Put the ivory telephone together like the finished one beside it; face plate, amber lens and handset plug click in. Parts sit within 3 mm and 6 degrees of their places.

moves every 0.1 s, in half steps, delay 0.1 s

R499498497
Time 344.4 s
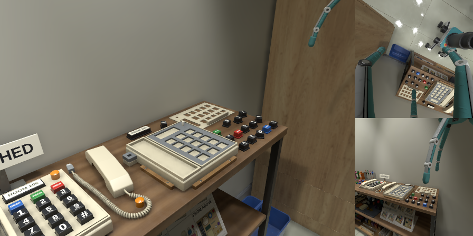C525 R613533425500600500426500433175t500404700i583548700m417548700e684443372

B500500503
B499501510
B497503521
B495505531
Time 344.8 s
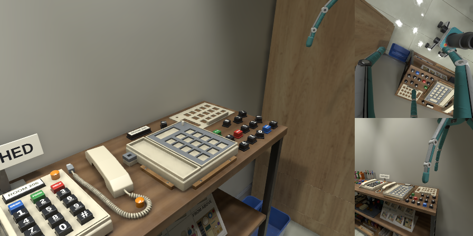C525 R609534425500600500428500431175t500404700i583548700m417548700e681443374

B494506541
B493507549
B492508557
B491509564
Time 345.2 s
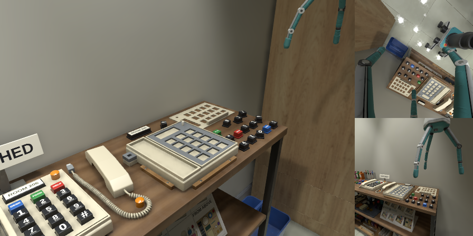C525 R590534422501600500439500421175t500404700i583548700m417548700e668443383

B491509570
B490509574
B489510576
B489511578
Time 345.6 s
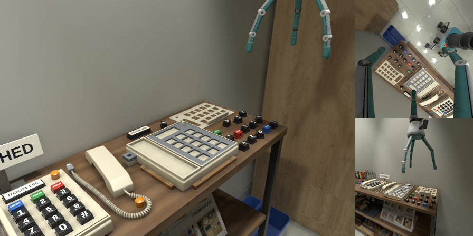C525 R565534415501600500455500411175t500404700i583548700m417548700e653443391

B489511578
B489510577
B489510574
B490509570
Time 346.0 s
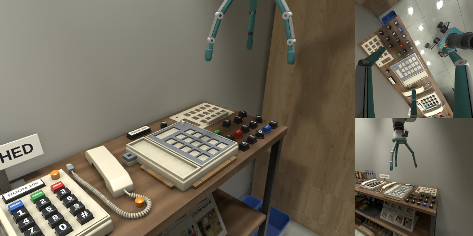C525 R535533397501600500480500402175t500404700i583548700m417548700e623443397

B491508565
B492508559
B493507551
B494506542
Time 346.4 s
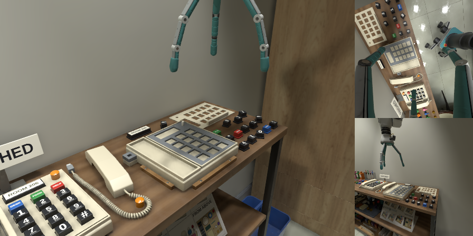C525 R519534383501600500497500400175t500404700i583548700m417548700e607443397

B496505533
B497503523
B498501512
hold
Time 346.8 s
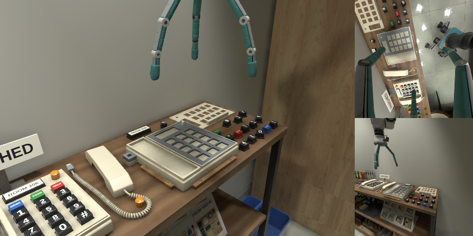C525 R511533373501600501506500400175t500404700i583548700m417548700e597443396

hold
hold
hold
hold
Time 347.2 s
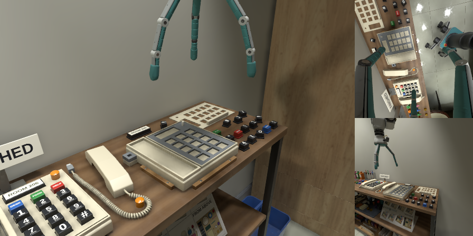C525 R511534374500600500506500400175t500404700i583548700m417548700e596443396

R515514510t500505500i496498500m504498500
R528532522t500510500i491495500m509495500
R540550534501506498500t500512500i490494500m510494500
R547558541505516496500t500511500i491495500m509495500
R549562542507528493500t500511500i491495500m509495500e520510503
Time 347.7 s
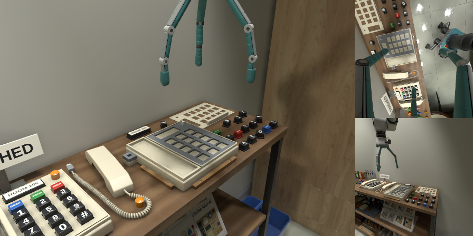C525 R516540378501600500504500400155t500417700i572542700m427542700e601446397

R551564543511536490500t500511500i491495500m509495500e511518512
R551564543514542490500t500511500i491495500m509494500e503514511
R550566545516546489500t500511500i491494500m509494500e493502503
R548564544516548489500t500511500i491494500m510495500
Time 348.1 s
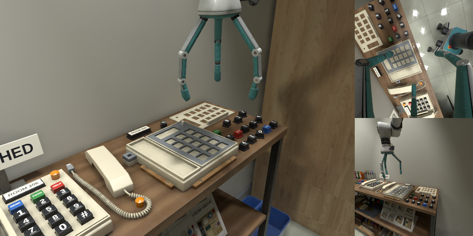C525 R523550385506600505486506401130t500430700i562536700m438536700e602447398

R549564542518546490500t500511500i490495500m510495500
R549564542517546492500t500511500i490495500m510495500
R551564543519546493500t500511500i490495500m510494500
R550564545520546494500t500512500i490494500m510494500
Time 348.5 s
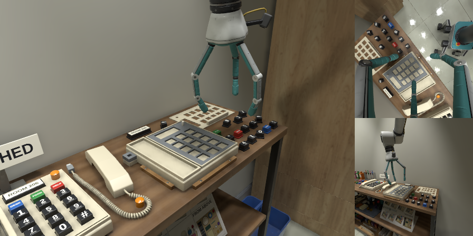C525 R532561394514598512460516410100t500445700i549529700m451529700e599445397

R550566545520544494500t500512500i490494500m510494500
R549568542522544495500t500512500i490494500m510494500
R546570540521540497500t500512500i490494500m510494500
R538576533515532498500t500513500i489494500m511494500
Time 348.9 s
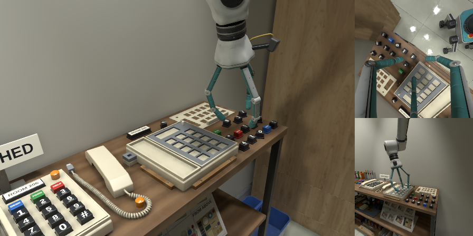C525 R542575403523595519436529429065t500463700i535520700m466520700e590444397

R529578525510520499500t500506500i489494500m511494500
R519572514506510499500t500506500i495497500m505497500e453538530
R510558506i495497500m505497500e458532526
R504534500t500509498i490494497m510494497
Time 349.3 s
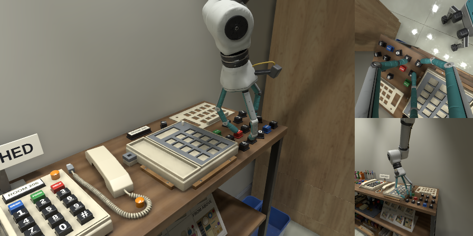C525 R546588408526594522429534439041t500474700i524514700m476514700e582449402

R502514497t500501500i498499500m502499500
R502502497t500498500i501500500
hold
hold
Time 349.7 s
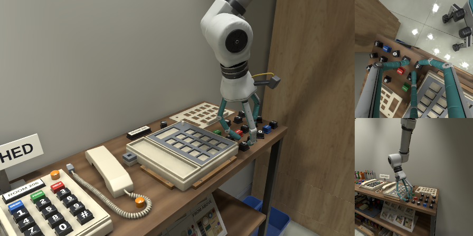C525 R547591408526594522429534439033t500477699i520512699m480512699e580450403

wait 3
R502496497
R502494497
hold
hold
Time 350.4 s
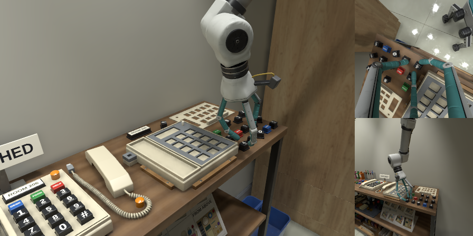C525 R547591408526594522429534439035t500476699i520512699m479512700e580450402

hold
R501508498
R501516498
R502520497
R502518497
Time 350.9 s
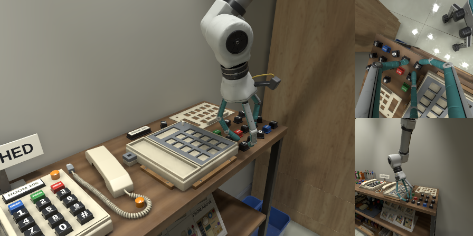C525 R547592408526594522429534439035t500476699i521512699m479512700e580451403

hold
R503504499502500501500
hold
hold
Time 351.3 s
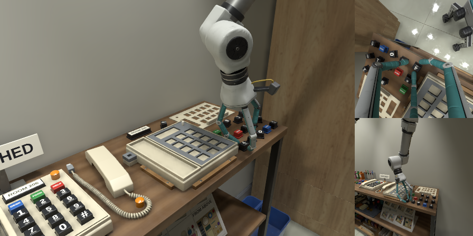C525 R547594408526594522429534439035t500476699i521512699m479512700e578453404

hold
Ri496498501m505497500
hold
Ri496498500m505497500
Ri495497500m505497500
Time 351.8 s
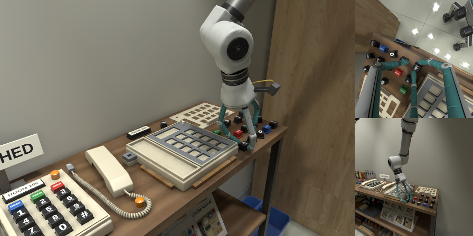C525 R547595408526594523429534439030t500476699i518510700m483510700e578453404

Ri495497500m504497500
hold
Ri494497499m505498499
Ri492497498m508498498
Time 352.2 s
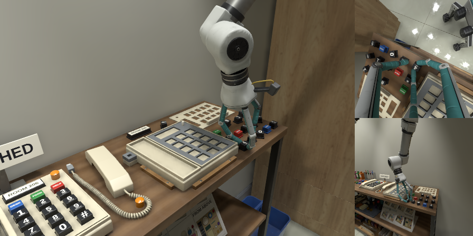C525 R547595408526594523429534439025t500476699i514507700m486507700e578453404

Ri490497497m510498497
Ri490499497m510499497
Ri490501497m511500497
Ri489502497m511501497
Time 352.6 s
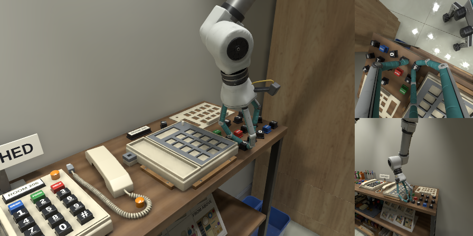C525 R547595408526594523429534439023t500476699i513506700m487506700e578453404

hold
hold
R501488498
R499476497
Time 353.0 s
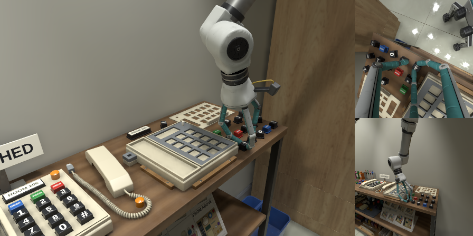C525 R547595408526594523429534439024t500476699i513508700m487508700e578453404

R496446495
R485424490500498500500
R443426478500496500500
R397446464500492500500
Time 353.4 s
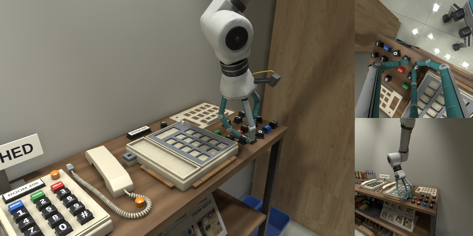C525 R545586407526594523429534439024t500476699i513509700m487508700e581447400

R361472454500490500500
R350488449498488499500
R360496453500490500500
R378502457499492502500e402550510
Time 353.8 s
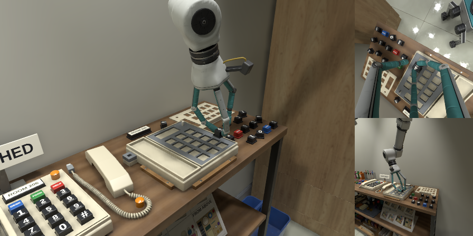C525 R525581401525594524432535435024t500476699i513509700m487508700e570452403

R414514468e423538502
R448522477e447532502
R479520489e474524505
R493510496
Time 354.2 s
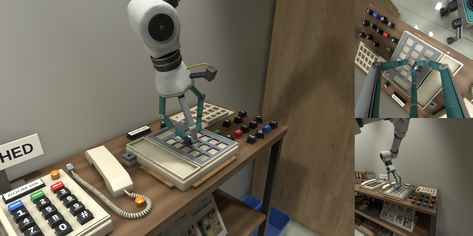C525 R508583395525594525435535433024t500476699i513509700m487508700e556459404

hold
hold
hold
R502500501
R501502503
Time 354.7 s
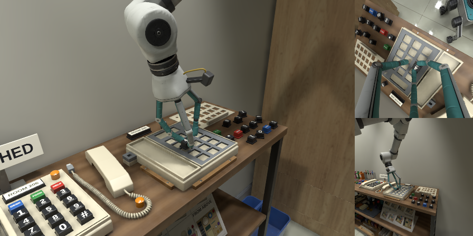C525 R507585395524594524435534433024t500476699i513509700m487508700e554460404

R501506503
R502508501
R501508498
R501506498
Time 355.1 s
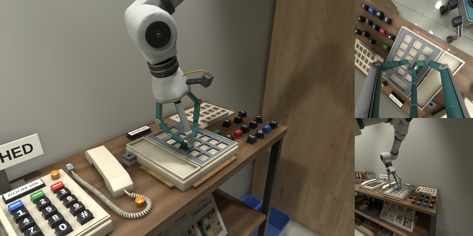C525 R506586396524594524435534433024t500476699i513509700m487508700e554461404

hold
hold
hold
hold
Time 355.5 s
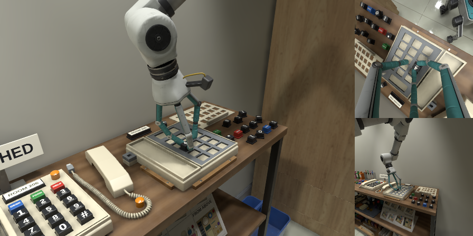C525 R506587396524594524434534433024t500476699i513509700m487508700e553462404

Ri505503500m495503500
hold
Rm496502499
Ri503501500m497501500
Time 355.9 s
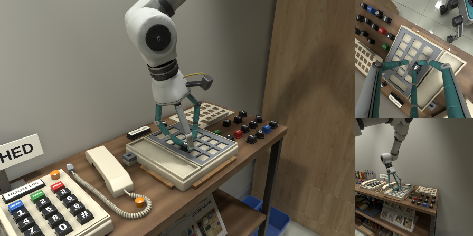C525 R506587396524594524434534433031t500476699i518512700m483511700e553462404

hold
Ri501499499m499500500
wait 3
R504490498
R504484498
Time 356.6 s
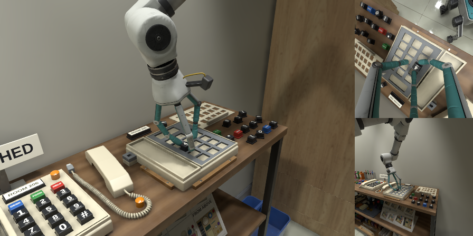C525 R506587396524594524434534433033t500476699i519511699m481511700e553462404

R502474497
R506468501
R524464518
R551466536501500498500
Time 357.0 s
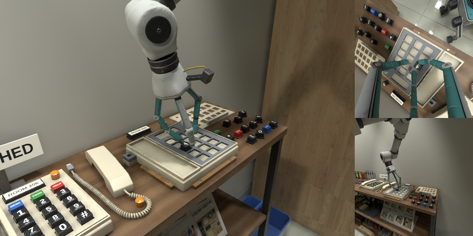C525 R507582397524594524434534433033t500476699i519511699m481511700e557459404

R586476563505502496500
R611488583508506491500
R624496596512508489500
R630500602513510487500
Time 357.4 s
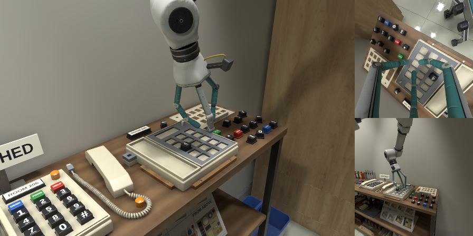C525 R524580410528592527434539436033t500476699i519511699m481511700e571454404

R631500603513510487500
R627504598513510487500
R611520583509508489500
R586540566507504493500
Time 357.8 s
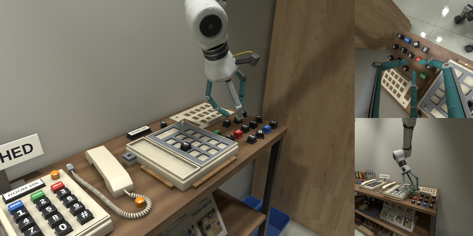C525 R546581428536588531434548442033t500476699i519511699m481511700e579449401

R553552540503502495500
R526550519
R510534504
hold
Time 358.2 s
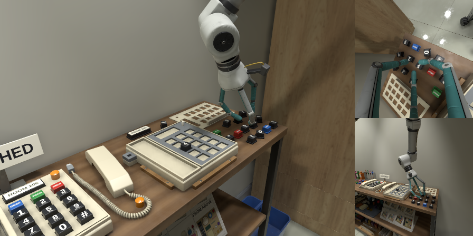C525 R553589433538587532434550443033t500476699i519511699m481511700e578452403

hold
R502498497502500501500
hold
hold
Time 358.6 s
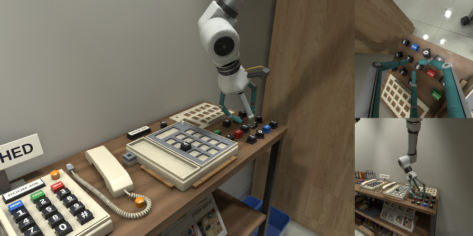C525 R553590433538587532434550444033t500476699i519511699m481511700e577453404

hold
R503506499i502501500m498501500
R502516501500498500500
R502522501
R501518498
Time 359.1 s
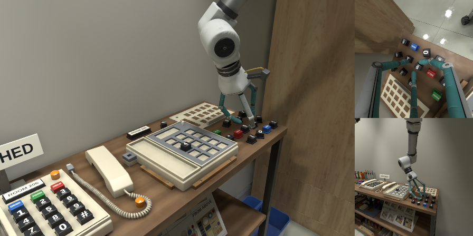C525 R553591433538587533434550443035t500476699i521512699m480512700e577454405

R501510498
hold
hold
hold
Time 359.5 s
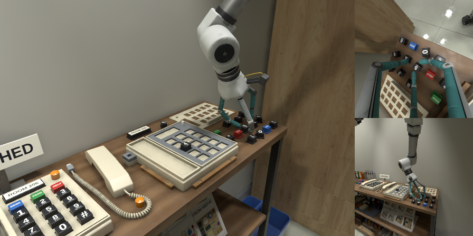C525 R553594433538587533435550443036t500476699i521512699m479512700e576456406

Ri496498501m504497501
hold
Ri495497500m505497500
Ri494497499m506497499
Ri494497499m505497499
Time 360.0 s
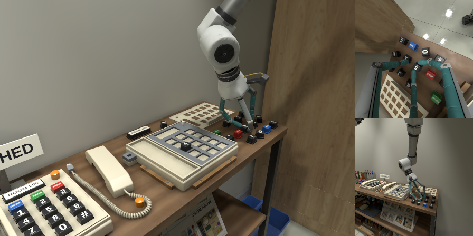C525 R553594433538587533435550443028t500476699i516509700m484509700e576456406

hold
Ri494497499m506498499
Rm508498498
Ri493498499m509499498
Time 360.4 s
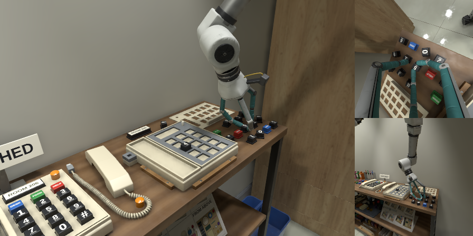C525 R553594433538587533435550443024t500476699i514507700m486507700e576456406

Ri492499498m510500498
Ri490500497
Ri489501497m510500497
hold
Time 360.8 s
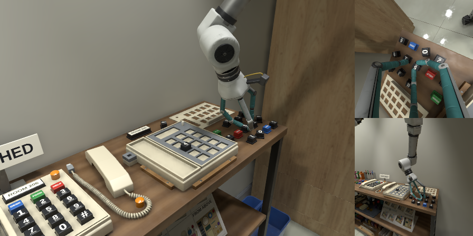C525 R553594433538587533435550443023t500476699i514507700m487507700e576456406

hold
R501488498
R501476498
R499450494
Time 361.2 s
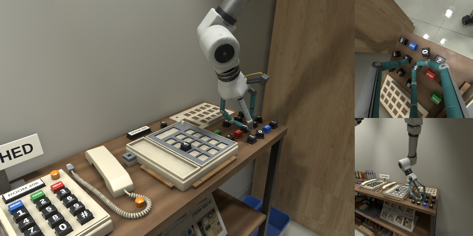C525 R553594433538587533435550443024t500476699i513508700m487508700e576456406

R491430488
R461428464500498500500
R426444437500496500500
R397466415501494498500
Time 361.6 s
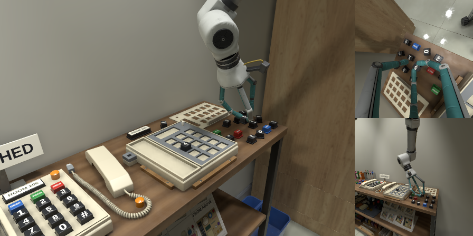C525 R550584431537587533435550443024t500476699i513508700m487508700e578450402

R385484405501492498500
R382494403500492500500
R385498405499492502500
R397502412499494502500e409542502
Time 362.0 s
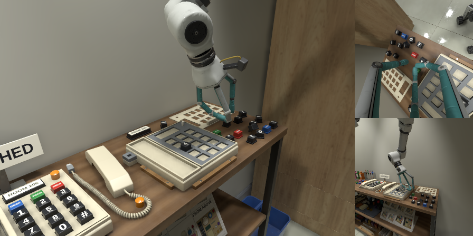C525 R529580415536586535438551440016t500476699i505508698m495507698e563456404

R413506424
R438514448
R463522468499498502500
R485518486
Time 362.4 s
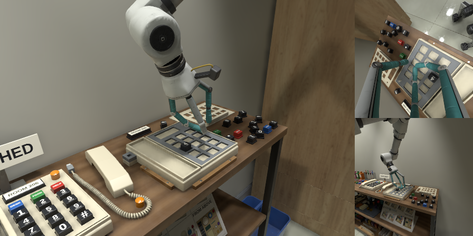C525 R514582403536586536439551439016t500476699i505508698m495507698e550460402

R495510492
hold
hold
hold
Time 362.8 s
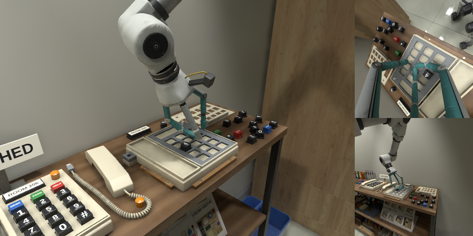C525 R513584402535587536439550438016t500476699i505508698m495507698e548461402

hold
R519486507i515504501m485505501
R540478515500498500500m484505501
R574476532498486503500m487504501e583464507
R605484544494474506500m496501501e613448500
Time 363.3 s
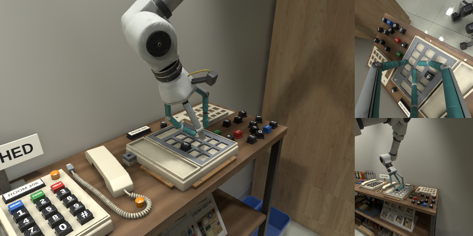C525 R515583403535587536440550438030t500476699i517511699m483511699e552460403

R629490557490460508500e642432487
R646494560486450508500e660426470
R654496563485446509500i501500500e666426453
R654498563484446507500
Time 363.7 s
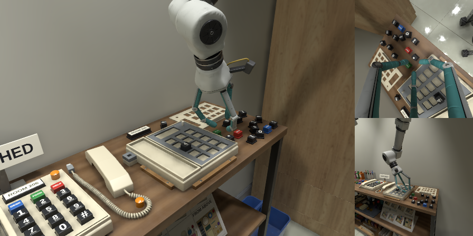C525 R534581413523590537452544424035t500476699i520512699m479512700e574448401

R638512555487454506500
R612528546489466503500
R574542529494480501500
R539546517
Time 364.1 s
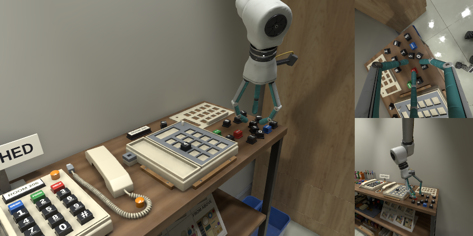C525 R556583423509594534474535410036t500476699i521512699m479512700e598440392

R516534505
hold
hold
hold
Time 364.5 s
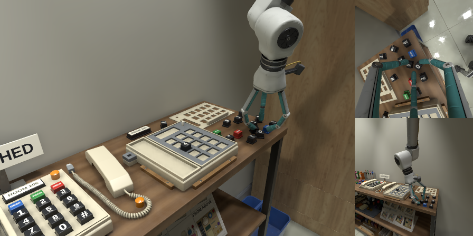C525 R561590425507594533478534409036t500476699i521512699m479512700e599443395

hold
R499510497
R497520498498498499500
R497524498
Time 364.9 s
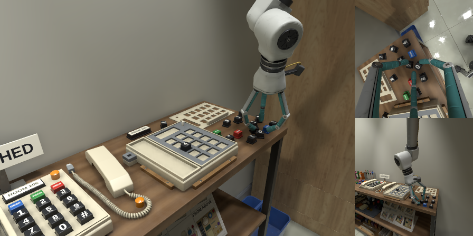C525 R561591425508594534478534409036t500476699i521512699m479512700e599443395

R499520497
hold
hold
hold
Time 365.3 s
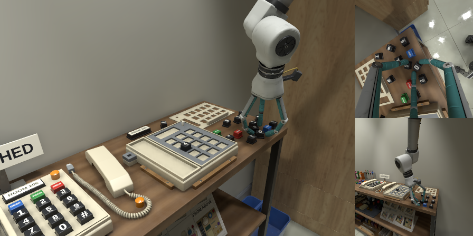C525 R561594425508594533479534408036t500476699i521512699m479512700e597446398

hold
Ri495498500m505497500
R501498498
Ri495498500m505497500
Ri496497500m504498500
Ri495497500m505498499
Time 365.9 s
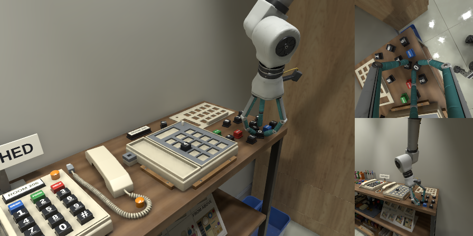C525 R561594425508594533479534408029t500476699i517510700m484509700e597446398

Rm507497499
Ri494498500m508498499
Ri492499499m508498498
Ri490500497m509499497
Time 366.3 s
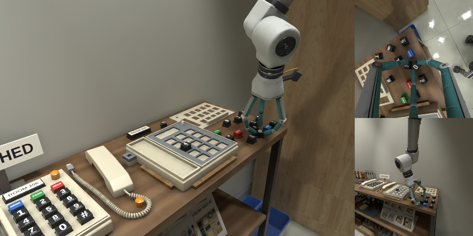C525 R561594425508594533479534408027t500476699i517508701m485507700e597446398

Ri490501497m508501497
hold
hold
hold
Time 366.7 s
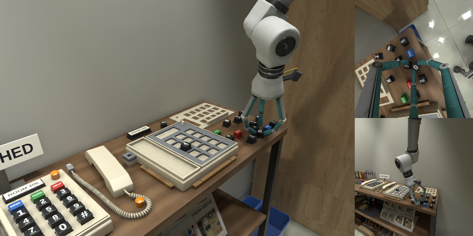C525 R561594425508594533479534408027t500476699i515509700m485509700e597446398

R501490498
R499478497
R499450494
R491428488500492500500
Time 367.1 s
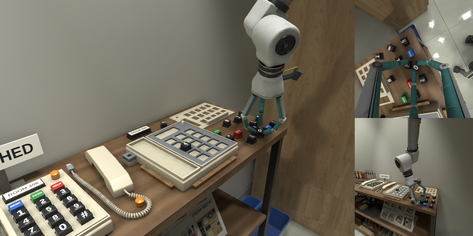C525 R561592425508594533479534408027t500476699i515509700m485509700e598444396

R464428463502466501500
R431442436502436501500
R404468412500412500500e508498495
R392484405500400500500e513526520
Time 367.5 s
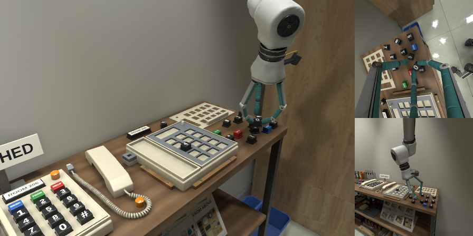C525 R555582420502594534495534406027t500476699i515509700m485509700e601438390

R387494401500396500500e503536533
R389498405501400503500e485532535
R400500412499420502500
R414506426499444502500
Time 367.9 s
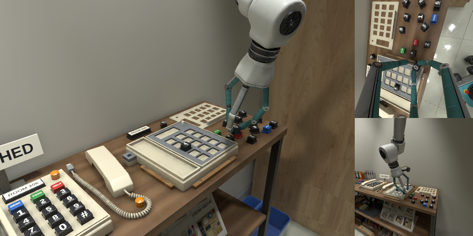C525 R535580404483594530549534420027t500476699i515509700m485509700e601442393

R441516447499470502500
R465524466
R484520483
hold
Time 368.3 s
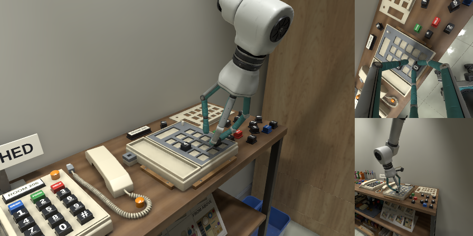C525 R522583393476594524567534434027t500476699i515509700m485509700e594448400

hold
hold
R501502498
R501508498
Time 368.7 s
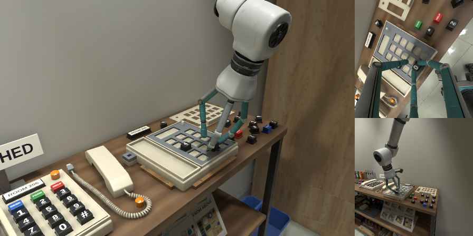C525 R521585392475594524567534434027t500476699i515509700m485509700e593450401

R501512498
R501510498
R501506498
hold
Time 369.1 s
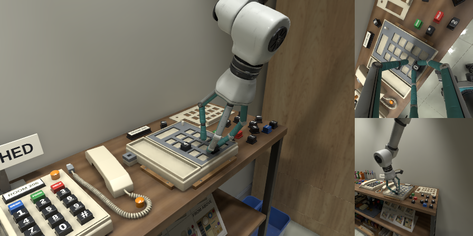C525 R521587393475594524567534434027t500476699i515509700m485509700e592452403

hold
hold
Ri505503500m495503500
hold
Ri505502500m495503500
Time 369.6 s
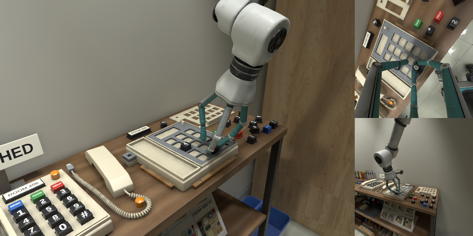C525 R521587393475594524567534434031t500476699i517511700m482510700e592452403

Ri503501500
Rm499500500
Ri500500499
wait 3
R502492497
R502484497
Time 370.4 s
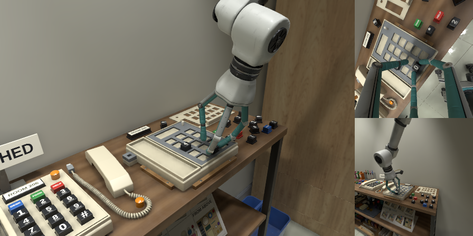C525 R521587393475594524567534434036t500476699i521512699m479512700e592452403

R501474498
R504468500500502500500
R522464518498506499500
R541466537497516498500
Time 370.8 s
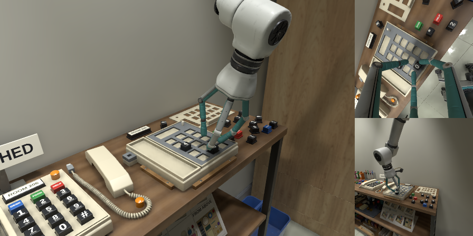C525 R522582393476594524566534433036t500476699i521512699m479512700e595447399

R551474551490540496500
R553484554483566494500e520476475
R547494553480584490500e499490490
R545498549483592489500e487496499
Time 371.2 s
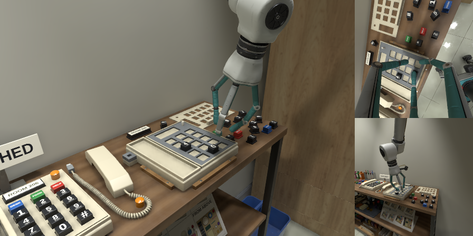C525 R530579401485596523548527416036t500476699i521512699m479512700e600442394

R542498545487594487500
R542498545492596486500
R542498545498596485500
R540498546501594484500
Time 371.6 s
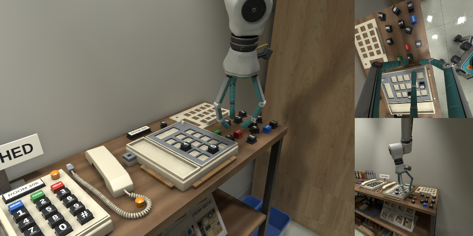C525 R540580411507598518489519402036t500476699i521512699m479512700e594441394

R540498546505594484500
R542498545511594483500
R542500545516592482500
R542500545520592479500
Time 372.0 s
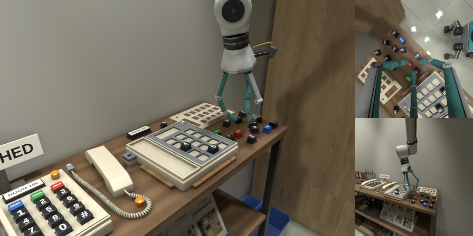C525 R548580419526596514441527424036t500476699i521512699m479512700e584440394

R542502545524590480500e427516511
R542508545527588479500e427524516
R542524545529578480500e429536524
R542540543525564483500e432548530
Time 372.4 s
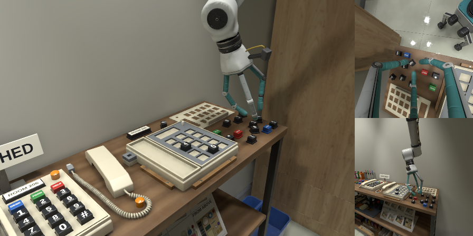C525 R555580426542590510418542462036t500476699i521512699m479512700e575441395

R531552529516540489500e449552532
R519550514e468548529
R508532503e485534521
R503514499503500499500e493520515
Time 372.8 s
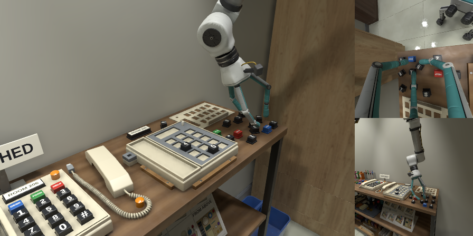C525 R560589431549587507415550486036t500476699i521512699m479512700e566448399

Re497510508
hold
hold
R501506498
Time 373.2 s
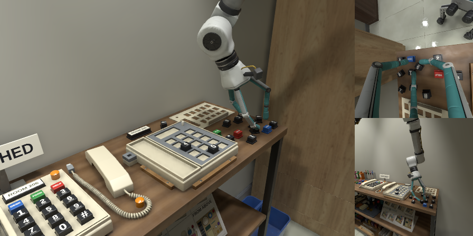C525 R560590431550586508415550486036t500476699i521512699m479512700e564449400

R501516498499498502500
R501522498
R501518498
R502510497
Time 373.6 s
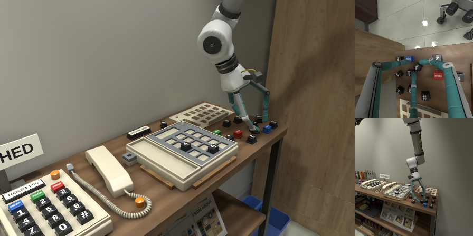C525 R560593431549587508415550485036t500476699i521512699m479512700e564451401

hold
hold
hold
Ri496497501m505497500
R501498498
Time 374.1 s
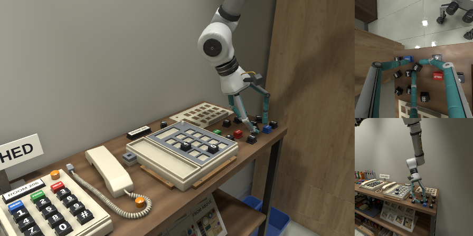C525 R560594431549587508414550485035t500476699i521512699m479512700e564452401

Ri495497500m505497500
Ri494497499m505497500
Rm505497500
Ri496498500
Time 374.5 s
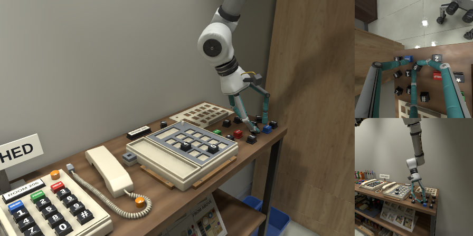C525 R560594431549587508414550485025t500476699i514508700m485508700e564452401

Ri494497500m506498499
Ri493498499m508498498
Ri491498498m510498497
Ri491499497m510500497
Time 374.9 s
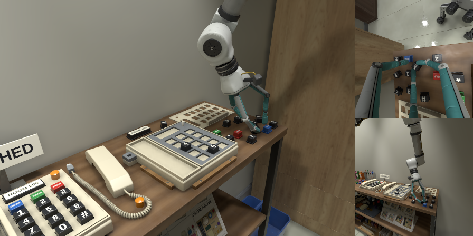C525 R560594431549587508414550485023t500476699i514506701m487506700e564452401

Ri491501497m510501497
Rm511501497
hold
hold
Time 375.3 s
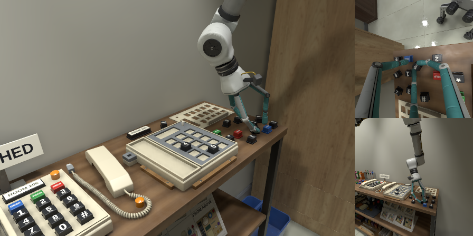C525 R560594431549587508414550485024t500476699i514508701m488508700e564452401

R503488499
R501476498
R499448494502498501500
R487426487502494501500
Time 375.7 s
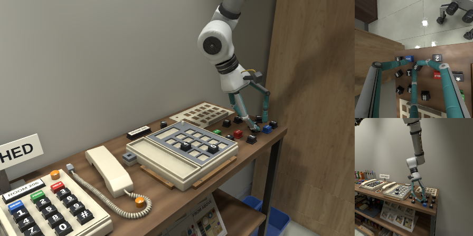C525 R560592431549587508414550485024t500476699i514508701m488508700e564451401

R452428463500478500500
R411444438500462500500
R380470416501448498500
R367486408501440498500e424500474
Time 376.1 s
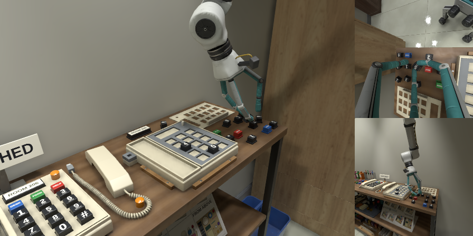C525 R550581425547587516417549473024t500476699i514508701m488508700e563443394

R366496405499438497500e433518491
R369498407498440499500e444534507
R380500416499452502500e449540513
R396504428499466502500e445536506
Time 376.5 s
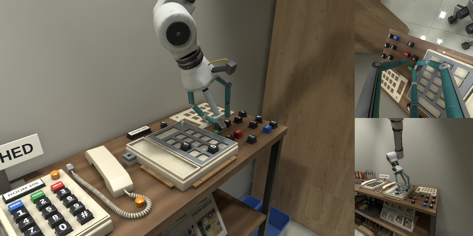C525 R526580410540586532433551446024t500476699i514508701m488508700e551443390

R427514450499480502500e446534499
R455522470
R481520486
hold
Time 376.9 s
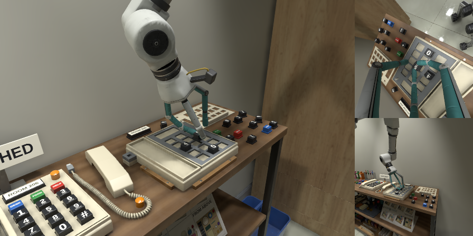C525 R513583402536586536440551438024t500476699i514508701m488508700e541448390

hold
hold
hold
R501502498
R499508502502502501500
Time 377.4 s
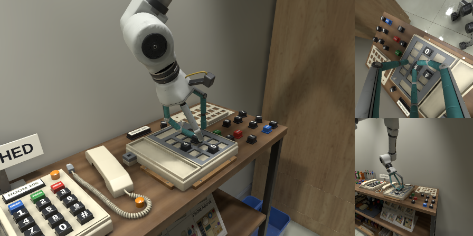C525 R513585402535587536440550438024t500476699i514508701m488508700e540449390

R499512502
R500510500
hold
hold
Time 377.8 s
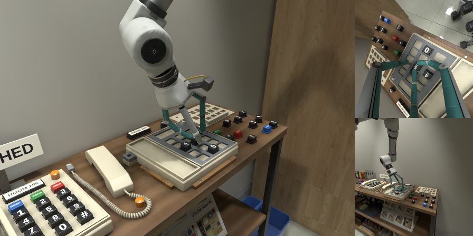C525 R512587402535586536439550439024t500476699i514508701m488508700e539451390

hold
Ri505503500m495503500
R503498499m496502499
hold
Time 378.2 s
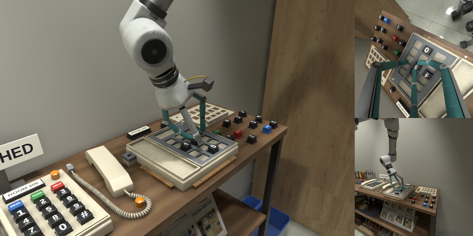C525 R512587402535586536439550439029t500476699i518511700m485510700e538451390

Ri502501500m495502500
Rm497501500
Ri500500499
R502498497
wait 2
R501490498
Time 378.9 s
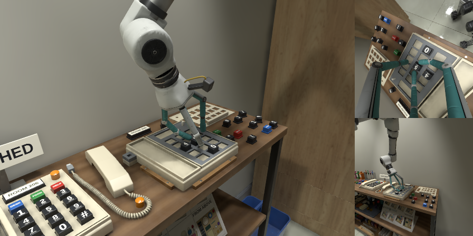C525 R513587402535587536439550439033t500476699i519511700m481511699e538451390

R503482499
R503474499
R507468500
R522464514
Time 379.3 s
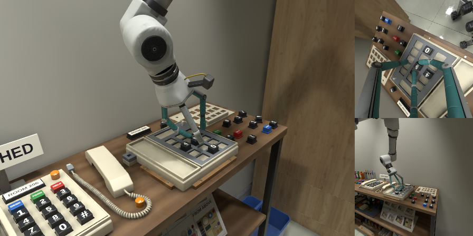C525 R513585402535587536439550439033t500476699i519511700m481511699e540450390

R539464532497496501500
R563474551487476502500
R575484561477454502500
R576494559472436504500
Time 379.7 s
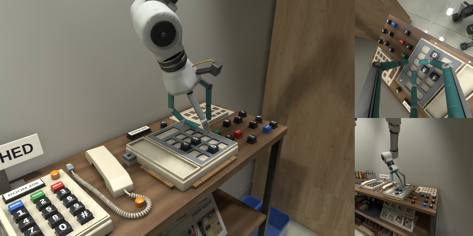C525 R518579407533588535441548435033t500476699i519511700m481511699e550446392

R570498551472426504500
R563498546475422506500
R561496545477420507500
R563496546480418509500
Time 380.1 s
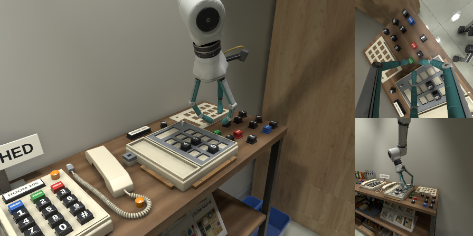C525 R530579418515594529478532408033t500476699i519511700m481511699e583444398

R563498546485416509500
R563498546490416513500
R561498545493416512500
R562498548496418514500
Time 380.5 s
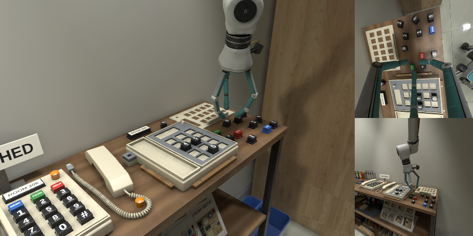C525 R539579426496597523523523405033t500476699i519511700m481511699e609447395

R562500548500418514500
R562500548506418518500
R561500545509418520500
R551500539510428518500
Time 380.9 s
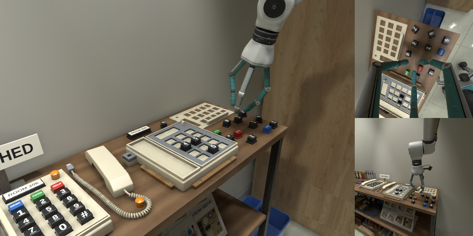C525 R547579433480597517558526423033t500476699i519511700m481511699e629457392

R543502529509440515500e584592475
R533502523510448514500e527518484
R530502521511454512500e479448492
R532500527514458511500e454422498
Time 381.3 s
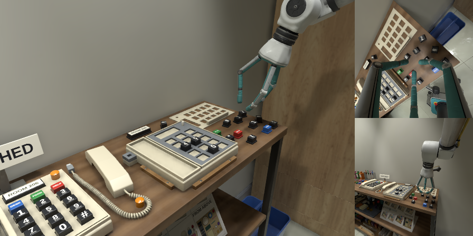C525 R554580439465593510580536451033t500476699i519511700m481511699e647471386

R537500532516462512500e457440501
R537502535516462512500e477474502
R541514537516464512500e502516508
R542534538514468511500
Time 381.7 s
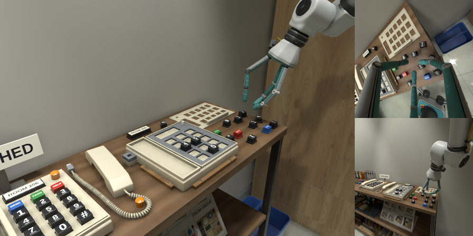C525 R559580444456590507586544474033t500476699i519511700m481511699e640459385

R537548532509478508500
R523550519506488506500
R508538505
hold
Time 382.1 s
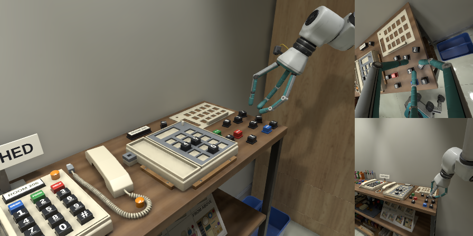C525 R565587449450587505586550490033t500476699i519511700m481511699e645469386

R498506496
hold
hold
hold
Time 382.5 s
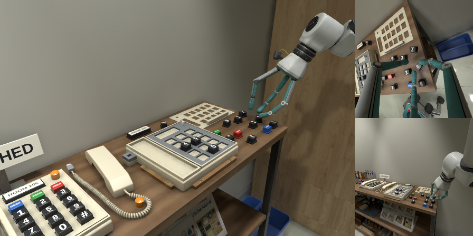C525 R566590449450586506586551490033t500476699i519511700m481511699e646471387

hold
hold
hold
R497498498
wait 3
R499508497i502501500m498501500
R499516497499502497500
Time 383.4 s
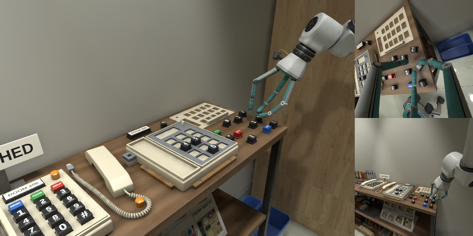C525 R565590449450586506586550490033t500476699i519511700m481511699e645471387

R499522497
R498518499m499500500
R499510497
hold
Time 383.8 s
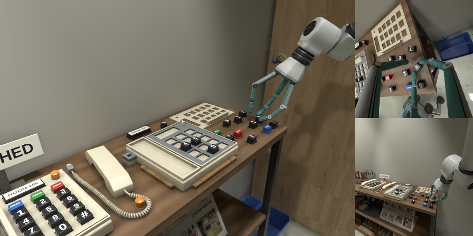C525 R565594449451587506586549489036t500476699i521512700m479512699e645473389

R499500497
hold
hold
Ri495497500m504497500
hold
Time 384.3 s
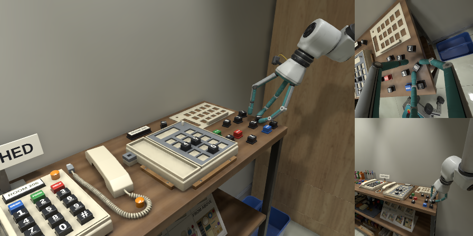C525 R565594449451587506586549489034t500476699i520512700m480512699e645473389

Ri495497500m505497500
Ri496498500m504498500
Ri496498500m505498500
Ri494497499m505498500
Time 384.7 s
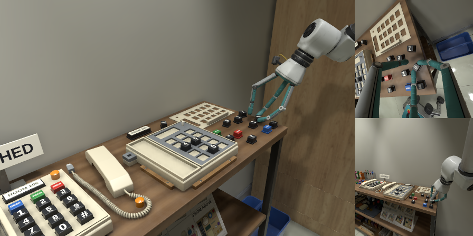C525 R565594449451587506586549489028t500476699i516509700m484509700e645473389

Ri492496498m506498499
Ri491497497m508498498
Ri491499497m510499497
Ri490500497m511499497
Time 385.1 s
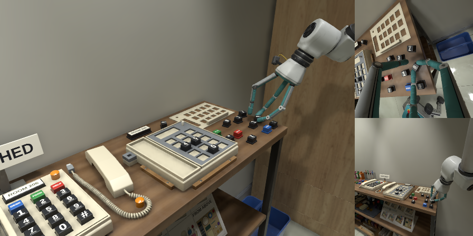C525 R565594449451587506586549489026t500476699i515507700m484508700e645473389

Ri490502497m511500497
hold
hold
R498488499
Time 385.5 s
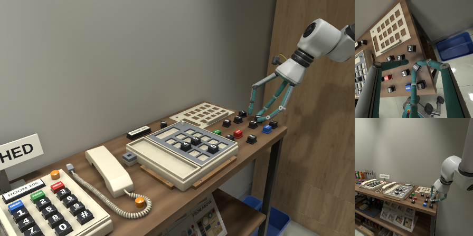C525 R565594449451587506586549490027t500476699i515509700m485509700e645473389

R499476497
R498452496
R494434491500502500500
R480438478500506500500e488452485
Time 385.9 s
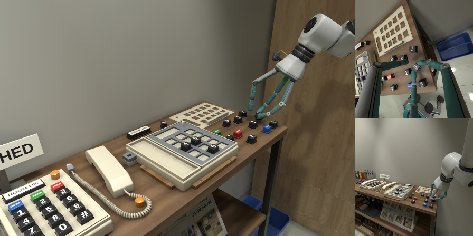C525 R565589449451587506586549489027t500476699i515509700m485509700e645471388

R467452463499510502500e469436490
R454466453501514503500e443418497
R457474452502514501500e422410501
R466484460501514498500e430430503
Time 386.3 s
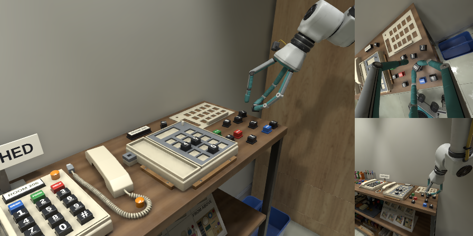C525 R558580443450586509585550484027t500476699i515509700m485509700e637454384

R480494471501512498500e447456505
R482498479500510500500e462474507
R483498482501508503500e464478508
R484498481500508500500e460476508
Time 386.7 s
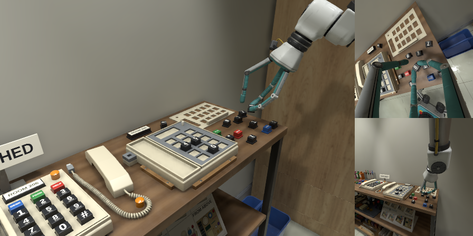C525 R555580439451586512584550479027t500476699i515509700m485509700e629447384

R482496484502508501500e455474507
R484496483501508498500e451472507
R488500478501508498500e444470507
R488500478499508497500e431468509
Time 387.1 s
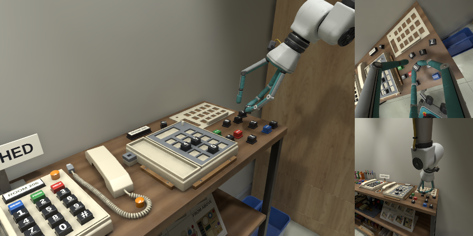C525 R552580437452586515583550475027t500476699i515509700m485509700e624443384

R488502474499508497500e416466509
R486500473501508498500e372456512
R484500476501508498500e323452512
R481500474501510498500e293464510
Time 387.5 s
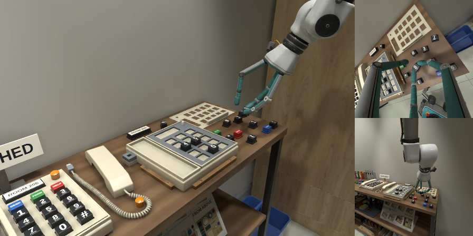C525 R549580433453587517582550472027t500476699i515509700m485509700e602433384

R467500463500516500500e282478498
R458500450500520500500e301492487
R465500457500518500500e365502486
R481500474
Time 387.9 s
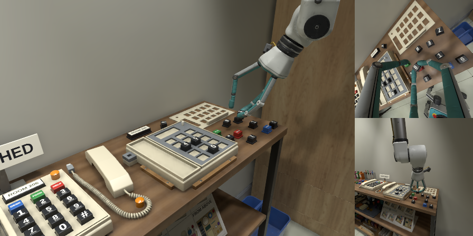C525 R544580427455587520579549464027t500476699i515509700m485509700e574429382

hold
hold
hold
hold
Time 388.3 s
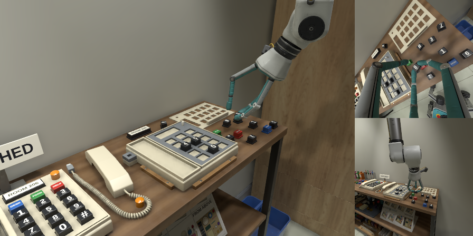C525 R542580425456587522578550462027t500476699i515509700m485509700e565429381

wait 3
R504498498
R506498499
hold
hold
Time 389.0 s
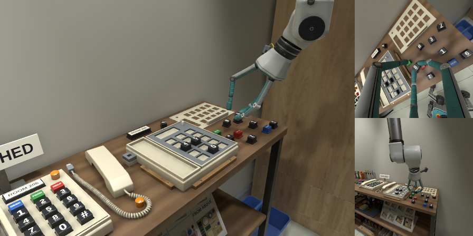C525 R543580425455587522578550462027t500476699i515509700m485509700e566429381

hold
R498498496
hold
hold
hold
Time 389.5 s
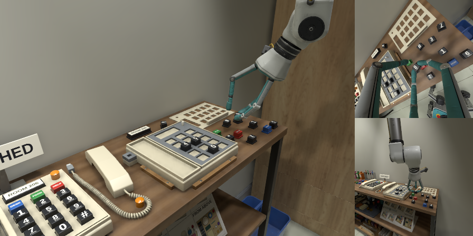C525 R542581425456587522578549462027t500476699i515509700m485509700e565429381

hold
R501496498
R501496498499500502500e516504508
Re519504507
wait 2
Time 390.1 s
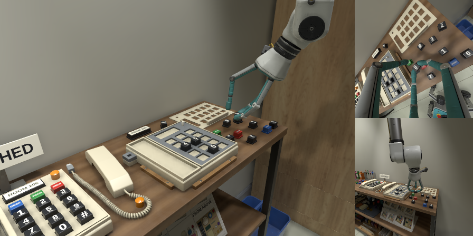C525 R542580425455587521578550462027t500476699i515509700m485509700e567429381

hold
R499496494490506508500e524506515
R496494491481512516500e546508521
R493492489473516521500e570512527
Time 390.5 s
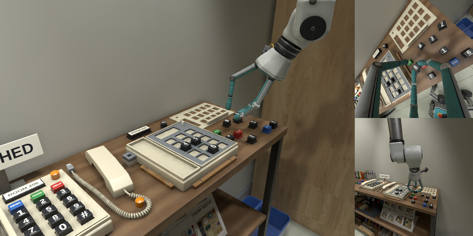C525 R542580425453586520576550459027t500476699i515509700m485509700e568429381

R491492488470516521500e579514528
R485490486464512516500e566514522
R480488483459506505500e539512517
R475486480459498491500
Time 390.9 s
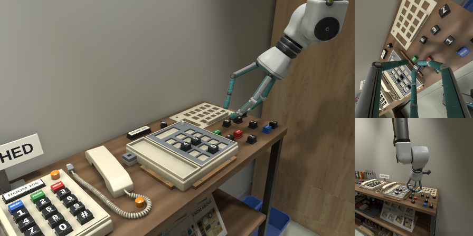C525 R539579422445583508566549443027t500476699i515509700m485509700e579430384

R474488477462494481500
R478492479470492477500
R479496480479492477500
R484496483485492479500
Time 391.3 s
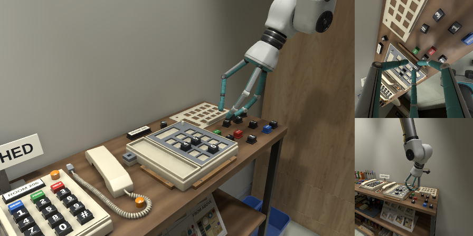C525 R535578418455589488572529437027t500476699i515509700m485509700e571430383

R484496483487492480500
R479496480488492478500e455510496
R474496477488494474500e489506503
R474496474494496472500e524498508
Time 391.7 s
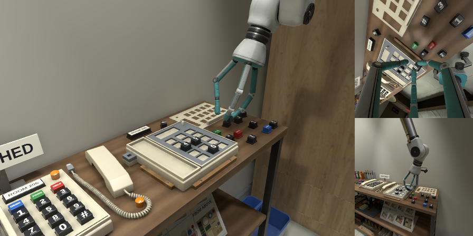C525 R533578414468592479578513439027t500476699i515509700m485509700e558431380

R473496471500498474500e537496509
R472496469508500476500e549496509
R473496467514502481500e551496508
R473494467523504486500e557496510
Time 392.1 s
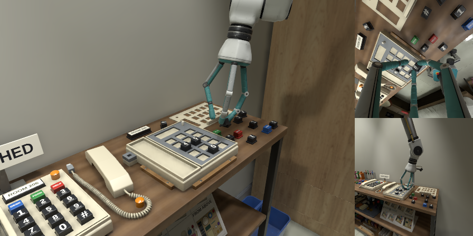C525 R529578410483596480580501440027t500476699i515509700m485509700e564430380

R475496465527506491500e555498511
R475496465530508497500e548502511
R477498465531508500500e534504509
R478498467530506505500e518504509
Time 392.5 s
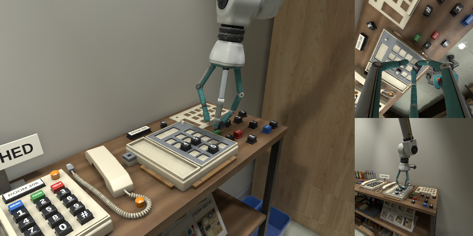C525 R525578405488599496578507438027t500476699i515509700m485509700e573428380

R482502468529506506500e503504507
R485504472527506510500e491506506
R489506476521506511500e482506506
R491506480519506512500e477506507
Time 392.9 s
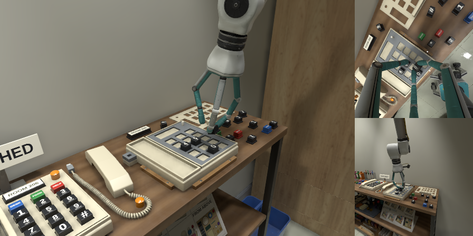C525 R520579401483597515575523438027t500476699i515509700m485509700e573427380

R496508481516506512500e472508506
R495508485516504512500e473510509
R497510486516506512500e509528539
R495512485516506517500e559558579
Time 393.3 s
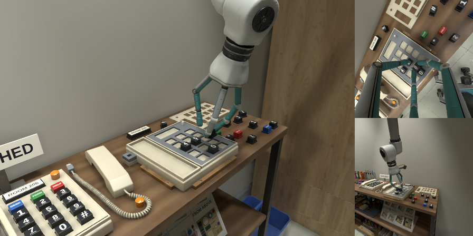C525 R519580399478595524572532439027t500476699i515509700m485509700e569427379

R492512486515508521500e579580596
R490510486516508524500e569588593
R488512485513506520500e542580576
R492518490509504512500e516562554
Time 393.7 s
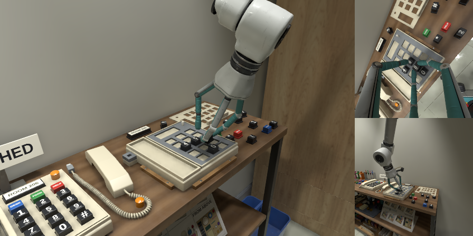C525 R517582397468589532565546439027t500476699i515509700m485509700e580438393

R497516493e500542533
Re495522516
R502502497
hold
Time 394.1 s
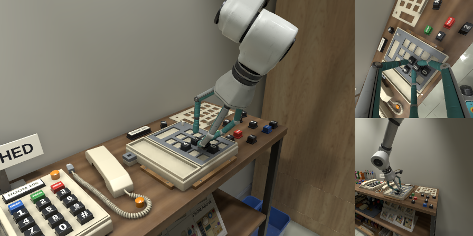C525 R516585397465587535562550439027t500476699i515510700m485509700e582447400

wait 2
R503502499500498500500
R503506502
R503510502
R502512501
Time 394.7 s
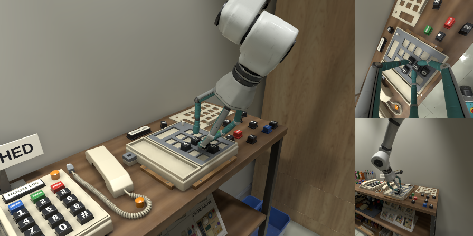C525 R516586397464587535563550440027t500476699i515510700m485509700e582448401

hold
hold
hold
hold
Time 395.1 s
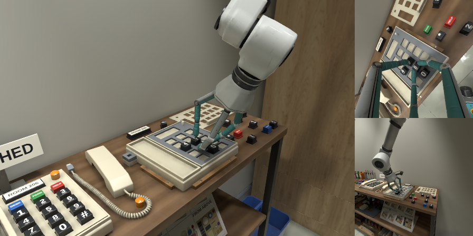C525 R516587397464587535563550440027t500476699i515509699m484509700e582449402

Ri505503500m495503500
Ri504502499
hold
Ri504502500m495503500
Ri503502501m495504501
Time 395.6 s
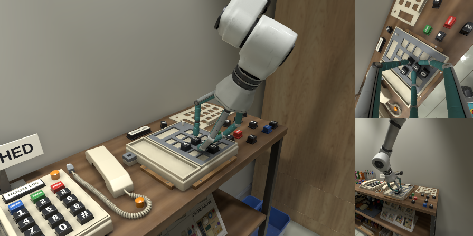C525 R516587397464587535563550440033t500476699i518511699m481511700e582449402

Ri501501501
Rm498503502
Rm501502502
Ri501501501m503502502
Rm504502501
Ri500500499m504502500
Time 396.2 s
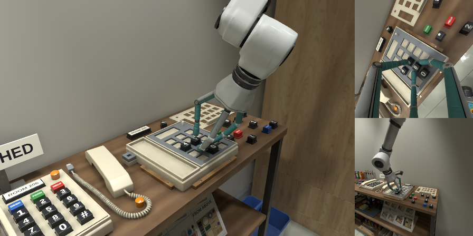C525 R516587397464587534563550440035t500476699i521513700m480511701e582449402

Rm503503499
Rm500503499
Rm498504499
Rm496503499
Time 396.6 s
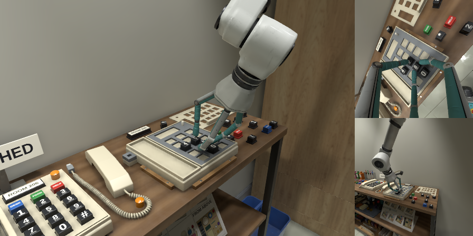C525 R516587397464587534562550440033t500476699i520513699m483511700e582449402

Ri500500501m495503500
Rm494501502
R501496498m497498502
R501490498i501501501m500497501
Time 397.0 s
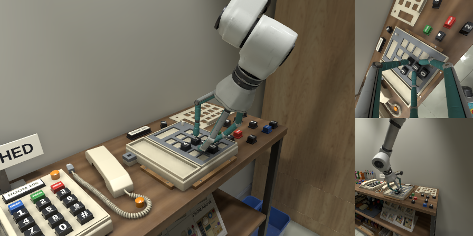C525 R516587397464587535563550440035t500476699i520512699m479512700e582449402

R501480498m502497501
R501470498m502500500e506468475
R514464504i500500499m500502499e523460467
R536464518498500499500i500499499e552458462
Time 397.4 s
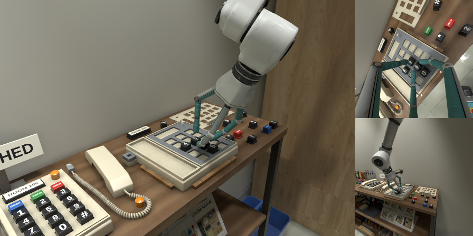C525 R516584398465587535562550440035t500476699i521513700m480510701e583446400

R560470533494500494500e569454453
R579482544487500487500m499501500e552446443
R589492551481500481500e506432430
R578494549481502481500e470436434
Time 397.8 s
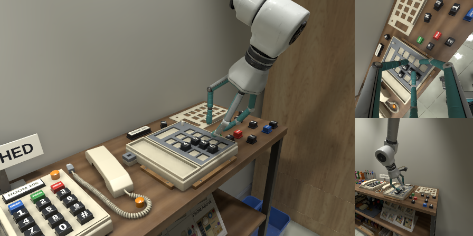C525 R527580403469590530565543438036t500476699i521512699m479512700e593438392

R562492548485502486500e491464461
R550492545490502489500e545504495
R548498540490500489500e593536520
R552502530487500490500e613556530
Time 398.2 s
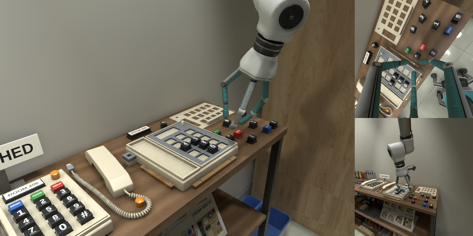C525 R539580411479595523568531433036t500476699i521512699m479512700e593430383

R552514526484498488500
R552534526485500486500
R546548524487500487500
R530552516
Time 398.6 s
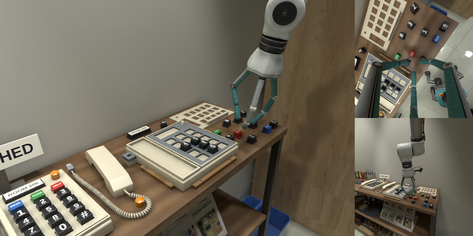C525 R548583416486598515569521431036t500476699i521512699m479512700e609439388

R515542507
R506524499
hold
hold
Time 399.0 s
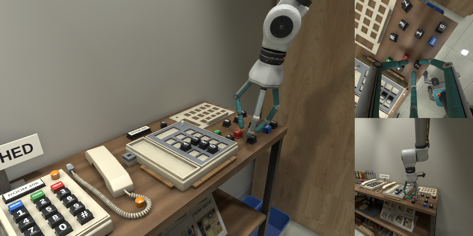C525 R551591418488599512570517430036t500476699i521512699m479512700e608444393

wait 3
R499498497
hold
R498498499
hold
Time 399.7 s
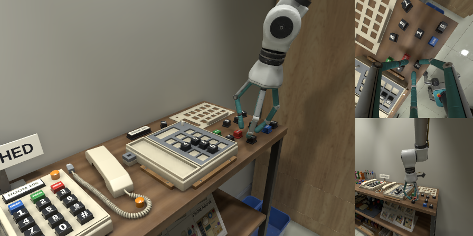C525 R551591417488599512570517431036t500476699i521512699m479512700e607444393

hold
hold
R502508497500498500500
R503516495
R505520496
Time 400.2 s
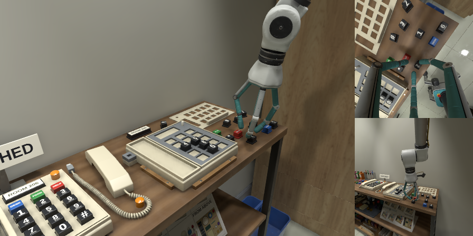C525 R551591418488599512570517431036t500476699i521512699m479512700e607444394

R502516497
hold
R501502498
R501500498
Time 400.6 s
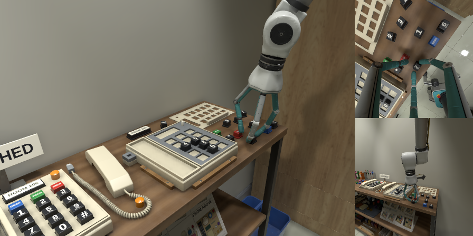C525 R551594417488599512571517431036t500476699i521512699m479512700e605445395

hold
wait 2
Ri496497501m505497500
hold
Ri495497500m505497500
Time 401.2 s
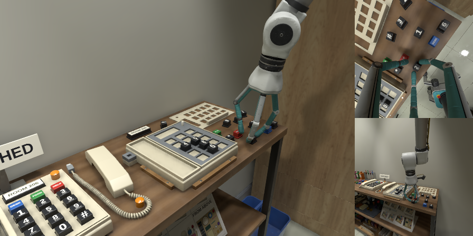C525 R551594417488599512571517431034t500476699i520511700m480511700e605445395

Ri495498499m504498500
Rm504498500
Ri493497499m506498499
Ri492497498m509498498
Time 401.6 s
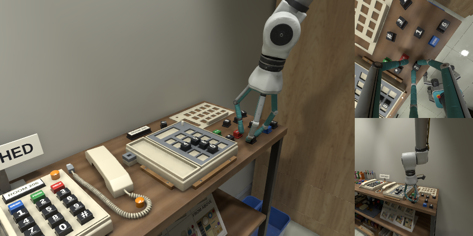C525 R551594417488599512571517431028t500476699i516509700m484508700e605445395

Ri491498498m510498497
Ri490499497m510499497
Ri489500497m510500497
Ri489501497m511501497
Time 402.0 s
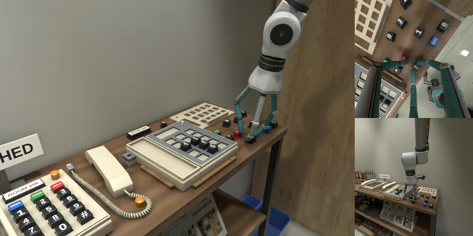C525 R551594417488599512571517431026t500476699i516507700m485507700e605445395

hold
hold
R499488497
R499476497
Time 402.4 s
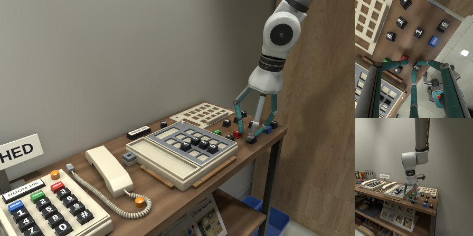C525 R551594417488599512571517431027t500476699i515509700m485509700e605445395

R502452497
R499430497
R481408493
R456402487
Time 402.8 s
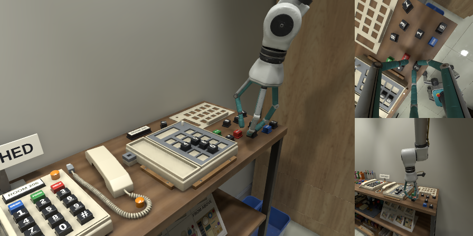C525 R551588417488599512570517431027t500476699i515509700m485509700e610443391

R418424480
R385458473
R364486469
R356498467
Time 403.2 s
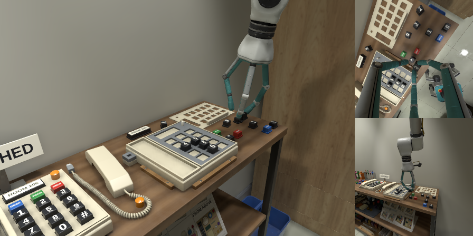C525 R539574415488598513571517431027t500476699i515509700m485509700e607437387

R357502468
R366506469
R395526475
R429546482
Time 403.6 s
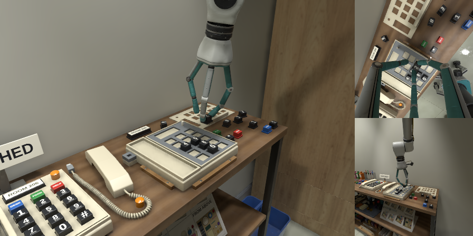C525 R515575410489599512571517431027t500476699i515509700m485509700e585438393

R462552488
R487546494e464534524
R498528496e484526518
Re496518514
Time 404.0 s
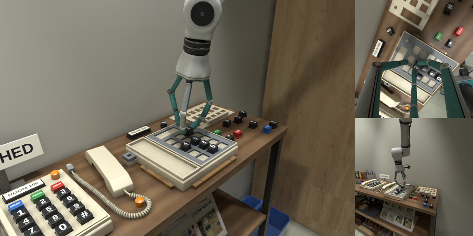C525 R505584407489599512570517431027t500476699i515509700m485509700e572444397

hold
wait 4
R504498498
hold
R504496498
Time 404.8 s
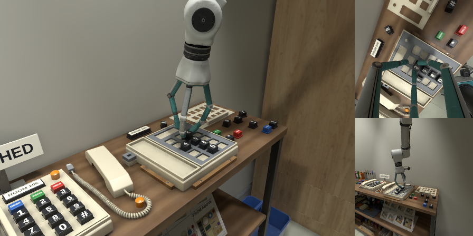C525 R505585407488599512570517431027t500476699i515509700m485509700e572444397

R504496498
hold
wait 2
R501500498
R502504501
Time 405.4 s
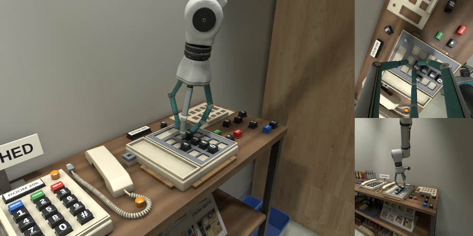C525 R505585407488599512570517431027t500476699i515509700m485509700e572444397

R502510501
R503512499
R501508498
hold
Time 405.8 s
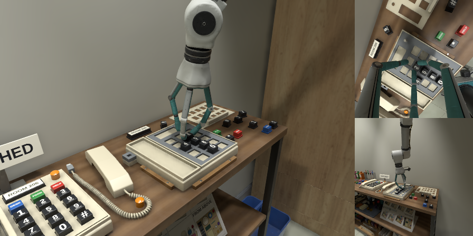C525 R505587408488599512570517431027t500476699i515509700m485509700e571445398

hold
hold
Ri505503500m495503500
hold
Ri505502500m495502500
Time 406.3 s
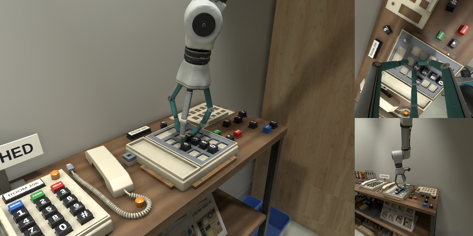C525 R505587408488599512570517431032t500476699i519512700m482511700e571445398

Ri503501500m497501500
Ri501500500
hold
hold
Ri500500499
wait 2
R502490497
R502482497
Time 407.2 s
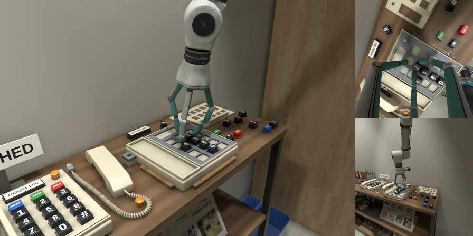C525 R505587408488599512570517431036t500476699i521512699m479513700e571445398

R502474497
R506468501
R523466512
R545466526
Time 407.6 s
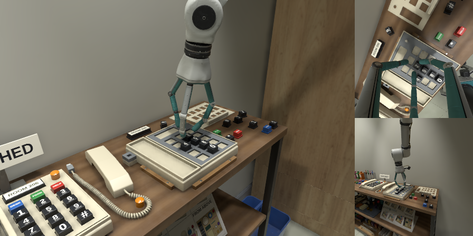C525 R506583408488599512571517431036t500476699i521512699m479513700e575443397

R577476546498500496500
R602486563495500492500
R617494573495500490500
R624500577494500487500
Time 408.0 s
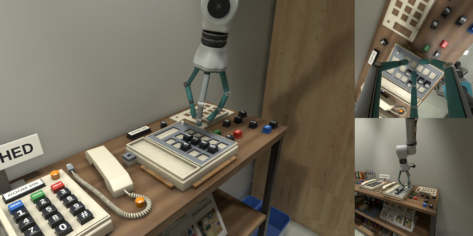C525 R519580417490599511571514431036t500476699i521512699m479513700e586443397

R627500579494500487500
R627500579492500486500
R624502577492500486500
R617508573494500487500
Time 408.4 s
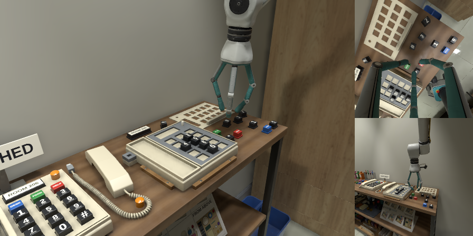C525 R543580432499600506572505431036t500476699i521512699m479513700e605447397

R595528559497500489500
R568546542
R538552522500500496500
R518546509
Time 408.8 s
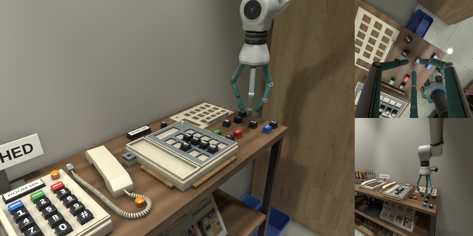C525 R557586440503600504572500430036t500476699i521512699m479513700e608450398

R506528501
hold
R499502497
hold
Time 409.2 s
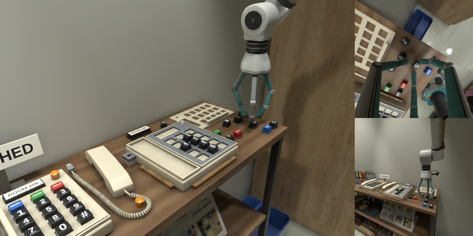C525 R558591441504600504572500430036t500476699i521512699m479513700e607453401

hold
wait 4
R499496497
hold
hold
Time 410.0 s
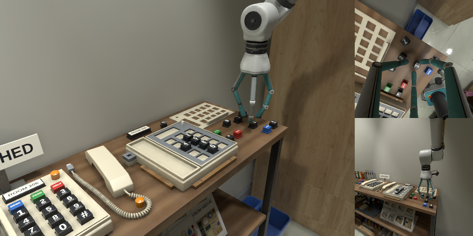C525 R558591441504600504572500430036t500476699i521512699m479513700e607453401

R501498498
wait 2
R502508497
R504516498499500502500
R504520498
R503516499
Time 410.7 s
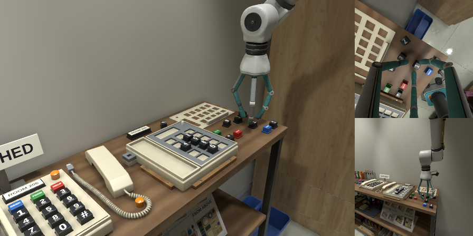C525 R558593441504600504572500430036t500476699i521512699m479513700e607455402

R502510497
hold
hold
R501498498
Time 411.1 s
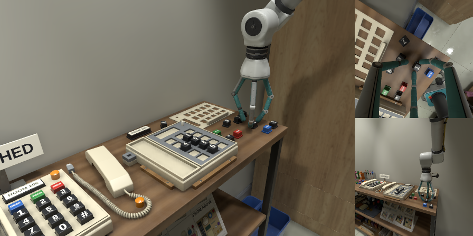C525 R558595441503600504572500430036t500476699i521512699m479513700e606456402

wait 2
Ri496497501m505497500
hold
Ri495497500m506496500
Ri495497499
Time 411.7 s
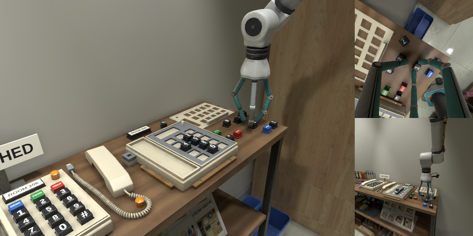C525 R558595441503600504572500430029t500476699i517510700m484509700e606456402

Ri495498499m504498499
Ri493497499m506498498
Ri493498499m508497497
Ri492499499m510497497
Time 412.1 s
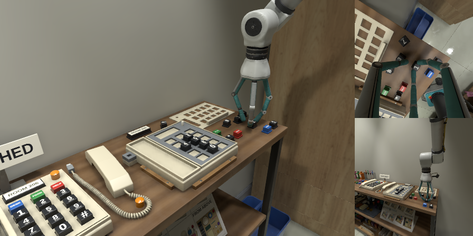C525 R558595441503600504572500430027t500476699i516508700m484508700e606456402

Ri490500498m510499498
Ri489500497m510500498
Ri489501497m510501498
hold
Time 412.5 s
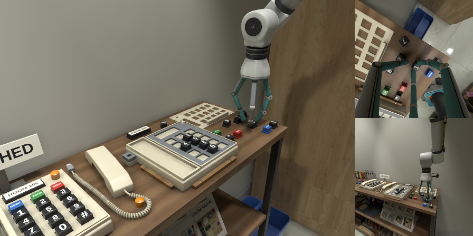C525 R558595441503600504572500430027t500476699i515509700m485508700e606456402

hold
R501488498
R501476498
R499450497
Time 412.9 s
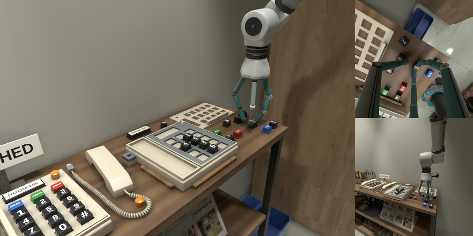C525 R558594441503600504572500430027t500476699i515510701m485509700e606456402

R494430491
R466422474
R434430452e478472486
R401452431e450482502
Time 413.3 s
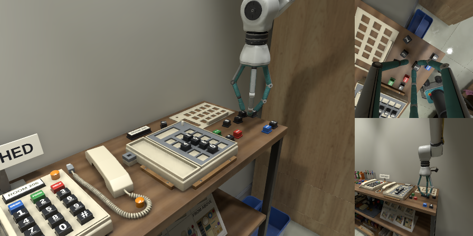C525 R553582438503600504572500430027t500476699i516510701m485509700e607448397

R384476421e429492512
R377492414e412500520
R374498412e406506522
R372498411500502500500e402510521
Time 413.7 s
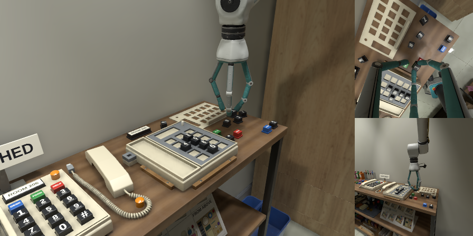C525 R535579426504600504572500430027t500476699i515510701m485509700e598446398

R374498412
R376498411
R380500416
R396506426
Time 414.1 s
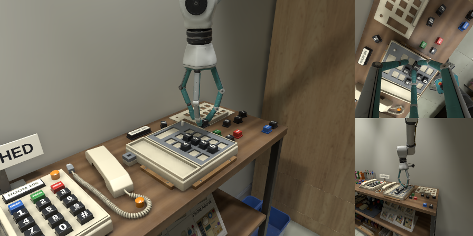C525 R511579409505600504571500430027t500476699i515510701m485509700e575447400

R416516438
R445526459
R472530478
R491522492
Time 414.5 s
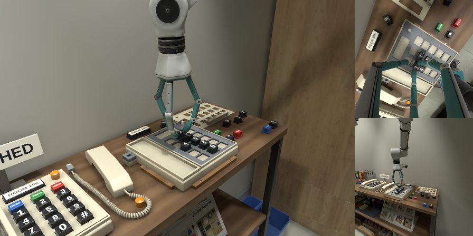C525 R499583401504600504571500430027t500476699i515510701m485509700e565450400

R500512496
hold
hold
hold
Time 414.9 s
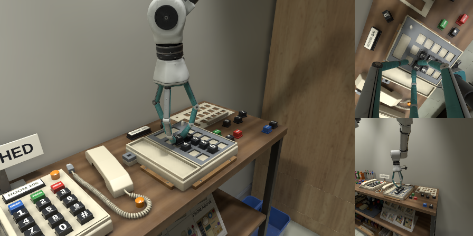C525 R498585401504600504571500430027t500476699i515510701m485509700e563452401

hold
hold
hold
R503496499
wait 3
R501500498500492500500
R501504498500488500500
R501508498500488500500
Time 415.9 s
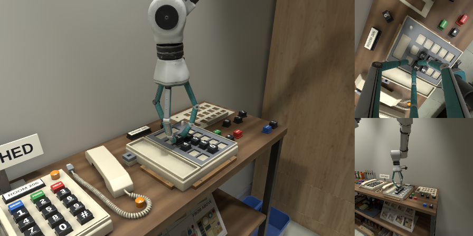C525 R499585401504600504572500431027t500476699i515510701m485509700e563452401

R503510499
R503508499
hold
hold
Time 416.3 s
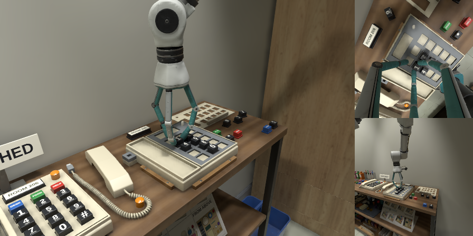C525 R499587401504600504575500434027t500476699i515510700m485509700e563454402

hold
Ri500499500m495503500
Ri500499500
Ri500501500m496503500
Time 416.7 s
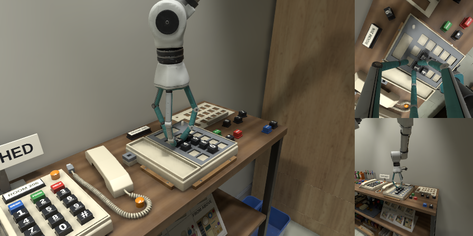C525 R499588401504600504575500434029t500476699i515510700m482510700e563454402

Ri500501500m498501500
Ri501500500
Ri501500499m500500499
Ri501500499
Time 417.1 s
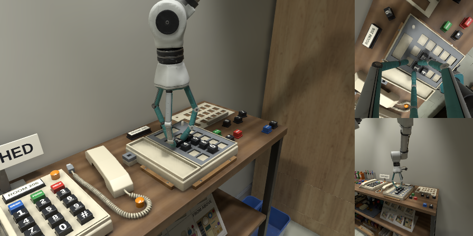C525 R499588401504600504575500434032t500476699i516510700m480512700e563454402

hold
Ri501500500m499500500
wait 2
R502490497
R502482497
R502474497
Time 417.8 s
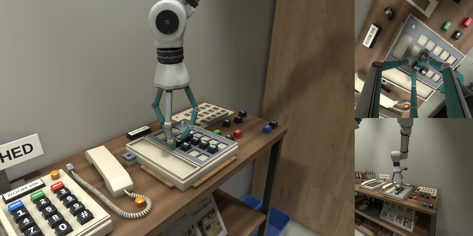C525 R499587401504600504575500434033t500476699i517510700m479512699e563454402

R501468503
R495464527502504501500
R487466558506512501500
R480476593516534508500
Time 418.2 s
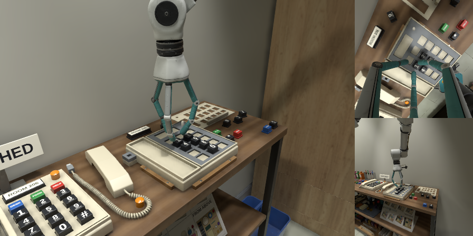C525 R498583402503600504575500434033t500476699i517510700m479512699e565452402

R472488621528554515500
R468498638535570524500
R468504638535574527500
R473524620531566526500
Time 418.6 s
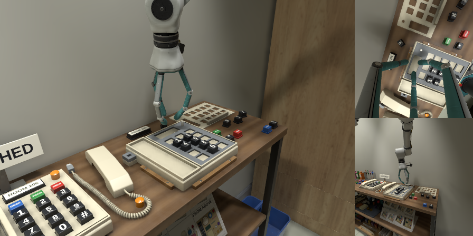C525 R493580422499599517554514417033t500476699i517510700m479512699e562449399

R479542595523552524500
R487554558516530517500
R495550527
R501532506
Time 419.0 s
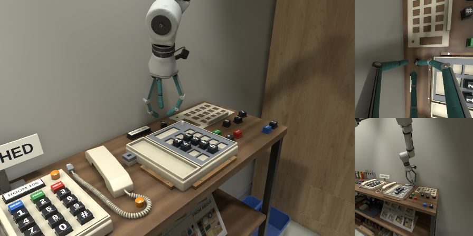C525 R488586441494595532522532408033t500476699i517510700m479512699e552451397

hold
hold
hold
hold
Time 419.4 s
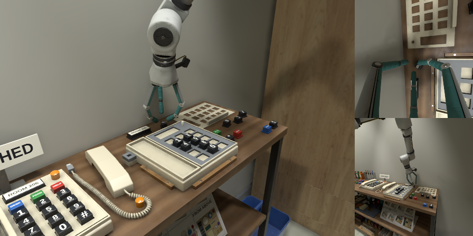C525 R488591442493594533520534408033t500476699i517510700m479512699e549453397

R504506498i504502500
R504514498
R504518498
R504514498
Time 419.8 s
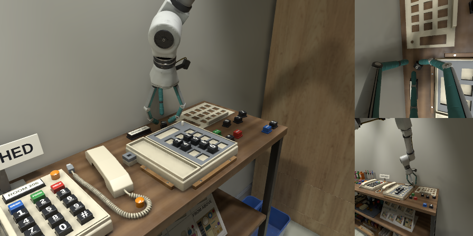C525 R488593442493594533520534408035t500476699i520512700m479512699e548454398

R504508498
hold
hold
hold
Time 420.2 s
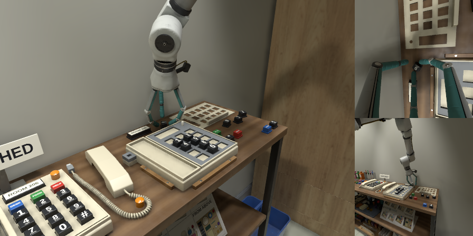C525 R489594442493594533520534408035t500476699i521512700m479512699e547455398

Ri496497500m504498500
hold
Ri495497500m505498500
Ri495497500m505498500
Ri495497500m505497500
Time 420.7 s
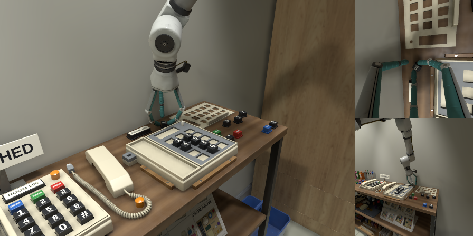C525 R489594442493594533520534408028t500476699i516509700m484510699e547455398

Rm504497500
Ri495498499m505497499
Ri493498498m506498499
Ri491499498m507498499
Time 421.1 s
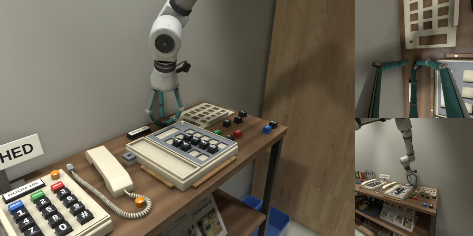C525 R489594442493594533520534408024t500476699i514506700m486507700e547455398

Ri490499497m509499498
Ri490500497m510500497
Ri490501497m511500497
hold
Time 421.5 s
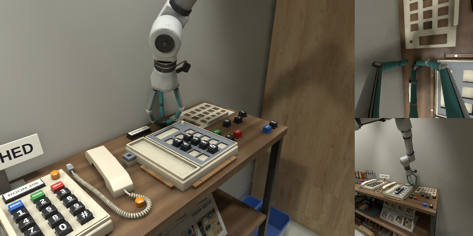C525 R489594442493594533520534408023t500476699i513507700m486507700e547455398

hold
R502488497
R502476497
R506450494
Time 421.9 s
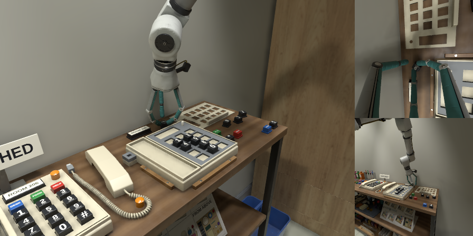C525 R488593442493594533520534408024t500476699i513508700m486508700e548454398

R514430485500508500500
R537430455500534500500
R566446421500562500500e501444453
R588468397501586498500e503458464
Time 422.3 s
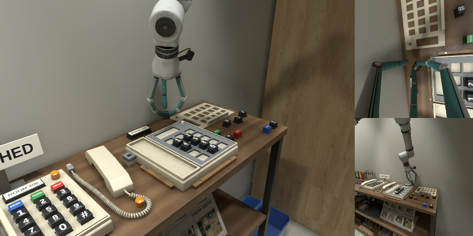C525 R492584438496594534510534406024t500476699i513508700m486508700e551448394

R599484387501596498500e520482491
R604494386499600497500e533500516
R602498389498598499500e549516535
R593502400498578499500e549518535
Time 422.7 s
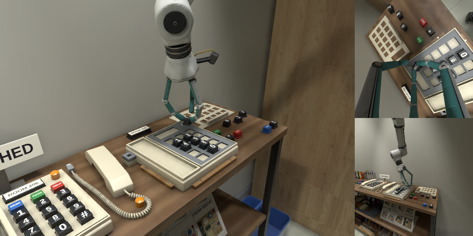C525 R510581419515594531459534416024t500476699i513508700m486508700e553441389

R579506415501556498500e531510522
R555514438501530498500e507510511
R533522462e490512508
R516520482498504499500e490514508
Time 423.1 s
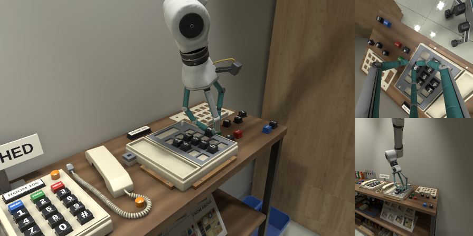C525 R524583405524594525435535433024t500476699i513508700m486508700e558442392

Re495512508
hold
hold
R504500498500498500500
R504504498500496500500
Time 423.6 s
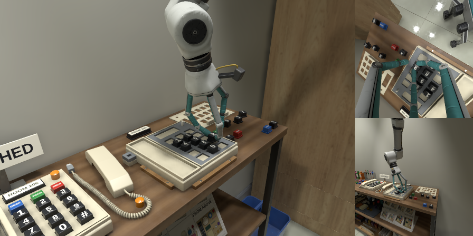C525 R524585404524594524434534433024t500476699i513508700m486508700e558443392

R504508498
R502510497
R502508497
hold
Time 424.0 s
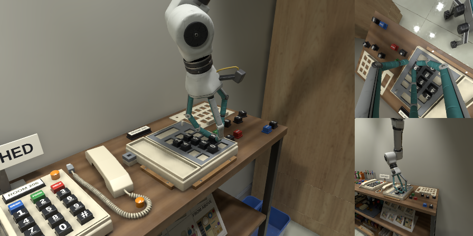C525 R525587404524594525436535432024t500476699i513508700m486508700e556443393

hold
hold
Ri504502499m495503500
Rm496503500
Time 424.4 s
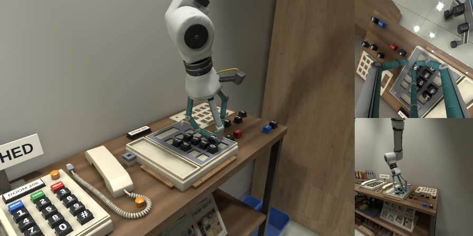C525 R525587404524594525436535432025t500476699i514508700m486508700e556444393

Ri504502499m496503499
Ri505503501m496502500
Ri503502501m498501500
Ri501501501
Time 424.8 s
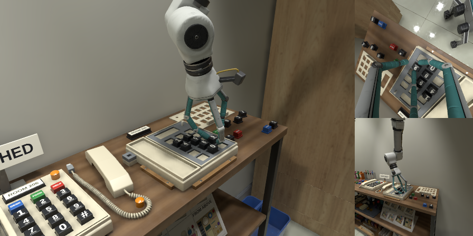C525 R525587404524594525436534432032t500476699i519511699m481511700e556444393

Rm500500501
Rm501499501
Rm502499501
Rm502499501
hold
Rm500501500
Rm498502499
Rm497503499
Rm497503499
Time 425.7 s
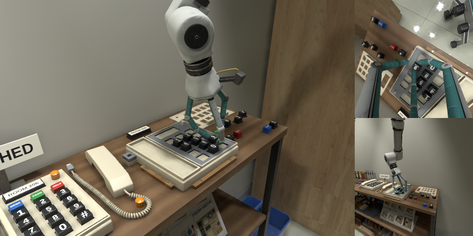C525 R525587404524594525436534432032t500476699i519511700m483510700e556444393

R501496498m498502500
R501490498m499500501
R501484498m501499501
R501474498m501499500
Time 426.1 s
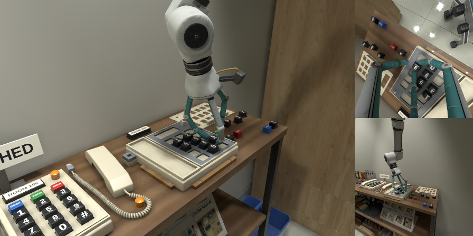C525 R525587404524594525436535432034t500476699i519511700m480512700e556443393

R506468501
R524464515500498500500e548490506
R548466532497492501500e586500521
R573474550487468499500e628510533
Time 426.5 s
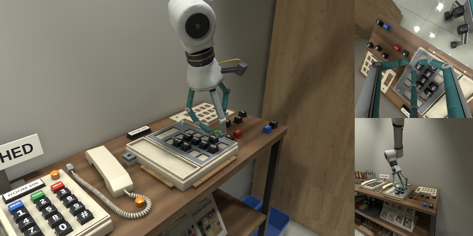C525 R526582406524594525436534431033t500476699i519511700m481511700e561441392

R590486563477442500500
R597494567471422498500
R597498567468412499500
R593500567469406500500
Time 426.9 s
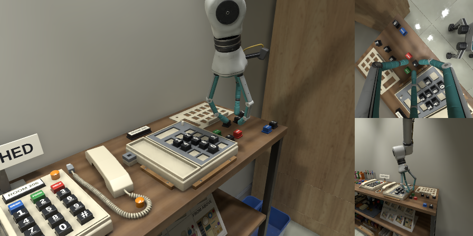C525 R542580418516597517469521407033t500476699i519511700m481511700e592443396

R593500567472404504500
R594500565474402507500
R594498565476402509500
R594500565478402512500
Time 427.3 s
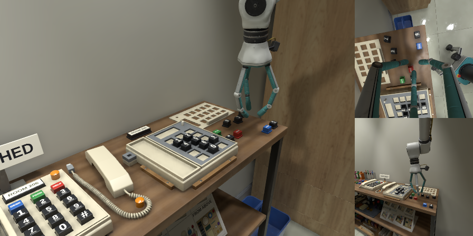C525 R558580429506600506524505403033t500476699i519511700m481511700e618452395

R589506565482404514500
R580526557487422513500
R564546545492444509500
R541554528497468505500
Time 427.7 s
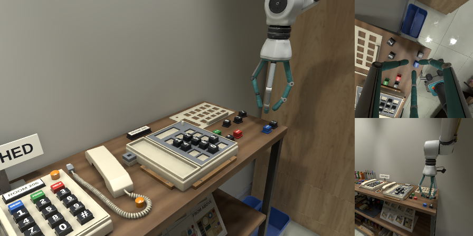C525 R570583438498600498563500423033t500476699i519511700m481511700e633462393

R519550512
R505530503
hold
hold
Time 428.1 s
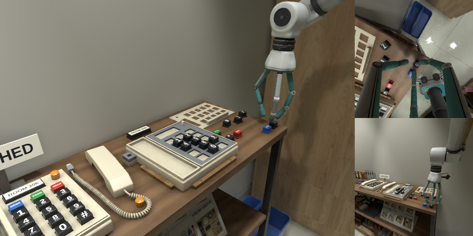C525 R574590441496600496571500429033t500476699i519511700m481511700e636469395

hold
R499498497
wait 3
R497498498
hold
hold
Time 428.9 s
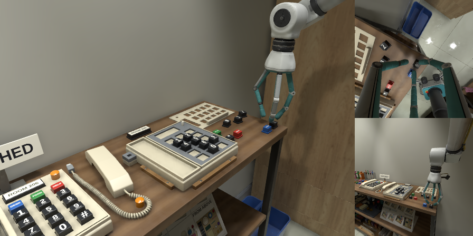C525 R574591441496600497571500429033t500476699i519511700m481511700e636469395

hold
hold
R502508497500498500500i502501499m498501499
R505518496500496500500
R505520496m498501500
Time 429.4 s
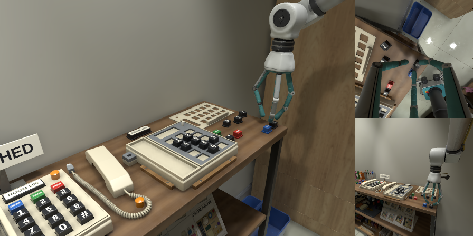C525 R573591441496600497571500429033t500476699i519512700m481511700e635470395

R502516497
R499508497
R499504497
hold
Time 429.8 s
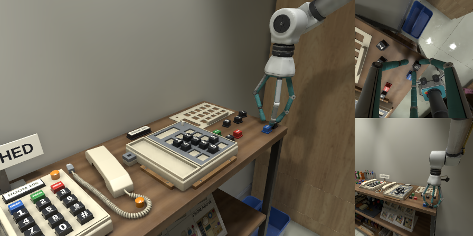C525 R574594441497600496572500431036t500476699i521513699m479512700e635471396

hold
hold
Ri496497501m505497500
hold
Ri496497500m505497500
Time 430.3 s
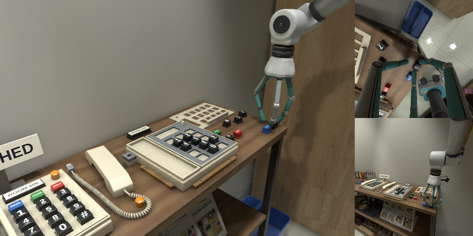C525 R574595441497600496572500431031t500476699i518510700m483510700e635471396

Ri495497500m504498500
Ri495497499m504498500
Ri493497499m506497499
Ri492498498m507497498
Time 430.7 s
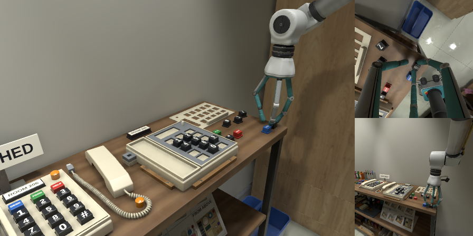C525 R574595441497600496572500431027t500476699i516508700m484508700e635471396

Ri491499498m508497498
Ri490500497m510498497
Ri489501497m510500497
Rm511501497
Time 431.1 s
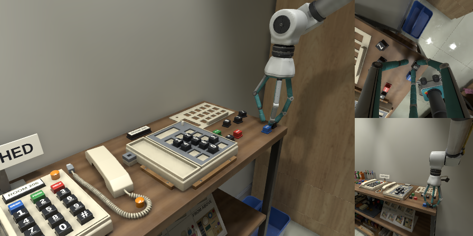C525 R574595441497600496572500431026t500476699i515508700m485507700e635471396

hold
hold
R499488497
R499476497
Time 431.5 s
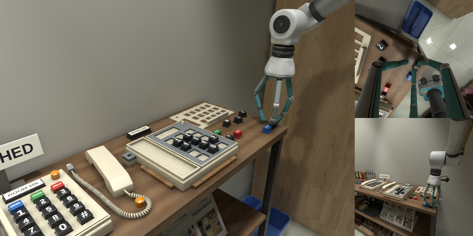C525 R574594441497600496572500431027t500476699i515509700m485508700e635471396

R499448497
R491424492
R456420475
R416432453
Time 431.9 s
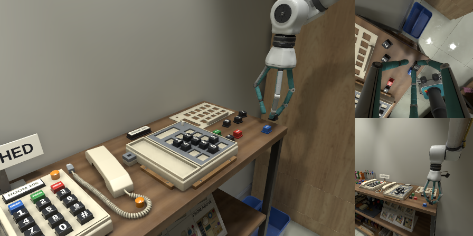C525 R573586440496600497572500430027t500476699i515509700m485508700e636468394

R380458435
R363480424e426490543
R357494420e413502552
R355498419e407510555
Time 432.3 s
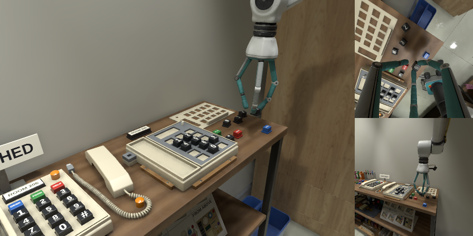C525 R550579428497600497572500431027t500476699i515510700m485508700e624461398

R355498419e400516555
R359500419e398526554
R376506427499502502500
R397514438
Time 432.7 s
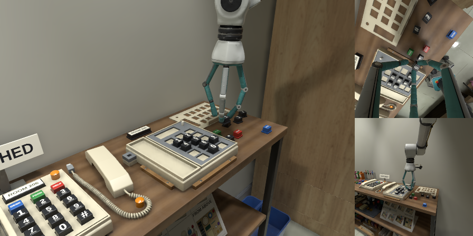C525 R528579416497600497572500431027t500476699i515510700m485508700e611463405

R431524459
R463532477
R487526490
hold
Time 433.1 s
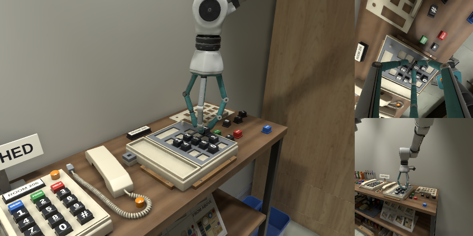C525 R517584409497600496571500430027t500476699i515510700m485508700e599468410

hold
hold
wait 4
R506496499
hold
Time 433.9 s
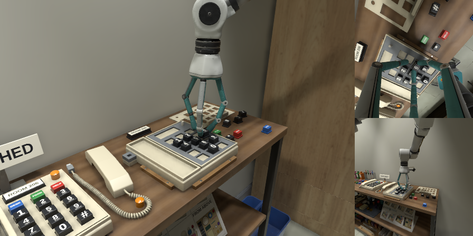C525 R517585409496600496571500430027t500476699i515510700m485508700e598469411

hold
hold
hold
R503500499500498500500
R502504501500496500500
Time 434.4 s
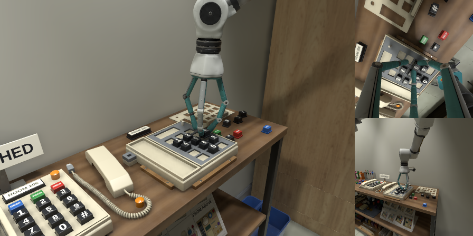C525 R517585410496600496571500430027t500476699i515510700m485508700e598468411

R502508501
R502510501
R503508499
hold
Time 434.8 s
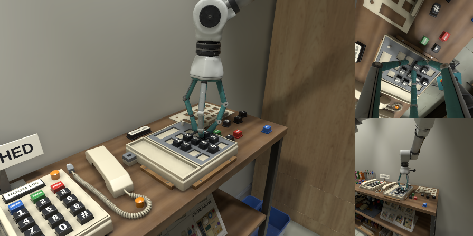C525 R517587410496600496573500431027t500476699i515510700m485509700e598469411

hold
hold
Ri505503500m497502500
Rm496503500
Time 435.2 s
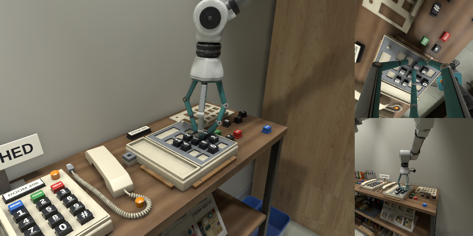C525 R517588410496600496573500431027t500476699i515510700m485509700e598469411

Ri505503500m495503500
Rm498501500
Ri501500500m500499500
Ri499499500m501498500
Rm501499500
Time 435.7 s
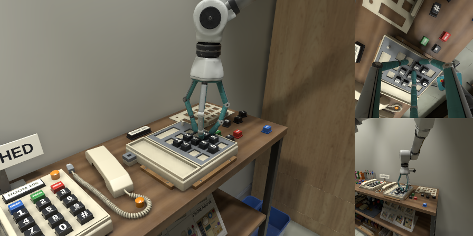C525 R517588410496600496573500431033t500476699i520512700m481510700e598469411

Ri500499500
Ri501500500m500501500
Rm499501500
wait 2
R501490498
R501482498
R501472498
R506468499
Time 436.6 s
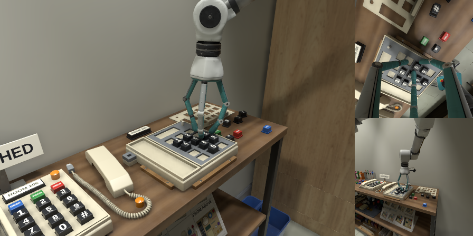C525 R517587410496600496573500431034t500476699i521512700m481511700e598469411

R525464509
R553466521
R591474540501500498500e569474468
R621486552502502497500e585474461
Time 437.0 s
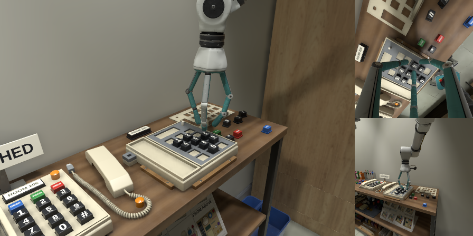C525 R521581412496600496572500431034t500476699i521512700m481511700e602465409

R639496561504502498500e591480456
R646500565505502496500e590484454
R646502565505502496500
R641506562503502495500
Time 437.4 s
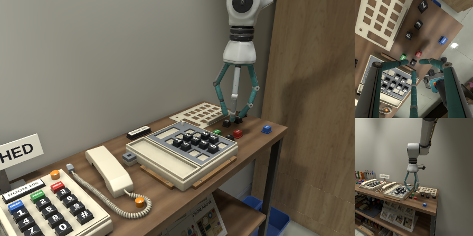C525 R542580422498600498572500431034t500476699i521512700m481511700e618460401

R616528551502502497500
R585548537502502497500
R548558521
R521550508
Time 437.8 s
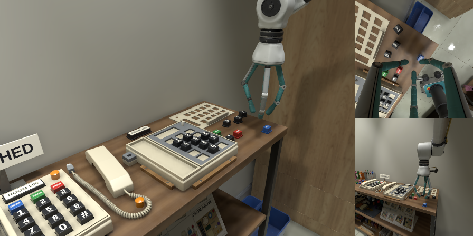C525 R565585432500600499571500430034t500476699i521512700m481511700e629462395

R506532501
hold
hold
hold
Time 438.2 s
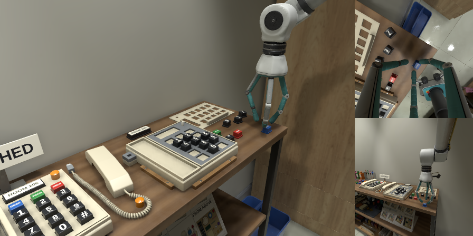C525 R566591433500600500571500430034t500476699i521512700m481511700e628463397

hold
R499498497
hold
R498498496
hold
R497498498
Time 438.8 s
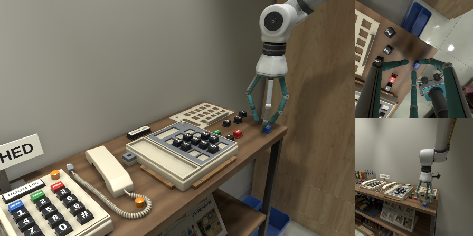C525 R566591433500600500571500429034t500476699i521512700m481511700e628463397

hold
hold
hold
R503508495m498501499
R506516494e504520509
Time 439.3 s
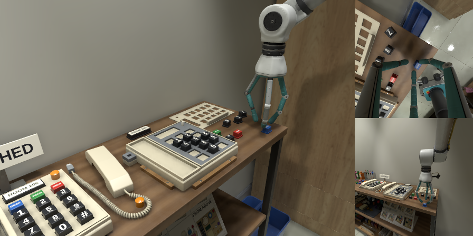C525 R566591433500600500571500429034t500476699i521512700m481511700e627463397

R506520494m499501500e504522509
R502516497e501518510
Re497512508
hold
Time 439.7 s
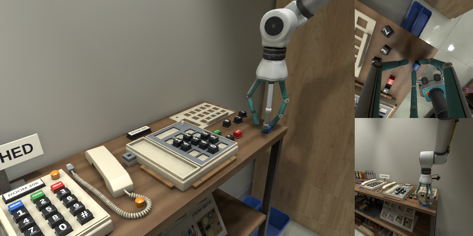C525 R567595433500600500571500429036t500476699i521512700m479512699e628465398

hold
R501498498
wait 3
Ri494497499m505497500
hold
Ri495497500m505497500
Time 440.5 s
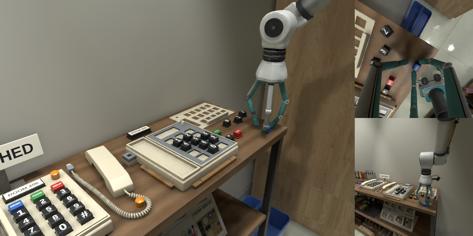C525 R567595433500600500571500429034t500476699i519511700m481511700e628465398

Ri496498500m504497500
Ri495497500m505497500
Ri494497499m506498499
Ri493497499m508498499
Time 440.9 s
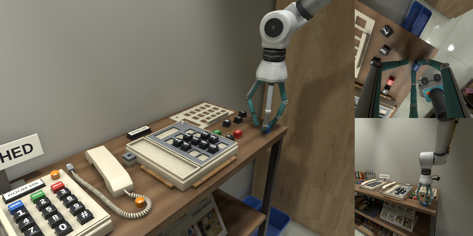C525 R567595433500600500571500429027t500476699i516508700m484508700e628465398

Ri492499498m509499498
Ri490500497m510500497
Ri490501497m510501497
hold
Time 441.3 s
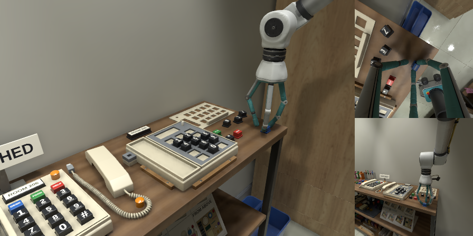C525 R567595433500600500571500429026t500476699i515507700m485508700e628465398

hold
R499490497
R499476497
R499446497
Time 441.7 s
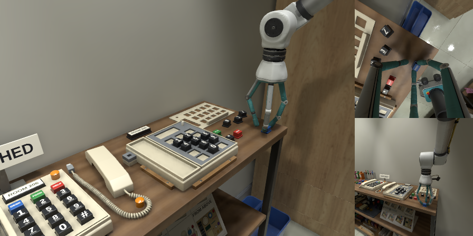C525 R567595433500600500571500429027t500476699i515509700m485509700e628465398

R493422496
R459412482
R420420466
R380448454
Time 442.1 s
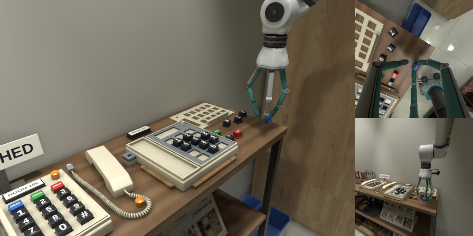C525 R563582431500600500571500429027t500476699i515509700m485509700e627459394

R357474446e412506551
R346492442e400522562
R341498441
R344498440
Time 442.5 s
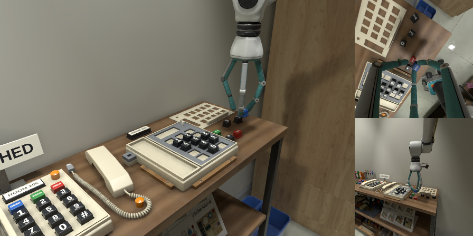C525 R542578424501600500571500430027t500476699i515509700m485509700e616459400

R342498439
R345498439
R348500441e386586551
R367512448
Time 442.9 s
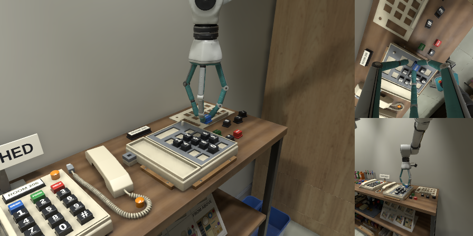C525 R511578413501600500571499429027t500476699i515509700m485509700e590469412

R394526458501498503500
R435538471
R467540484
R490528494
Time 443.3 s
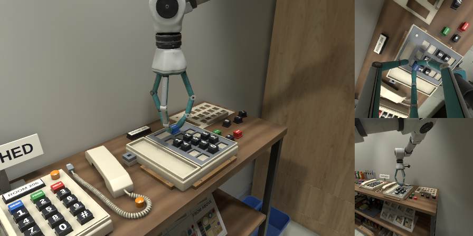C525 R495582406501600500571499430027t500476699i515509700m485509700e579481416

hold
hold
hold
hold
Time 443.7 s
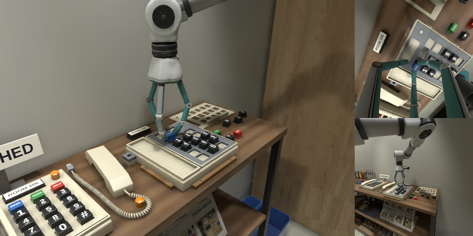C525 R493586406500600500571500430027t500476699i515509700m485509700e578484417

hold
hold
R506496499
hold
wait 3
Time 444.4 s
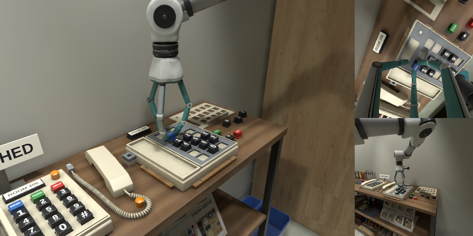C525 R494586406500600500571500430027t500476699i515509700m485509700e578483417

R504500498500502500500
R504504498
R504508498
R503510499
hold
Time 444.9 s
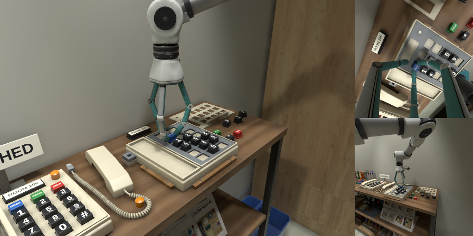C525 R494587406500600500571500429027t500476699i515509700m485509700e578484417

R501502498
hold
hold
hold
Ri505503500m495503500
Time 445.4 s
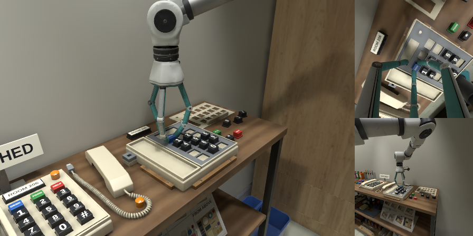C525 R494588406500600500571500429027t500476699i515509700m485509700e578484417

hold
hold
Ri503501500m497501500
Rm499500500
Rm500500499
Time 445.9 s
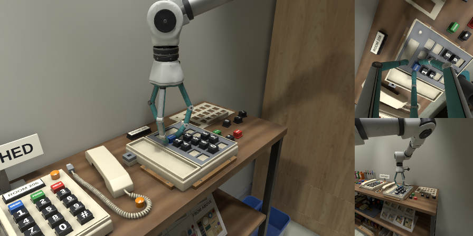C525 R494588406500600500571500429036t500476699i521512700m479512700e578484417

Rm500500499
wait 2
R502490497
R502484497i500500499
R501474498
R506468501
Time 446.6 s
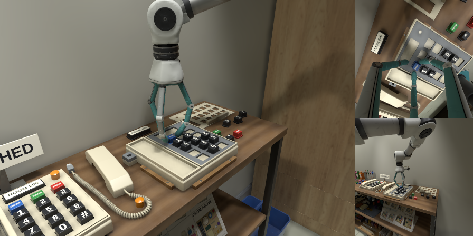C525 R494586406500600500571500429036t500476699i521512699m479512699e578483417

R524464518
R549464535500502500500
R581472562500504500500
R606484583499508502500
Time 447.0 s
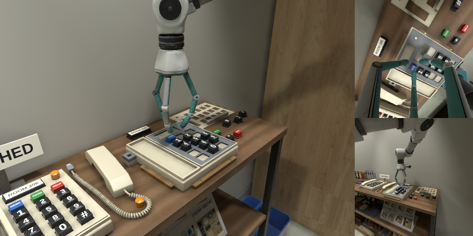C525 R499581410500600500571500429036t500476699i521512699m479512699e581478416

R621492597498510503500
R629496604496512502500
R630498605496514502500e589480475
R630498605498514503500e585494477
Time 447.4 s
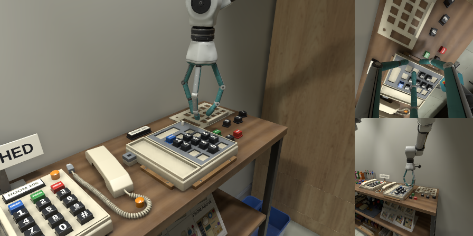C525 R519580427499600499566500425036t500476699i521512699m479512699e596466410

R630500602498514503500
R626504597498512503500
R605524582499508502500
R581544562500506500500
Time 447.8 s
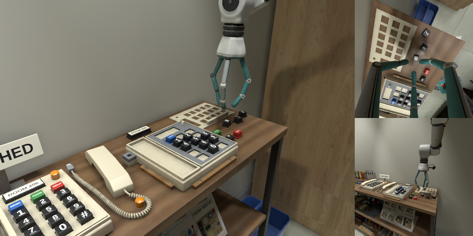C525 R540581444496600497560500420036t500476699i521512699m479512699e610465406

R549554535
R521550515
R506530501
R501514498
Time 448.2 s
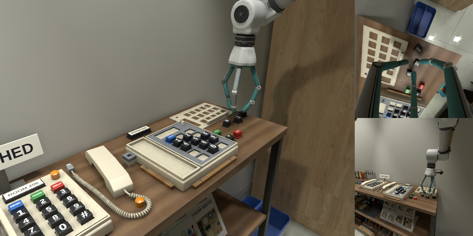C525 R548590451496600496559499419036t500476699i521512699m479512699e613469407

R501502498502500501500
hold
hold
hold
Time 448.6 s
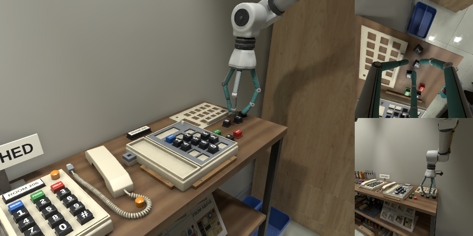C525 R548591451496600497559500419036t500476699i521512699m479512699e613469407

hold
hold
R498496496
hold
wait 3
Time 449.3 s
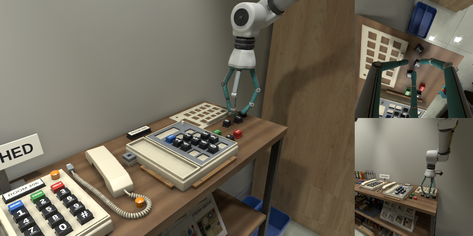C525 R548591451496600497559500419036t500476699i521512699m479512699e613469407

R502508497
R505516496500498500500
R505520496
R502516497
R502510497
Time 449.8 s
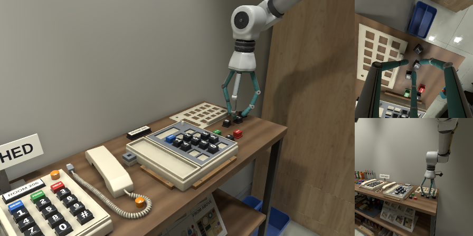C525 R548593451496600497559500419036t500476699i521512699m479512699e613470408

hold
hold
hold
Ri496498501m504497501
hold
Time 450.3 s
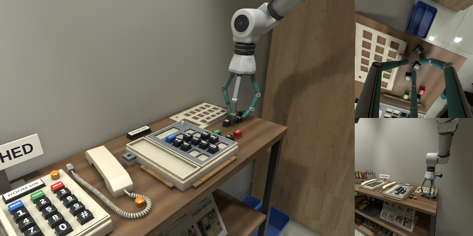C525 R549595451496600497559500420036t500476699i521512699m479512699e612471408

Ri495497500m505497500
Ri495497499m505498499
hold
Ri494497499m505497499
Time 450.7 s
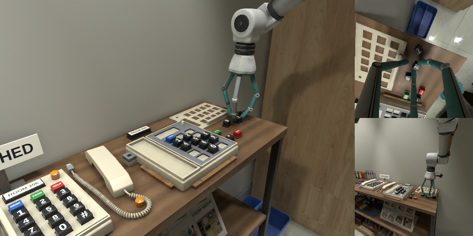C525 R549595451496600497559500420029t500476699i517509700m484509700e612471408

Ri493498499m507497499
Ri493499499m508497498
Ri492499499m509499498
Ri490500498m510500497
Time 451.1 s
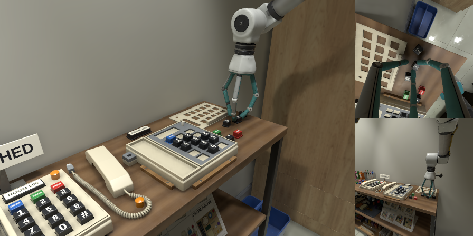C525 R549595451496600497559500420026t500476699i516508700m485507700e612471408

Ri489500497m511501497
hold
hold
R501488498
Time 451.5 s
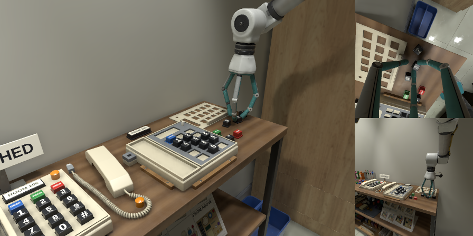C525 R549595451496600497559500420027t500476699i515509700m485509700e612471408

R499476497
R498450496e509494494
R490430486e511486490
R462430460500496500500
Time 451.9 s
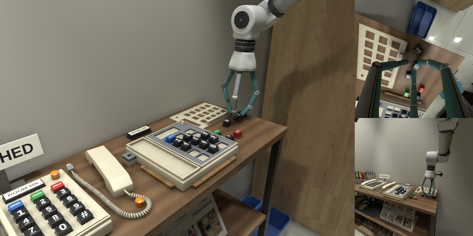C525 R548591450496600497559500420027t500476699i515509700m485509700e613469407

R431444429500490500500
R403468402498486499500
R391484392498484499500
R388494388500484500500
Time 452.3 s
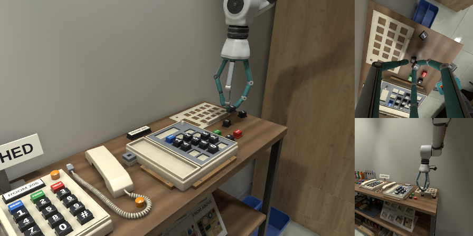C525 R539581441496600497563500422027t500476699i515509700m485509700e611465406

R392498390500484500500
R404502400499488502500e438528527
R418506416499492502500
R444514442
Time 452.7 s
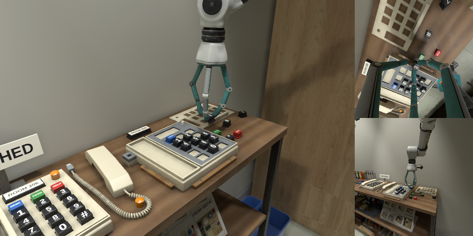C525 R518582421497600497570500429027t500476699i515509700m485509700e598467410

R467522465
R487518483
hold
hold
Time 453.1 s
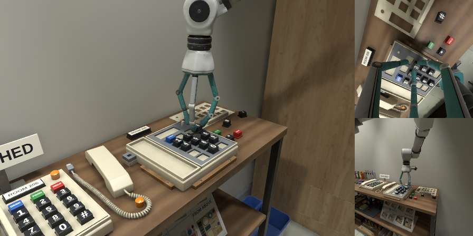C525 R512585415497600496571500429027t500476699i515509700m485509700e594469412

R502498497
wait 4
R504498498
hold
hold
R503496499
hold
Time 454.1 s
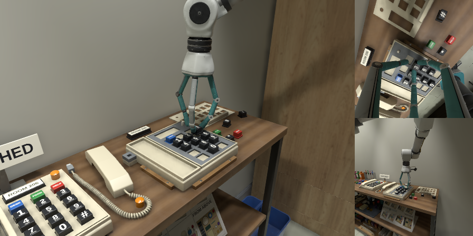C525 R512585415496600496571500429027t500476699i515509700m485509700e594469412

hold
R503500499
R503504499
R504508498
R502510497
R502508497
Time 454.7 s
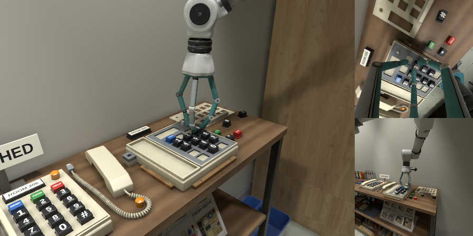C525 R512586415496600496571500429027t500476699i515509700m485509700e594470412

hold
hold
hold
Ri505503500m495503500
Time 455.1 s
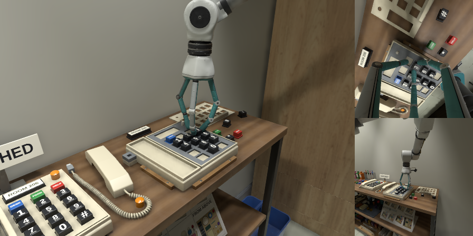C525 R512587415496600496571500429027t500476699i515509700m485509700e593470412

hold
Ri505502500
Ri503501500m498501500
Ri501500500m498501500
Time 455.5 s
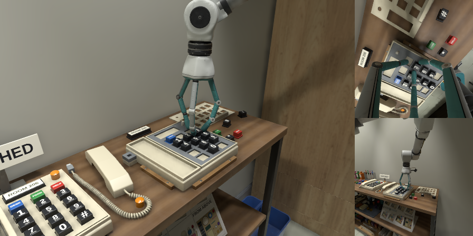C525 R512588415496600496571500429034t500476699i520512700m481511700e593470412

Ri499500500m498500500
hold
hold
Rm498500501
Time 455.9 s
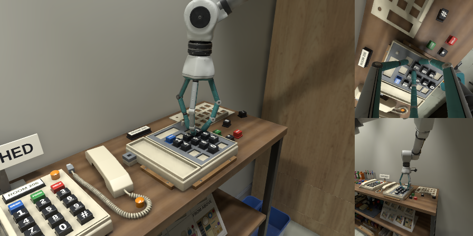C525 R512587415496600496571500429034t500476699i520512700m481511700e593470412

hold
hold
Rm499500501
R501494498
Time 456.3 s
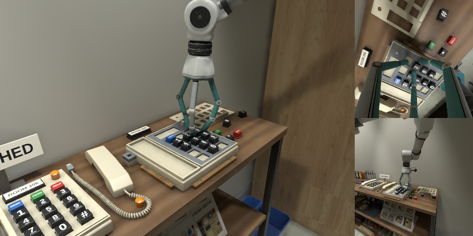C525 R512587415496600496571500429034t500476699i520512700m481511700e593470412

R501488498
R501478498
R501470498m500500499
R511466505i500500499
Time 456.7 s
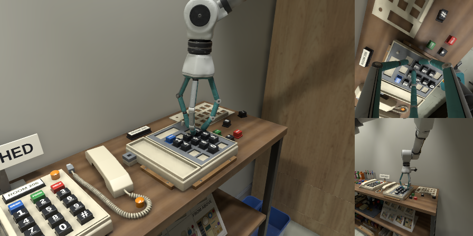C525 R512586415496600496571500429034t500476699i520512700m480511701e594469412

R527466517499500497500i501500499
R548476537494498494500
R567490556490498489500
R570516558489498488500
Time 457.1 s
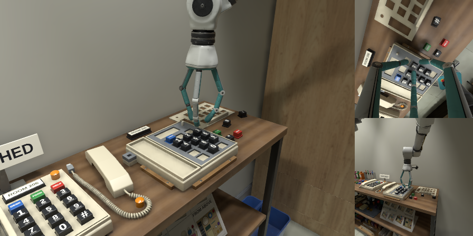C525 R516581418498600496571498430034t500476699i521512699m481511700e597467410

R556542547489498488500
R537552528491498492500
R518550513
R508534503
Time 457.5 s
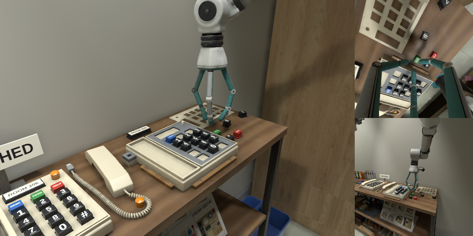C525 R527588426505599488572488431034t500476699i521512699m481511700e598470412

R504518498
hold
hold
hold
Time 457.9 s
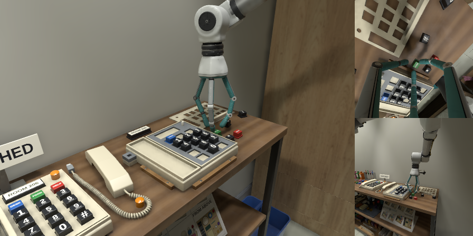C525 R527591426505599488572488431034t500476699i521512699m481511700e597471412

R501496498
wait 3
R501496498
hold
hold
R502506497m498501500
R502516497500502500500
R502520497
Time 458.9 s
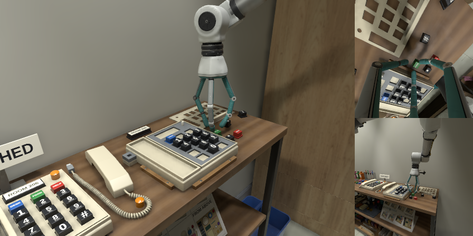C525 R527591426505599488572488431035t500476699i521512699m480511700e597471412

R503516499
R504508498
hold
hold
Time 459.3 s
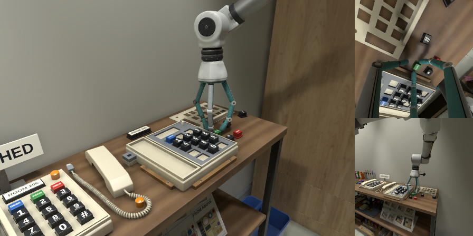C525 R527595426505599488571488431036t500476699i521512699m479512700e596473413

hold
Ri495498500m506497500
hold
Ri495497500m506497499
Ri496497500
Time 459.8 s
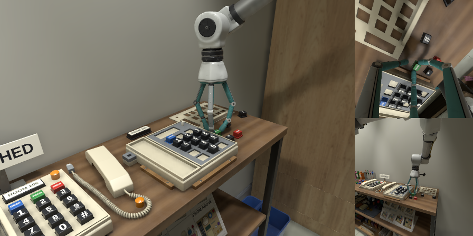C525 R527595426505599488571488431029t500476699i517510700m484509700e596473413

Ri495497500m505497499
Ri495498500m506498500
Ri493498499
Ri492499498m508499499
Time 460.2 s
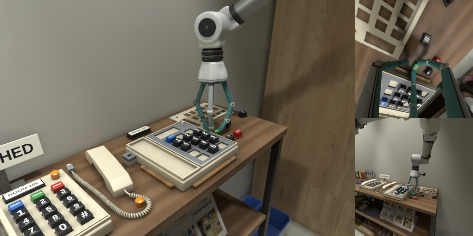C525 R527595426505599488571488431027t500476699i516508700m484508700e596473413

R501498498i490499497m509500497
Rm510501497
hold
hold
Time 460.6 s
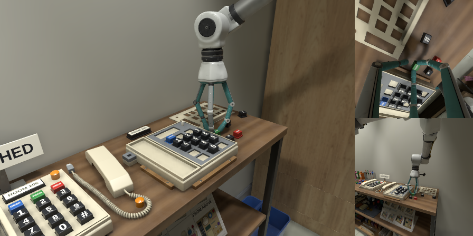C525 R527595426505599488571488431027t500476699i515508700m485509700e596473413

R501488498e503510502
R501476498
R501452498
R496432495
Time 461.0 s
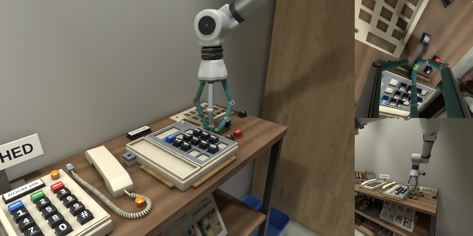C525 R527593426505599488571488431027t500476699i515508700m485509700e597473413

R468424480
R433430463
R402452449
R388476442
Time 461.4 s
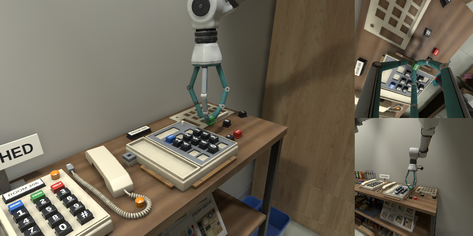C525 R520581423505599488571488431027t500476699i515508700m485509700e597470411

R396500444
R414516453500500500500e434574527
R446526469
R474530481
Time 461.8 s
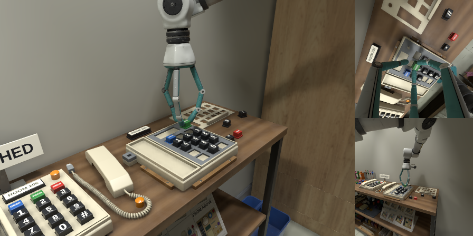C525 R503581414506599488571487431027t500476699i515508700m485509700e585478415

R491522492
hold
hold
hold
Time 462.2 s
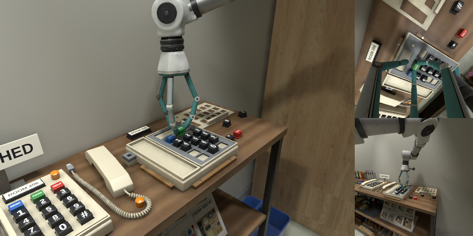C525 R500585413505599488571488431027t500476699i515508700m485509700e581483417

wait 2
R506500499500508500500
R506504499500516500500
R506510499
R503510499
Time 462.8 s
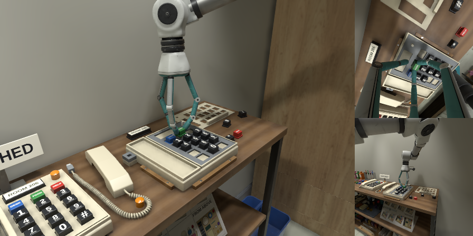C525 R501586413505599487567488427027t500476699i515508700m485509700e582483417

R503508499
hold
hold
hold
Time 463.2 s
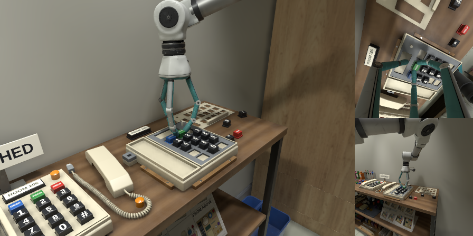C525 R501588413504599487566488426027t500476699i515508700m485509700e582483417

hold
hold
Ri504503500m496502500
Ri504502499m495503500
Rm495503500
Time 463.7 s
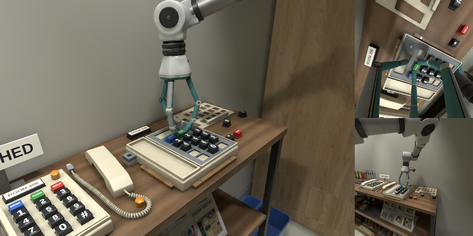C525 R501588413505599487566488426030t500476699i517509700m483511700e582483417

Ri505503500m499501500
Ri503502501m501499500
Rm502498500
hold
Ri499500500m500500499
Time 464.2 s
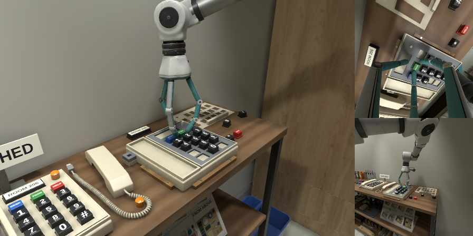C525 R501588413505599487566488426034t500476699i522512700m483510700e582483417

Rm499501500
Ri499500499
Rm499500500
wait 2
R502490497
R502482497
R501474498
R501468498
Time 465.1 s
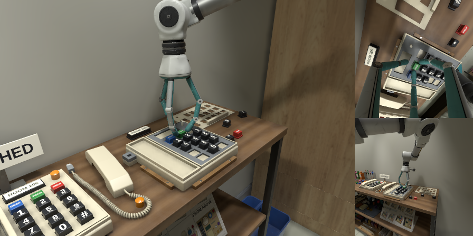C525 R501587413505599487566488426034t500476699i521512699m481511700e582482417

R501466498
R501468498
R502476497
hold
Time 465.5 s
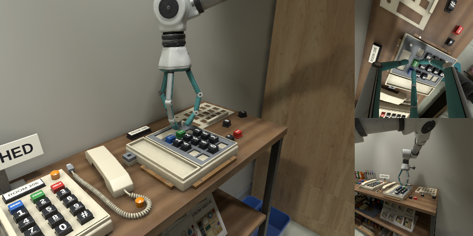C525 R501582413504599488566488426034t500476699i521512699m481511700e583480416

hold
hold
hold
Rt500503502i508505502m493504501
Ri509505502m492505502
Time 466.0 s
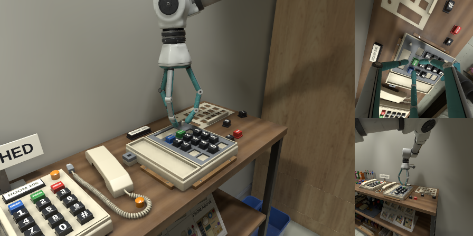C525 R501581413505599487566488426034t500476699i521512699m481511700e583480416

Rt500505500i508505501m492504501
Rt500507499i506504500m494504500
Rt500507499i506503500m494503500
Rt500506500i506503500m494504500
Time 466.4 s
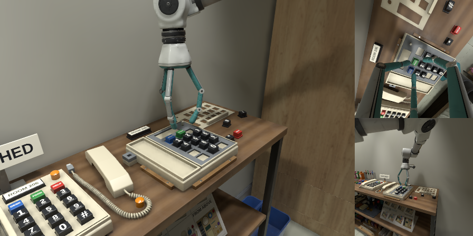C525 R501581413505599487566488426046t500484700i532519701m471517701e583480416

Rt500504500i506503500m494504500
Ri506503499m494503499
Ri505503499m494503499
Ri505503499m494503499
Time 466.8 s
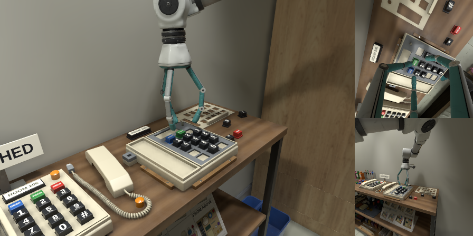C525 R501581413505599487566488426055t500489700i540523700m462522700e583480416

Ri506504499m493504499
Rm494504499
hold
Rm498501500
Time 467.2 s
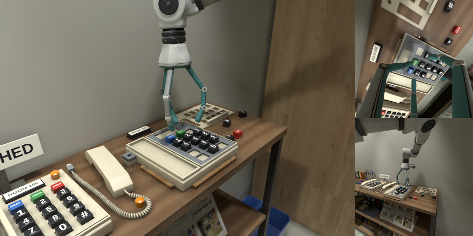C525 R501581413505599487566488426066t500489700i546527699m454526699e583480416

R493492503502502501500
R478484512503502502500
R460482520511500509500
R447488524524498518500
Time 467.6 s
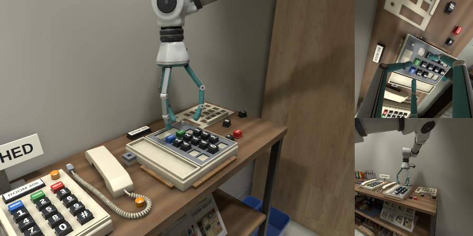C525 R497579415503599490566490425066t500489700i546527699m454527699e582481417

R443496528535498527500
R444498526543498534500
R444502526544498535500
R443504523543498536500
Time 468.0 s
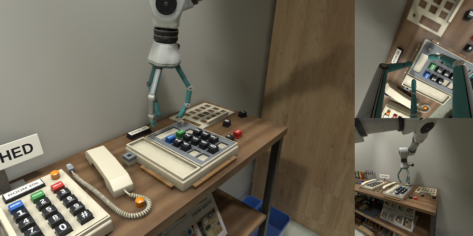C525 R487579421488599509566514426066t500489700i546527699m454527699e582480416

R443506523543498536500
R443508523543498536500
R445516524542498535500
R445530524539498532500
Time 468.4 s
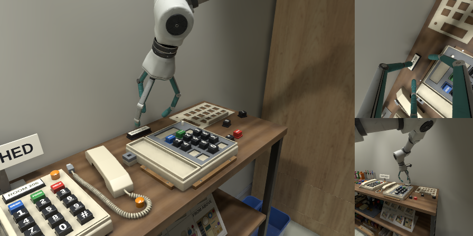C525 R476580427468589533560546435066t500489700i546527699m454527699e581479416

R455540519531498526500
R471542513
R488534504509500508500
R497520501
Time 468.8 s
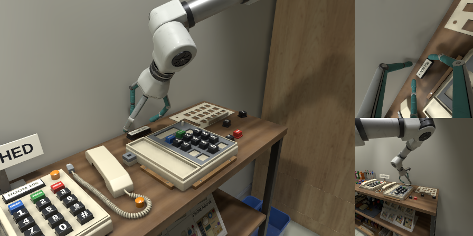C525 R468586431456578546554563444066t500489700i546527699m454527699e577486417

hold
hold
hold
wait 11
R504506498
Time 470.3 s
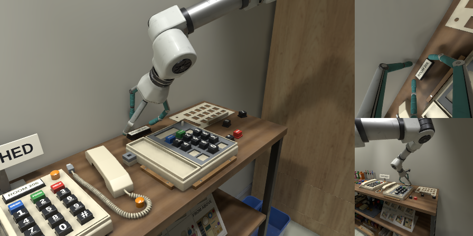C525 R467588432456577547553564445066t500489700i546527699m454527699e575489418

R505514496500498500500
R505518496
R505514496
R502508497
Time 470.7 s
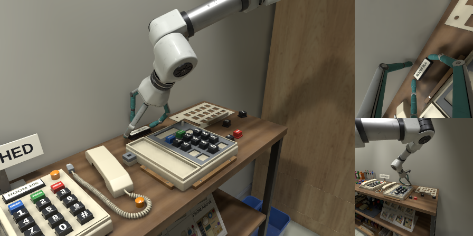C525 R468591431456577546554564445066t500489700i546527699m454527699e575490418

R502502497
hold
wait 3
Ri492495500m508496500
hold
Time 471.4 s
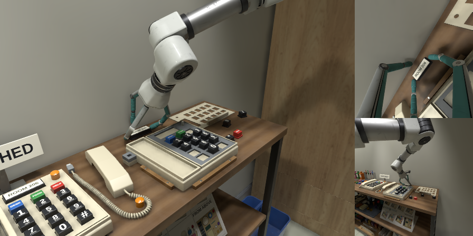C525 R468592431456577546554564445066t500489700i546527699m454526699e575490418

hold
Ri496498500m504498500
Ri494498500m507497500
Ri492498500m508496500
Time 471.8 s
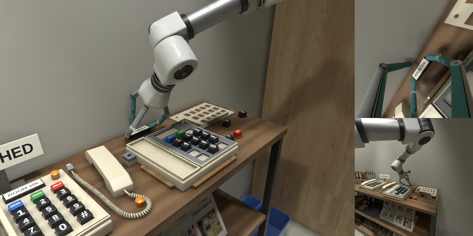C525 R468592431456577546554564445057t500489700i541522700m459523700e575490418

Ri490499499m509497499
Rm509498499
Ri489500499m510500499
hold
hold
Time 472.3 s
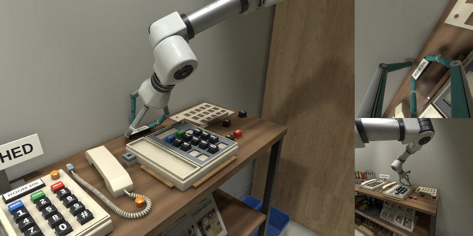C525 R468592431456577546554564445056t500489700i540523700m459522700e575490418

R501488498
R502476497
R505454496
R511438493
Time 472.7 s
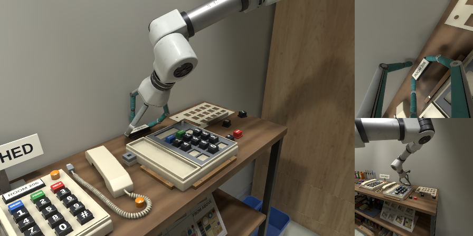C525 R468590431456577546554564445056t500489700i540523700m459522700e575489418

R536436480
R564446465500498500500
R586462452
R594476448500496500500
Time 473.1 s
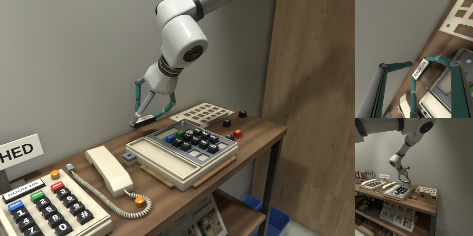C525 R475580428455577546554564445056t500489700i540523700m459522700e580479416

R586492450
R573506458
R546518472
R526524485
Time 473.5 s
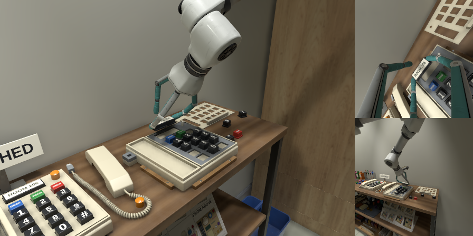C525 R488579420454576545554564446056t500489700i540523700m459522700e587469412

R510520492
hold
hold
hold
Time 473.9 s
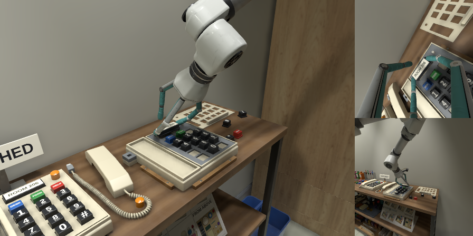C525 R490583419455577545555564446056t500489700i540523700m459522700e587470413

hold
R503500499500498500500
R503504499
R503506499
R503508499500498500500
hold
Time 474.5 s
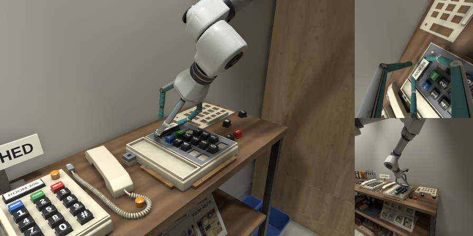C525 R490584419454577545555564447056t500489700i540523700m459522700e587470413

hold
R502498497
hold
hold
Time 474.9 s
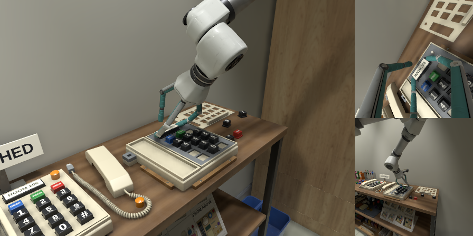C525 R490585419454577544556564447057t500489700i540524700m459523700e587470413

hold
hold
R502498497
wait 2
Ri509505500m491505500
hold
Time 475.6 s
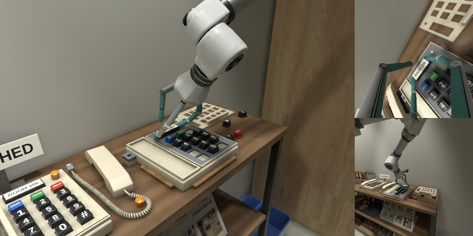C525 R490585419454577544556564447058t500489700i540524700m458524700e587470413

Ri509505500m491505500
Ri508507500m492505500
Ri506507500m495505500
Ri503507500m498504500
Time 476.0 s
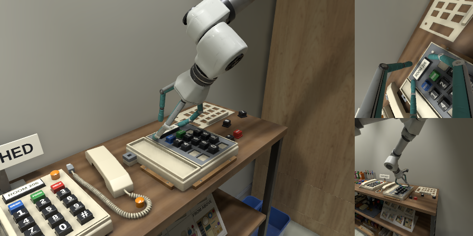C525 R490584419454577544556564447069t500489700i548526700m450526700e587470413

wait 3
R504496498
R504488498
R502478497
R501468498i495496500m505496500
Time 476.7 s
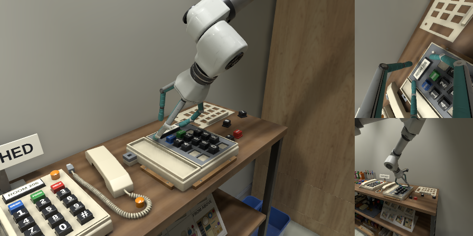C525 R490583419454577544556564447073t500489700i549532700m449530700e587469412

R501464498i495494500m505496500
R501466498i498496500m503498500
hold
R501486498
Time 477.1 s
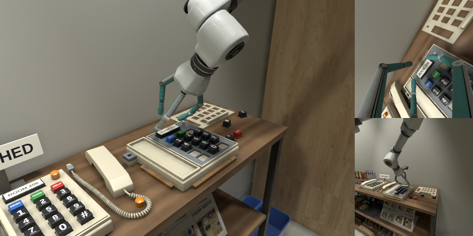C525 R490578419454577544556564447066t500489700i546527700m453526700e589466411

hold
hold
hold
R519490507t500487500i498498500m502499500
R542482519i493496500m507496500
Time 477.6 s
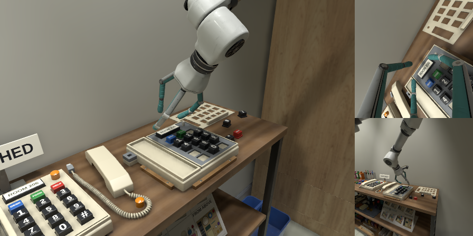C525 R490577419454577544556564447066t500489700i546527700m453526700e590465411

R579486540493496493500i490494500m510494500
R604496553486490489500i490494500m511494500
R597500553484490488500i490494500m511494500e515402434
R573500541486492492500i489494500m511494500e484418443
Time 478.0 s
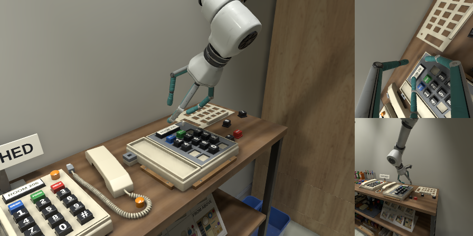C525 R501577424456580541559560446059t500476700i536521700m463521700e596455404

R555500529489494491500i489494500m511494500e459432453
R547500527491494492500t500502499i498499499m502499499e466454467
R546498529493494493500t500507498i494496498m507496498e517492492
R545498530494494494500t500500499i499500500m501500500e568532512
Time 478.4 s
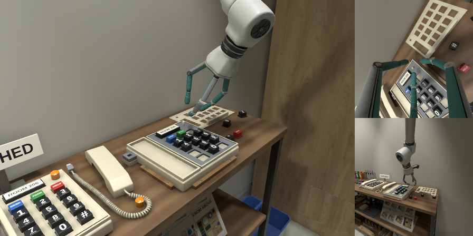C525 R513578430459585532565552445041t500477700i524514699m475514700e594442395

R559504534491492492500t500502499i493496499m507496499e615568524
R574510537485490486500t500496501i499499501m501500501e632586523
R587512542482488484500t500497501e624590516
R583528540481486486500e595588517
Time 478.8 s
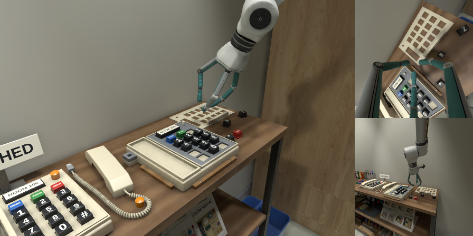C525 R525578438464590525571544444033t500478699i520512699m480512699e614452397

R576544538486488489500e566582520
R552554526491492492500
R529552514
R511536502
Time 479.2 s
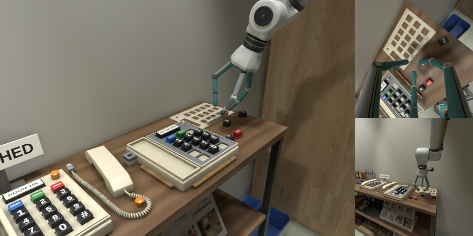C525 R536585443468594516576535445035t500476699i521512699m479512700e622461399

hold
hold
hold
hold
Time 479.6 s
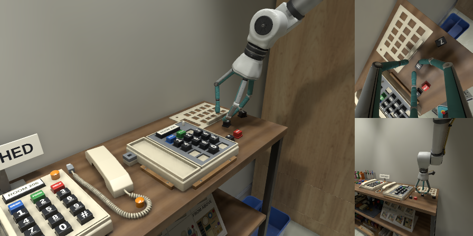C525 R538590443469594515577534446035t500476699i521512699m479512700e622463400

hold
hold
hold
R498498499
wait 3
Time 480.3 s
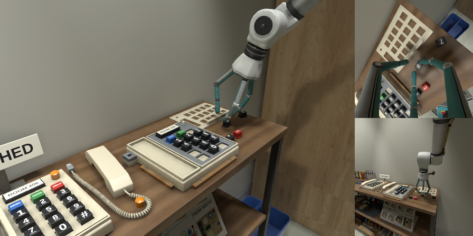C525 R537590444469594515577534446035t500476699i521512699m479512700e621463400

R502506497
R504516498
R504520498
R501516498
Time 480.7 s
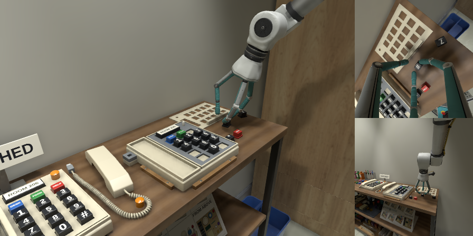C525 R538592444469594515577534446035t500476699i521512699m479512700e621464401

R501508498
hold
hold
hold
Ri495498500m505497500
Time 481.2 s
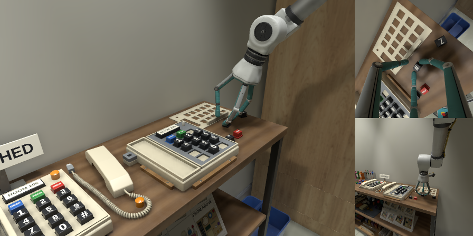C525 R538594444469594515577534446035t500476699i521512699m479512700e620465402

hold
Ri495497500m505497500
Ri496497500m504498500
Ri495497500m505497500
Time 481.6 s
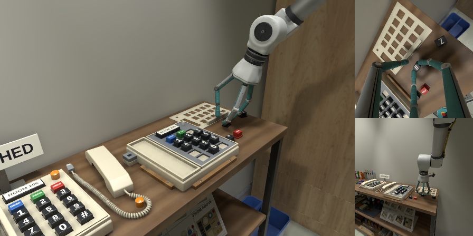C525 R538594444469594515577534446028t500476699i516509700m484509700e620465402

Ri494498500m506497499
Ri493498499m507497499
Ri491499498m508498498
Ri490500497m509499497
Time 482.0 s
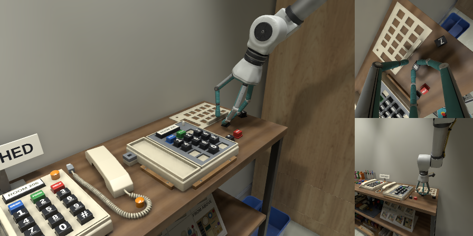C525 R538594444469594515577534446026t500476699i516507701m484507701e620465402

Ri490501497m510501497
hold
hold
R499488497
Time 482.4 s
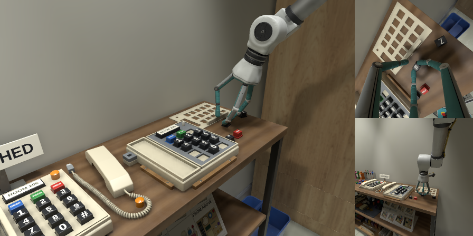C525 R538594444469594515577534446027t500476699i515509700m485509700e620465402

R499476497
R499450497
R499426490
R490414459499506502500
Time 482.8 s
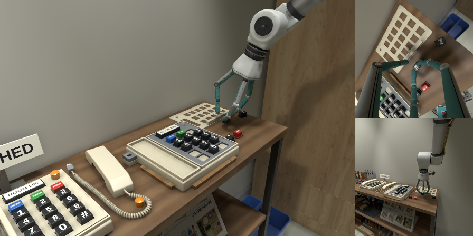C525 R538589444469594515577534446027t500476699i515509700m485509700e621463400

R481418420499510502500
R471444380500516500500
R466470358501518498500
R463490347500518500500e371394462
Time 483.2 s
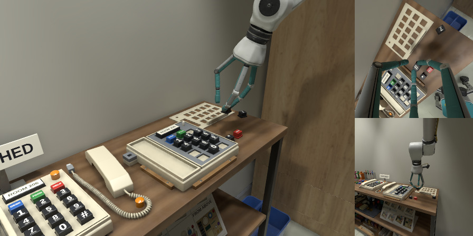C525 R535577430470594518573534441027t500476699i515509700m485509700e620450392

R462500349500518500500e361412463
R470512371499514502500e356438469
R478528392497510501500e373470489
R486538428496506500500e432514526
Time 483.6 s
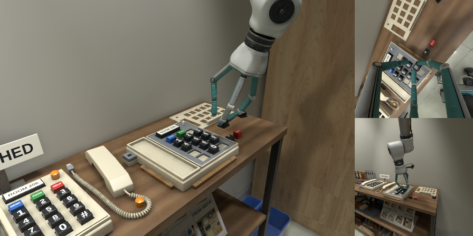C525 R529577406472594521567535435027t500476699i515509700m485509700e595431383

R492544460
R498538485
R501522494500502500500
hold
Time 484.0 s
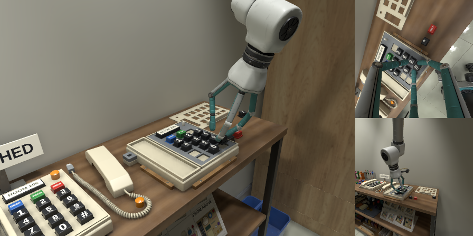C525 R527584400472594520566534433027t500476699i515509700m485509700e588435389

R503500495
hold
hold
R505500496
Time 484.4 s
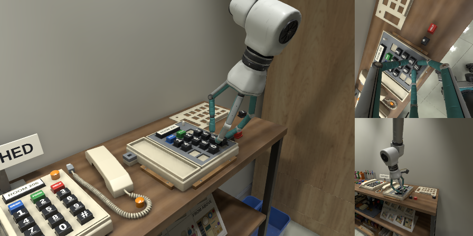C525 R527585399473594521566534433027t500476699i515509700m485509700e588437391

R508502495500498500500
R508504495
R505506496
R502508497
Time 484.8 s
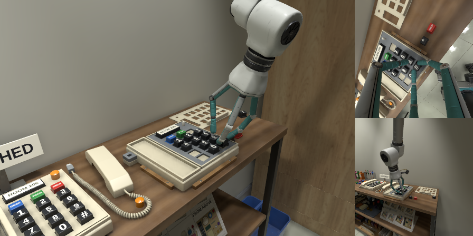C525 R528585399472594520566534433027t500476699i515509700m485509700e589437392

R502510497
hold
hold
hold
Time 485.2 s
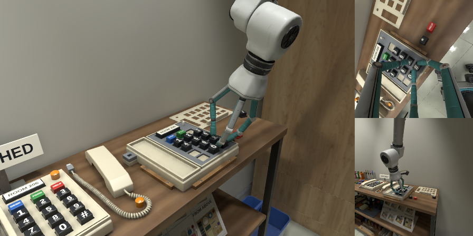C525 R528587399472594520566534433027t500476699i515509700m485509700e590439393

hold
hold
R504500498
hold
hold
R504500498
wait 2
Ri505503500m500501500
Ri504502499
Ri504503499
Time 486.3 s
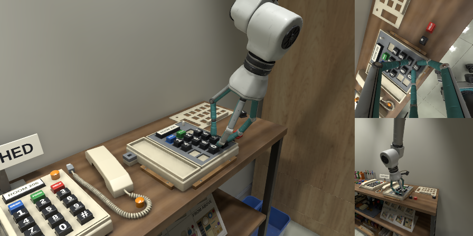C525 R528587399472594520566534433027t500476699i515509700m484508700e590440394

Ri504503500m502501500
Ri503502501m503500500
Ri501500501m504500500
Rm505500499
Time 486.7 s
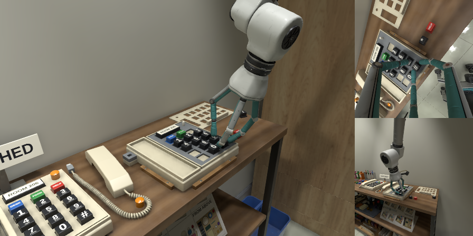C525 R528587399472594520566534433032t500476699i521512699m483509701e590440394

Ri499500501m505500499
hold
Ri499501501m502501499
Ri499502501m501501499
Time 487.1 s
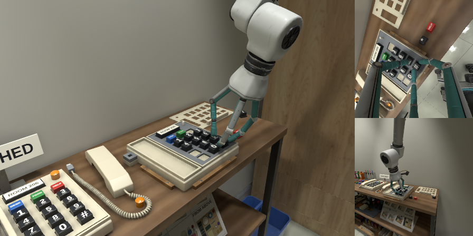C525 R528587399472594520566534433030t500476699i520511700m486508700e590440394

Ri500503500m499501499
Rm497502500
Ri501504499m497502501
Ri502504499m498500501
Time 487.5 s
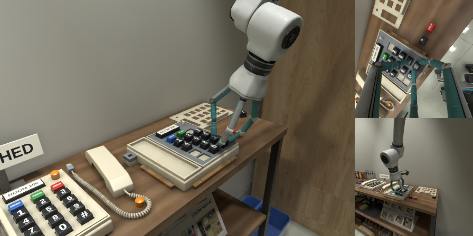C525 R528587399473594520566534433030t500476699i519512700m485509699e590440394

Ri504503500m500499501
Ri504501501m501499500
Ri504498502
Ri502496502
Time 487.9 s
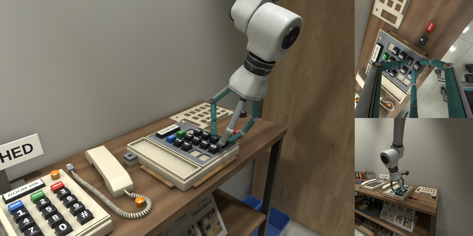C525 R528587399473594520566534433033t500476699i521514699m484509700e590440394

Ri500495501
Ri498496501
Ri497499500
R501496498i497504499
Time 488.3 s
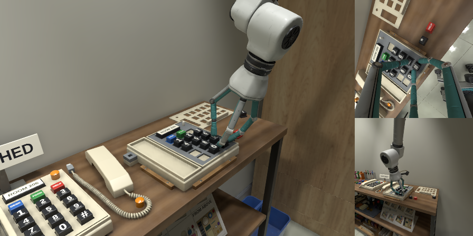C525 R528587399473594520566534433031t500476699i521508701m484509700e590440394

R501490498i498506499
R501480498i501503499
R502472497i502500500
R506468501i502499500e495468466
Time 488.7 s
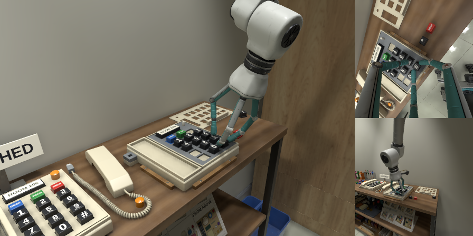C525 R528585399473594520566534433031t500476699i519513700m484509700e589437391

R516466519498500499500m499501500e508468465
R525470544496500495500i501500500e548492483
R531480564490500489500m499501499
R536492572483500485500
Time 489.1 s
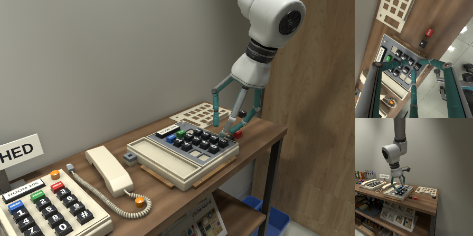C525 R530581402474595520567532433032t500476699i521512700m483509700e592432386

R539502574477498481500
R543508583473498476500
R543518586471498475500
R535536569476498478500
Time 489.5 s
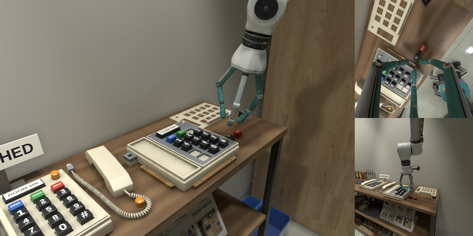C525 R537580415485598509569517430033t500476699i521512700m483510699e610445393

R525548546482498484500
R514548523
R505538508
R503522499501500498500
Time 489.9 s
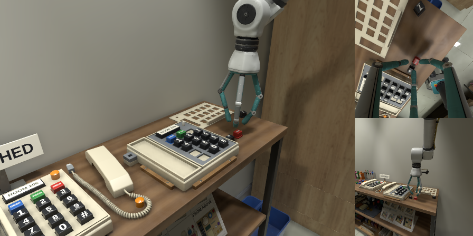C525 R543589425496600495571500429033t500476699i521512700m483510699e609456402

hold
hold
hold
hold
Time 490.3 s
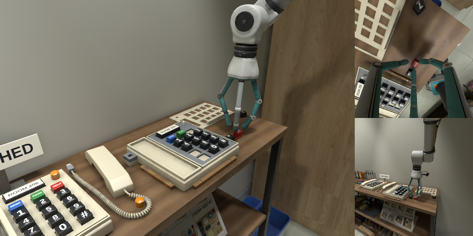C525 R543591425497600496571500429033t500476699i521512700m483510699e608457403

hold
hold
R498496499
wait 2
R501496498
hold
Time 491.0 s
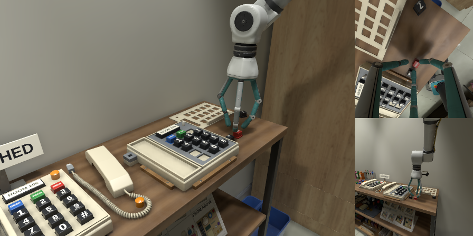C525 R543591425497600496571500429033t500476699i521512700m483510699e607457403

hold
R500508500500496500500m496502500
R499516502502490501500
R499520502
R500516500
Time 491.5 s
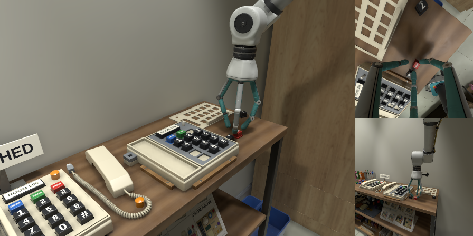C525 R543593426496600496573500432035t500476699i521512700m479512699e607458403

hold
hold
R501500498
R501498498
hold
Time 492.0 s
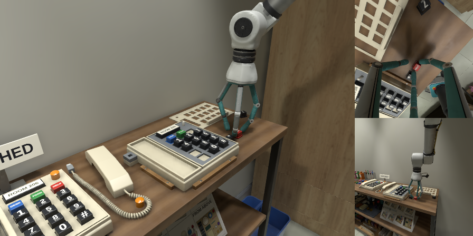C525 R543595426496600497574500433036t500476699i521512700m479512699e606459404

hold
Ri495497500m504498501
hold
Ri495497500m505497500
Ri496498500m505497499
Rm505498499
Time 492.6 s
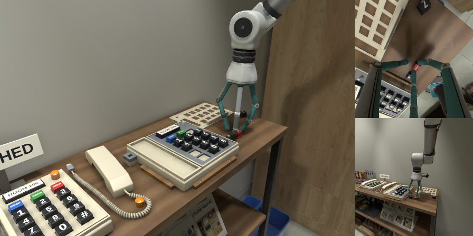C525 R543595426496600497574500433029t500476699i516509700m483510700e606459404

Ri494497499m507497499
Ri492497498m508498499
Ri491497497m509498498
Ri490498497m510499497
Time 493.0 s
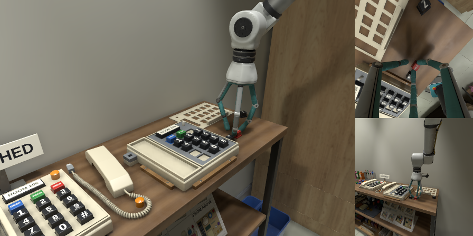C525 R543595426496600497574500433026t500476699i515507700m484508700e606459404

Ri490500497m510500497
Ri489501497m511501497
hold
hold
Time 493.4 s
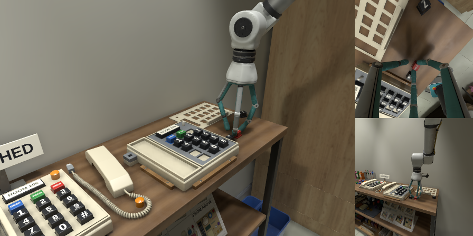C525 R543595426496600497574500432026t500476699i515508700m485509700e606459404

R501488498
R501476498
R501452498
R498428496
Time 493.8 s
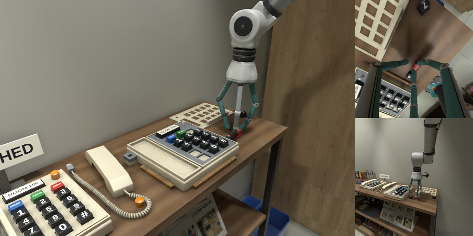C525 R543592426496600497574500433027t500476699i515509700m485510700e607457403

R478406493500502500500
R454400488
R413424481498504499500e460494508
R381458475498504499500e426516532
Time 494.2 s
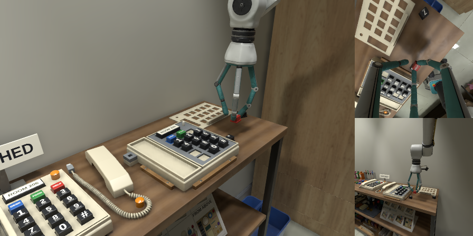C525 R538578425496600497573501432027t500476699i515509700m485510700e607451399

R362488473498504499500
R362504473500504500500
R390526476
R424546481
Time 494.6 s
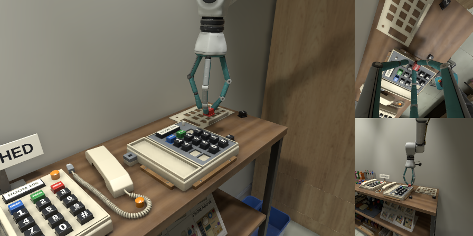C525 R518575421497600496572499430027t500476699i515509700m485510700e594455404

R460554489501502503500
R484546495
R497528498
hold
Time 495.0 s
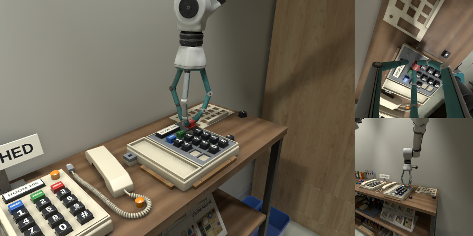C525 R507584419497600496571500429027t500476699i515509700m485510700e585461409

R502502497500500500500
hold
hold
hold
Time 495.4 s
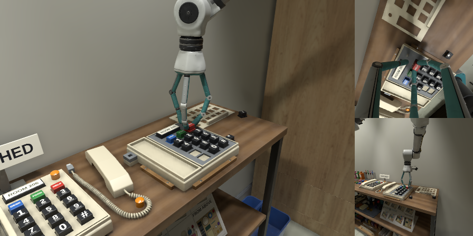C525 R507585419497600496571500429027t500476699i515509700m485510700e584462409

R504498500
R506500501
R506502501
R504504500
R503506499
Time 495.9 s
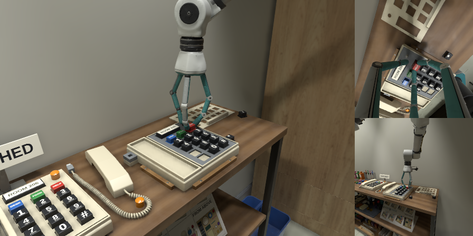C525 R508586419497600496571500429027t500476699i515509700m485510700e584462410

R501508498
hold
hold
hold
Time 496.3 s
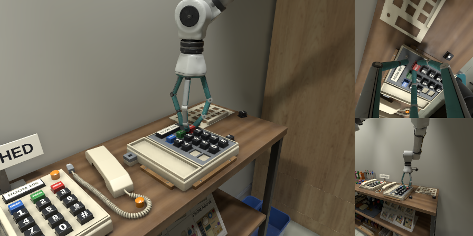C525 R508587419497600496571500429027t500476699i515509700m485510700e584463410

hold
Ri504503500m496502500
Ri504502499m495503500
Rm495503500
Ri505502500m498501500
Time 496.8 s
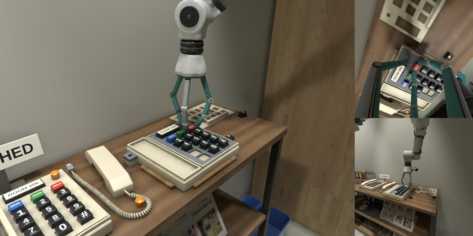C525 R508587419497600496571500429031t500476699i518511700m482511700e584463410

R502498497500502500500i503502501m500499500
Rm501498501
Rm503498501
Rm503498501
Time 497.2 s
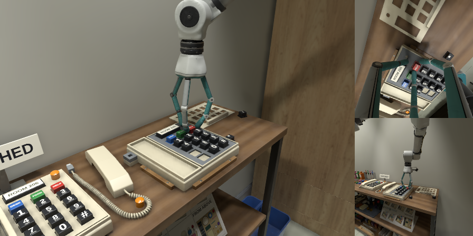C525 R508588419497600496570500429034t500476699i522513700m482511700e584463410

Rm501499500
Rm499500499
Rm498501499
hold
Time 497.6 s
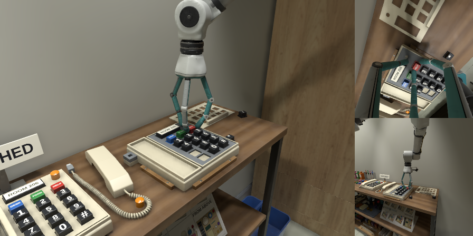C525 R508588419497600496570500429033t500476699i522513700m483510701e584463410

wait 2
R503490499
R503482499
R501474498
R504468500
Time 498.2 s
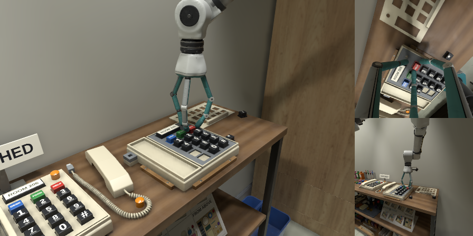C525 R508586420497600496570500429034t500476699i522513700m482510700e584462409

R519464514m499501499
R541464533
R572474559500508500500
R594486580500516500500
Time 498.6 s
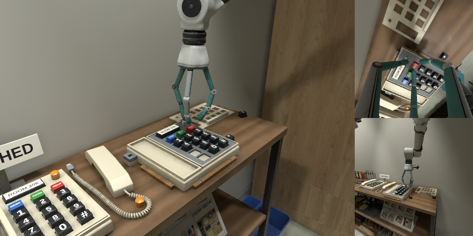C525 R512581423497600496570500429035t500476699i522513700m481511699e590459407

R609496594500524500500
R616500598500528500500
R617500599502530501500
R617500599502530501500
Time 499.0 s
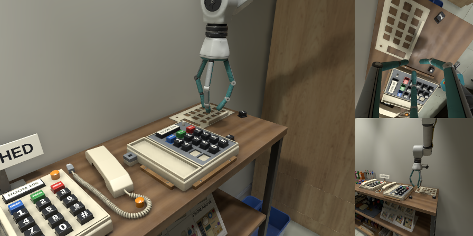C525 R527580437496600496561499421035t500476699i522513700m481511699e598457405

R614500597500528500500
R609506594501526498500
R589526577501520498500
R565546555
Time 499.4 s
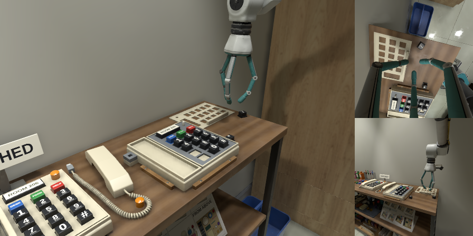C525 R549581457495600497545500411035t500476699i522513700m481511699e608460404

R536554529503506499500
R517546511
R504528500
hold
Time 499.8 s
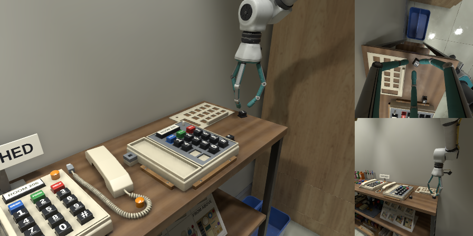C525 R555589462495600498542500409035t500476699i522513700m481511699e608464407

R501502498
R501500498500500500500
hold
hold
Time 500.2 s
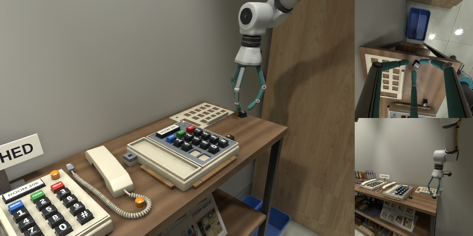C525 R555591462496600498542500409035t500476699i522513700m481511699e608465407

R498506496m498501500
R496514495
R498518496
R499516497e497528512
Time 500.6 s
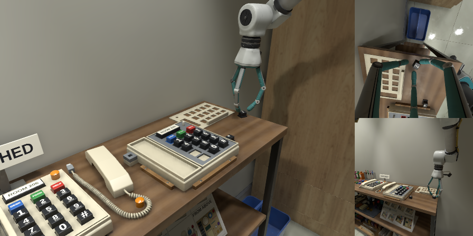C525 R555592462495600498542500409036t500476699i522513700m480512699e607466408

Re501524510
hold
hold
hold
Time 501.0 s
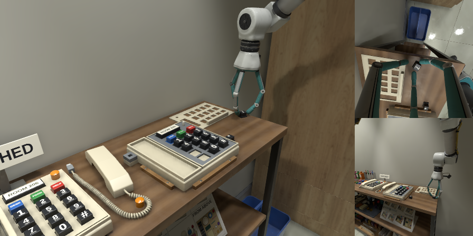C525 R555595462495600498542500409036t500476699i522513700m479512699e608468408

Ri494497500m504497501
hold
Ri494496499m505497500
Ri496497499m505497499
Ri496497499m506497499
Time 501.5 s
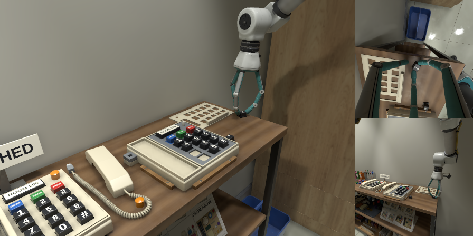C525 R555595462495600498542500409028t500476699i516509700m483509700e608468408

Ri494497499m507497499
Ri493499499m507498499
Ri491500499m508499498
Ri490501498m510500497
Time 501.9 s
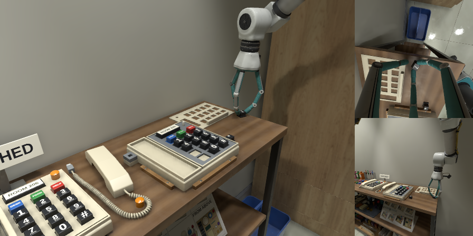C525 R555595462495600498542500409026t500476699i516507700m485507700e608468408

Ri489502497m511501497
hold
hold
R499490497
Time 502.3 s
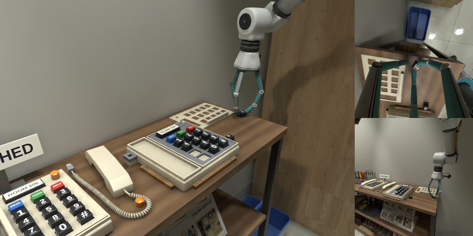C525 R555595462495600498542500409027t500476699i515510700m485509700e608468408

R500476496
R500450496
R498428492500496500500
R482422468499472502500
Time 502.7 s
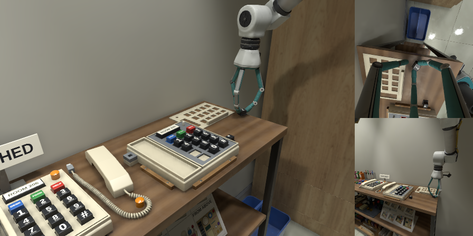C525 R555590462496600498542500409027t500476699i515510700m485509700e609464406

R468432442499444502500
R458456427500418500500
R458476427500402500500
R461490431498396499500
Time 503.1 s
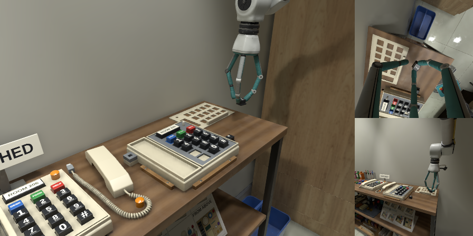C525 R550580454496600497564500424027t500476699i515510700m485509700e611460403

R461496433498394499500
R461498433500394500500
R462498432499394502500
R462498432499392502500
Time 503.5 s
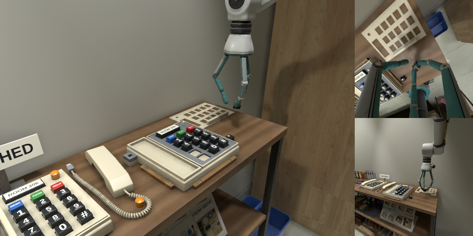C525 R544579443499600495597499476027t500476699i515510700m485509700e612462404

R462498432500392500500
R461498433500392500500e488530519
R460496432500394500500e486532519
R462496432499394502500e484532518
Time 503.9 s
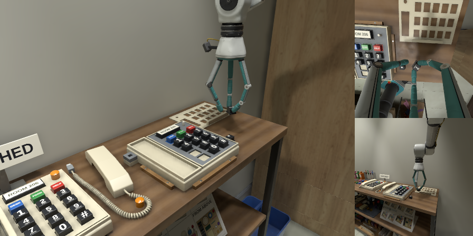C525 R537579431503600495592499539027t500476699i515510700m485509700e611465406

R462498432499394502500e481528519
R463498430500394500500e478528520
R462498432500394500500
R463498430500394500500
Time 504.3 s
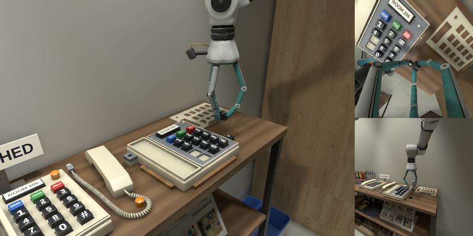C525 R531579420505600498550500586027t500476699i515510700m485509700e608469409

R464496433500394500500
R465496431500392500500
R463496430499392502500
R459498425497394501500
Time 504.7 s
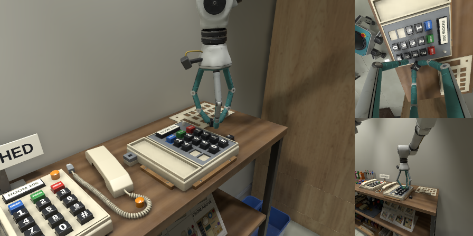C525 R524579409506600501489500599027t500476699i515510700m485509700e603473412

R456500419498400499500
R454506415500426500500e443550523
R455516418500454500500e439556523
R469526440e452546517
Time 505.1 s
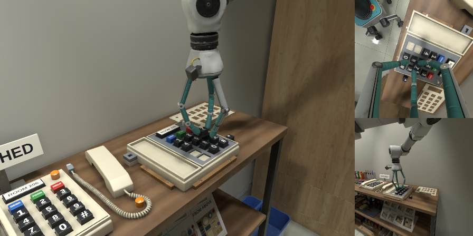C525 R515580394504600504433500574027t500476699i515511700m485509700e593482416

R484532464500492500500
R495524485
hold
hold
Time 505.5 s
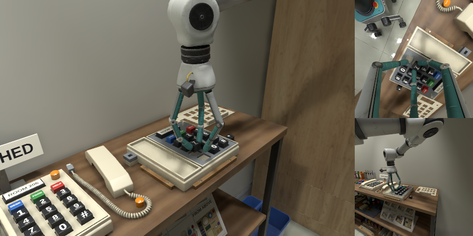C525 R512585388504600504429500570027t500476699i515510700m485509700e588486417

hold
hold
R505500496500498500500
R505502496500496500500
R505506496
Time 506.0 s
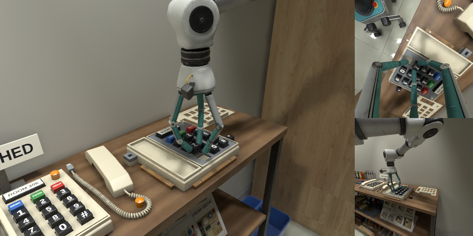C525 R512586388504600504428500570027t500476699i515511700m485509700e588486417

R504510498
hold
hold
hold
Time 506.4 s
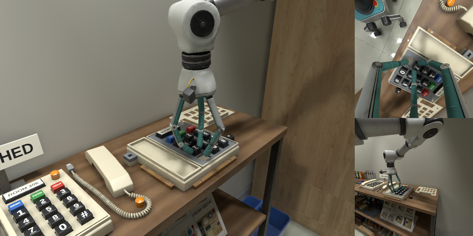C525 R513587388504600504428501569027t500476699i515511700m485509700e588487417

hold
Ri505503500m496502500
Rm495503500
Rm495503500
Ri502501500m498501500
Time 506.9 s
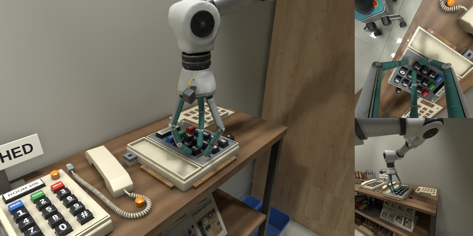C525 R513587388504600504428501569033t500476699i519513700m482511700e588487417

Rm499500500
Ri500499500m501498501
Ri499499500m502498501
Rm503497501
Rm501499500
Rm499501499
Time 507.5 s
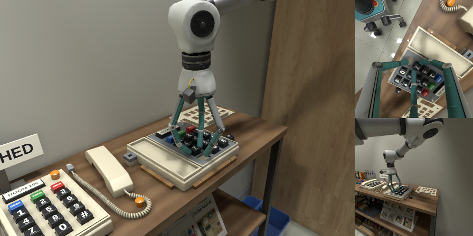C525 R513587388504600504428501569031t500476699i520513700m484509701e588487417

Ri501500500
hold
Rm499501500
Ri501500499m499501500
R502494497
R502488497m499500500
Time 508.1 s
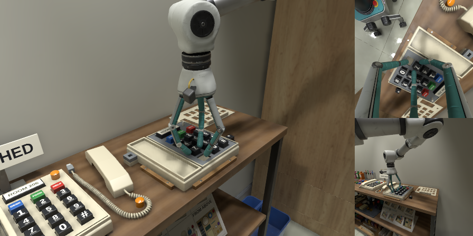C525 R513587388504600504428501569033t500476699i521513700m482511700e588487417

R501478498
R501470498
R512466507
R530464523501500503500
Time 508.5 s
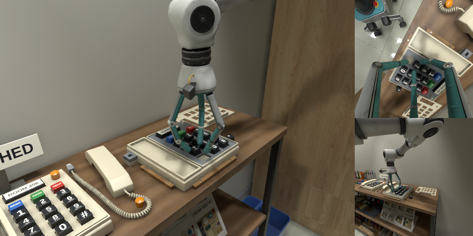C525 R513585388504600504428500569034t500476699i521513699m481511700e589486417

R556470549500500507500
R583482575502500513500e622426456
R602494594501502517500e643432441
R611502602502504520500e648450432
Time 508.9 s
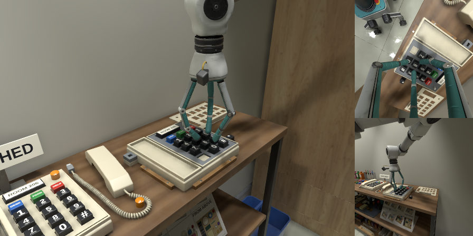C525 R520580395501600504427498569034t500476699i521513699m481511700e601476413

R601518591500504519500
R579540570500502514500
R551554543501502510500
R526554523
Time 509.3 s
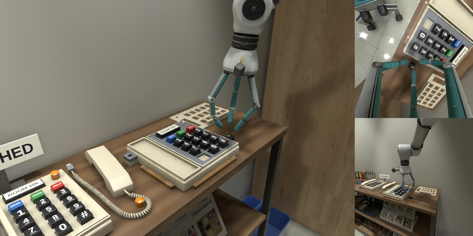C525 R536583411490599504429490570034t500476699i521513699m481511700e623470403

R509540508
hold
hold
hold
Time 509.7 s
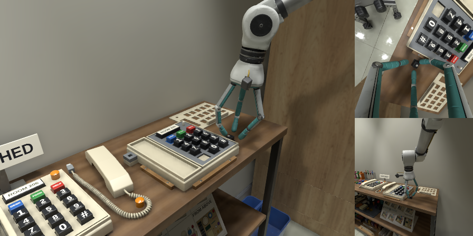C525 R539591415488599505430488571034t500476699i521513699m481511700e624472403

R500498496
hold
R501500498m498501499
R501508498500498500500
R501516498m498501500
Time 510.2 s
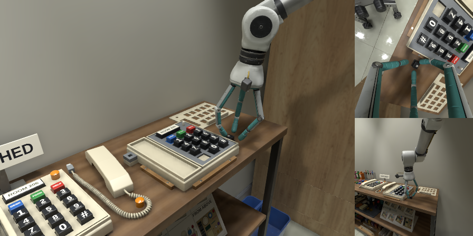C525 R539591415488599505430488570035t500476699i521513699m480511699e624472403

R499518497502498501500
R499516497
hold
R502504497
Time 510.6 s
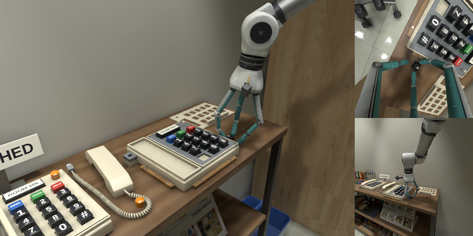C525 R539595415488599505429488570036t500476699i521513699m479512700e623473404

hold
Ri500499500
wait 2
Ri497497501m505497500
hold
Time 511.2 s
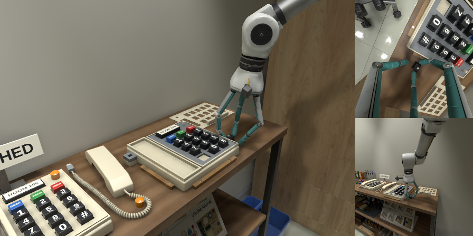C525 R539595414487599505429487570035t500476699i520512699m479512700e623473404

Ri496498501m505497500
Ri494497500m504498500
Ri496498499
Ri493497498m505498499
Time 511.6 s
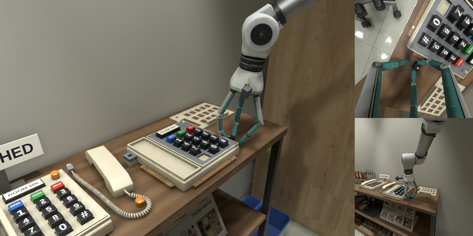C525 R539595414488599505429487570028t500476699i516509701m484509700e623473404

Ri491497497m507498499
Ri490498497m508498499
Ri490499497m509499498
Ri490500497m510499497
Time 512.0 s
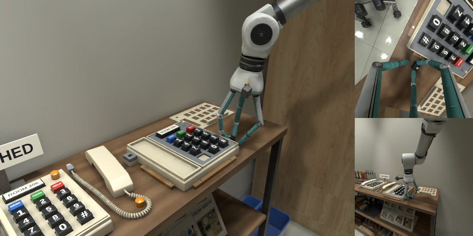C525 R539595414488599505429487570026t500476699i515507700m484508701e623473404

Ri489501497m511500497
hold
hold
R499488497
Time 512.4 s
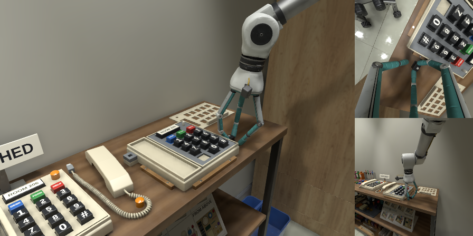C525 R539595414488599505429487570027t500476699i515509700m484509700e623473404

R499476497
R499446497e520494487
R495422490
R471420456
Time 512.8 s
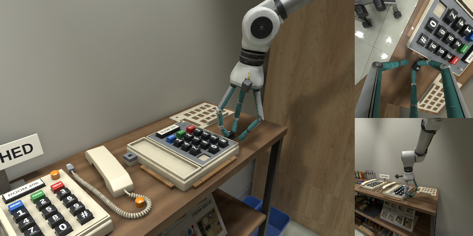C525 R539590414488599505429487570027t500476699i515509700m484509700e624472403

R444434416
R419460384498500499500
R411482371498502499500e404524551
R415500379
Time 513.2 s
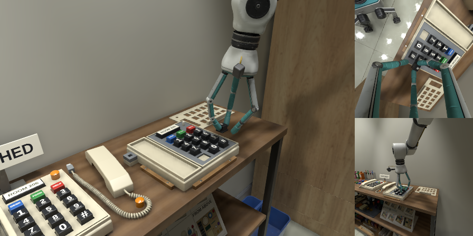C525 R529580400488599505429488570027t500476699i515509700m484509700e621469404

R428512396
R452526430
R476534459
R493526481
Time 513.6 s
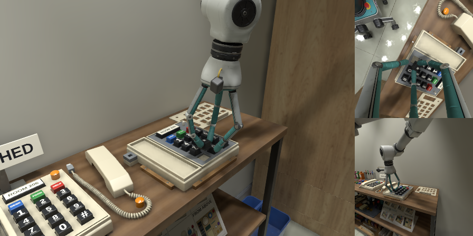C525 R518583384488599505430488570027t500476699i515509700m484509700e604476412

R500514493
hold
hold
hold
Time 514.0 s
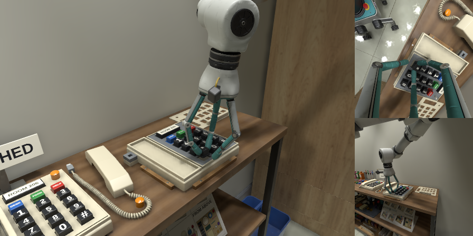C525 R517586383488599505430488570027t500476699i515509700m484509700e600478414

R503496495
R506498494500498500500
R506502494
R505506496
R502508497
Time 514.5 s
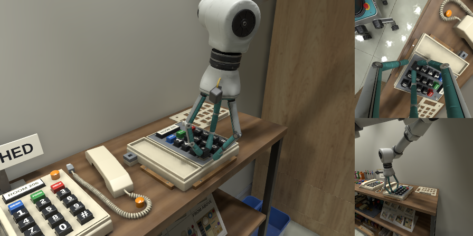C525 R518586383488599505429488570027t500476699i515509700m484509700e600478414

R502508497
hold
hold
hold
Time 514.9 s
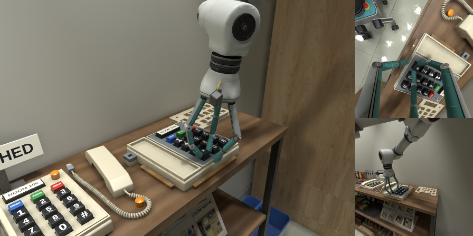C525 R518587383488599505429488570027t500476699i514509700m484509700e600478414

hold
hold
Ri505503500m500500501
Ri504502499m500499500
Rm501500500
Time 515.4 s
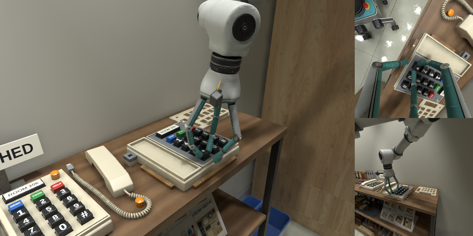C525 R518587383488599505429488570028t500476699i515510700m484509701e600478414

Ri504502500m501500499
Ri503502501
Ri501501501
hold
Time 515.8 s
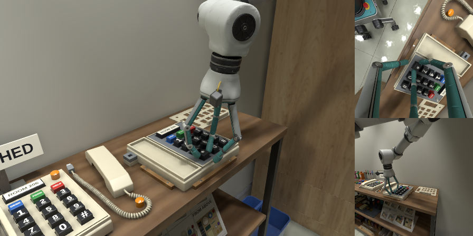C525 R518587383488599505429488570032t500476699i521513699m484509700e600478414

hold
hold
R501492498
R501484498
R501474498
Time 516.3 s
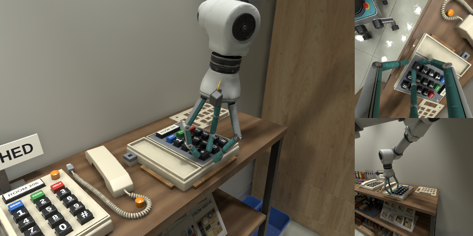C525 R518587383488599505429488570031t500476699i520513700m484509700e600478414

R503468502m499500500
R509464524i501500500m499501500
R513466551500508500500
R519474575496538500500e548480480
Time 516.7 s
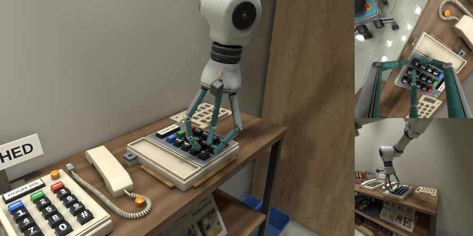C525 R518582385488599505429488570032t500476699i521513700m483510700e602476413

R522486586490572501500
R523494585487596502500
R520498578488606500500
R519498571488610500500
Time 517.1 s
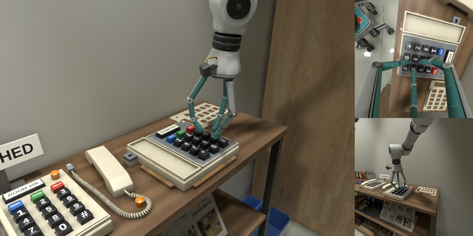C525 R522580399490599504464493593033t500476699i521513700m483510700e610472409

R517498567488612500500
R517498567491612499500e503490495
R518498565491612499500
R518498565491610499500
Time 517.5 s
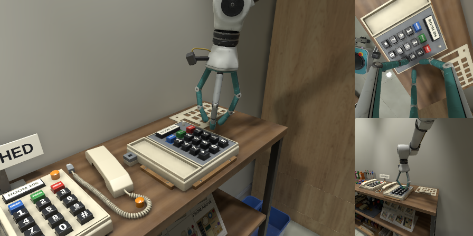C525 R525580412492600503529499596033t500476699i521513700m483510700e611469407

R518498565491610499500
R517498567492610497500
R517496567494612499500
R517496567495612497500e483494504
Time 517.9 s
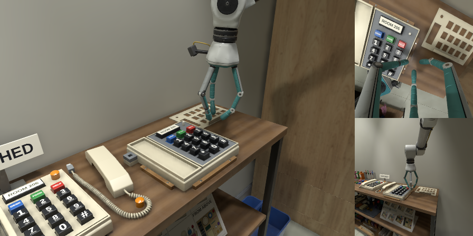C525 R528580425495600501586503550033t500476699i521513700m483510700e610466407

R517496567495612497500
R518498565495610497500
R518500565497610498500
R517500567498612496500
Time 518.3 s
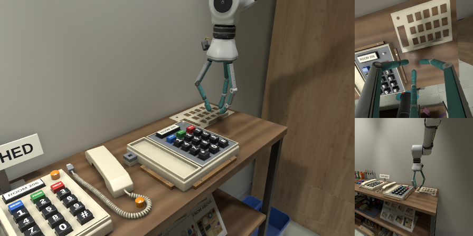C525 R530580435498600500600502494033t500476699i521513700m483510700e607464407

R519502568498608496500
R518522570499590497500
R517542567499566497500
R514552546501538498500
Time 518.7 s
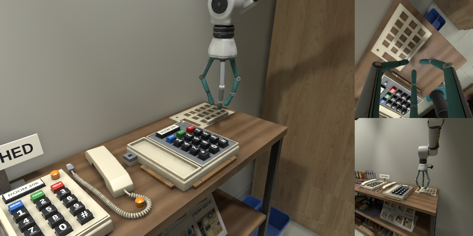C525 R533582447500600500579500439033t500476699i521513700m483510700e602463408

R507548523
R504530505502506501500
R501512498
hold
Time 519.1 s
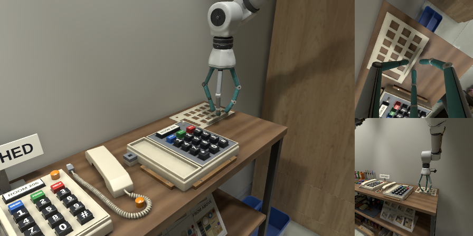C525 R534590452500600500571500430033t500476699i521513700m483510700e598468410

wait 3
Rt500502500i498498499m498501499
hold
Ri499499500
hold
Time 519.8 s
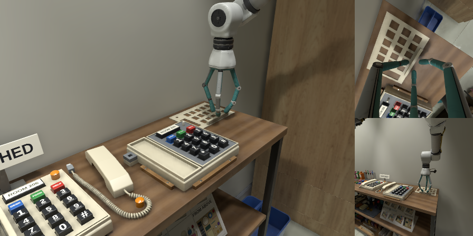C525 R534591452500600500571500430032t500478699i520511700m481511699e599468410

Rm499500500
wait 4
R502508497500498500500
R502520497
R504524498
R501520498
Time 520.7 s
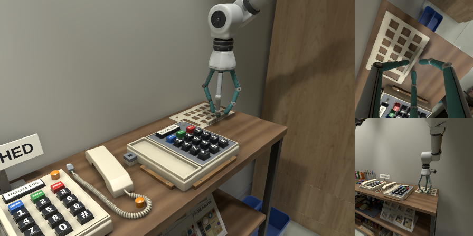C525 R535593452500600500572500430032t500478699i520511700m481511699e598469411

R501510498
hold
hold
hold
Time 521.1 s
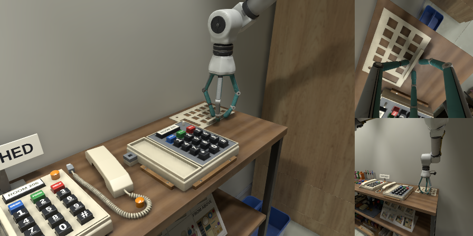C525 R535595452500600500572500430032t500478699i520511700m481511699e597470412

Rt500502500i497499500m502499500
Rt500505500i496498500m504498500
Ri496497500
Rt500504500i496497500m504498500
Rt500504500i496497500m504498500
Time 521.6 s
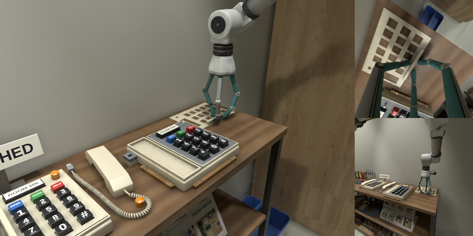C525 R535595452500600500572500430023t500483699i515509700m484509699e597470411

Rt500504500i496498500m504498500
Rt500504500i495498500m504498500
Rt500499500i495497500m504498500
Rt500499500m500499500
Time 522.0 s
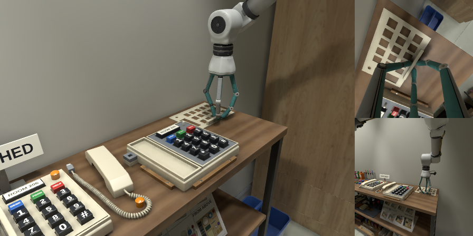C525 R535595452500600500572500430015t500486700i512507700m488507699e597470411

Rt500516494i483489492m516490493
Rt500531487i466480480m534480481
Rt500541479i457473469m544474470
Rt500539481i460472472m539473473
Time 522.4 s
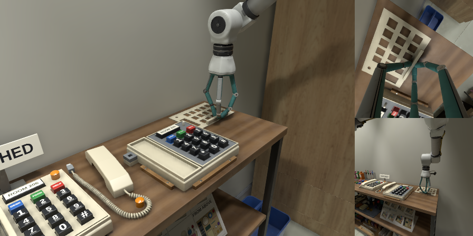C525 R535595452500600500572500430005t500488698i504505698m495505697e597470411

Ri461471472
Rm538472473
R502488497
R502474497
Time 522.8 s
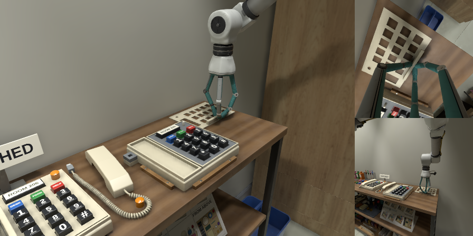C525 R535595452500600500572500430004t500489698i503506697m496506697e597470412

R500448496e510492495
R496428488500504500500i462470472m538471473e514480490
R480424464500520500500e504470486
R467434439500540500500
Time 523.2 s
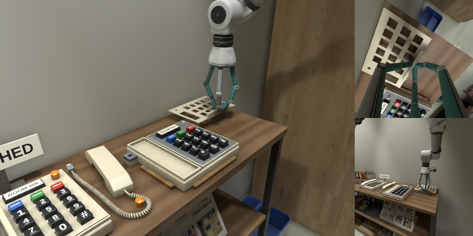C525 R534587451500600500571500429003t500489698i503506697m496506697e599467410

R455458420500558500500
R452478418500568500500i462469472m537470473
R452492418500574500500
R452496418500576500500
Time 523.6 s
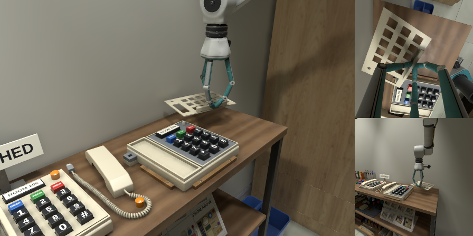C525 R526580438500600501543500410003t500489698i503505697m496505697e597459406

R453496417500576500500
R453496417499576502500t500538481i463469472
R452496418499576502500
R452498418499576502500i464469473m536470474
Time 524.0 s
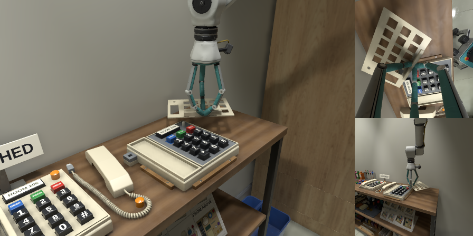C525 R518580424500600501499501400003t500489698i503505697m496505697e587452403

R452496418500574500500e435478483
R453496417500574500500e433476479
R451496415499574502500e427474473
R451496413499572502500e422472466
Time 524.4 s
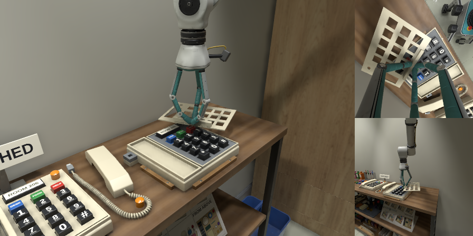C525 R509580411501600501457501410003t500489698i503505697m496505697e576446399

R449498412499556502500e422480466
R451502415500536500500i465468473m535470474e434496480
R463510435500518500500e457514501
R476516455499508502500e471524513
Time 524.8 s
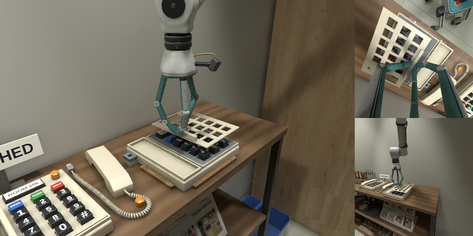C525 R500580396501600501431501427003t500489698i503505697m496505697e563441392

R490514478
R497506489m534470475
hold
hold
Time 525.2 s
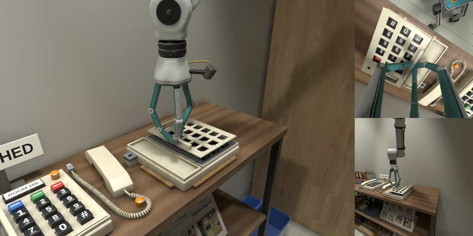C525 R498583392500600500430500429003t500489698i503505697m496505697e559443393

Rt500539481i466468474
hold
hold
Ri467467474m533470476
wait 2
R508498495502498501500
R511500493501496503500
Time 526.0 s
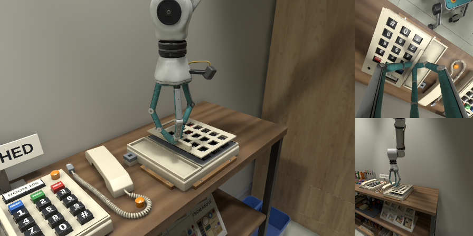C525 R498583392500600500430500429003t500489698i504505697m496505697e559443393

R511504493m532469476
R507506497
R504510498502500501500
R503512499i468467475m531469477
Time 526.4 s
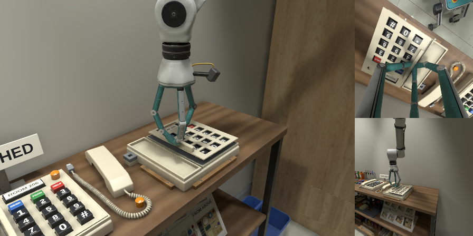C525 R499584391499600500431499428003t500489698i504505697m496505697e559443393

R504512498
R503514499
hold
hold
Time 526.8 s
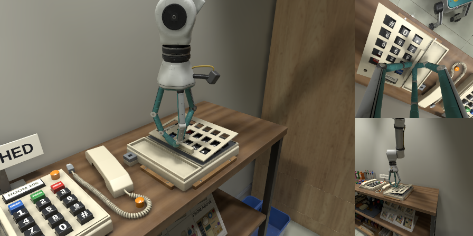C525 R499585391498600501431500428003t500489697i504505697m496505697e558443393

Rt500537482i459473471m540474472
hold
hold
hold
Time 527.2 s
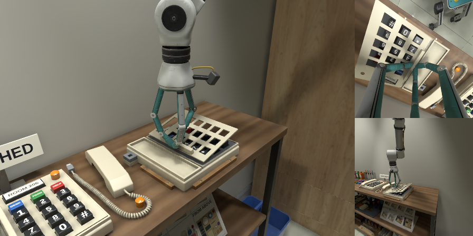C525 R499586391499600501431500428004t500492696i503507698m497508697e558443393

R504498498
R504490498
R504482498
R502478497
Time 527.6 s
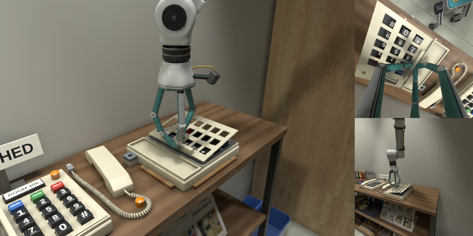C525 R499585391499600501431500428004t500491696i503507698m497507697e559443393

R502480497
hold
hold
hold
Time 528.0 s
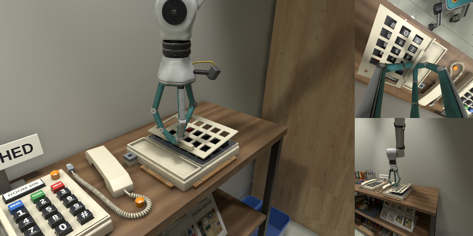C525 R499583391498600501431499428004t500491696i503507698m497507697e560442392

R505498503490500508500
R506502506482500517500
R508506505483500516500
R506510501
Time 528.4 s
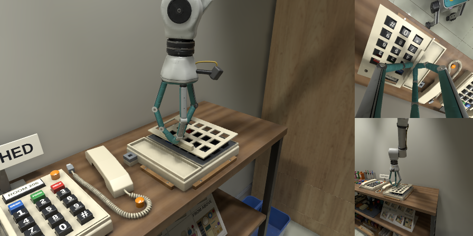C525 R500583392493600494431491428004t500491696i503507698m497507697e566444396

R499512497496500502500
R498512496
R502510497
R504508498
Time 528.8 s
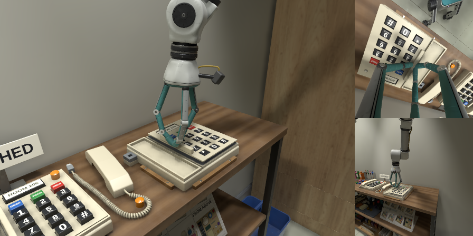C525 R499585392491599491431487429004t500491696i503507698m497507697e570448400

hold
hold
hold
hold
R502490497
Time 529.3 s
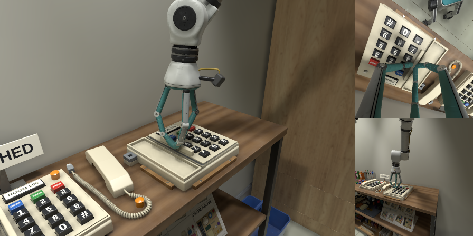C525 R500587392491599491431487429004t500491696i503507698m497507697e569449400

R502482497
R502474497
R501474498
R501480498
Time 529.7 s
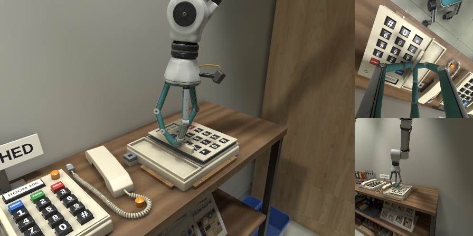C525 R500584391491599491431487429004t500491696i503507698m497507697e570448400

hold
hold
hold
R501502498501500498500
R498506499
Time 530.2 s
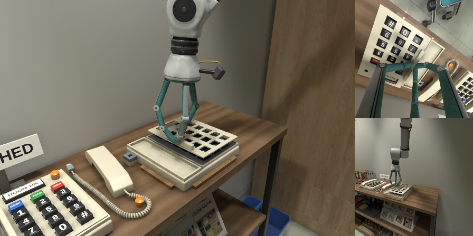C525 R500582392491599491431487429004t500491696i503507698m497507697e571447399

R498510499
R498510499
R501510498
R503512499
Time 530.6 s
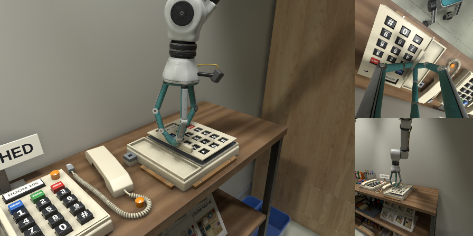C525 R499584392492599492431488429004t500491696i503507698m497507697e569448399

R503512499
R501510498
hold
hold
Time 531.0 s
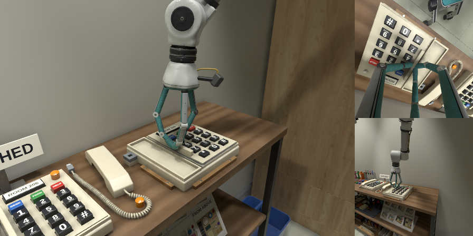C525 R499587392492599492431488429004t500491696i503507698m497507697e568449400

hold
Rt500501501i486490492m513490492
Rt500481506i510506498m490506498
Rt500478506i509506498m491506498
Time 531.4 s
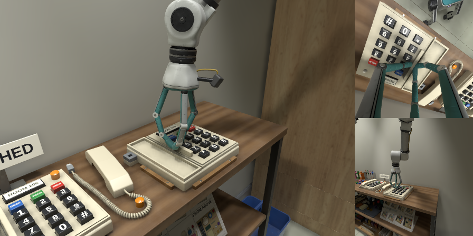C525 R499587392492599492431488429006t500488698i504506698m496506697e567449400

Rt500476505i510507501m490507501
Rt500486502i504503502m496503502
Rt500496500m500500501
Rt500507498i499499501m501499501
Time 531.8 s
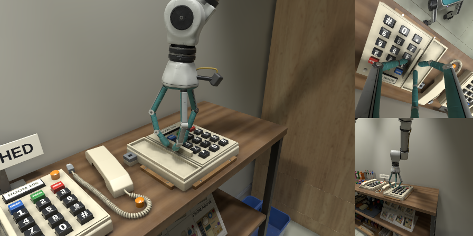C525 R499586391491599492431488429032t500472702i514513697m486513697e567449400

Rt500515496
Rt500522494
Rt500520494
Rt500506499
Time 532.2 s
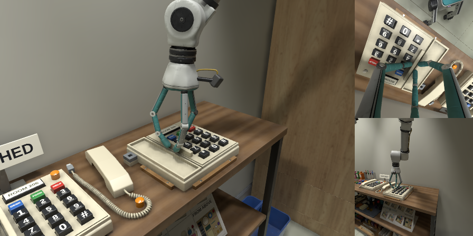C525 R499587392492599492431488429018t500490697i513512698m487512697e567449400

Rt500497502
Rt500486505
Rt500480505
R504498498t500477504
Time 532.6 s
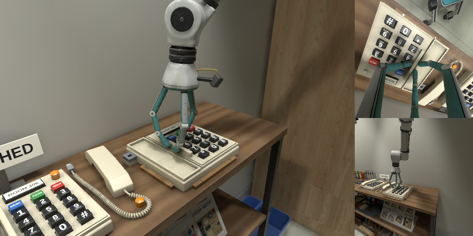C525 R499587392492599492431488429024t500481700i513512698m487512698e567449400

Rt500482502
Rt500491501
R504502500t500502499
R504496500t500512497
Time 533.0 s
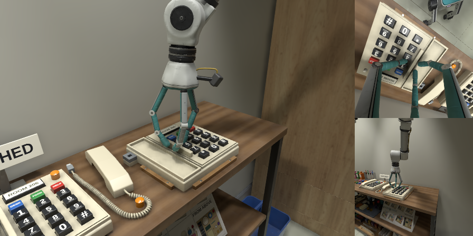C525 R499586392492599492431488428030t500473701i513512698m487512698e567449400

R506486499t500520496
R502474497t500520495
R502468497t500506499
R502474497t500493502i501499500m500499500
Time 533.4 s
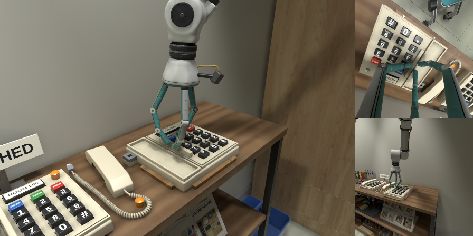C525 R499584392492599492431488429015t500494696i513512698m487512698e569448400

Rt500489503i501498501m499498501
Ri502497501m499497502
Rt500497501
Rm499499501
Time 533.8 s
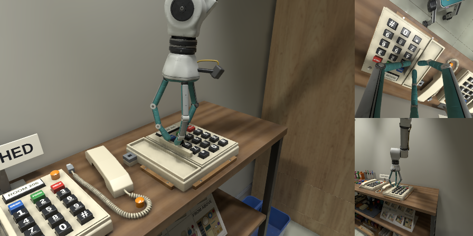C525 R499582392492599492431488429023t500483700i515509699m485509700e570446399

hold
R503496502501500498500t500494500i505502500m494502500
R509496508504500498500t500488500i510505500m490505500
R513496513505500496500t500485500i514508500m487507500
R516496517505502496500t500484500i515509500m486508500
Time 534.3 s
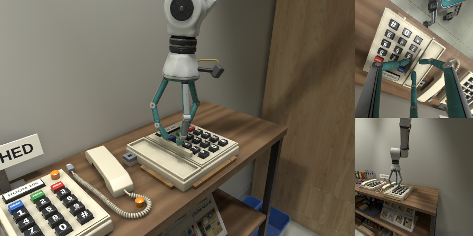C525 R500582393493599493431490428040t500473700i523513699m477513700e570446398

R517496518506502494500t500484500i515509500m485509500
R517496518506500494500t500484500i514508500m485509500
R517496518507500493500t500484500i514508500m485509500e494502501
R516496517507500493500t500484500i514508500m485508500
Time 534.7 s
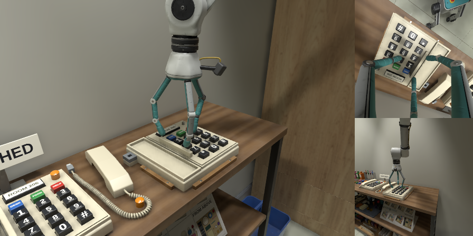C525 R502582396496600496430494429085t500451700i542524699m458524700e569444397

R516496517507500493500t500484500i515509500m485508500
R516496517t500484500i515509500m486508500
R513496513505500496500t500484500i515508500m486509500
R510496506t500488500i510506500m490506500
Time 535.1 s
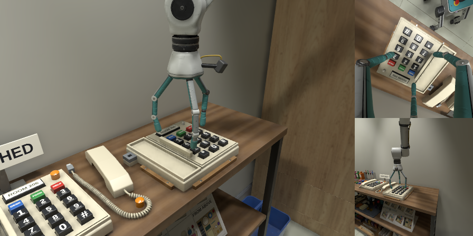C525 R505582400500600499430499428130t500428700i562536700m438535700e568443396

R506496501
R503496499500500500500
hold
hold
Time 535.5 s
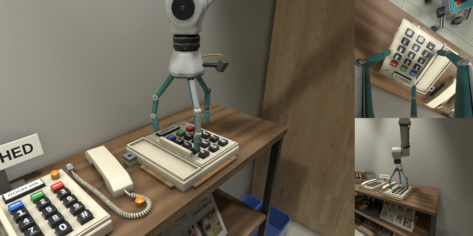C525 R506581401500600500430500429148t500419700i569540700m431540700e568443395

R502516497
R500532496
R500536496
R502530497
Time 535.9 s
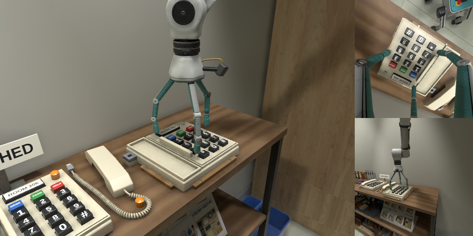C525 R506585400500600500430500429148t500419700i569540700m431540700e567444396

R505520496
R509518496
R509520496
R512528496t500503500i496497501m504498501
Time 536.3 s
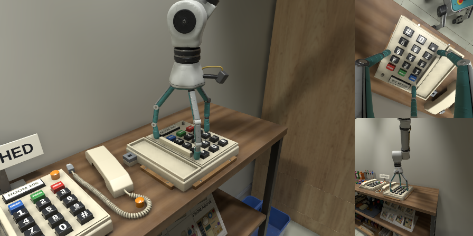C525 R506588400500600500430500428148t500419700i569540699m430540700e565446397

R515536495t500508501i490493502m511494502
R517542496t500510502i489492503m514493502
R518544494t500508502i492494503m511495502
R518546494t500506501i494495502m508496501
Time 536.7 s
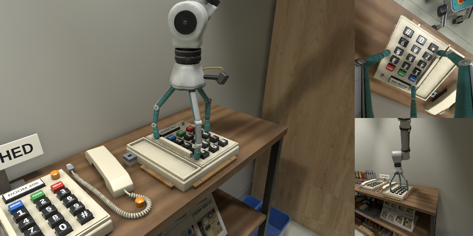C525 R506588400500600500431500428148t500419699i568541698m429539699e564447398

R518548494500502500500t500505501i496496502m507498502
R517544496t500504501i498497502m506498502
R514534497t500503502m505499502
R508522498i499497502
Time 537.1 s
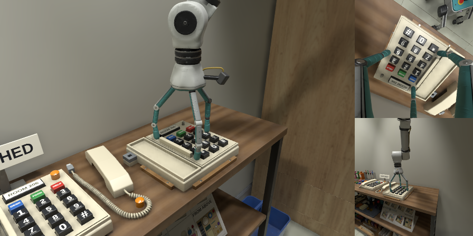C525 R506588400500600500431500428148t500420699i567542698m428540699e564447398

R504510498t500502501i500497502
R501498498m504499502
R499484497t500501500m503499501
R499470497i500498501
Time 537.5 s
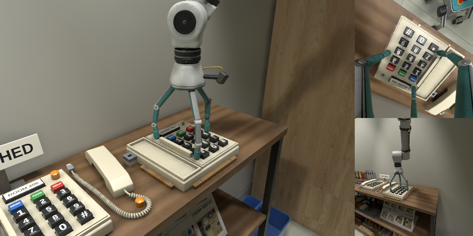C525 R506588400500600500430500429146t500421699i568540700m431540700e565446398

R499458497
R502456497t500499500i502501500m499501500
R502468497
R502484497
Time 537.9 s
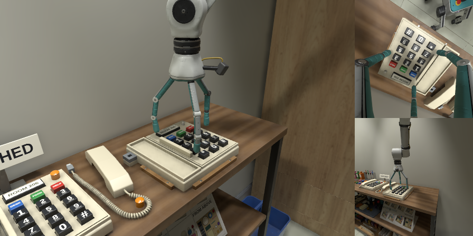C525 R506582400500600500430500429147t500420699i569540700m431540700e567443396

hold
hold
R495488485t500503500i499499500m501499500
R486478470500498500500t500509500i494496500m506496500
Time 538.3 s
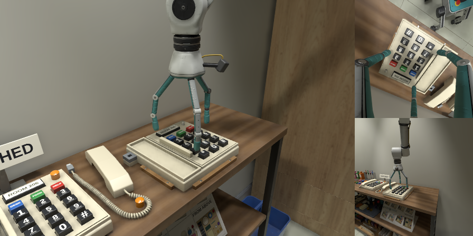C525 R506581400500600500430500429147t500420699i569540700m431540700e568442395

R475480449500492500500t500512500i491495500m509494500
R469488436500482500500t500512500i490495500m510494500
R466496429500466500500t500512500i490495500m510494500
R463500427500454500500t500512500i490495500m510495500
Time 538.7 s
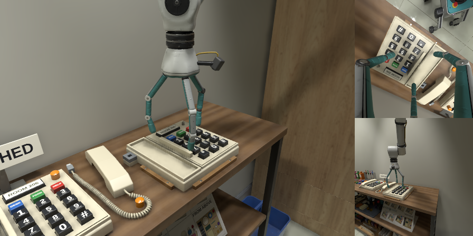C525 R501579392500600500435500424121t500435699i559534700m442533700e565440393

R464500426500446500500t500512500i491494500m510494500
R464502426500442500500t500512500i490494500m510494500e463526510
R464502426500440500500t500512500i490494500m510494500e461526509
R464502426499440502500t500512500i490494500m510494500
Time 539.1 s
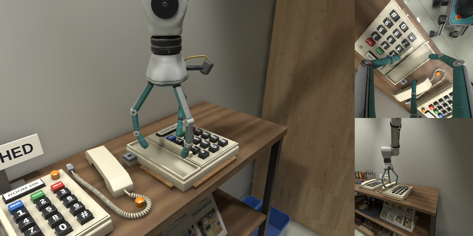C525 R494579378500600501466501406085t500454699i544525700m457525700e556442392

R461500426499442502500t500512500i490494500m510494500
R462500425500442500500t500512500i490494500m511494500
R464500426500442500500t500512500i489494500m511494500
R464502426500442500500t500512500i489494500m511494500e451532503
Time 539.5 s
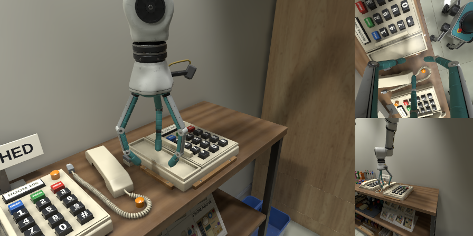C525 R487580365500600501501501400054t500471700i531518700m470517700e547445390

R463508427499442502500t500505500i489494500m511494500e453544511
R465516431497446501500t500505500i490494500m505497500e448546508
R472534443498458499500t500504500i495497500m505497500e441540496
R480548457500472500500t500504499i495497498m506497498e440538491
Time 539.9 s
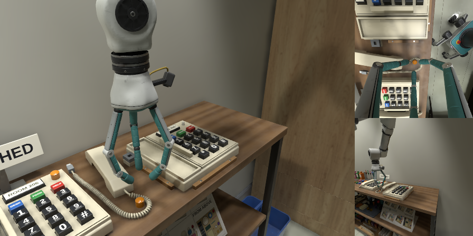C525 R481582355500600500530500405032t500478700i519511700m480512700e540449390

R489552472t500513496i484490494m519489494e454542502
R497546486t500500501i499500500m501500500e473546516
R500530496i505503502e490538520
Rt500493502m491505503e498524515
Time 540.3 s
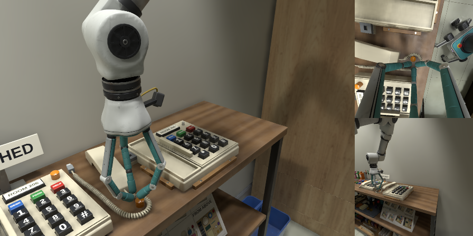C525 R479591351501600500538500408021t500482700i514508699m486508699e531457389

Rt500498500
hold
hold
hold
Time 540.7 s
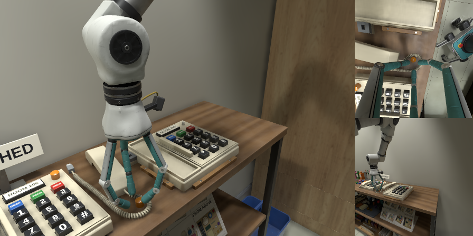C525 R479592351500600500538500408027t500480700i517510699m483510699e531457390

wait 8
R502506501
R502514501499498502500
R501520503
R502518501
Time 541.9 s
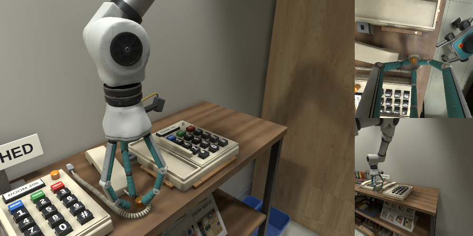C525 R479593351500600500538500408027t500480700i517510699m483510699e531458390

R503514502
R506508501
R508506505
R513506510
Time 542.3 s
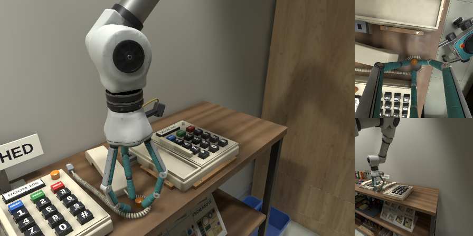C525 R479595351499600500539500408026t500481699i517510699m483510699e530459390

R516506512
R518504513
hold
hold
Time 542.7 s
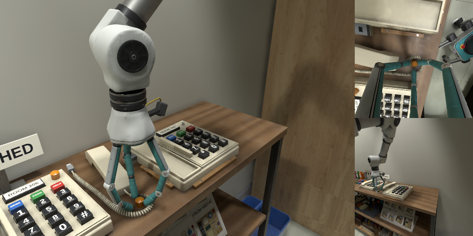C525 R480595353499600500539500408024t500483698i517510699m483510699e531459391

hold
hold
Rt500502501i496498500m504497500
hold
Rt500503501i496498500m504498500
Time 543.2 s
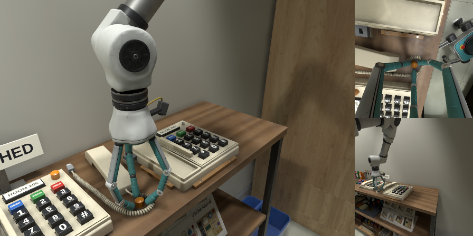C525 R480595353499600500539500408020t500485699i515509699m485508699e532459392

R506504499t500501500m502499499
Rt500505499i493496498m507496498
Rt500507498i492495497m509495497
hold
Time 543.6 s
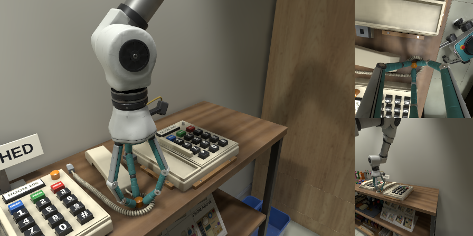C525 R480595354499600500539500408015t500486699i512507699m489506699e532459392

hold
R507498497
R506494499
R506488499
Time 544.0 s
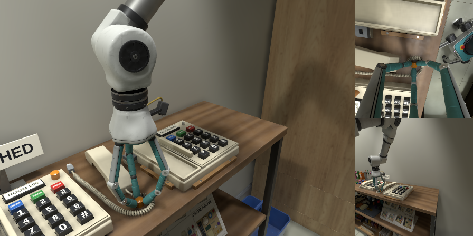C525 R481596354499600500539500408014t500487699i512507699m489506699e532459392

R503480499
R503456499
R504432505
R515420540500496500500
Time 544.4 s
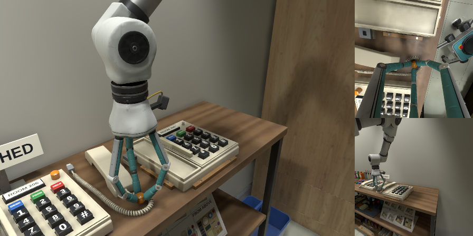C525 R481590354500600500539500408014t500487699i512507699m489506699e536457393

R529428579501492498500
R541452615501488498500
R548476636501484498500
R549492644500482500500
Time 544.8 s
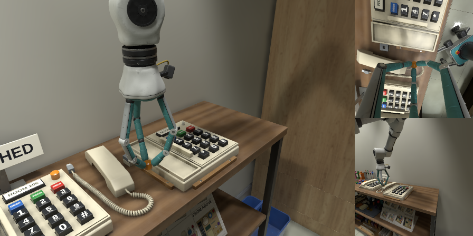C525 R486580371500600500544500410014t500487699i512507699m489506699e555459404

R550496647500480500500
R552496648503480499500
R552496648503482499500
R550496647503482499500
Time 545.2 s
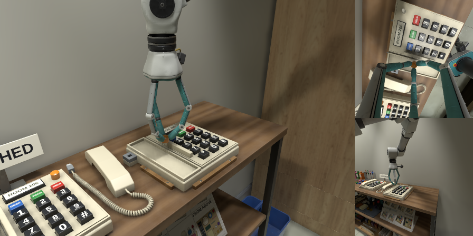C525 R493580394500600499553499415014t500487699i512507699m489506699e570464410

R549496641503484499500
R545498629503488499500
R538502609
R528512576
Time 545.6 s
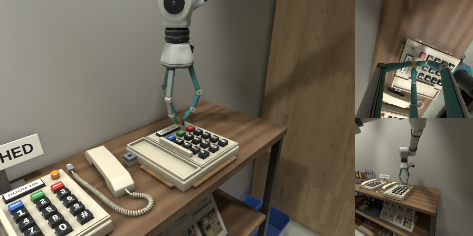C525 R502580420500600499560499420014t500487699i512507699m489506699e582465411

R516522546
R507518519
hold
R503500499
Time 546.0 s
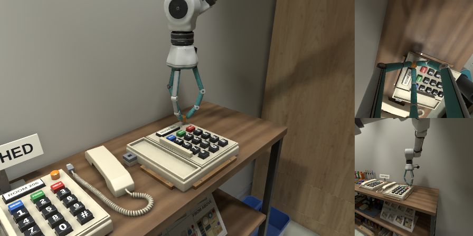C525 R504583427500600500561500420014t500487699i512507699m489506699e582467412

hold
hold
R502500497
R503502495
R503504495
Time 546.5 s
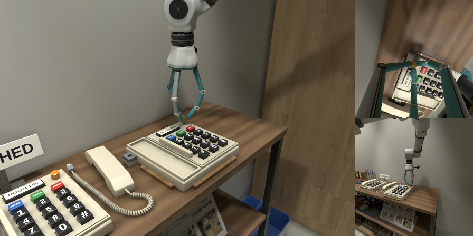C525 R504583427500600500561500420014t500487699i512507699m489506699e582467412

R502508497
R501512498
R501512498
R501508498
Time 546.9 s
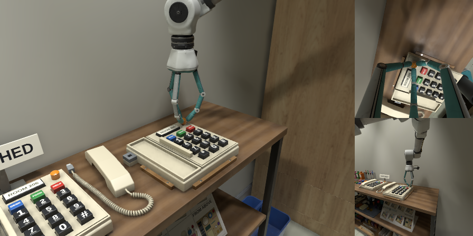C525 R504585426500600500561500420014t500487699i512507699m489506699e582468412

hold
hold
Rt500497500i503501500m498501500
Rt500498499i502501499m498501499
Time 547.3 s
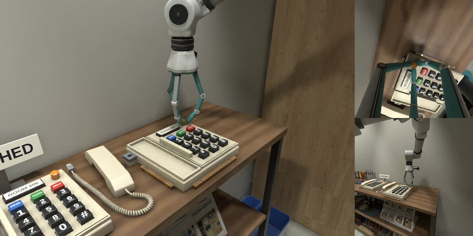C525 R504586426500600500561500420015t500486699i513508699m489507699e581469412

Rt500498499i502501499
Rt500497500i503502500m497502500
Rt500497501m496502501
Rt500497501i502501501m496502501
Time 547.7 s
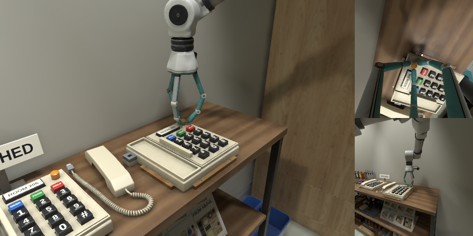C525 R504586426500600500561500420022t500483698i516509698m486508698e581469412

Rt500498501
Rm499501501
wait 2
R502484497
R504472498
R503468499
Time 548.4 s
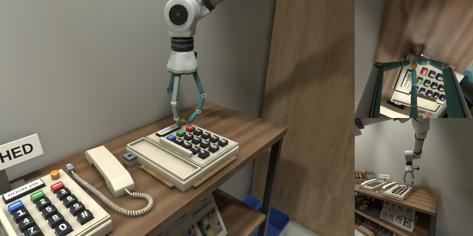C525 R504586426500600500561500420027t500480699i517510699m483510700e581468412

R503472499
hold
hold
hold
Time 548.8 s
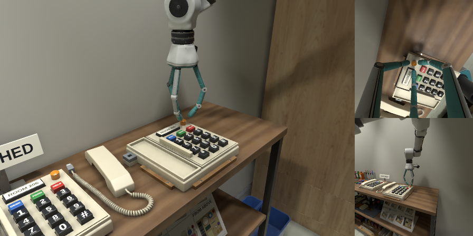C525 R504582427500600500561500420027t500480699i517510699m483510700e582466411

hold
R503496499t500504500i496498500m505497500
hold
Rt500505500i496498500m505497500
Rt500504500i497498500m505497500
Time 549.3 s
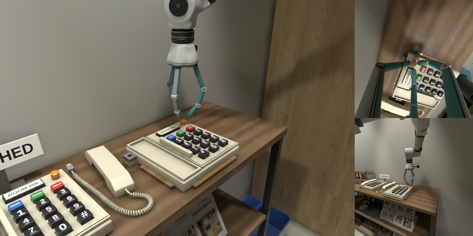C525 R504582427500600500561500420019t500484699i514508699m487508700e583466411

Rt500504500i497498500m505497500
Rt500504500i497498500m505497500
Rt500504500i497498500m505497500
Rt500504500i497498500m505497500
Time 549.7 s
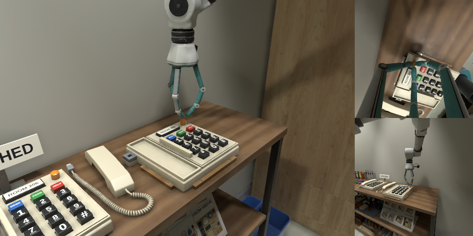C525 R504581427500600500561500420008t500489699i510506699m493504700e583466411

Rt500504500i496498500
Rt500505500i496498500
R501500498t500505500i496498500
R501506498500498500500i496497500
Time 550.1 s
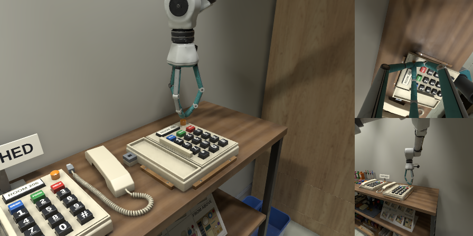C525 R504581427500600500561500420000t500493700i507504700m496503700e583466411

R501510498t500504499i497498499m505496498
R501510498t500506497i494496497m508495496
R504510498
R505514496t500506498
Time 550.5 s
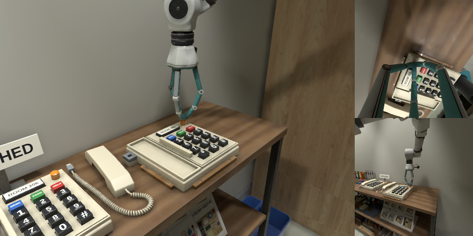C525 R504583427500600500561500421000t500495700i506503700m496503700e582467412

R508522495
R509530496i494497498m508495498
R509540496t500509497i490495497m511493497
R512546496
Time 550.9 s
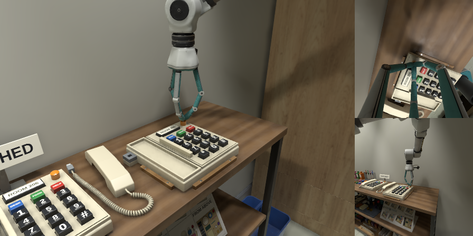C525 R504584427499600500561501421000t500494700i506502699m497502699e582467412

R512552496
R512556496
hold
R511556497
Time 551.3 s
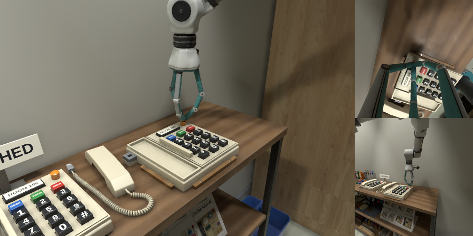C525 R504584426498600501561502421000t500493700i506501698m497501698e582468412

R510550499
R507536500
R504522500
R502508501
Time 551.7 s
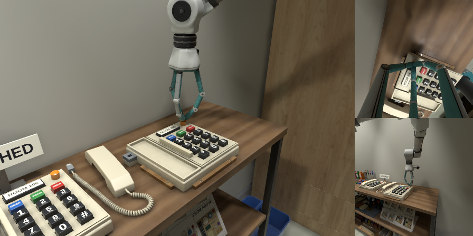C525 R504584426498600501561502421000t500493700i506501698m497501698e582468412

R502494501
R502476501
R501462498
R500450496t500510496i489494495m512492494
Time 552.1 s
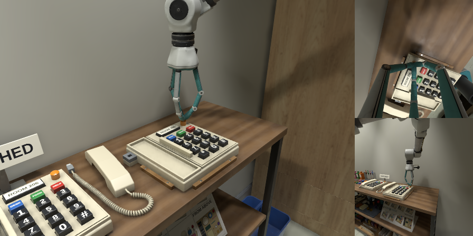C525 R504583427500600500561500421000t500495700i506503700m497503700e582467412

R501456494t500511496i487493495m513491494
R503470495t500512495i486493494m515491493
Rt500513495i485492493m516490492
Rt500514494i484491492m517489491
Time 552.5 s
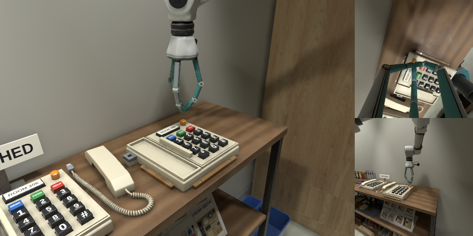C525 R504577427500600500561500421000t500495700i505503700m497503700e584464410

Rt500511496i487493494m514491493
R501498498t500505498i495497498m506496497
R500496496t500504498i496498498m505496497
R488490485t500493500i505503500m496502499
R474484470t500474501i521512501m478512501
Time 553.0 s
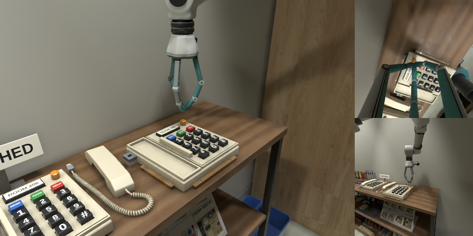C525 R504576426500600500561500421001t500493699i507503699m496504699e583463410

R446488443500492500500t500464500i531518500m466519500
R421498418500482500500t500471500i526515500m471516500
R404508400500472500500t500486499m485508499
R396512395500466500500
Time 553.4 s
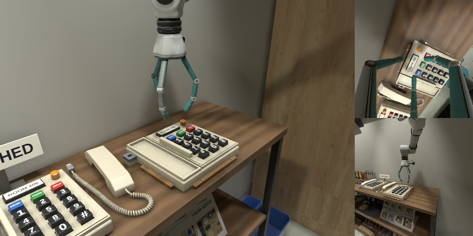C525 R492575414501600500568500427076t500455700i538522700m462522700e574467411

R399512397499464502500i501501500m499500500e402544502
R404510400499464502500
R404508400501464503500
R400510395501462503500
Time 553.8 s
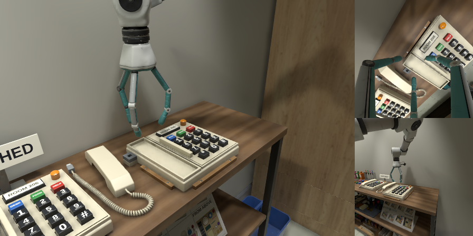C525 R476577400501600500580499441078t500454699i539522700m460523700e561471411

R402516396499466502500
R412522407499476502500
R434528428499486502500
R460534454
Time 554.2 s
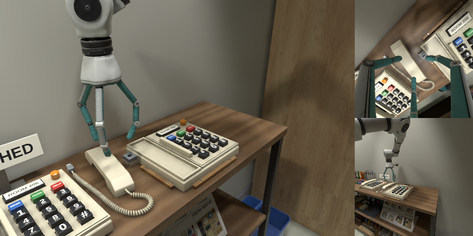C525 R460581383501600501590499456078t500454699i539522700m460523700e540468402

R482530477
R496518491
hold
R504500498499500502500
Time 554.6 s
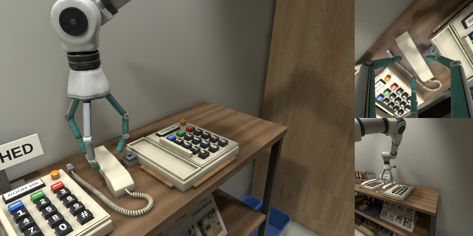C525 R456586379501600501591500458078t500454699i539522700m460523700e532469398

hold
R503498499
R503500499
R503512499500496500500
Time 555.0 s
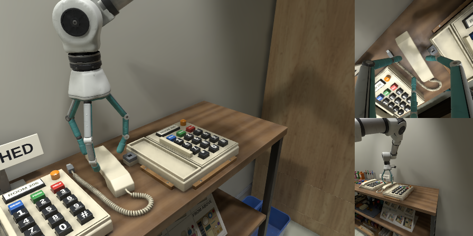C525 R456586379500600500591500458078t500454699i539522700m460523700e533469398

R504528500500494500500
R504534500
R504530500
R503516499
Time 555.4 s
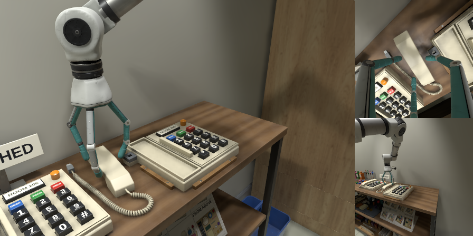C525 R456591379500600500592500460078t500454699i539522700m460523700e532471398

hold
hold
hold
Rt500503501i497499500m503499500
Rt500508501i495498500m508496500
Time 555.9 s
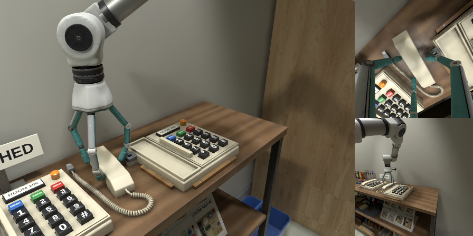C525 R456592379500600500592500460078t500455699i539522700m461523700e531472398

Rt500505500i495497500m505497500
Rt500506500i495497500m505497500
Rt500501499i499499499m501499499
Rt500506499i494496499m507496499
Rt500510498i489493498m512493498
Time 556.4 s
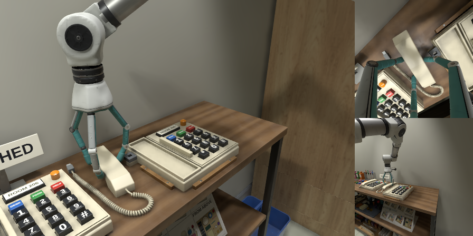C525 R456592379500600500592500460063t500462700i534519700m467519700e531472398

Rt500510498i487492497m512493497
R504498498t500510499i484491497m511496498
Rt500506499i489493498m506501499
R504496498t500503500i492494499m503503500
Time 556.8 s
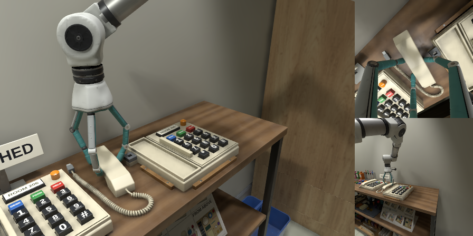C525 R456592379500600500592500460054t500468699i532520699m473513698e531472398

R503488499t500501500i494494499m502504500
R503474499i495494499m501504500
R508450498499498502500t500501500i495496499m501501500
R520434498500496500500t500501500i495497499m500501500
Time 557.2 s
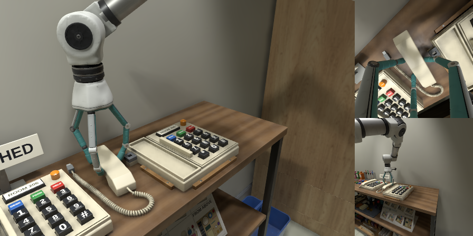C525 R457591379500600500592500460056t500467699i534519700m472515699e532472398

R550436503500492500500t500500499
R581452510500488500500t500499500i496497499m500502500
R605472513500484500500m499502500
R614484514501482498500t500502500i495496499m502500500e607528555
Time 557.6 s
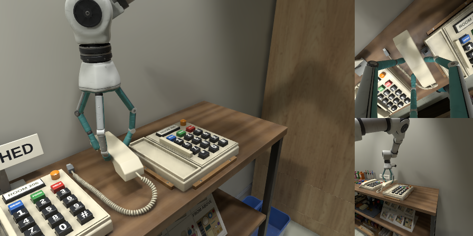C525 R465581381499600500594500465058t500466699i534520700m471515699e546468405

R610492512501484498500t500505499i492496498m505499499
R601496509501486498500t500505499i491495499m506498499
R578504504t500503500i493496499m504499500
R554508501t500501500i495496499m503501500
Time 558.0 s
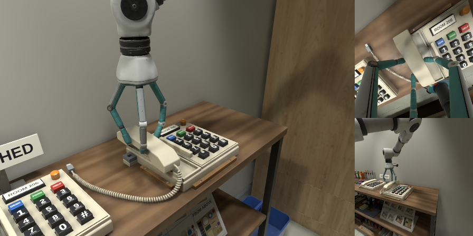C525 R482580383499600500596501473056t500467699i533520700m471514699e560473411

R529508499m502502500
Rt499500500i496497499
Rm501502500
Ri496498499
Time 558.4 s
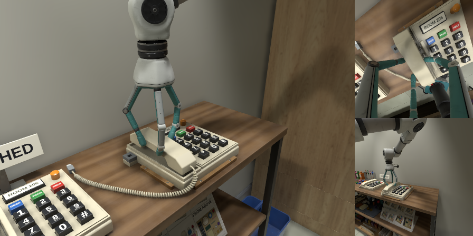C525 R488582384500600500597500474057t500467699i534520700m471515699e566474413

hold
Rt500499500i497498500m500502500
R499498497503498495500
R495500497508496486500
R492504495512494481500m502501500
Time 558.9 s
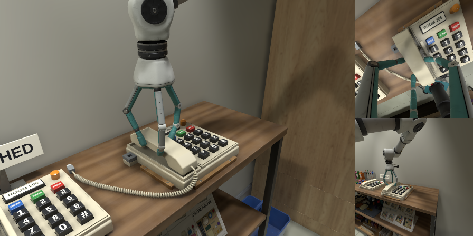C525 R488582384501600500597500475058t500466699i534520700m470516699e565474413

R491508492510496485500t500501500i496497499m503500499
R496508491508498491500t500502500i495497499
R504506490
R507502493501500498500t500501500i496498499m501501500
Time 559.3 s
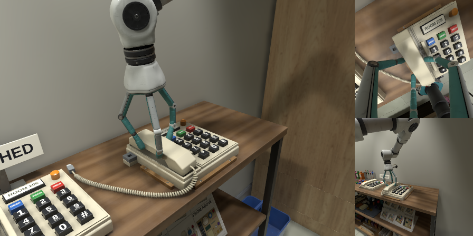C525 R488583384510599506597492477058t500466699i534519700m471515699e555471409

R505502496497500498500
R502502497494500499500
R499502497494500501500t500499500i497499499
R502502501490500508500m501502500
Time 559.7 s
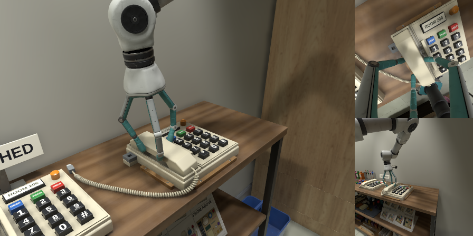C525 R488584383511599506597490477058t500466699i534520700m471515699e554472409

R507502507486500515500
R511504509482500517500t500504499i493495499m504499499e569556533
Rt500506499i490493499m507497499
Rt500506499i489493498m508497499
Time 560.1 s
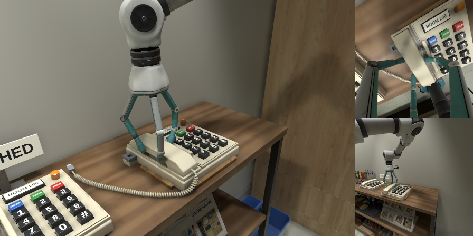C525 R488585384503600497597496477057t500467699i533520699m471515699e564479414

Rt500504500i491494499m506499500
R502500497t500502500i493496499m504501500
Rt500501500i494496499m503502500
Rt500494500i505503500m495503500
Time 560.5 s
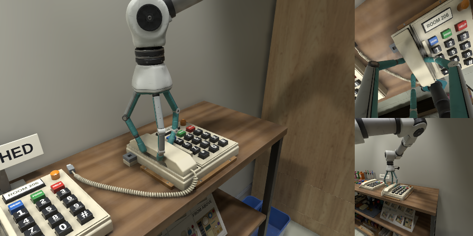C525 R488585383503600496597497478056t500468699i533520700m471514699e565479414

Rt500493501i506503501m494503501
Rt500492501i507504501m493504501
Rt500494500i503501500m494504500
Rt500497499
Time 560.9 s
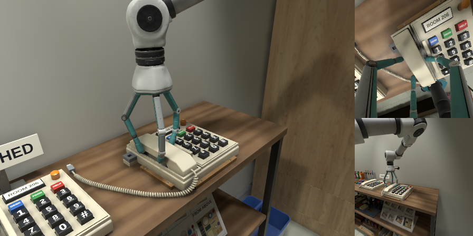C525 R488586383503600496597496478071t500458700i537522700m464519700e565479414

Ri503502499
Rt500501500
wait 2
Ri502501501
Ri500500501
Ri499499501
Ri498499501
hold
Ri500500501
R501496498i501501500
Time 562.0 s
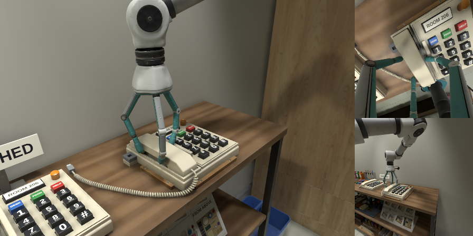C525 R488586384503600496597496477072t500458700i536521701m462521699e565479414

R501488498i502501499
R501478498
R502466497t500499500
R502462497t500498500i501500500m500501500
R502462497
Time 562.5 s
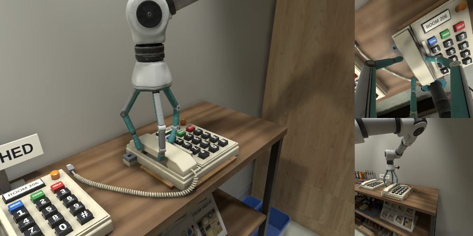C525 R488583384503600496597497477074t500458700i537522700m462521699e565478414

R503470499i501500500m500501500
Rt500499500
R504490498
hold
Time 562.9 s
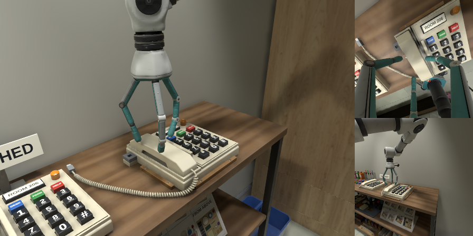C525 R488578384502600496597497477075t500456699i538522700m462522699e567476414

hold
hold
R483488497t500505500i496497500m505498500
R461482495502502504500t500511500i491495500m509495500
R433488494506504518500t500512500i490494500m510494500
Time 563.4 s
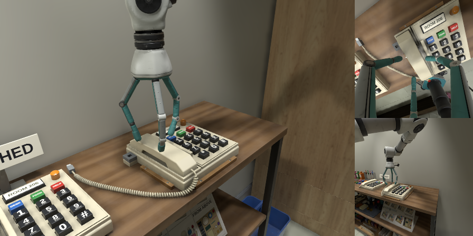C525 R488577383503600496597497477073t500457700i537521700m463521700e566475413

R414498491509506531500t500512500i489494500m510494500
R408506490513506543500t500512500i489494500m511494500
R406510488516508550500t500512500i489494500m511494500
R407512487517508553500t500502500i499499500m501499500
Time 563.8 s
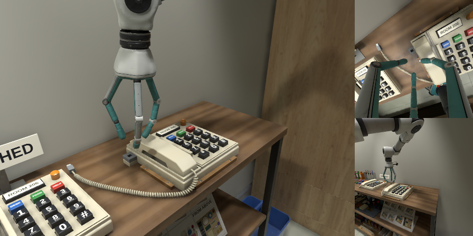C525 R471577383485599502595515475036t500476700i521512700m479512700e560473411

R407514487518508554500t500505498i493496498m507496498
R409516488518508554500t500503500i498499500m502499500
R411522484519506552500i496498500m503498500
R424540486515506544500t500498501i501501501m499501501
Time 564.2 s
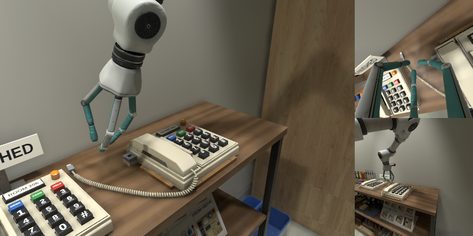C525 R455579382459590512586543473023t500482699i516509699m484509699e554470409

R438558485511504535500t500504499i494497499m506497499
R463562491507502523500t500502500i499499500m501499500
R483552497t500503499i497498499m503498499
R497530498t500500501i501500501m499500501
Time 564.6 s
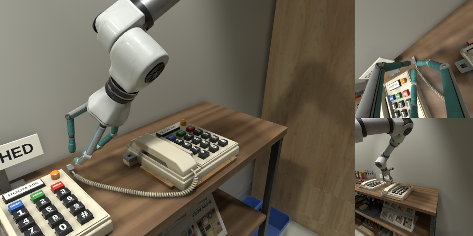C525 R441589380440578520574563475018t500484699i513508699m487508699e541475405

hold
R501502498
hold
hold
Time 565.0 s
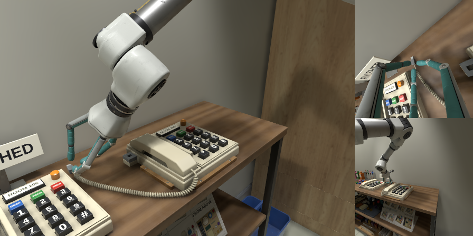C525 R441591380439577520573564476019t500484700i514508700m486508700e541477405

hold
R494502494500504500500
R486510492500506500500
R485516490
R488518493
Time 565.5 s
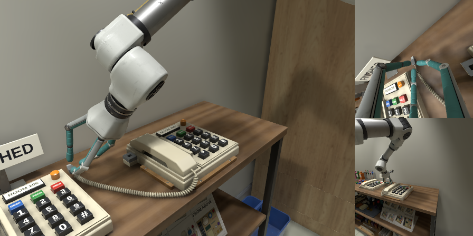C525 R440592380440577521572564474019t500484700i514508700m486508700e538477404

R496514495
R499510497m500501500
R501508498
R501504498
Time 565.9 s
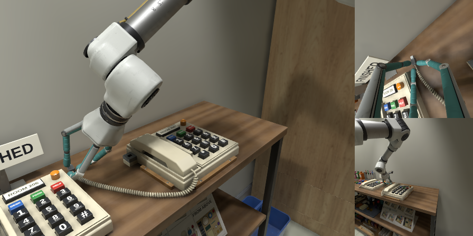C525 R438595379440577522572564474018t500484700i514508700m487506699e535478403

Rm498503501
Rm498504502
Rm498505502
Rm498505502
Rt500506500i495497500m504500501
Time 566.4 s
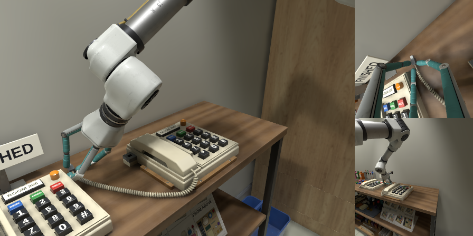C525 R438596379440577522572564474018t500484700i514508700m487506699e535479403

Rm505499500
Rt500506500i495497500m506498500
Rt500501499i493497499m506498499
Rt500501499m506498499
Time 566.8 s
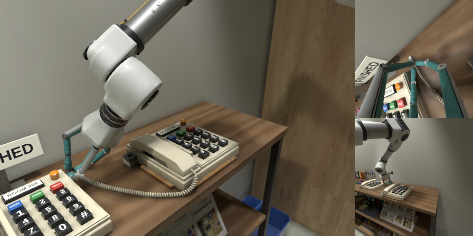C525 R438596379440577522572564474011t500489700i512505701m489505700e535479403

Ri492497498m507497499
Ri495499498m503500499
Rt500505498i490496496m509497496
Rt500508497i486494494m512495495
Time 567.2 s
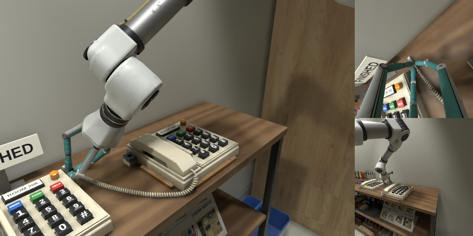C525 R438596379440577522572564474010t500489699i511504701m489504700e535479403

Ri486495495
hold
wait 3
R503494499
R503490499
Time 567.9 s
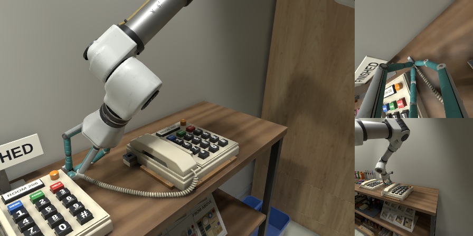C525 R438596379440577522572564474008t500491699i511504700m489504700e535479403

R501484498
R502478497i486495495
R504466498499502497500t500505498i485494494m514495495
R507448500498504492500t500506498i484494494m515494494e513464494
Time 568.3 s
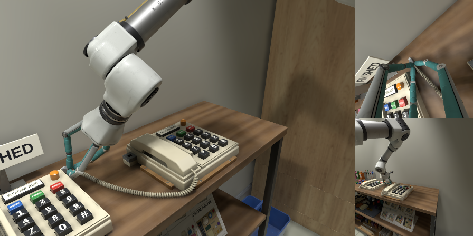C525 R438594379440577522572564474006t500494698i510503700m489503700e536478403

R512440500494508482500t500507498i483493493m516494494
R515444502493510474500i482493493m517494494
R520454503490512468500
R524464503488514467500
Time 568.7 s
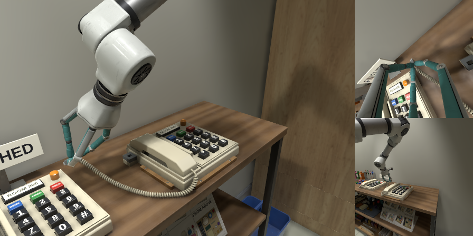C525 R441585380450584522577555468005t500495698i510503700m490503700e538469401

R528468501486514465500
R533474500487516464500
R534478498487514464500
R535484496487514464500
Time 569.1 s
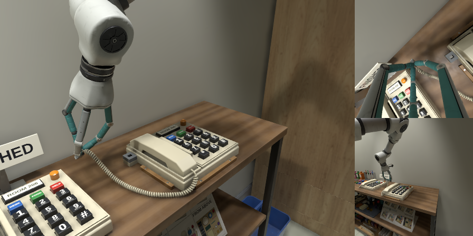C525 R446582381467592520583538459005t500495698i510503700m490503700e538467400

R537486497487514464500
R537488497487516464500
R536490499486516465500
R536492499486516465500
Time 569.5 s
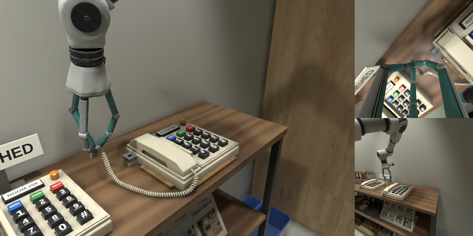C525 R454580380493599514585513448005t500495698i510503700m490503700e535468399

R545494504488514467500
R553494509490512470500
R557496519493508477500
R552500526
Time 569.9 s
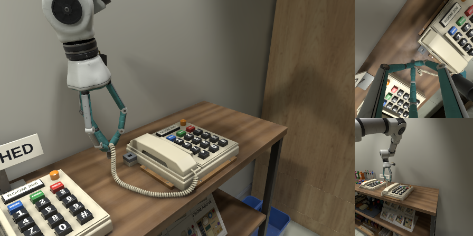C525 R462579381511599507581495442005t500495698i510503700m490503700e533469398

R540500523
R523500512
hold
hold
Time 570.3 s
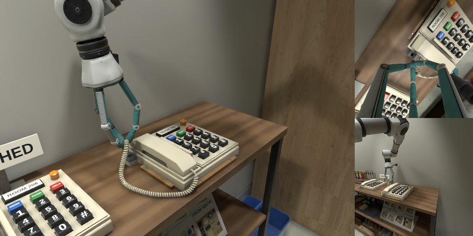C525 R469580385516599505580490440005t500495698i510503700m490503700e537471401

hold
hold
hold
R500500504505496496500
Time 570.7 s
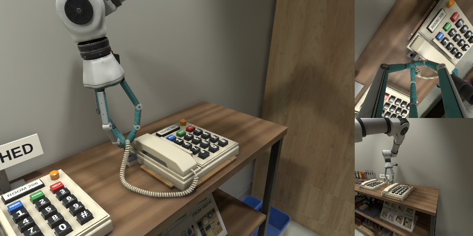C525 R469580385516598505580490440005t500495698i510503700m490503700e537471401

R498506511511492493500
R497510512515490491500
R497510512515490491500
R500506507511492493500
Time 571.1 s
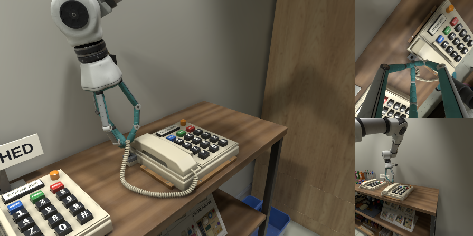C525 R469581387520597511581490443005t500495698i510503700m490503700e533470398

R501502503507496497500
hold
hold
hold
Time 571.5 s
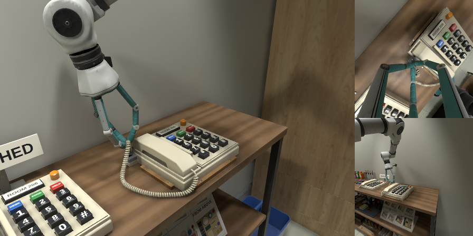C525 R469582388522596516583490445005t500495698i510503700m490503700e530469396

R504500498
R504502498
R504504498
R502506497
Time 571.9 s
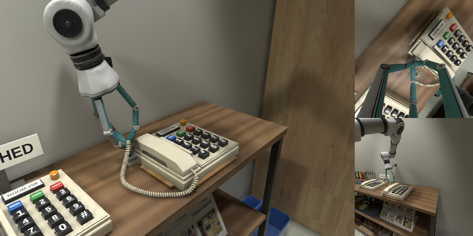C525 R469583388522596516583490445005t500495698i510503700m490503700e530469396

R503506495
R503504495
R505504496
R504504498
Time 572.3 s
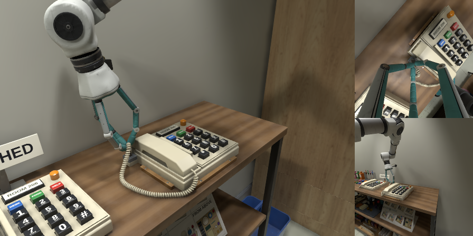C525 R469584388522596516583490445005t500495698i510503700m490503700e529469396

R503504499
hold
hold
R503498499
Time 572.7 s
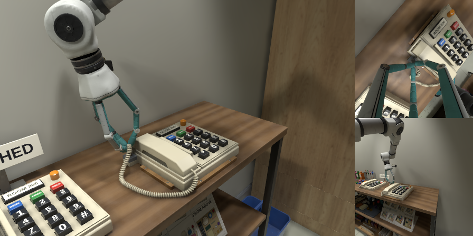C525 R469584387522596516583490445004t500495698i510503700m490503700e529470396

R503494499500498500500
R502492501498490499500
R502490501497482498500
R503490499495474497500
R504492498495468497500
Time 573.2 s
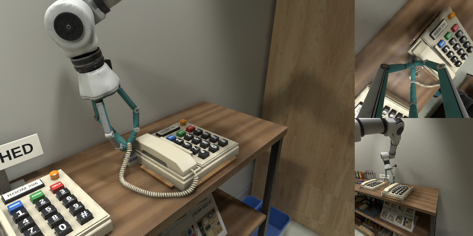C525 R469583388522596516586489451004t500495698i510503700m490503700e530469396

R504494498496466495500
R503494499496466495500
R501494498494466494500
R501496498493466496500e504514509
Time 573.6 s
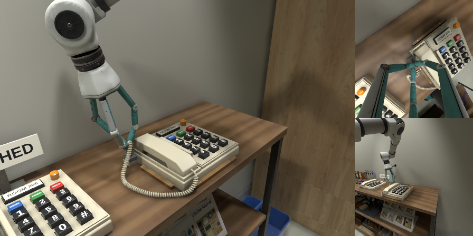C525 R469583388521596518594485469004t500495698i510503700m490503700e530469396

R503496499493466496500
R503496499493466496500
R503496499494464494500
R501496498496464495500
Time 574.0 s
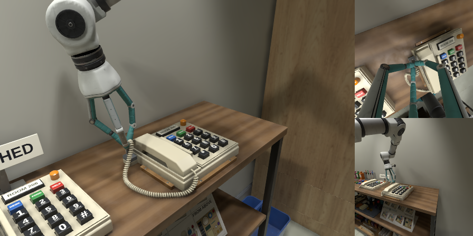C525 R469582388520596518597482487004t500495698i510503700m490503700e531470397

R500496500495466497500
R502496501495468497500
R502496501497478498500
hold
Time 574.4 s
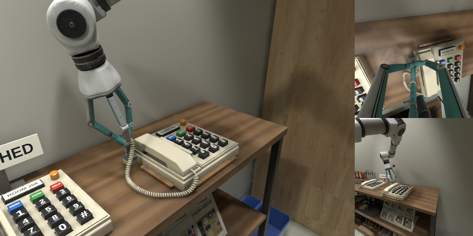C525 R469582388519596519597479508004t500495698i510503700m490503700e532471398

hold
hold
hold
R504496498500492500500
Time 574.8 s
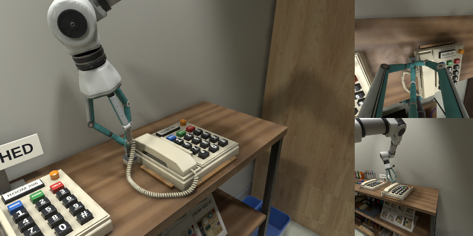C525 R469582389519596519597478513004t500495698i510503700m490503700e532471398

R505494496500482500500
R507494497500476500500
R507494497500476500500
R505494496500482500500
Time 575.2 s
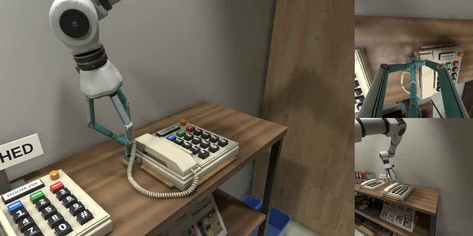C525 R469582389517596521595478521004t500495698i510503700m490503700e533470398

hold
hold
hold
R503500499
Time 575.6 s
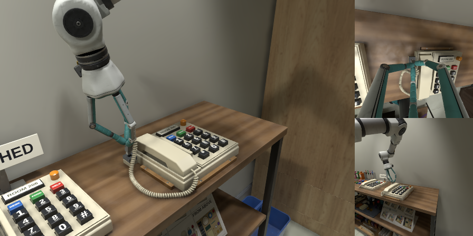C525 R469582388516596522593478528004t500495698i510503700m490503700e533470399

R506504499
R507506500
R506506499
R506506499
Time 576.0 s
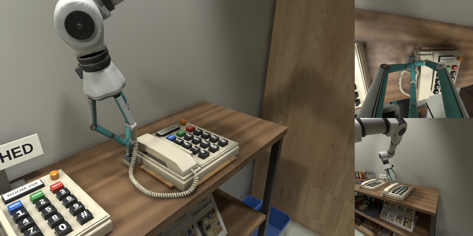C525 R470583389516596522593478528004t500495698i510503700m490503700e533470399

R507504497
R507504497
R504504498
hold
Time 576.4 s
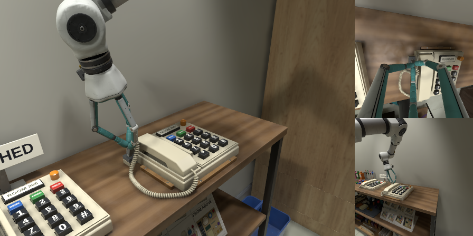C525 R470584388516596522593478528004t500495698i510503700m490503700e533471399

R503502499
hold
hold
R500502500
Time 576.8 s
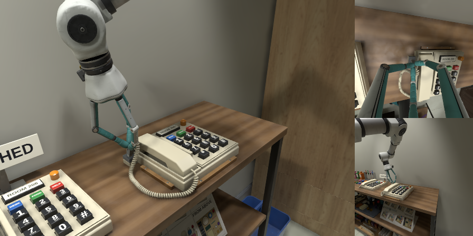C525 R470584388516596522593478528004t500495698i510503700m490503700e533471399

R499502502
R498504503
R497504505
R497504505
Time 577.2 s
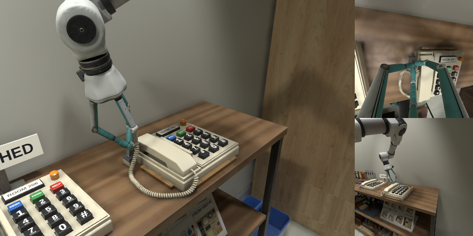C525 R470584389516596522593478528004t500495698i510503700m490503700e533471399

R497504505
hold
hold
hold
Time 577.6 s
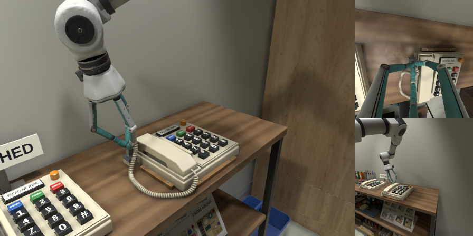C525 R469584390516596522593478528004t500495698i510503700m490503700e533471399

R502504501489478503500
R502506501475456506500e550542545
R505504503467440508500
R508506505466438509500
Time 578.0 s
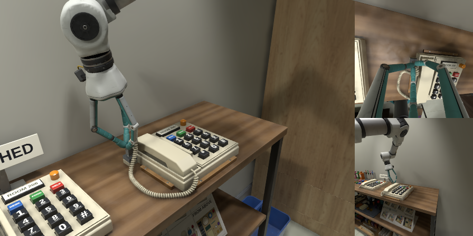C525 R469584389510598514586484548004t500495698i510503700m490503699e539476404

R510508506477454507500
R508512505
R510518504
R510526504
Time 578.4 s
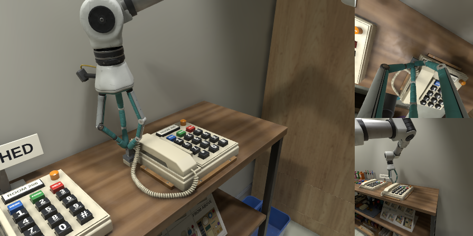C525 R469585390505600506575492565004t500495698i510503700m490503699e545480409

R511528505
R513530506
R513530506
R511528505498500499500m516493494
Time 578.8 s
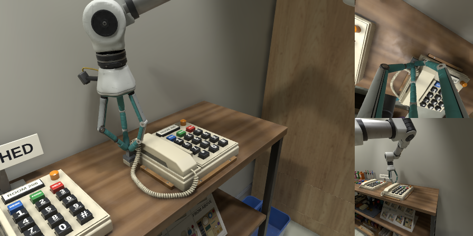C525 R470587390505600506575493566004t500495697i510503699m490503699e546481409

hold
hold
hold
R510516504
R506508501
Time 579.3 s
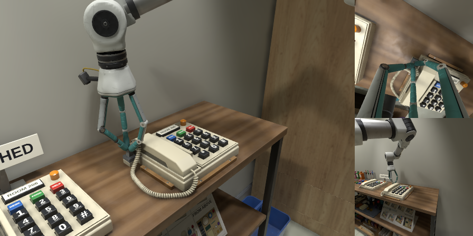C525 R470587390504600505575493566004t500495697i510503699m490503699e546482409

R503500499
R501494498
R499492497
R499490497
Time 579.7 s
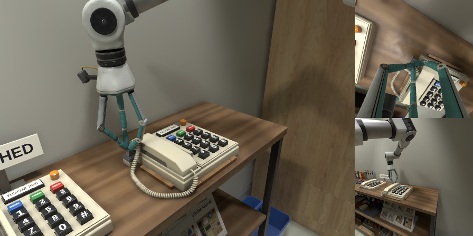C525 R469585390505600505575493566004t500495697i510503700m490503699e546481409

R501496498
R503502499
Rt500503499i486495495m513496496
Rt500502500i488495496m511496497
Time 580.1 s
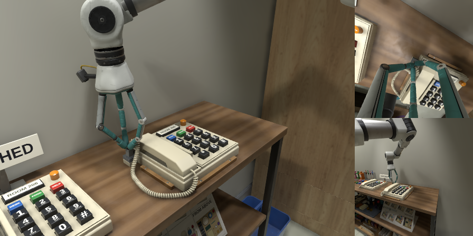C525 R469585390505600505575493566005t500495698i510503700m490503699e546481409

R504502498t500503499i486495495m513495496
Rt500504498i485494494m514495495
Rt500505498i483493494m516494494
Rt500506498i482492493m517493494
Rt500494501i502504499m498504499
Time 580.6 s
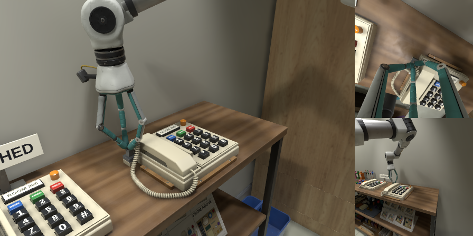C525 R469585390505600505575493566005t500495697i510503700m490503699e546481409

hold
Rt500494501m497505500
Rt500494501i504504501m496504501
Rt500494501
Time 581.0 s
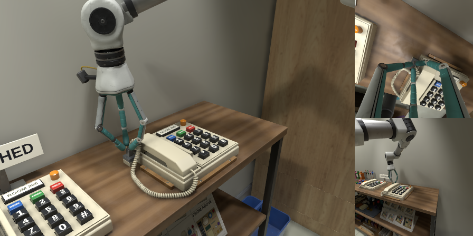C525 R469586390505600505575493566012t500489698i512506699m488506698e546481409

Rt500495501
hold
hold
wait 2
R503492499
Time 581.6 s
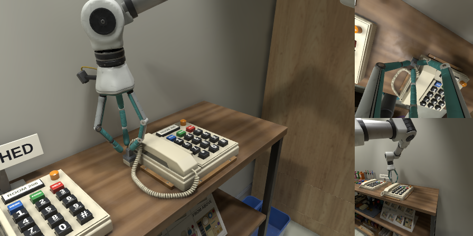C525 R469586390505600505575493566021t500483700i515509700m486506699e546481409

R503482499
R504460498
R506436494
R515410479e526490507
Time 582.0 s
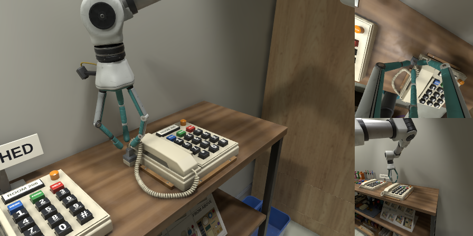C525 R469580390505600505575493566022t500483700i515509700m485508699e548479410

R533398459
R555412431503500499500
R570434410504500498500
R576456401503500495500
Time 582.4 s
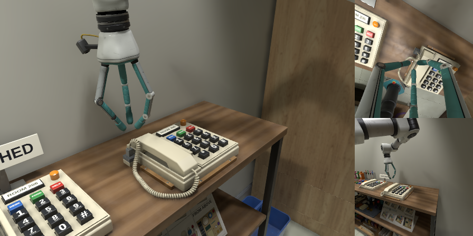C525 R477566380505600506575493566022t500483700i515509700m485508699e554477411

R572466408503500495500
R560476427
R545482446
R527488468
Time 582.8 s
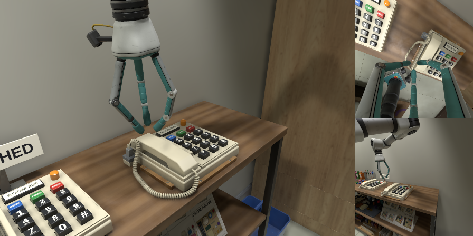C525 R487561368506599508575490565022t500483700i515509700m485508699e555474410

hold
hold
hold
hold
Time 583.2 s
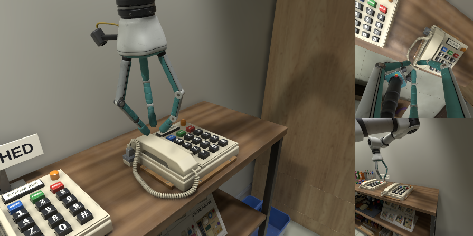C525 R489561365507599507575490565022t500483700i515509700m485508699e556474410

hold
hold
hold
hold
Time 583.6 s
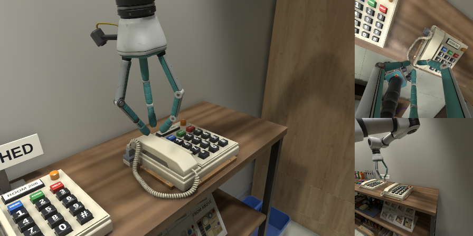C525 R489561365507599507575490565022t500483700i515509700m485508699e556474410

hold
hold
hold
hold
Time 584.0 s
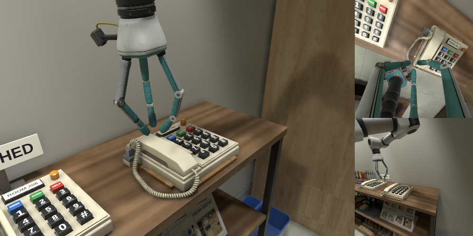C525 R489561365507599507575490565022t500483700i515509700m485508699e556474410

done
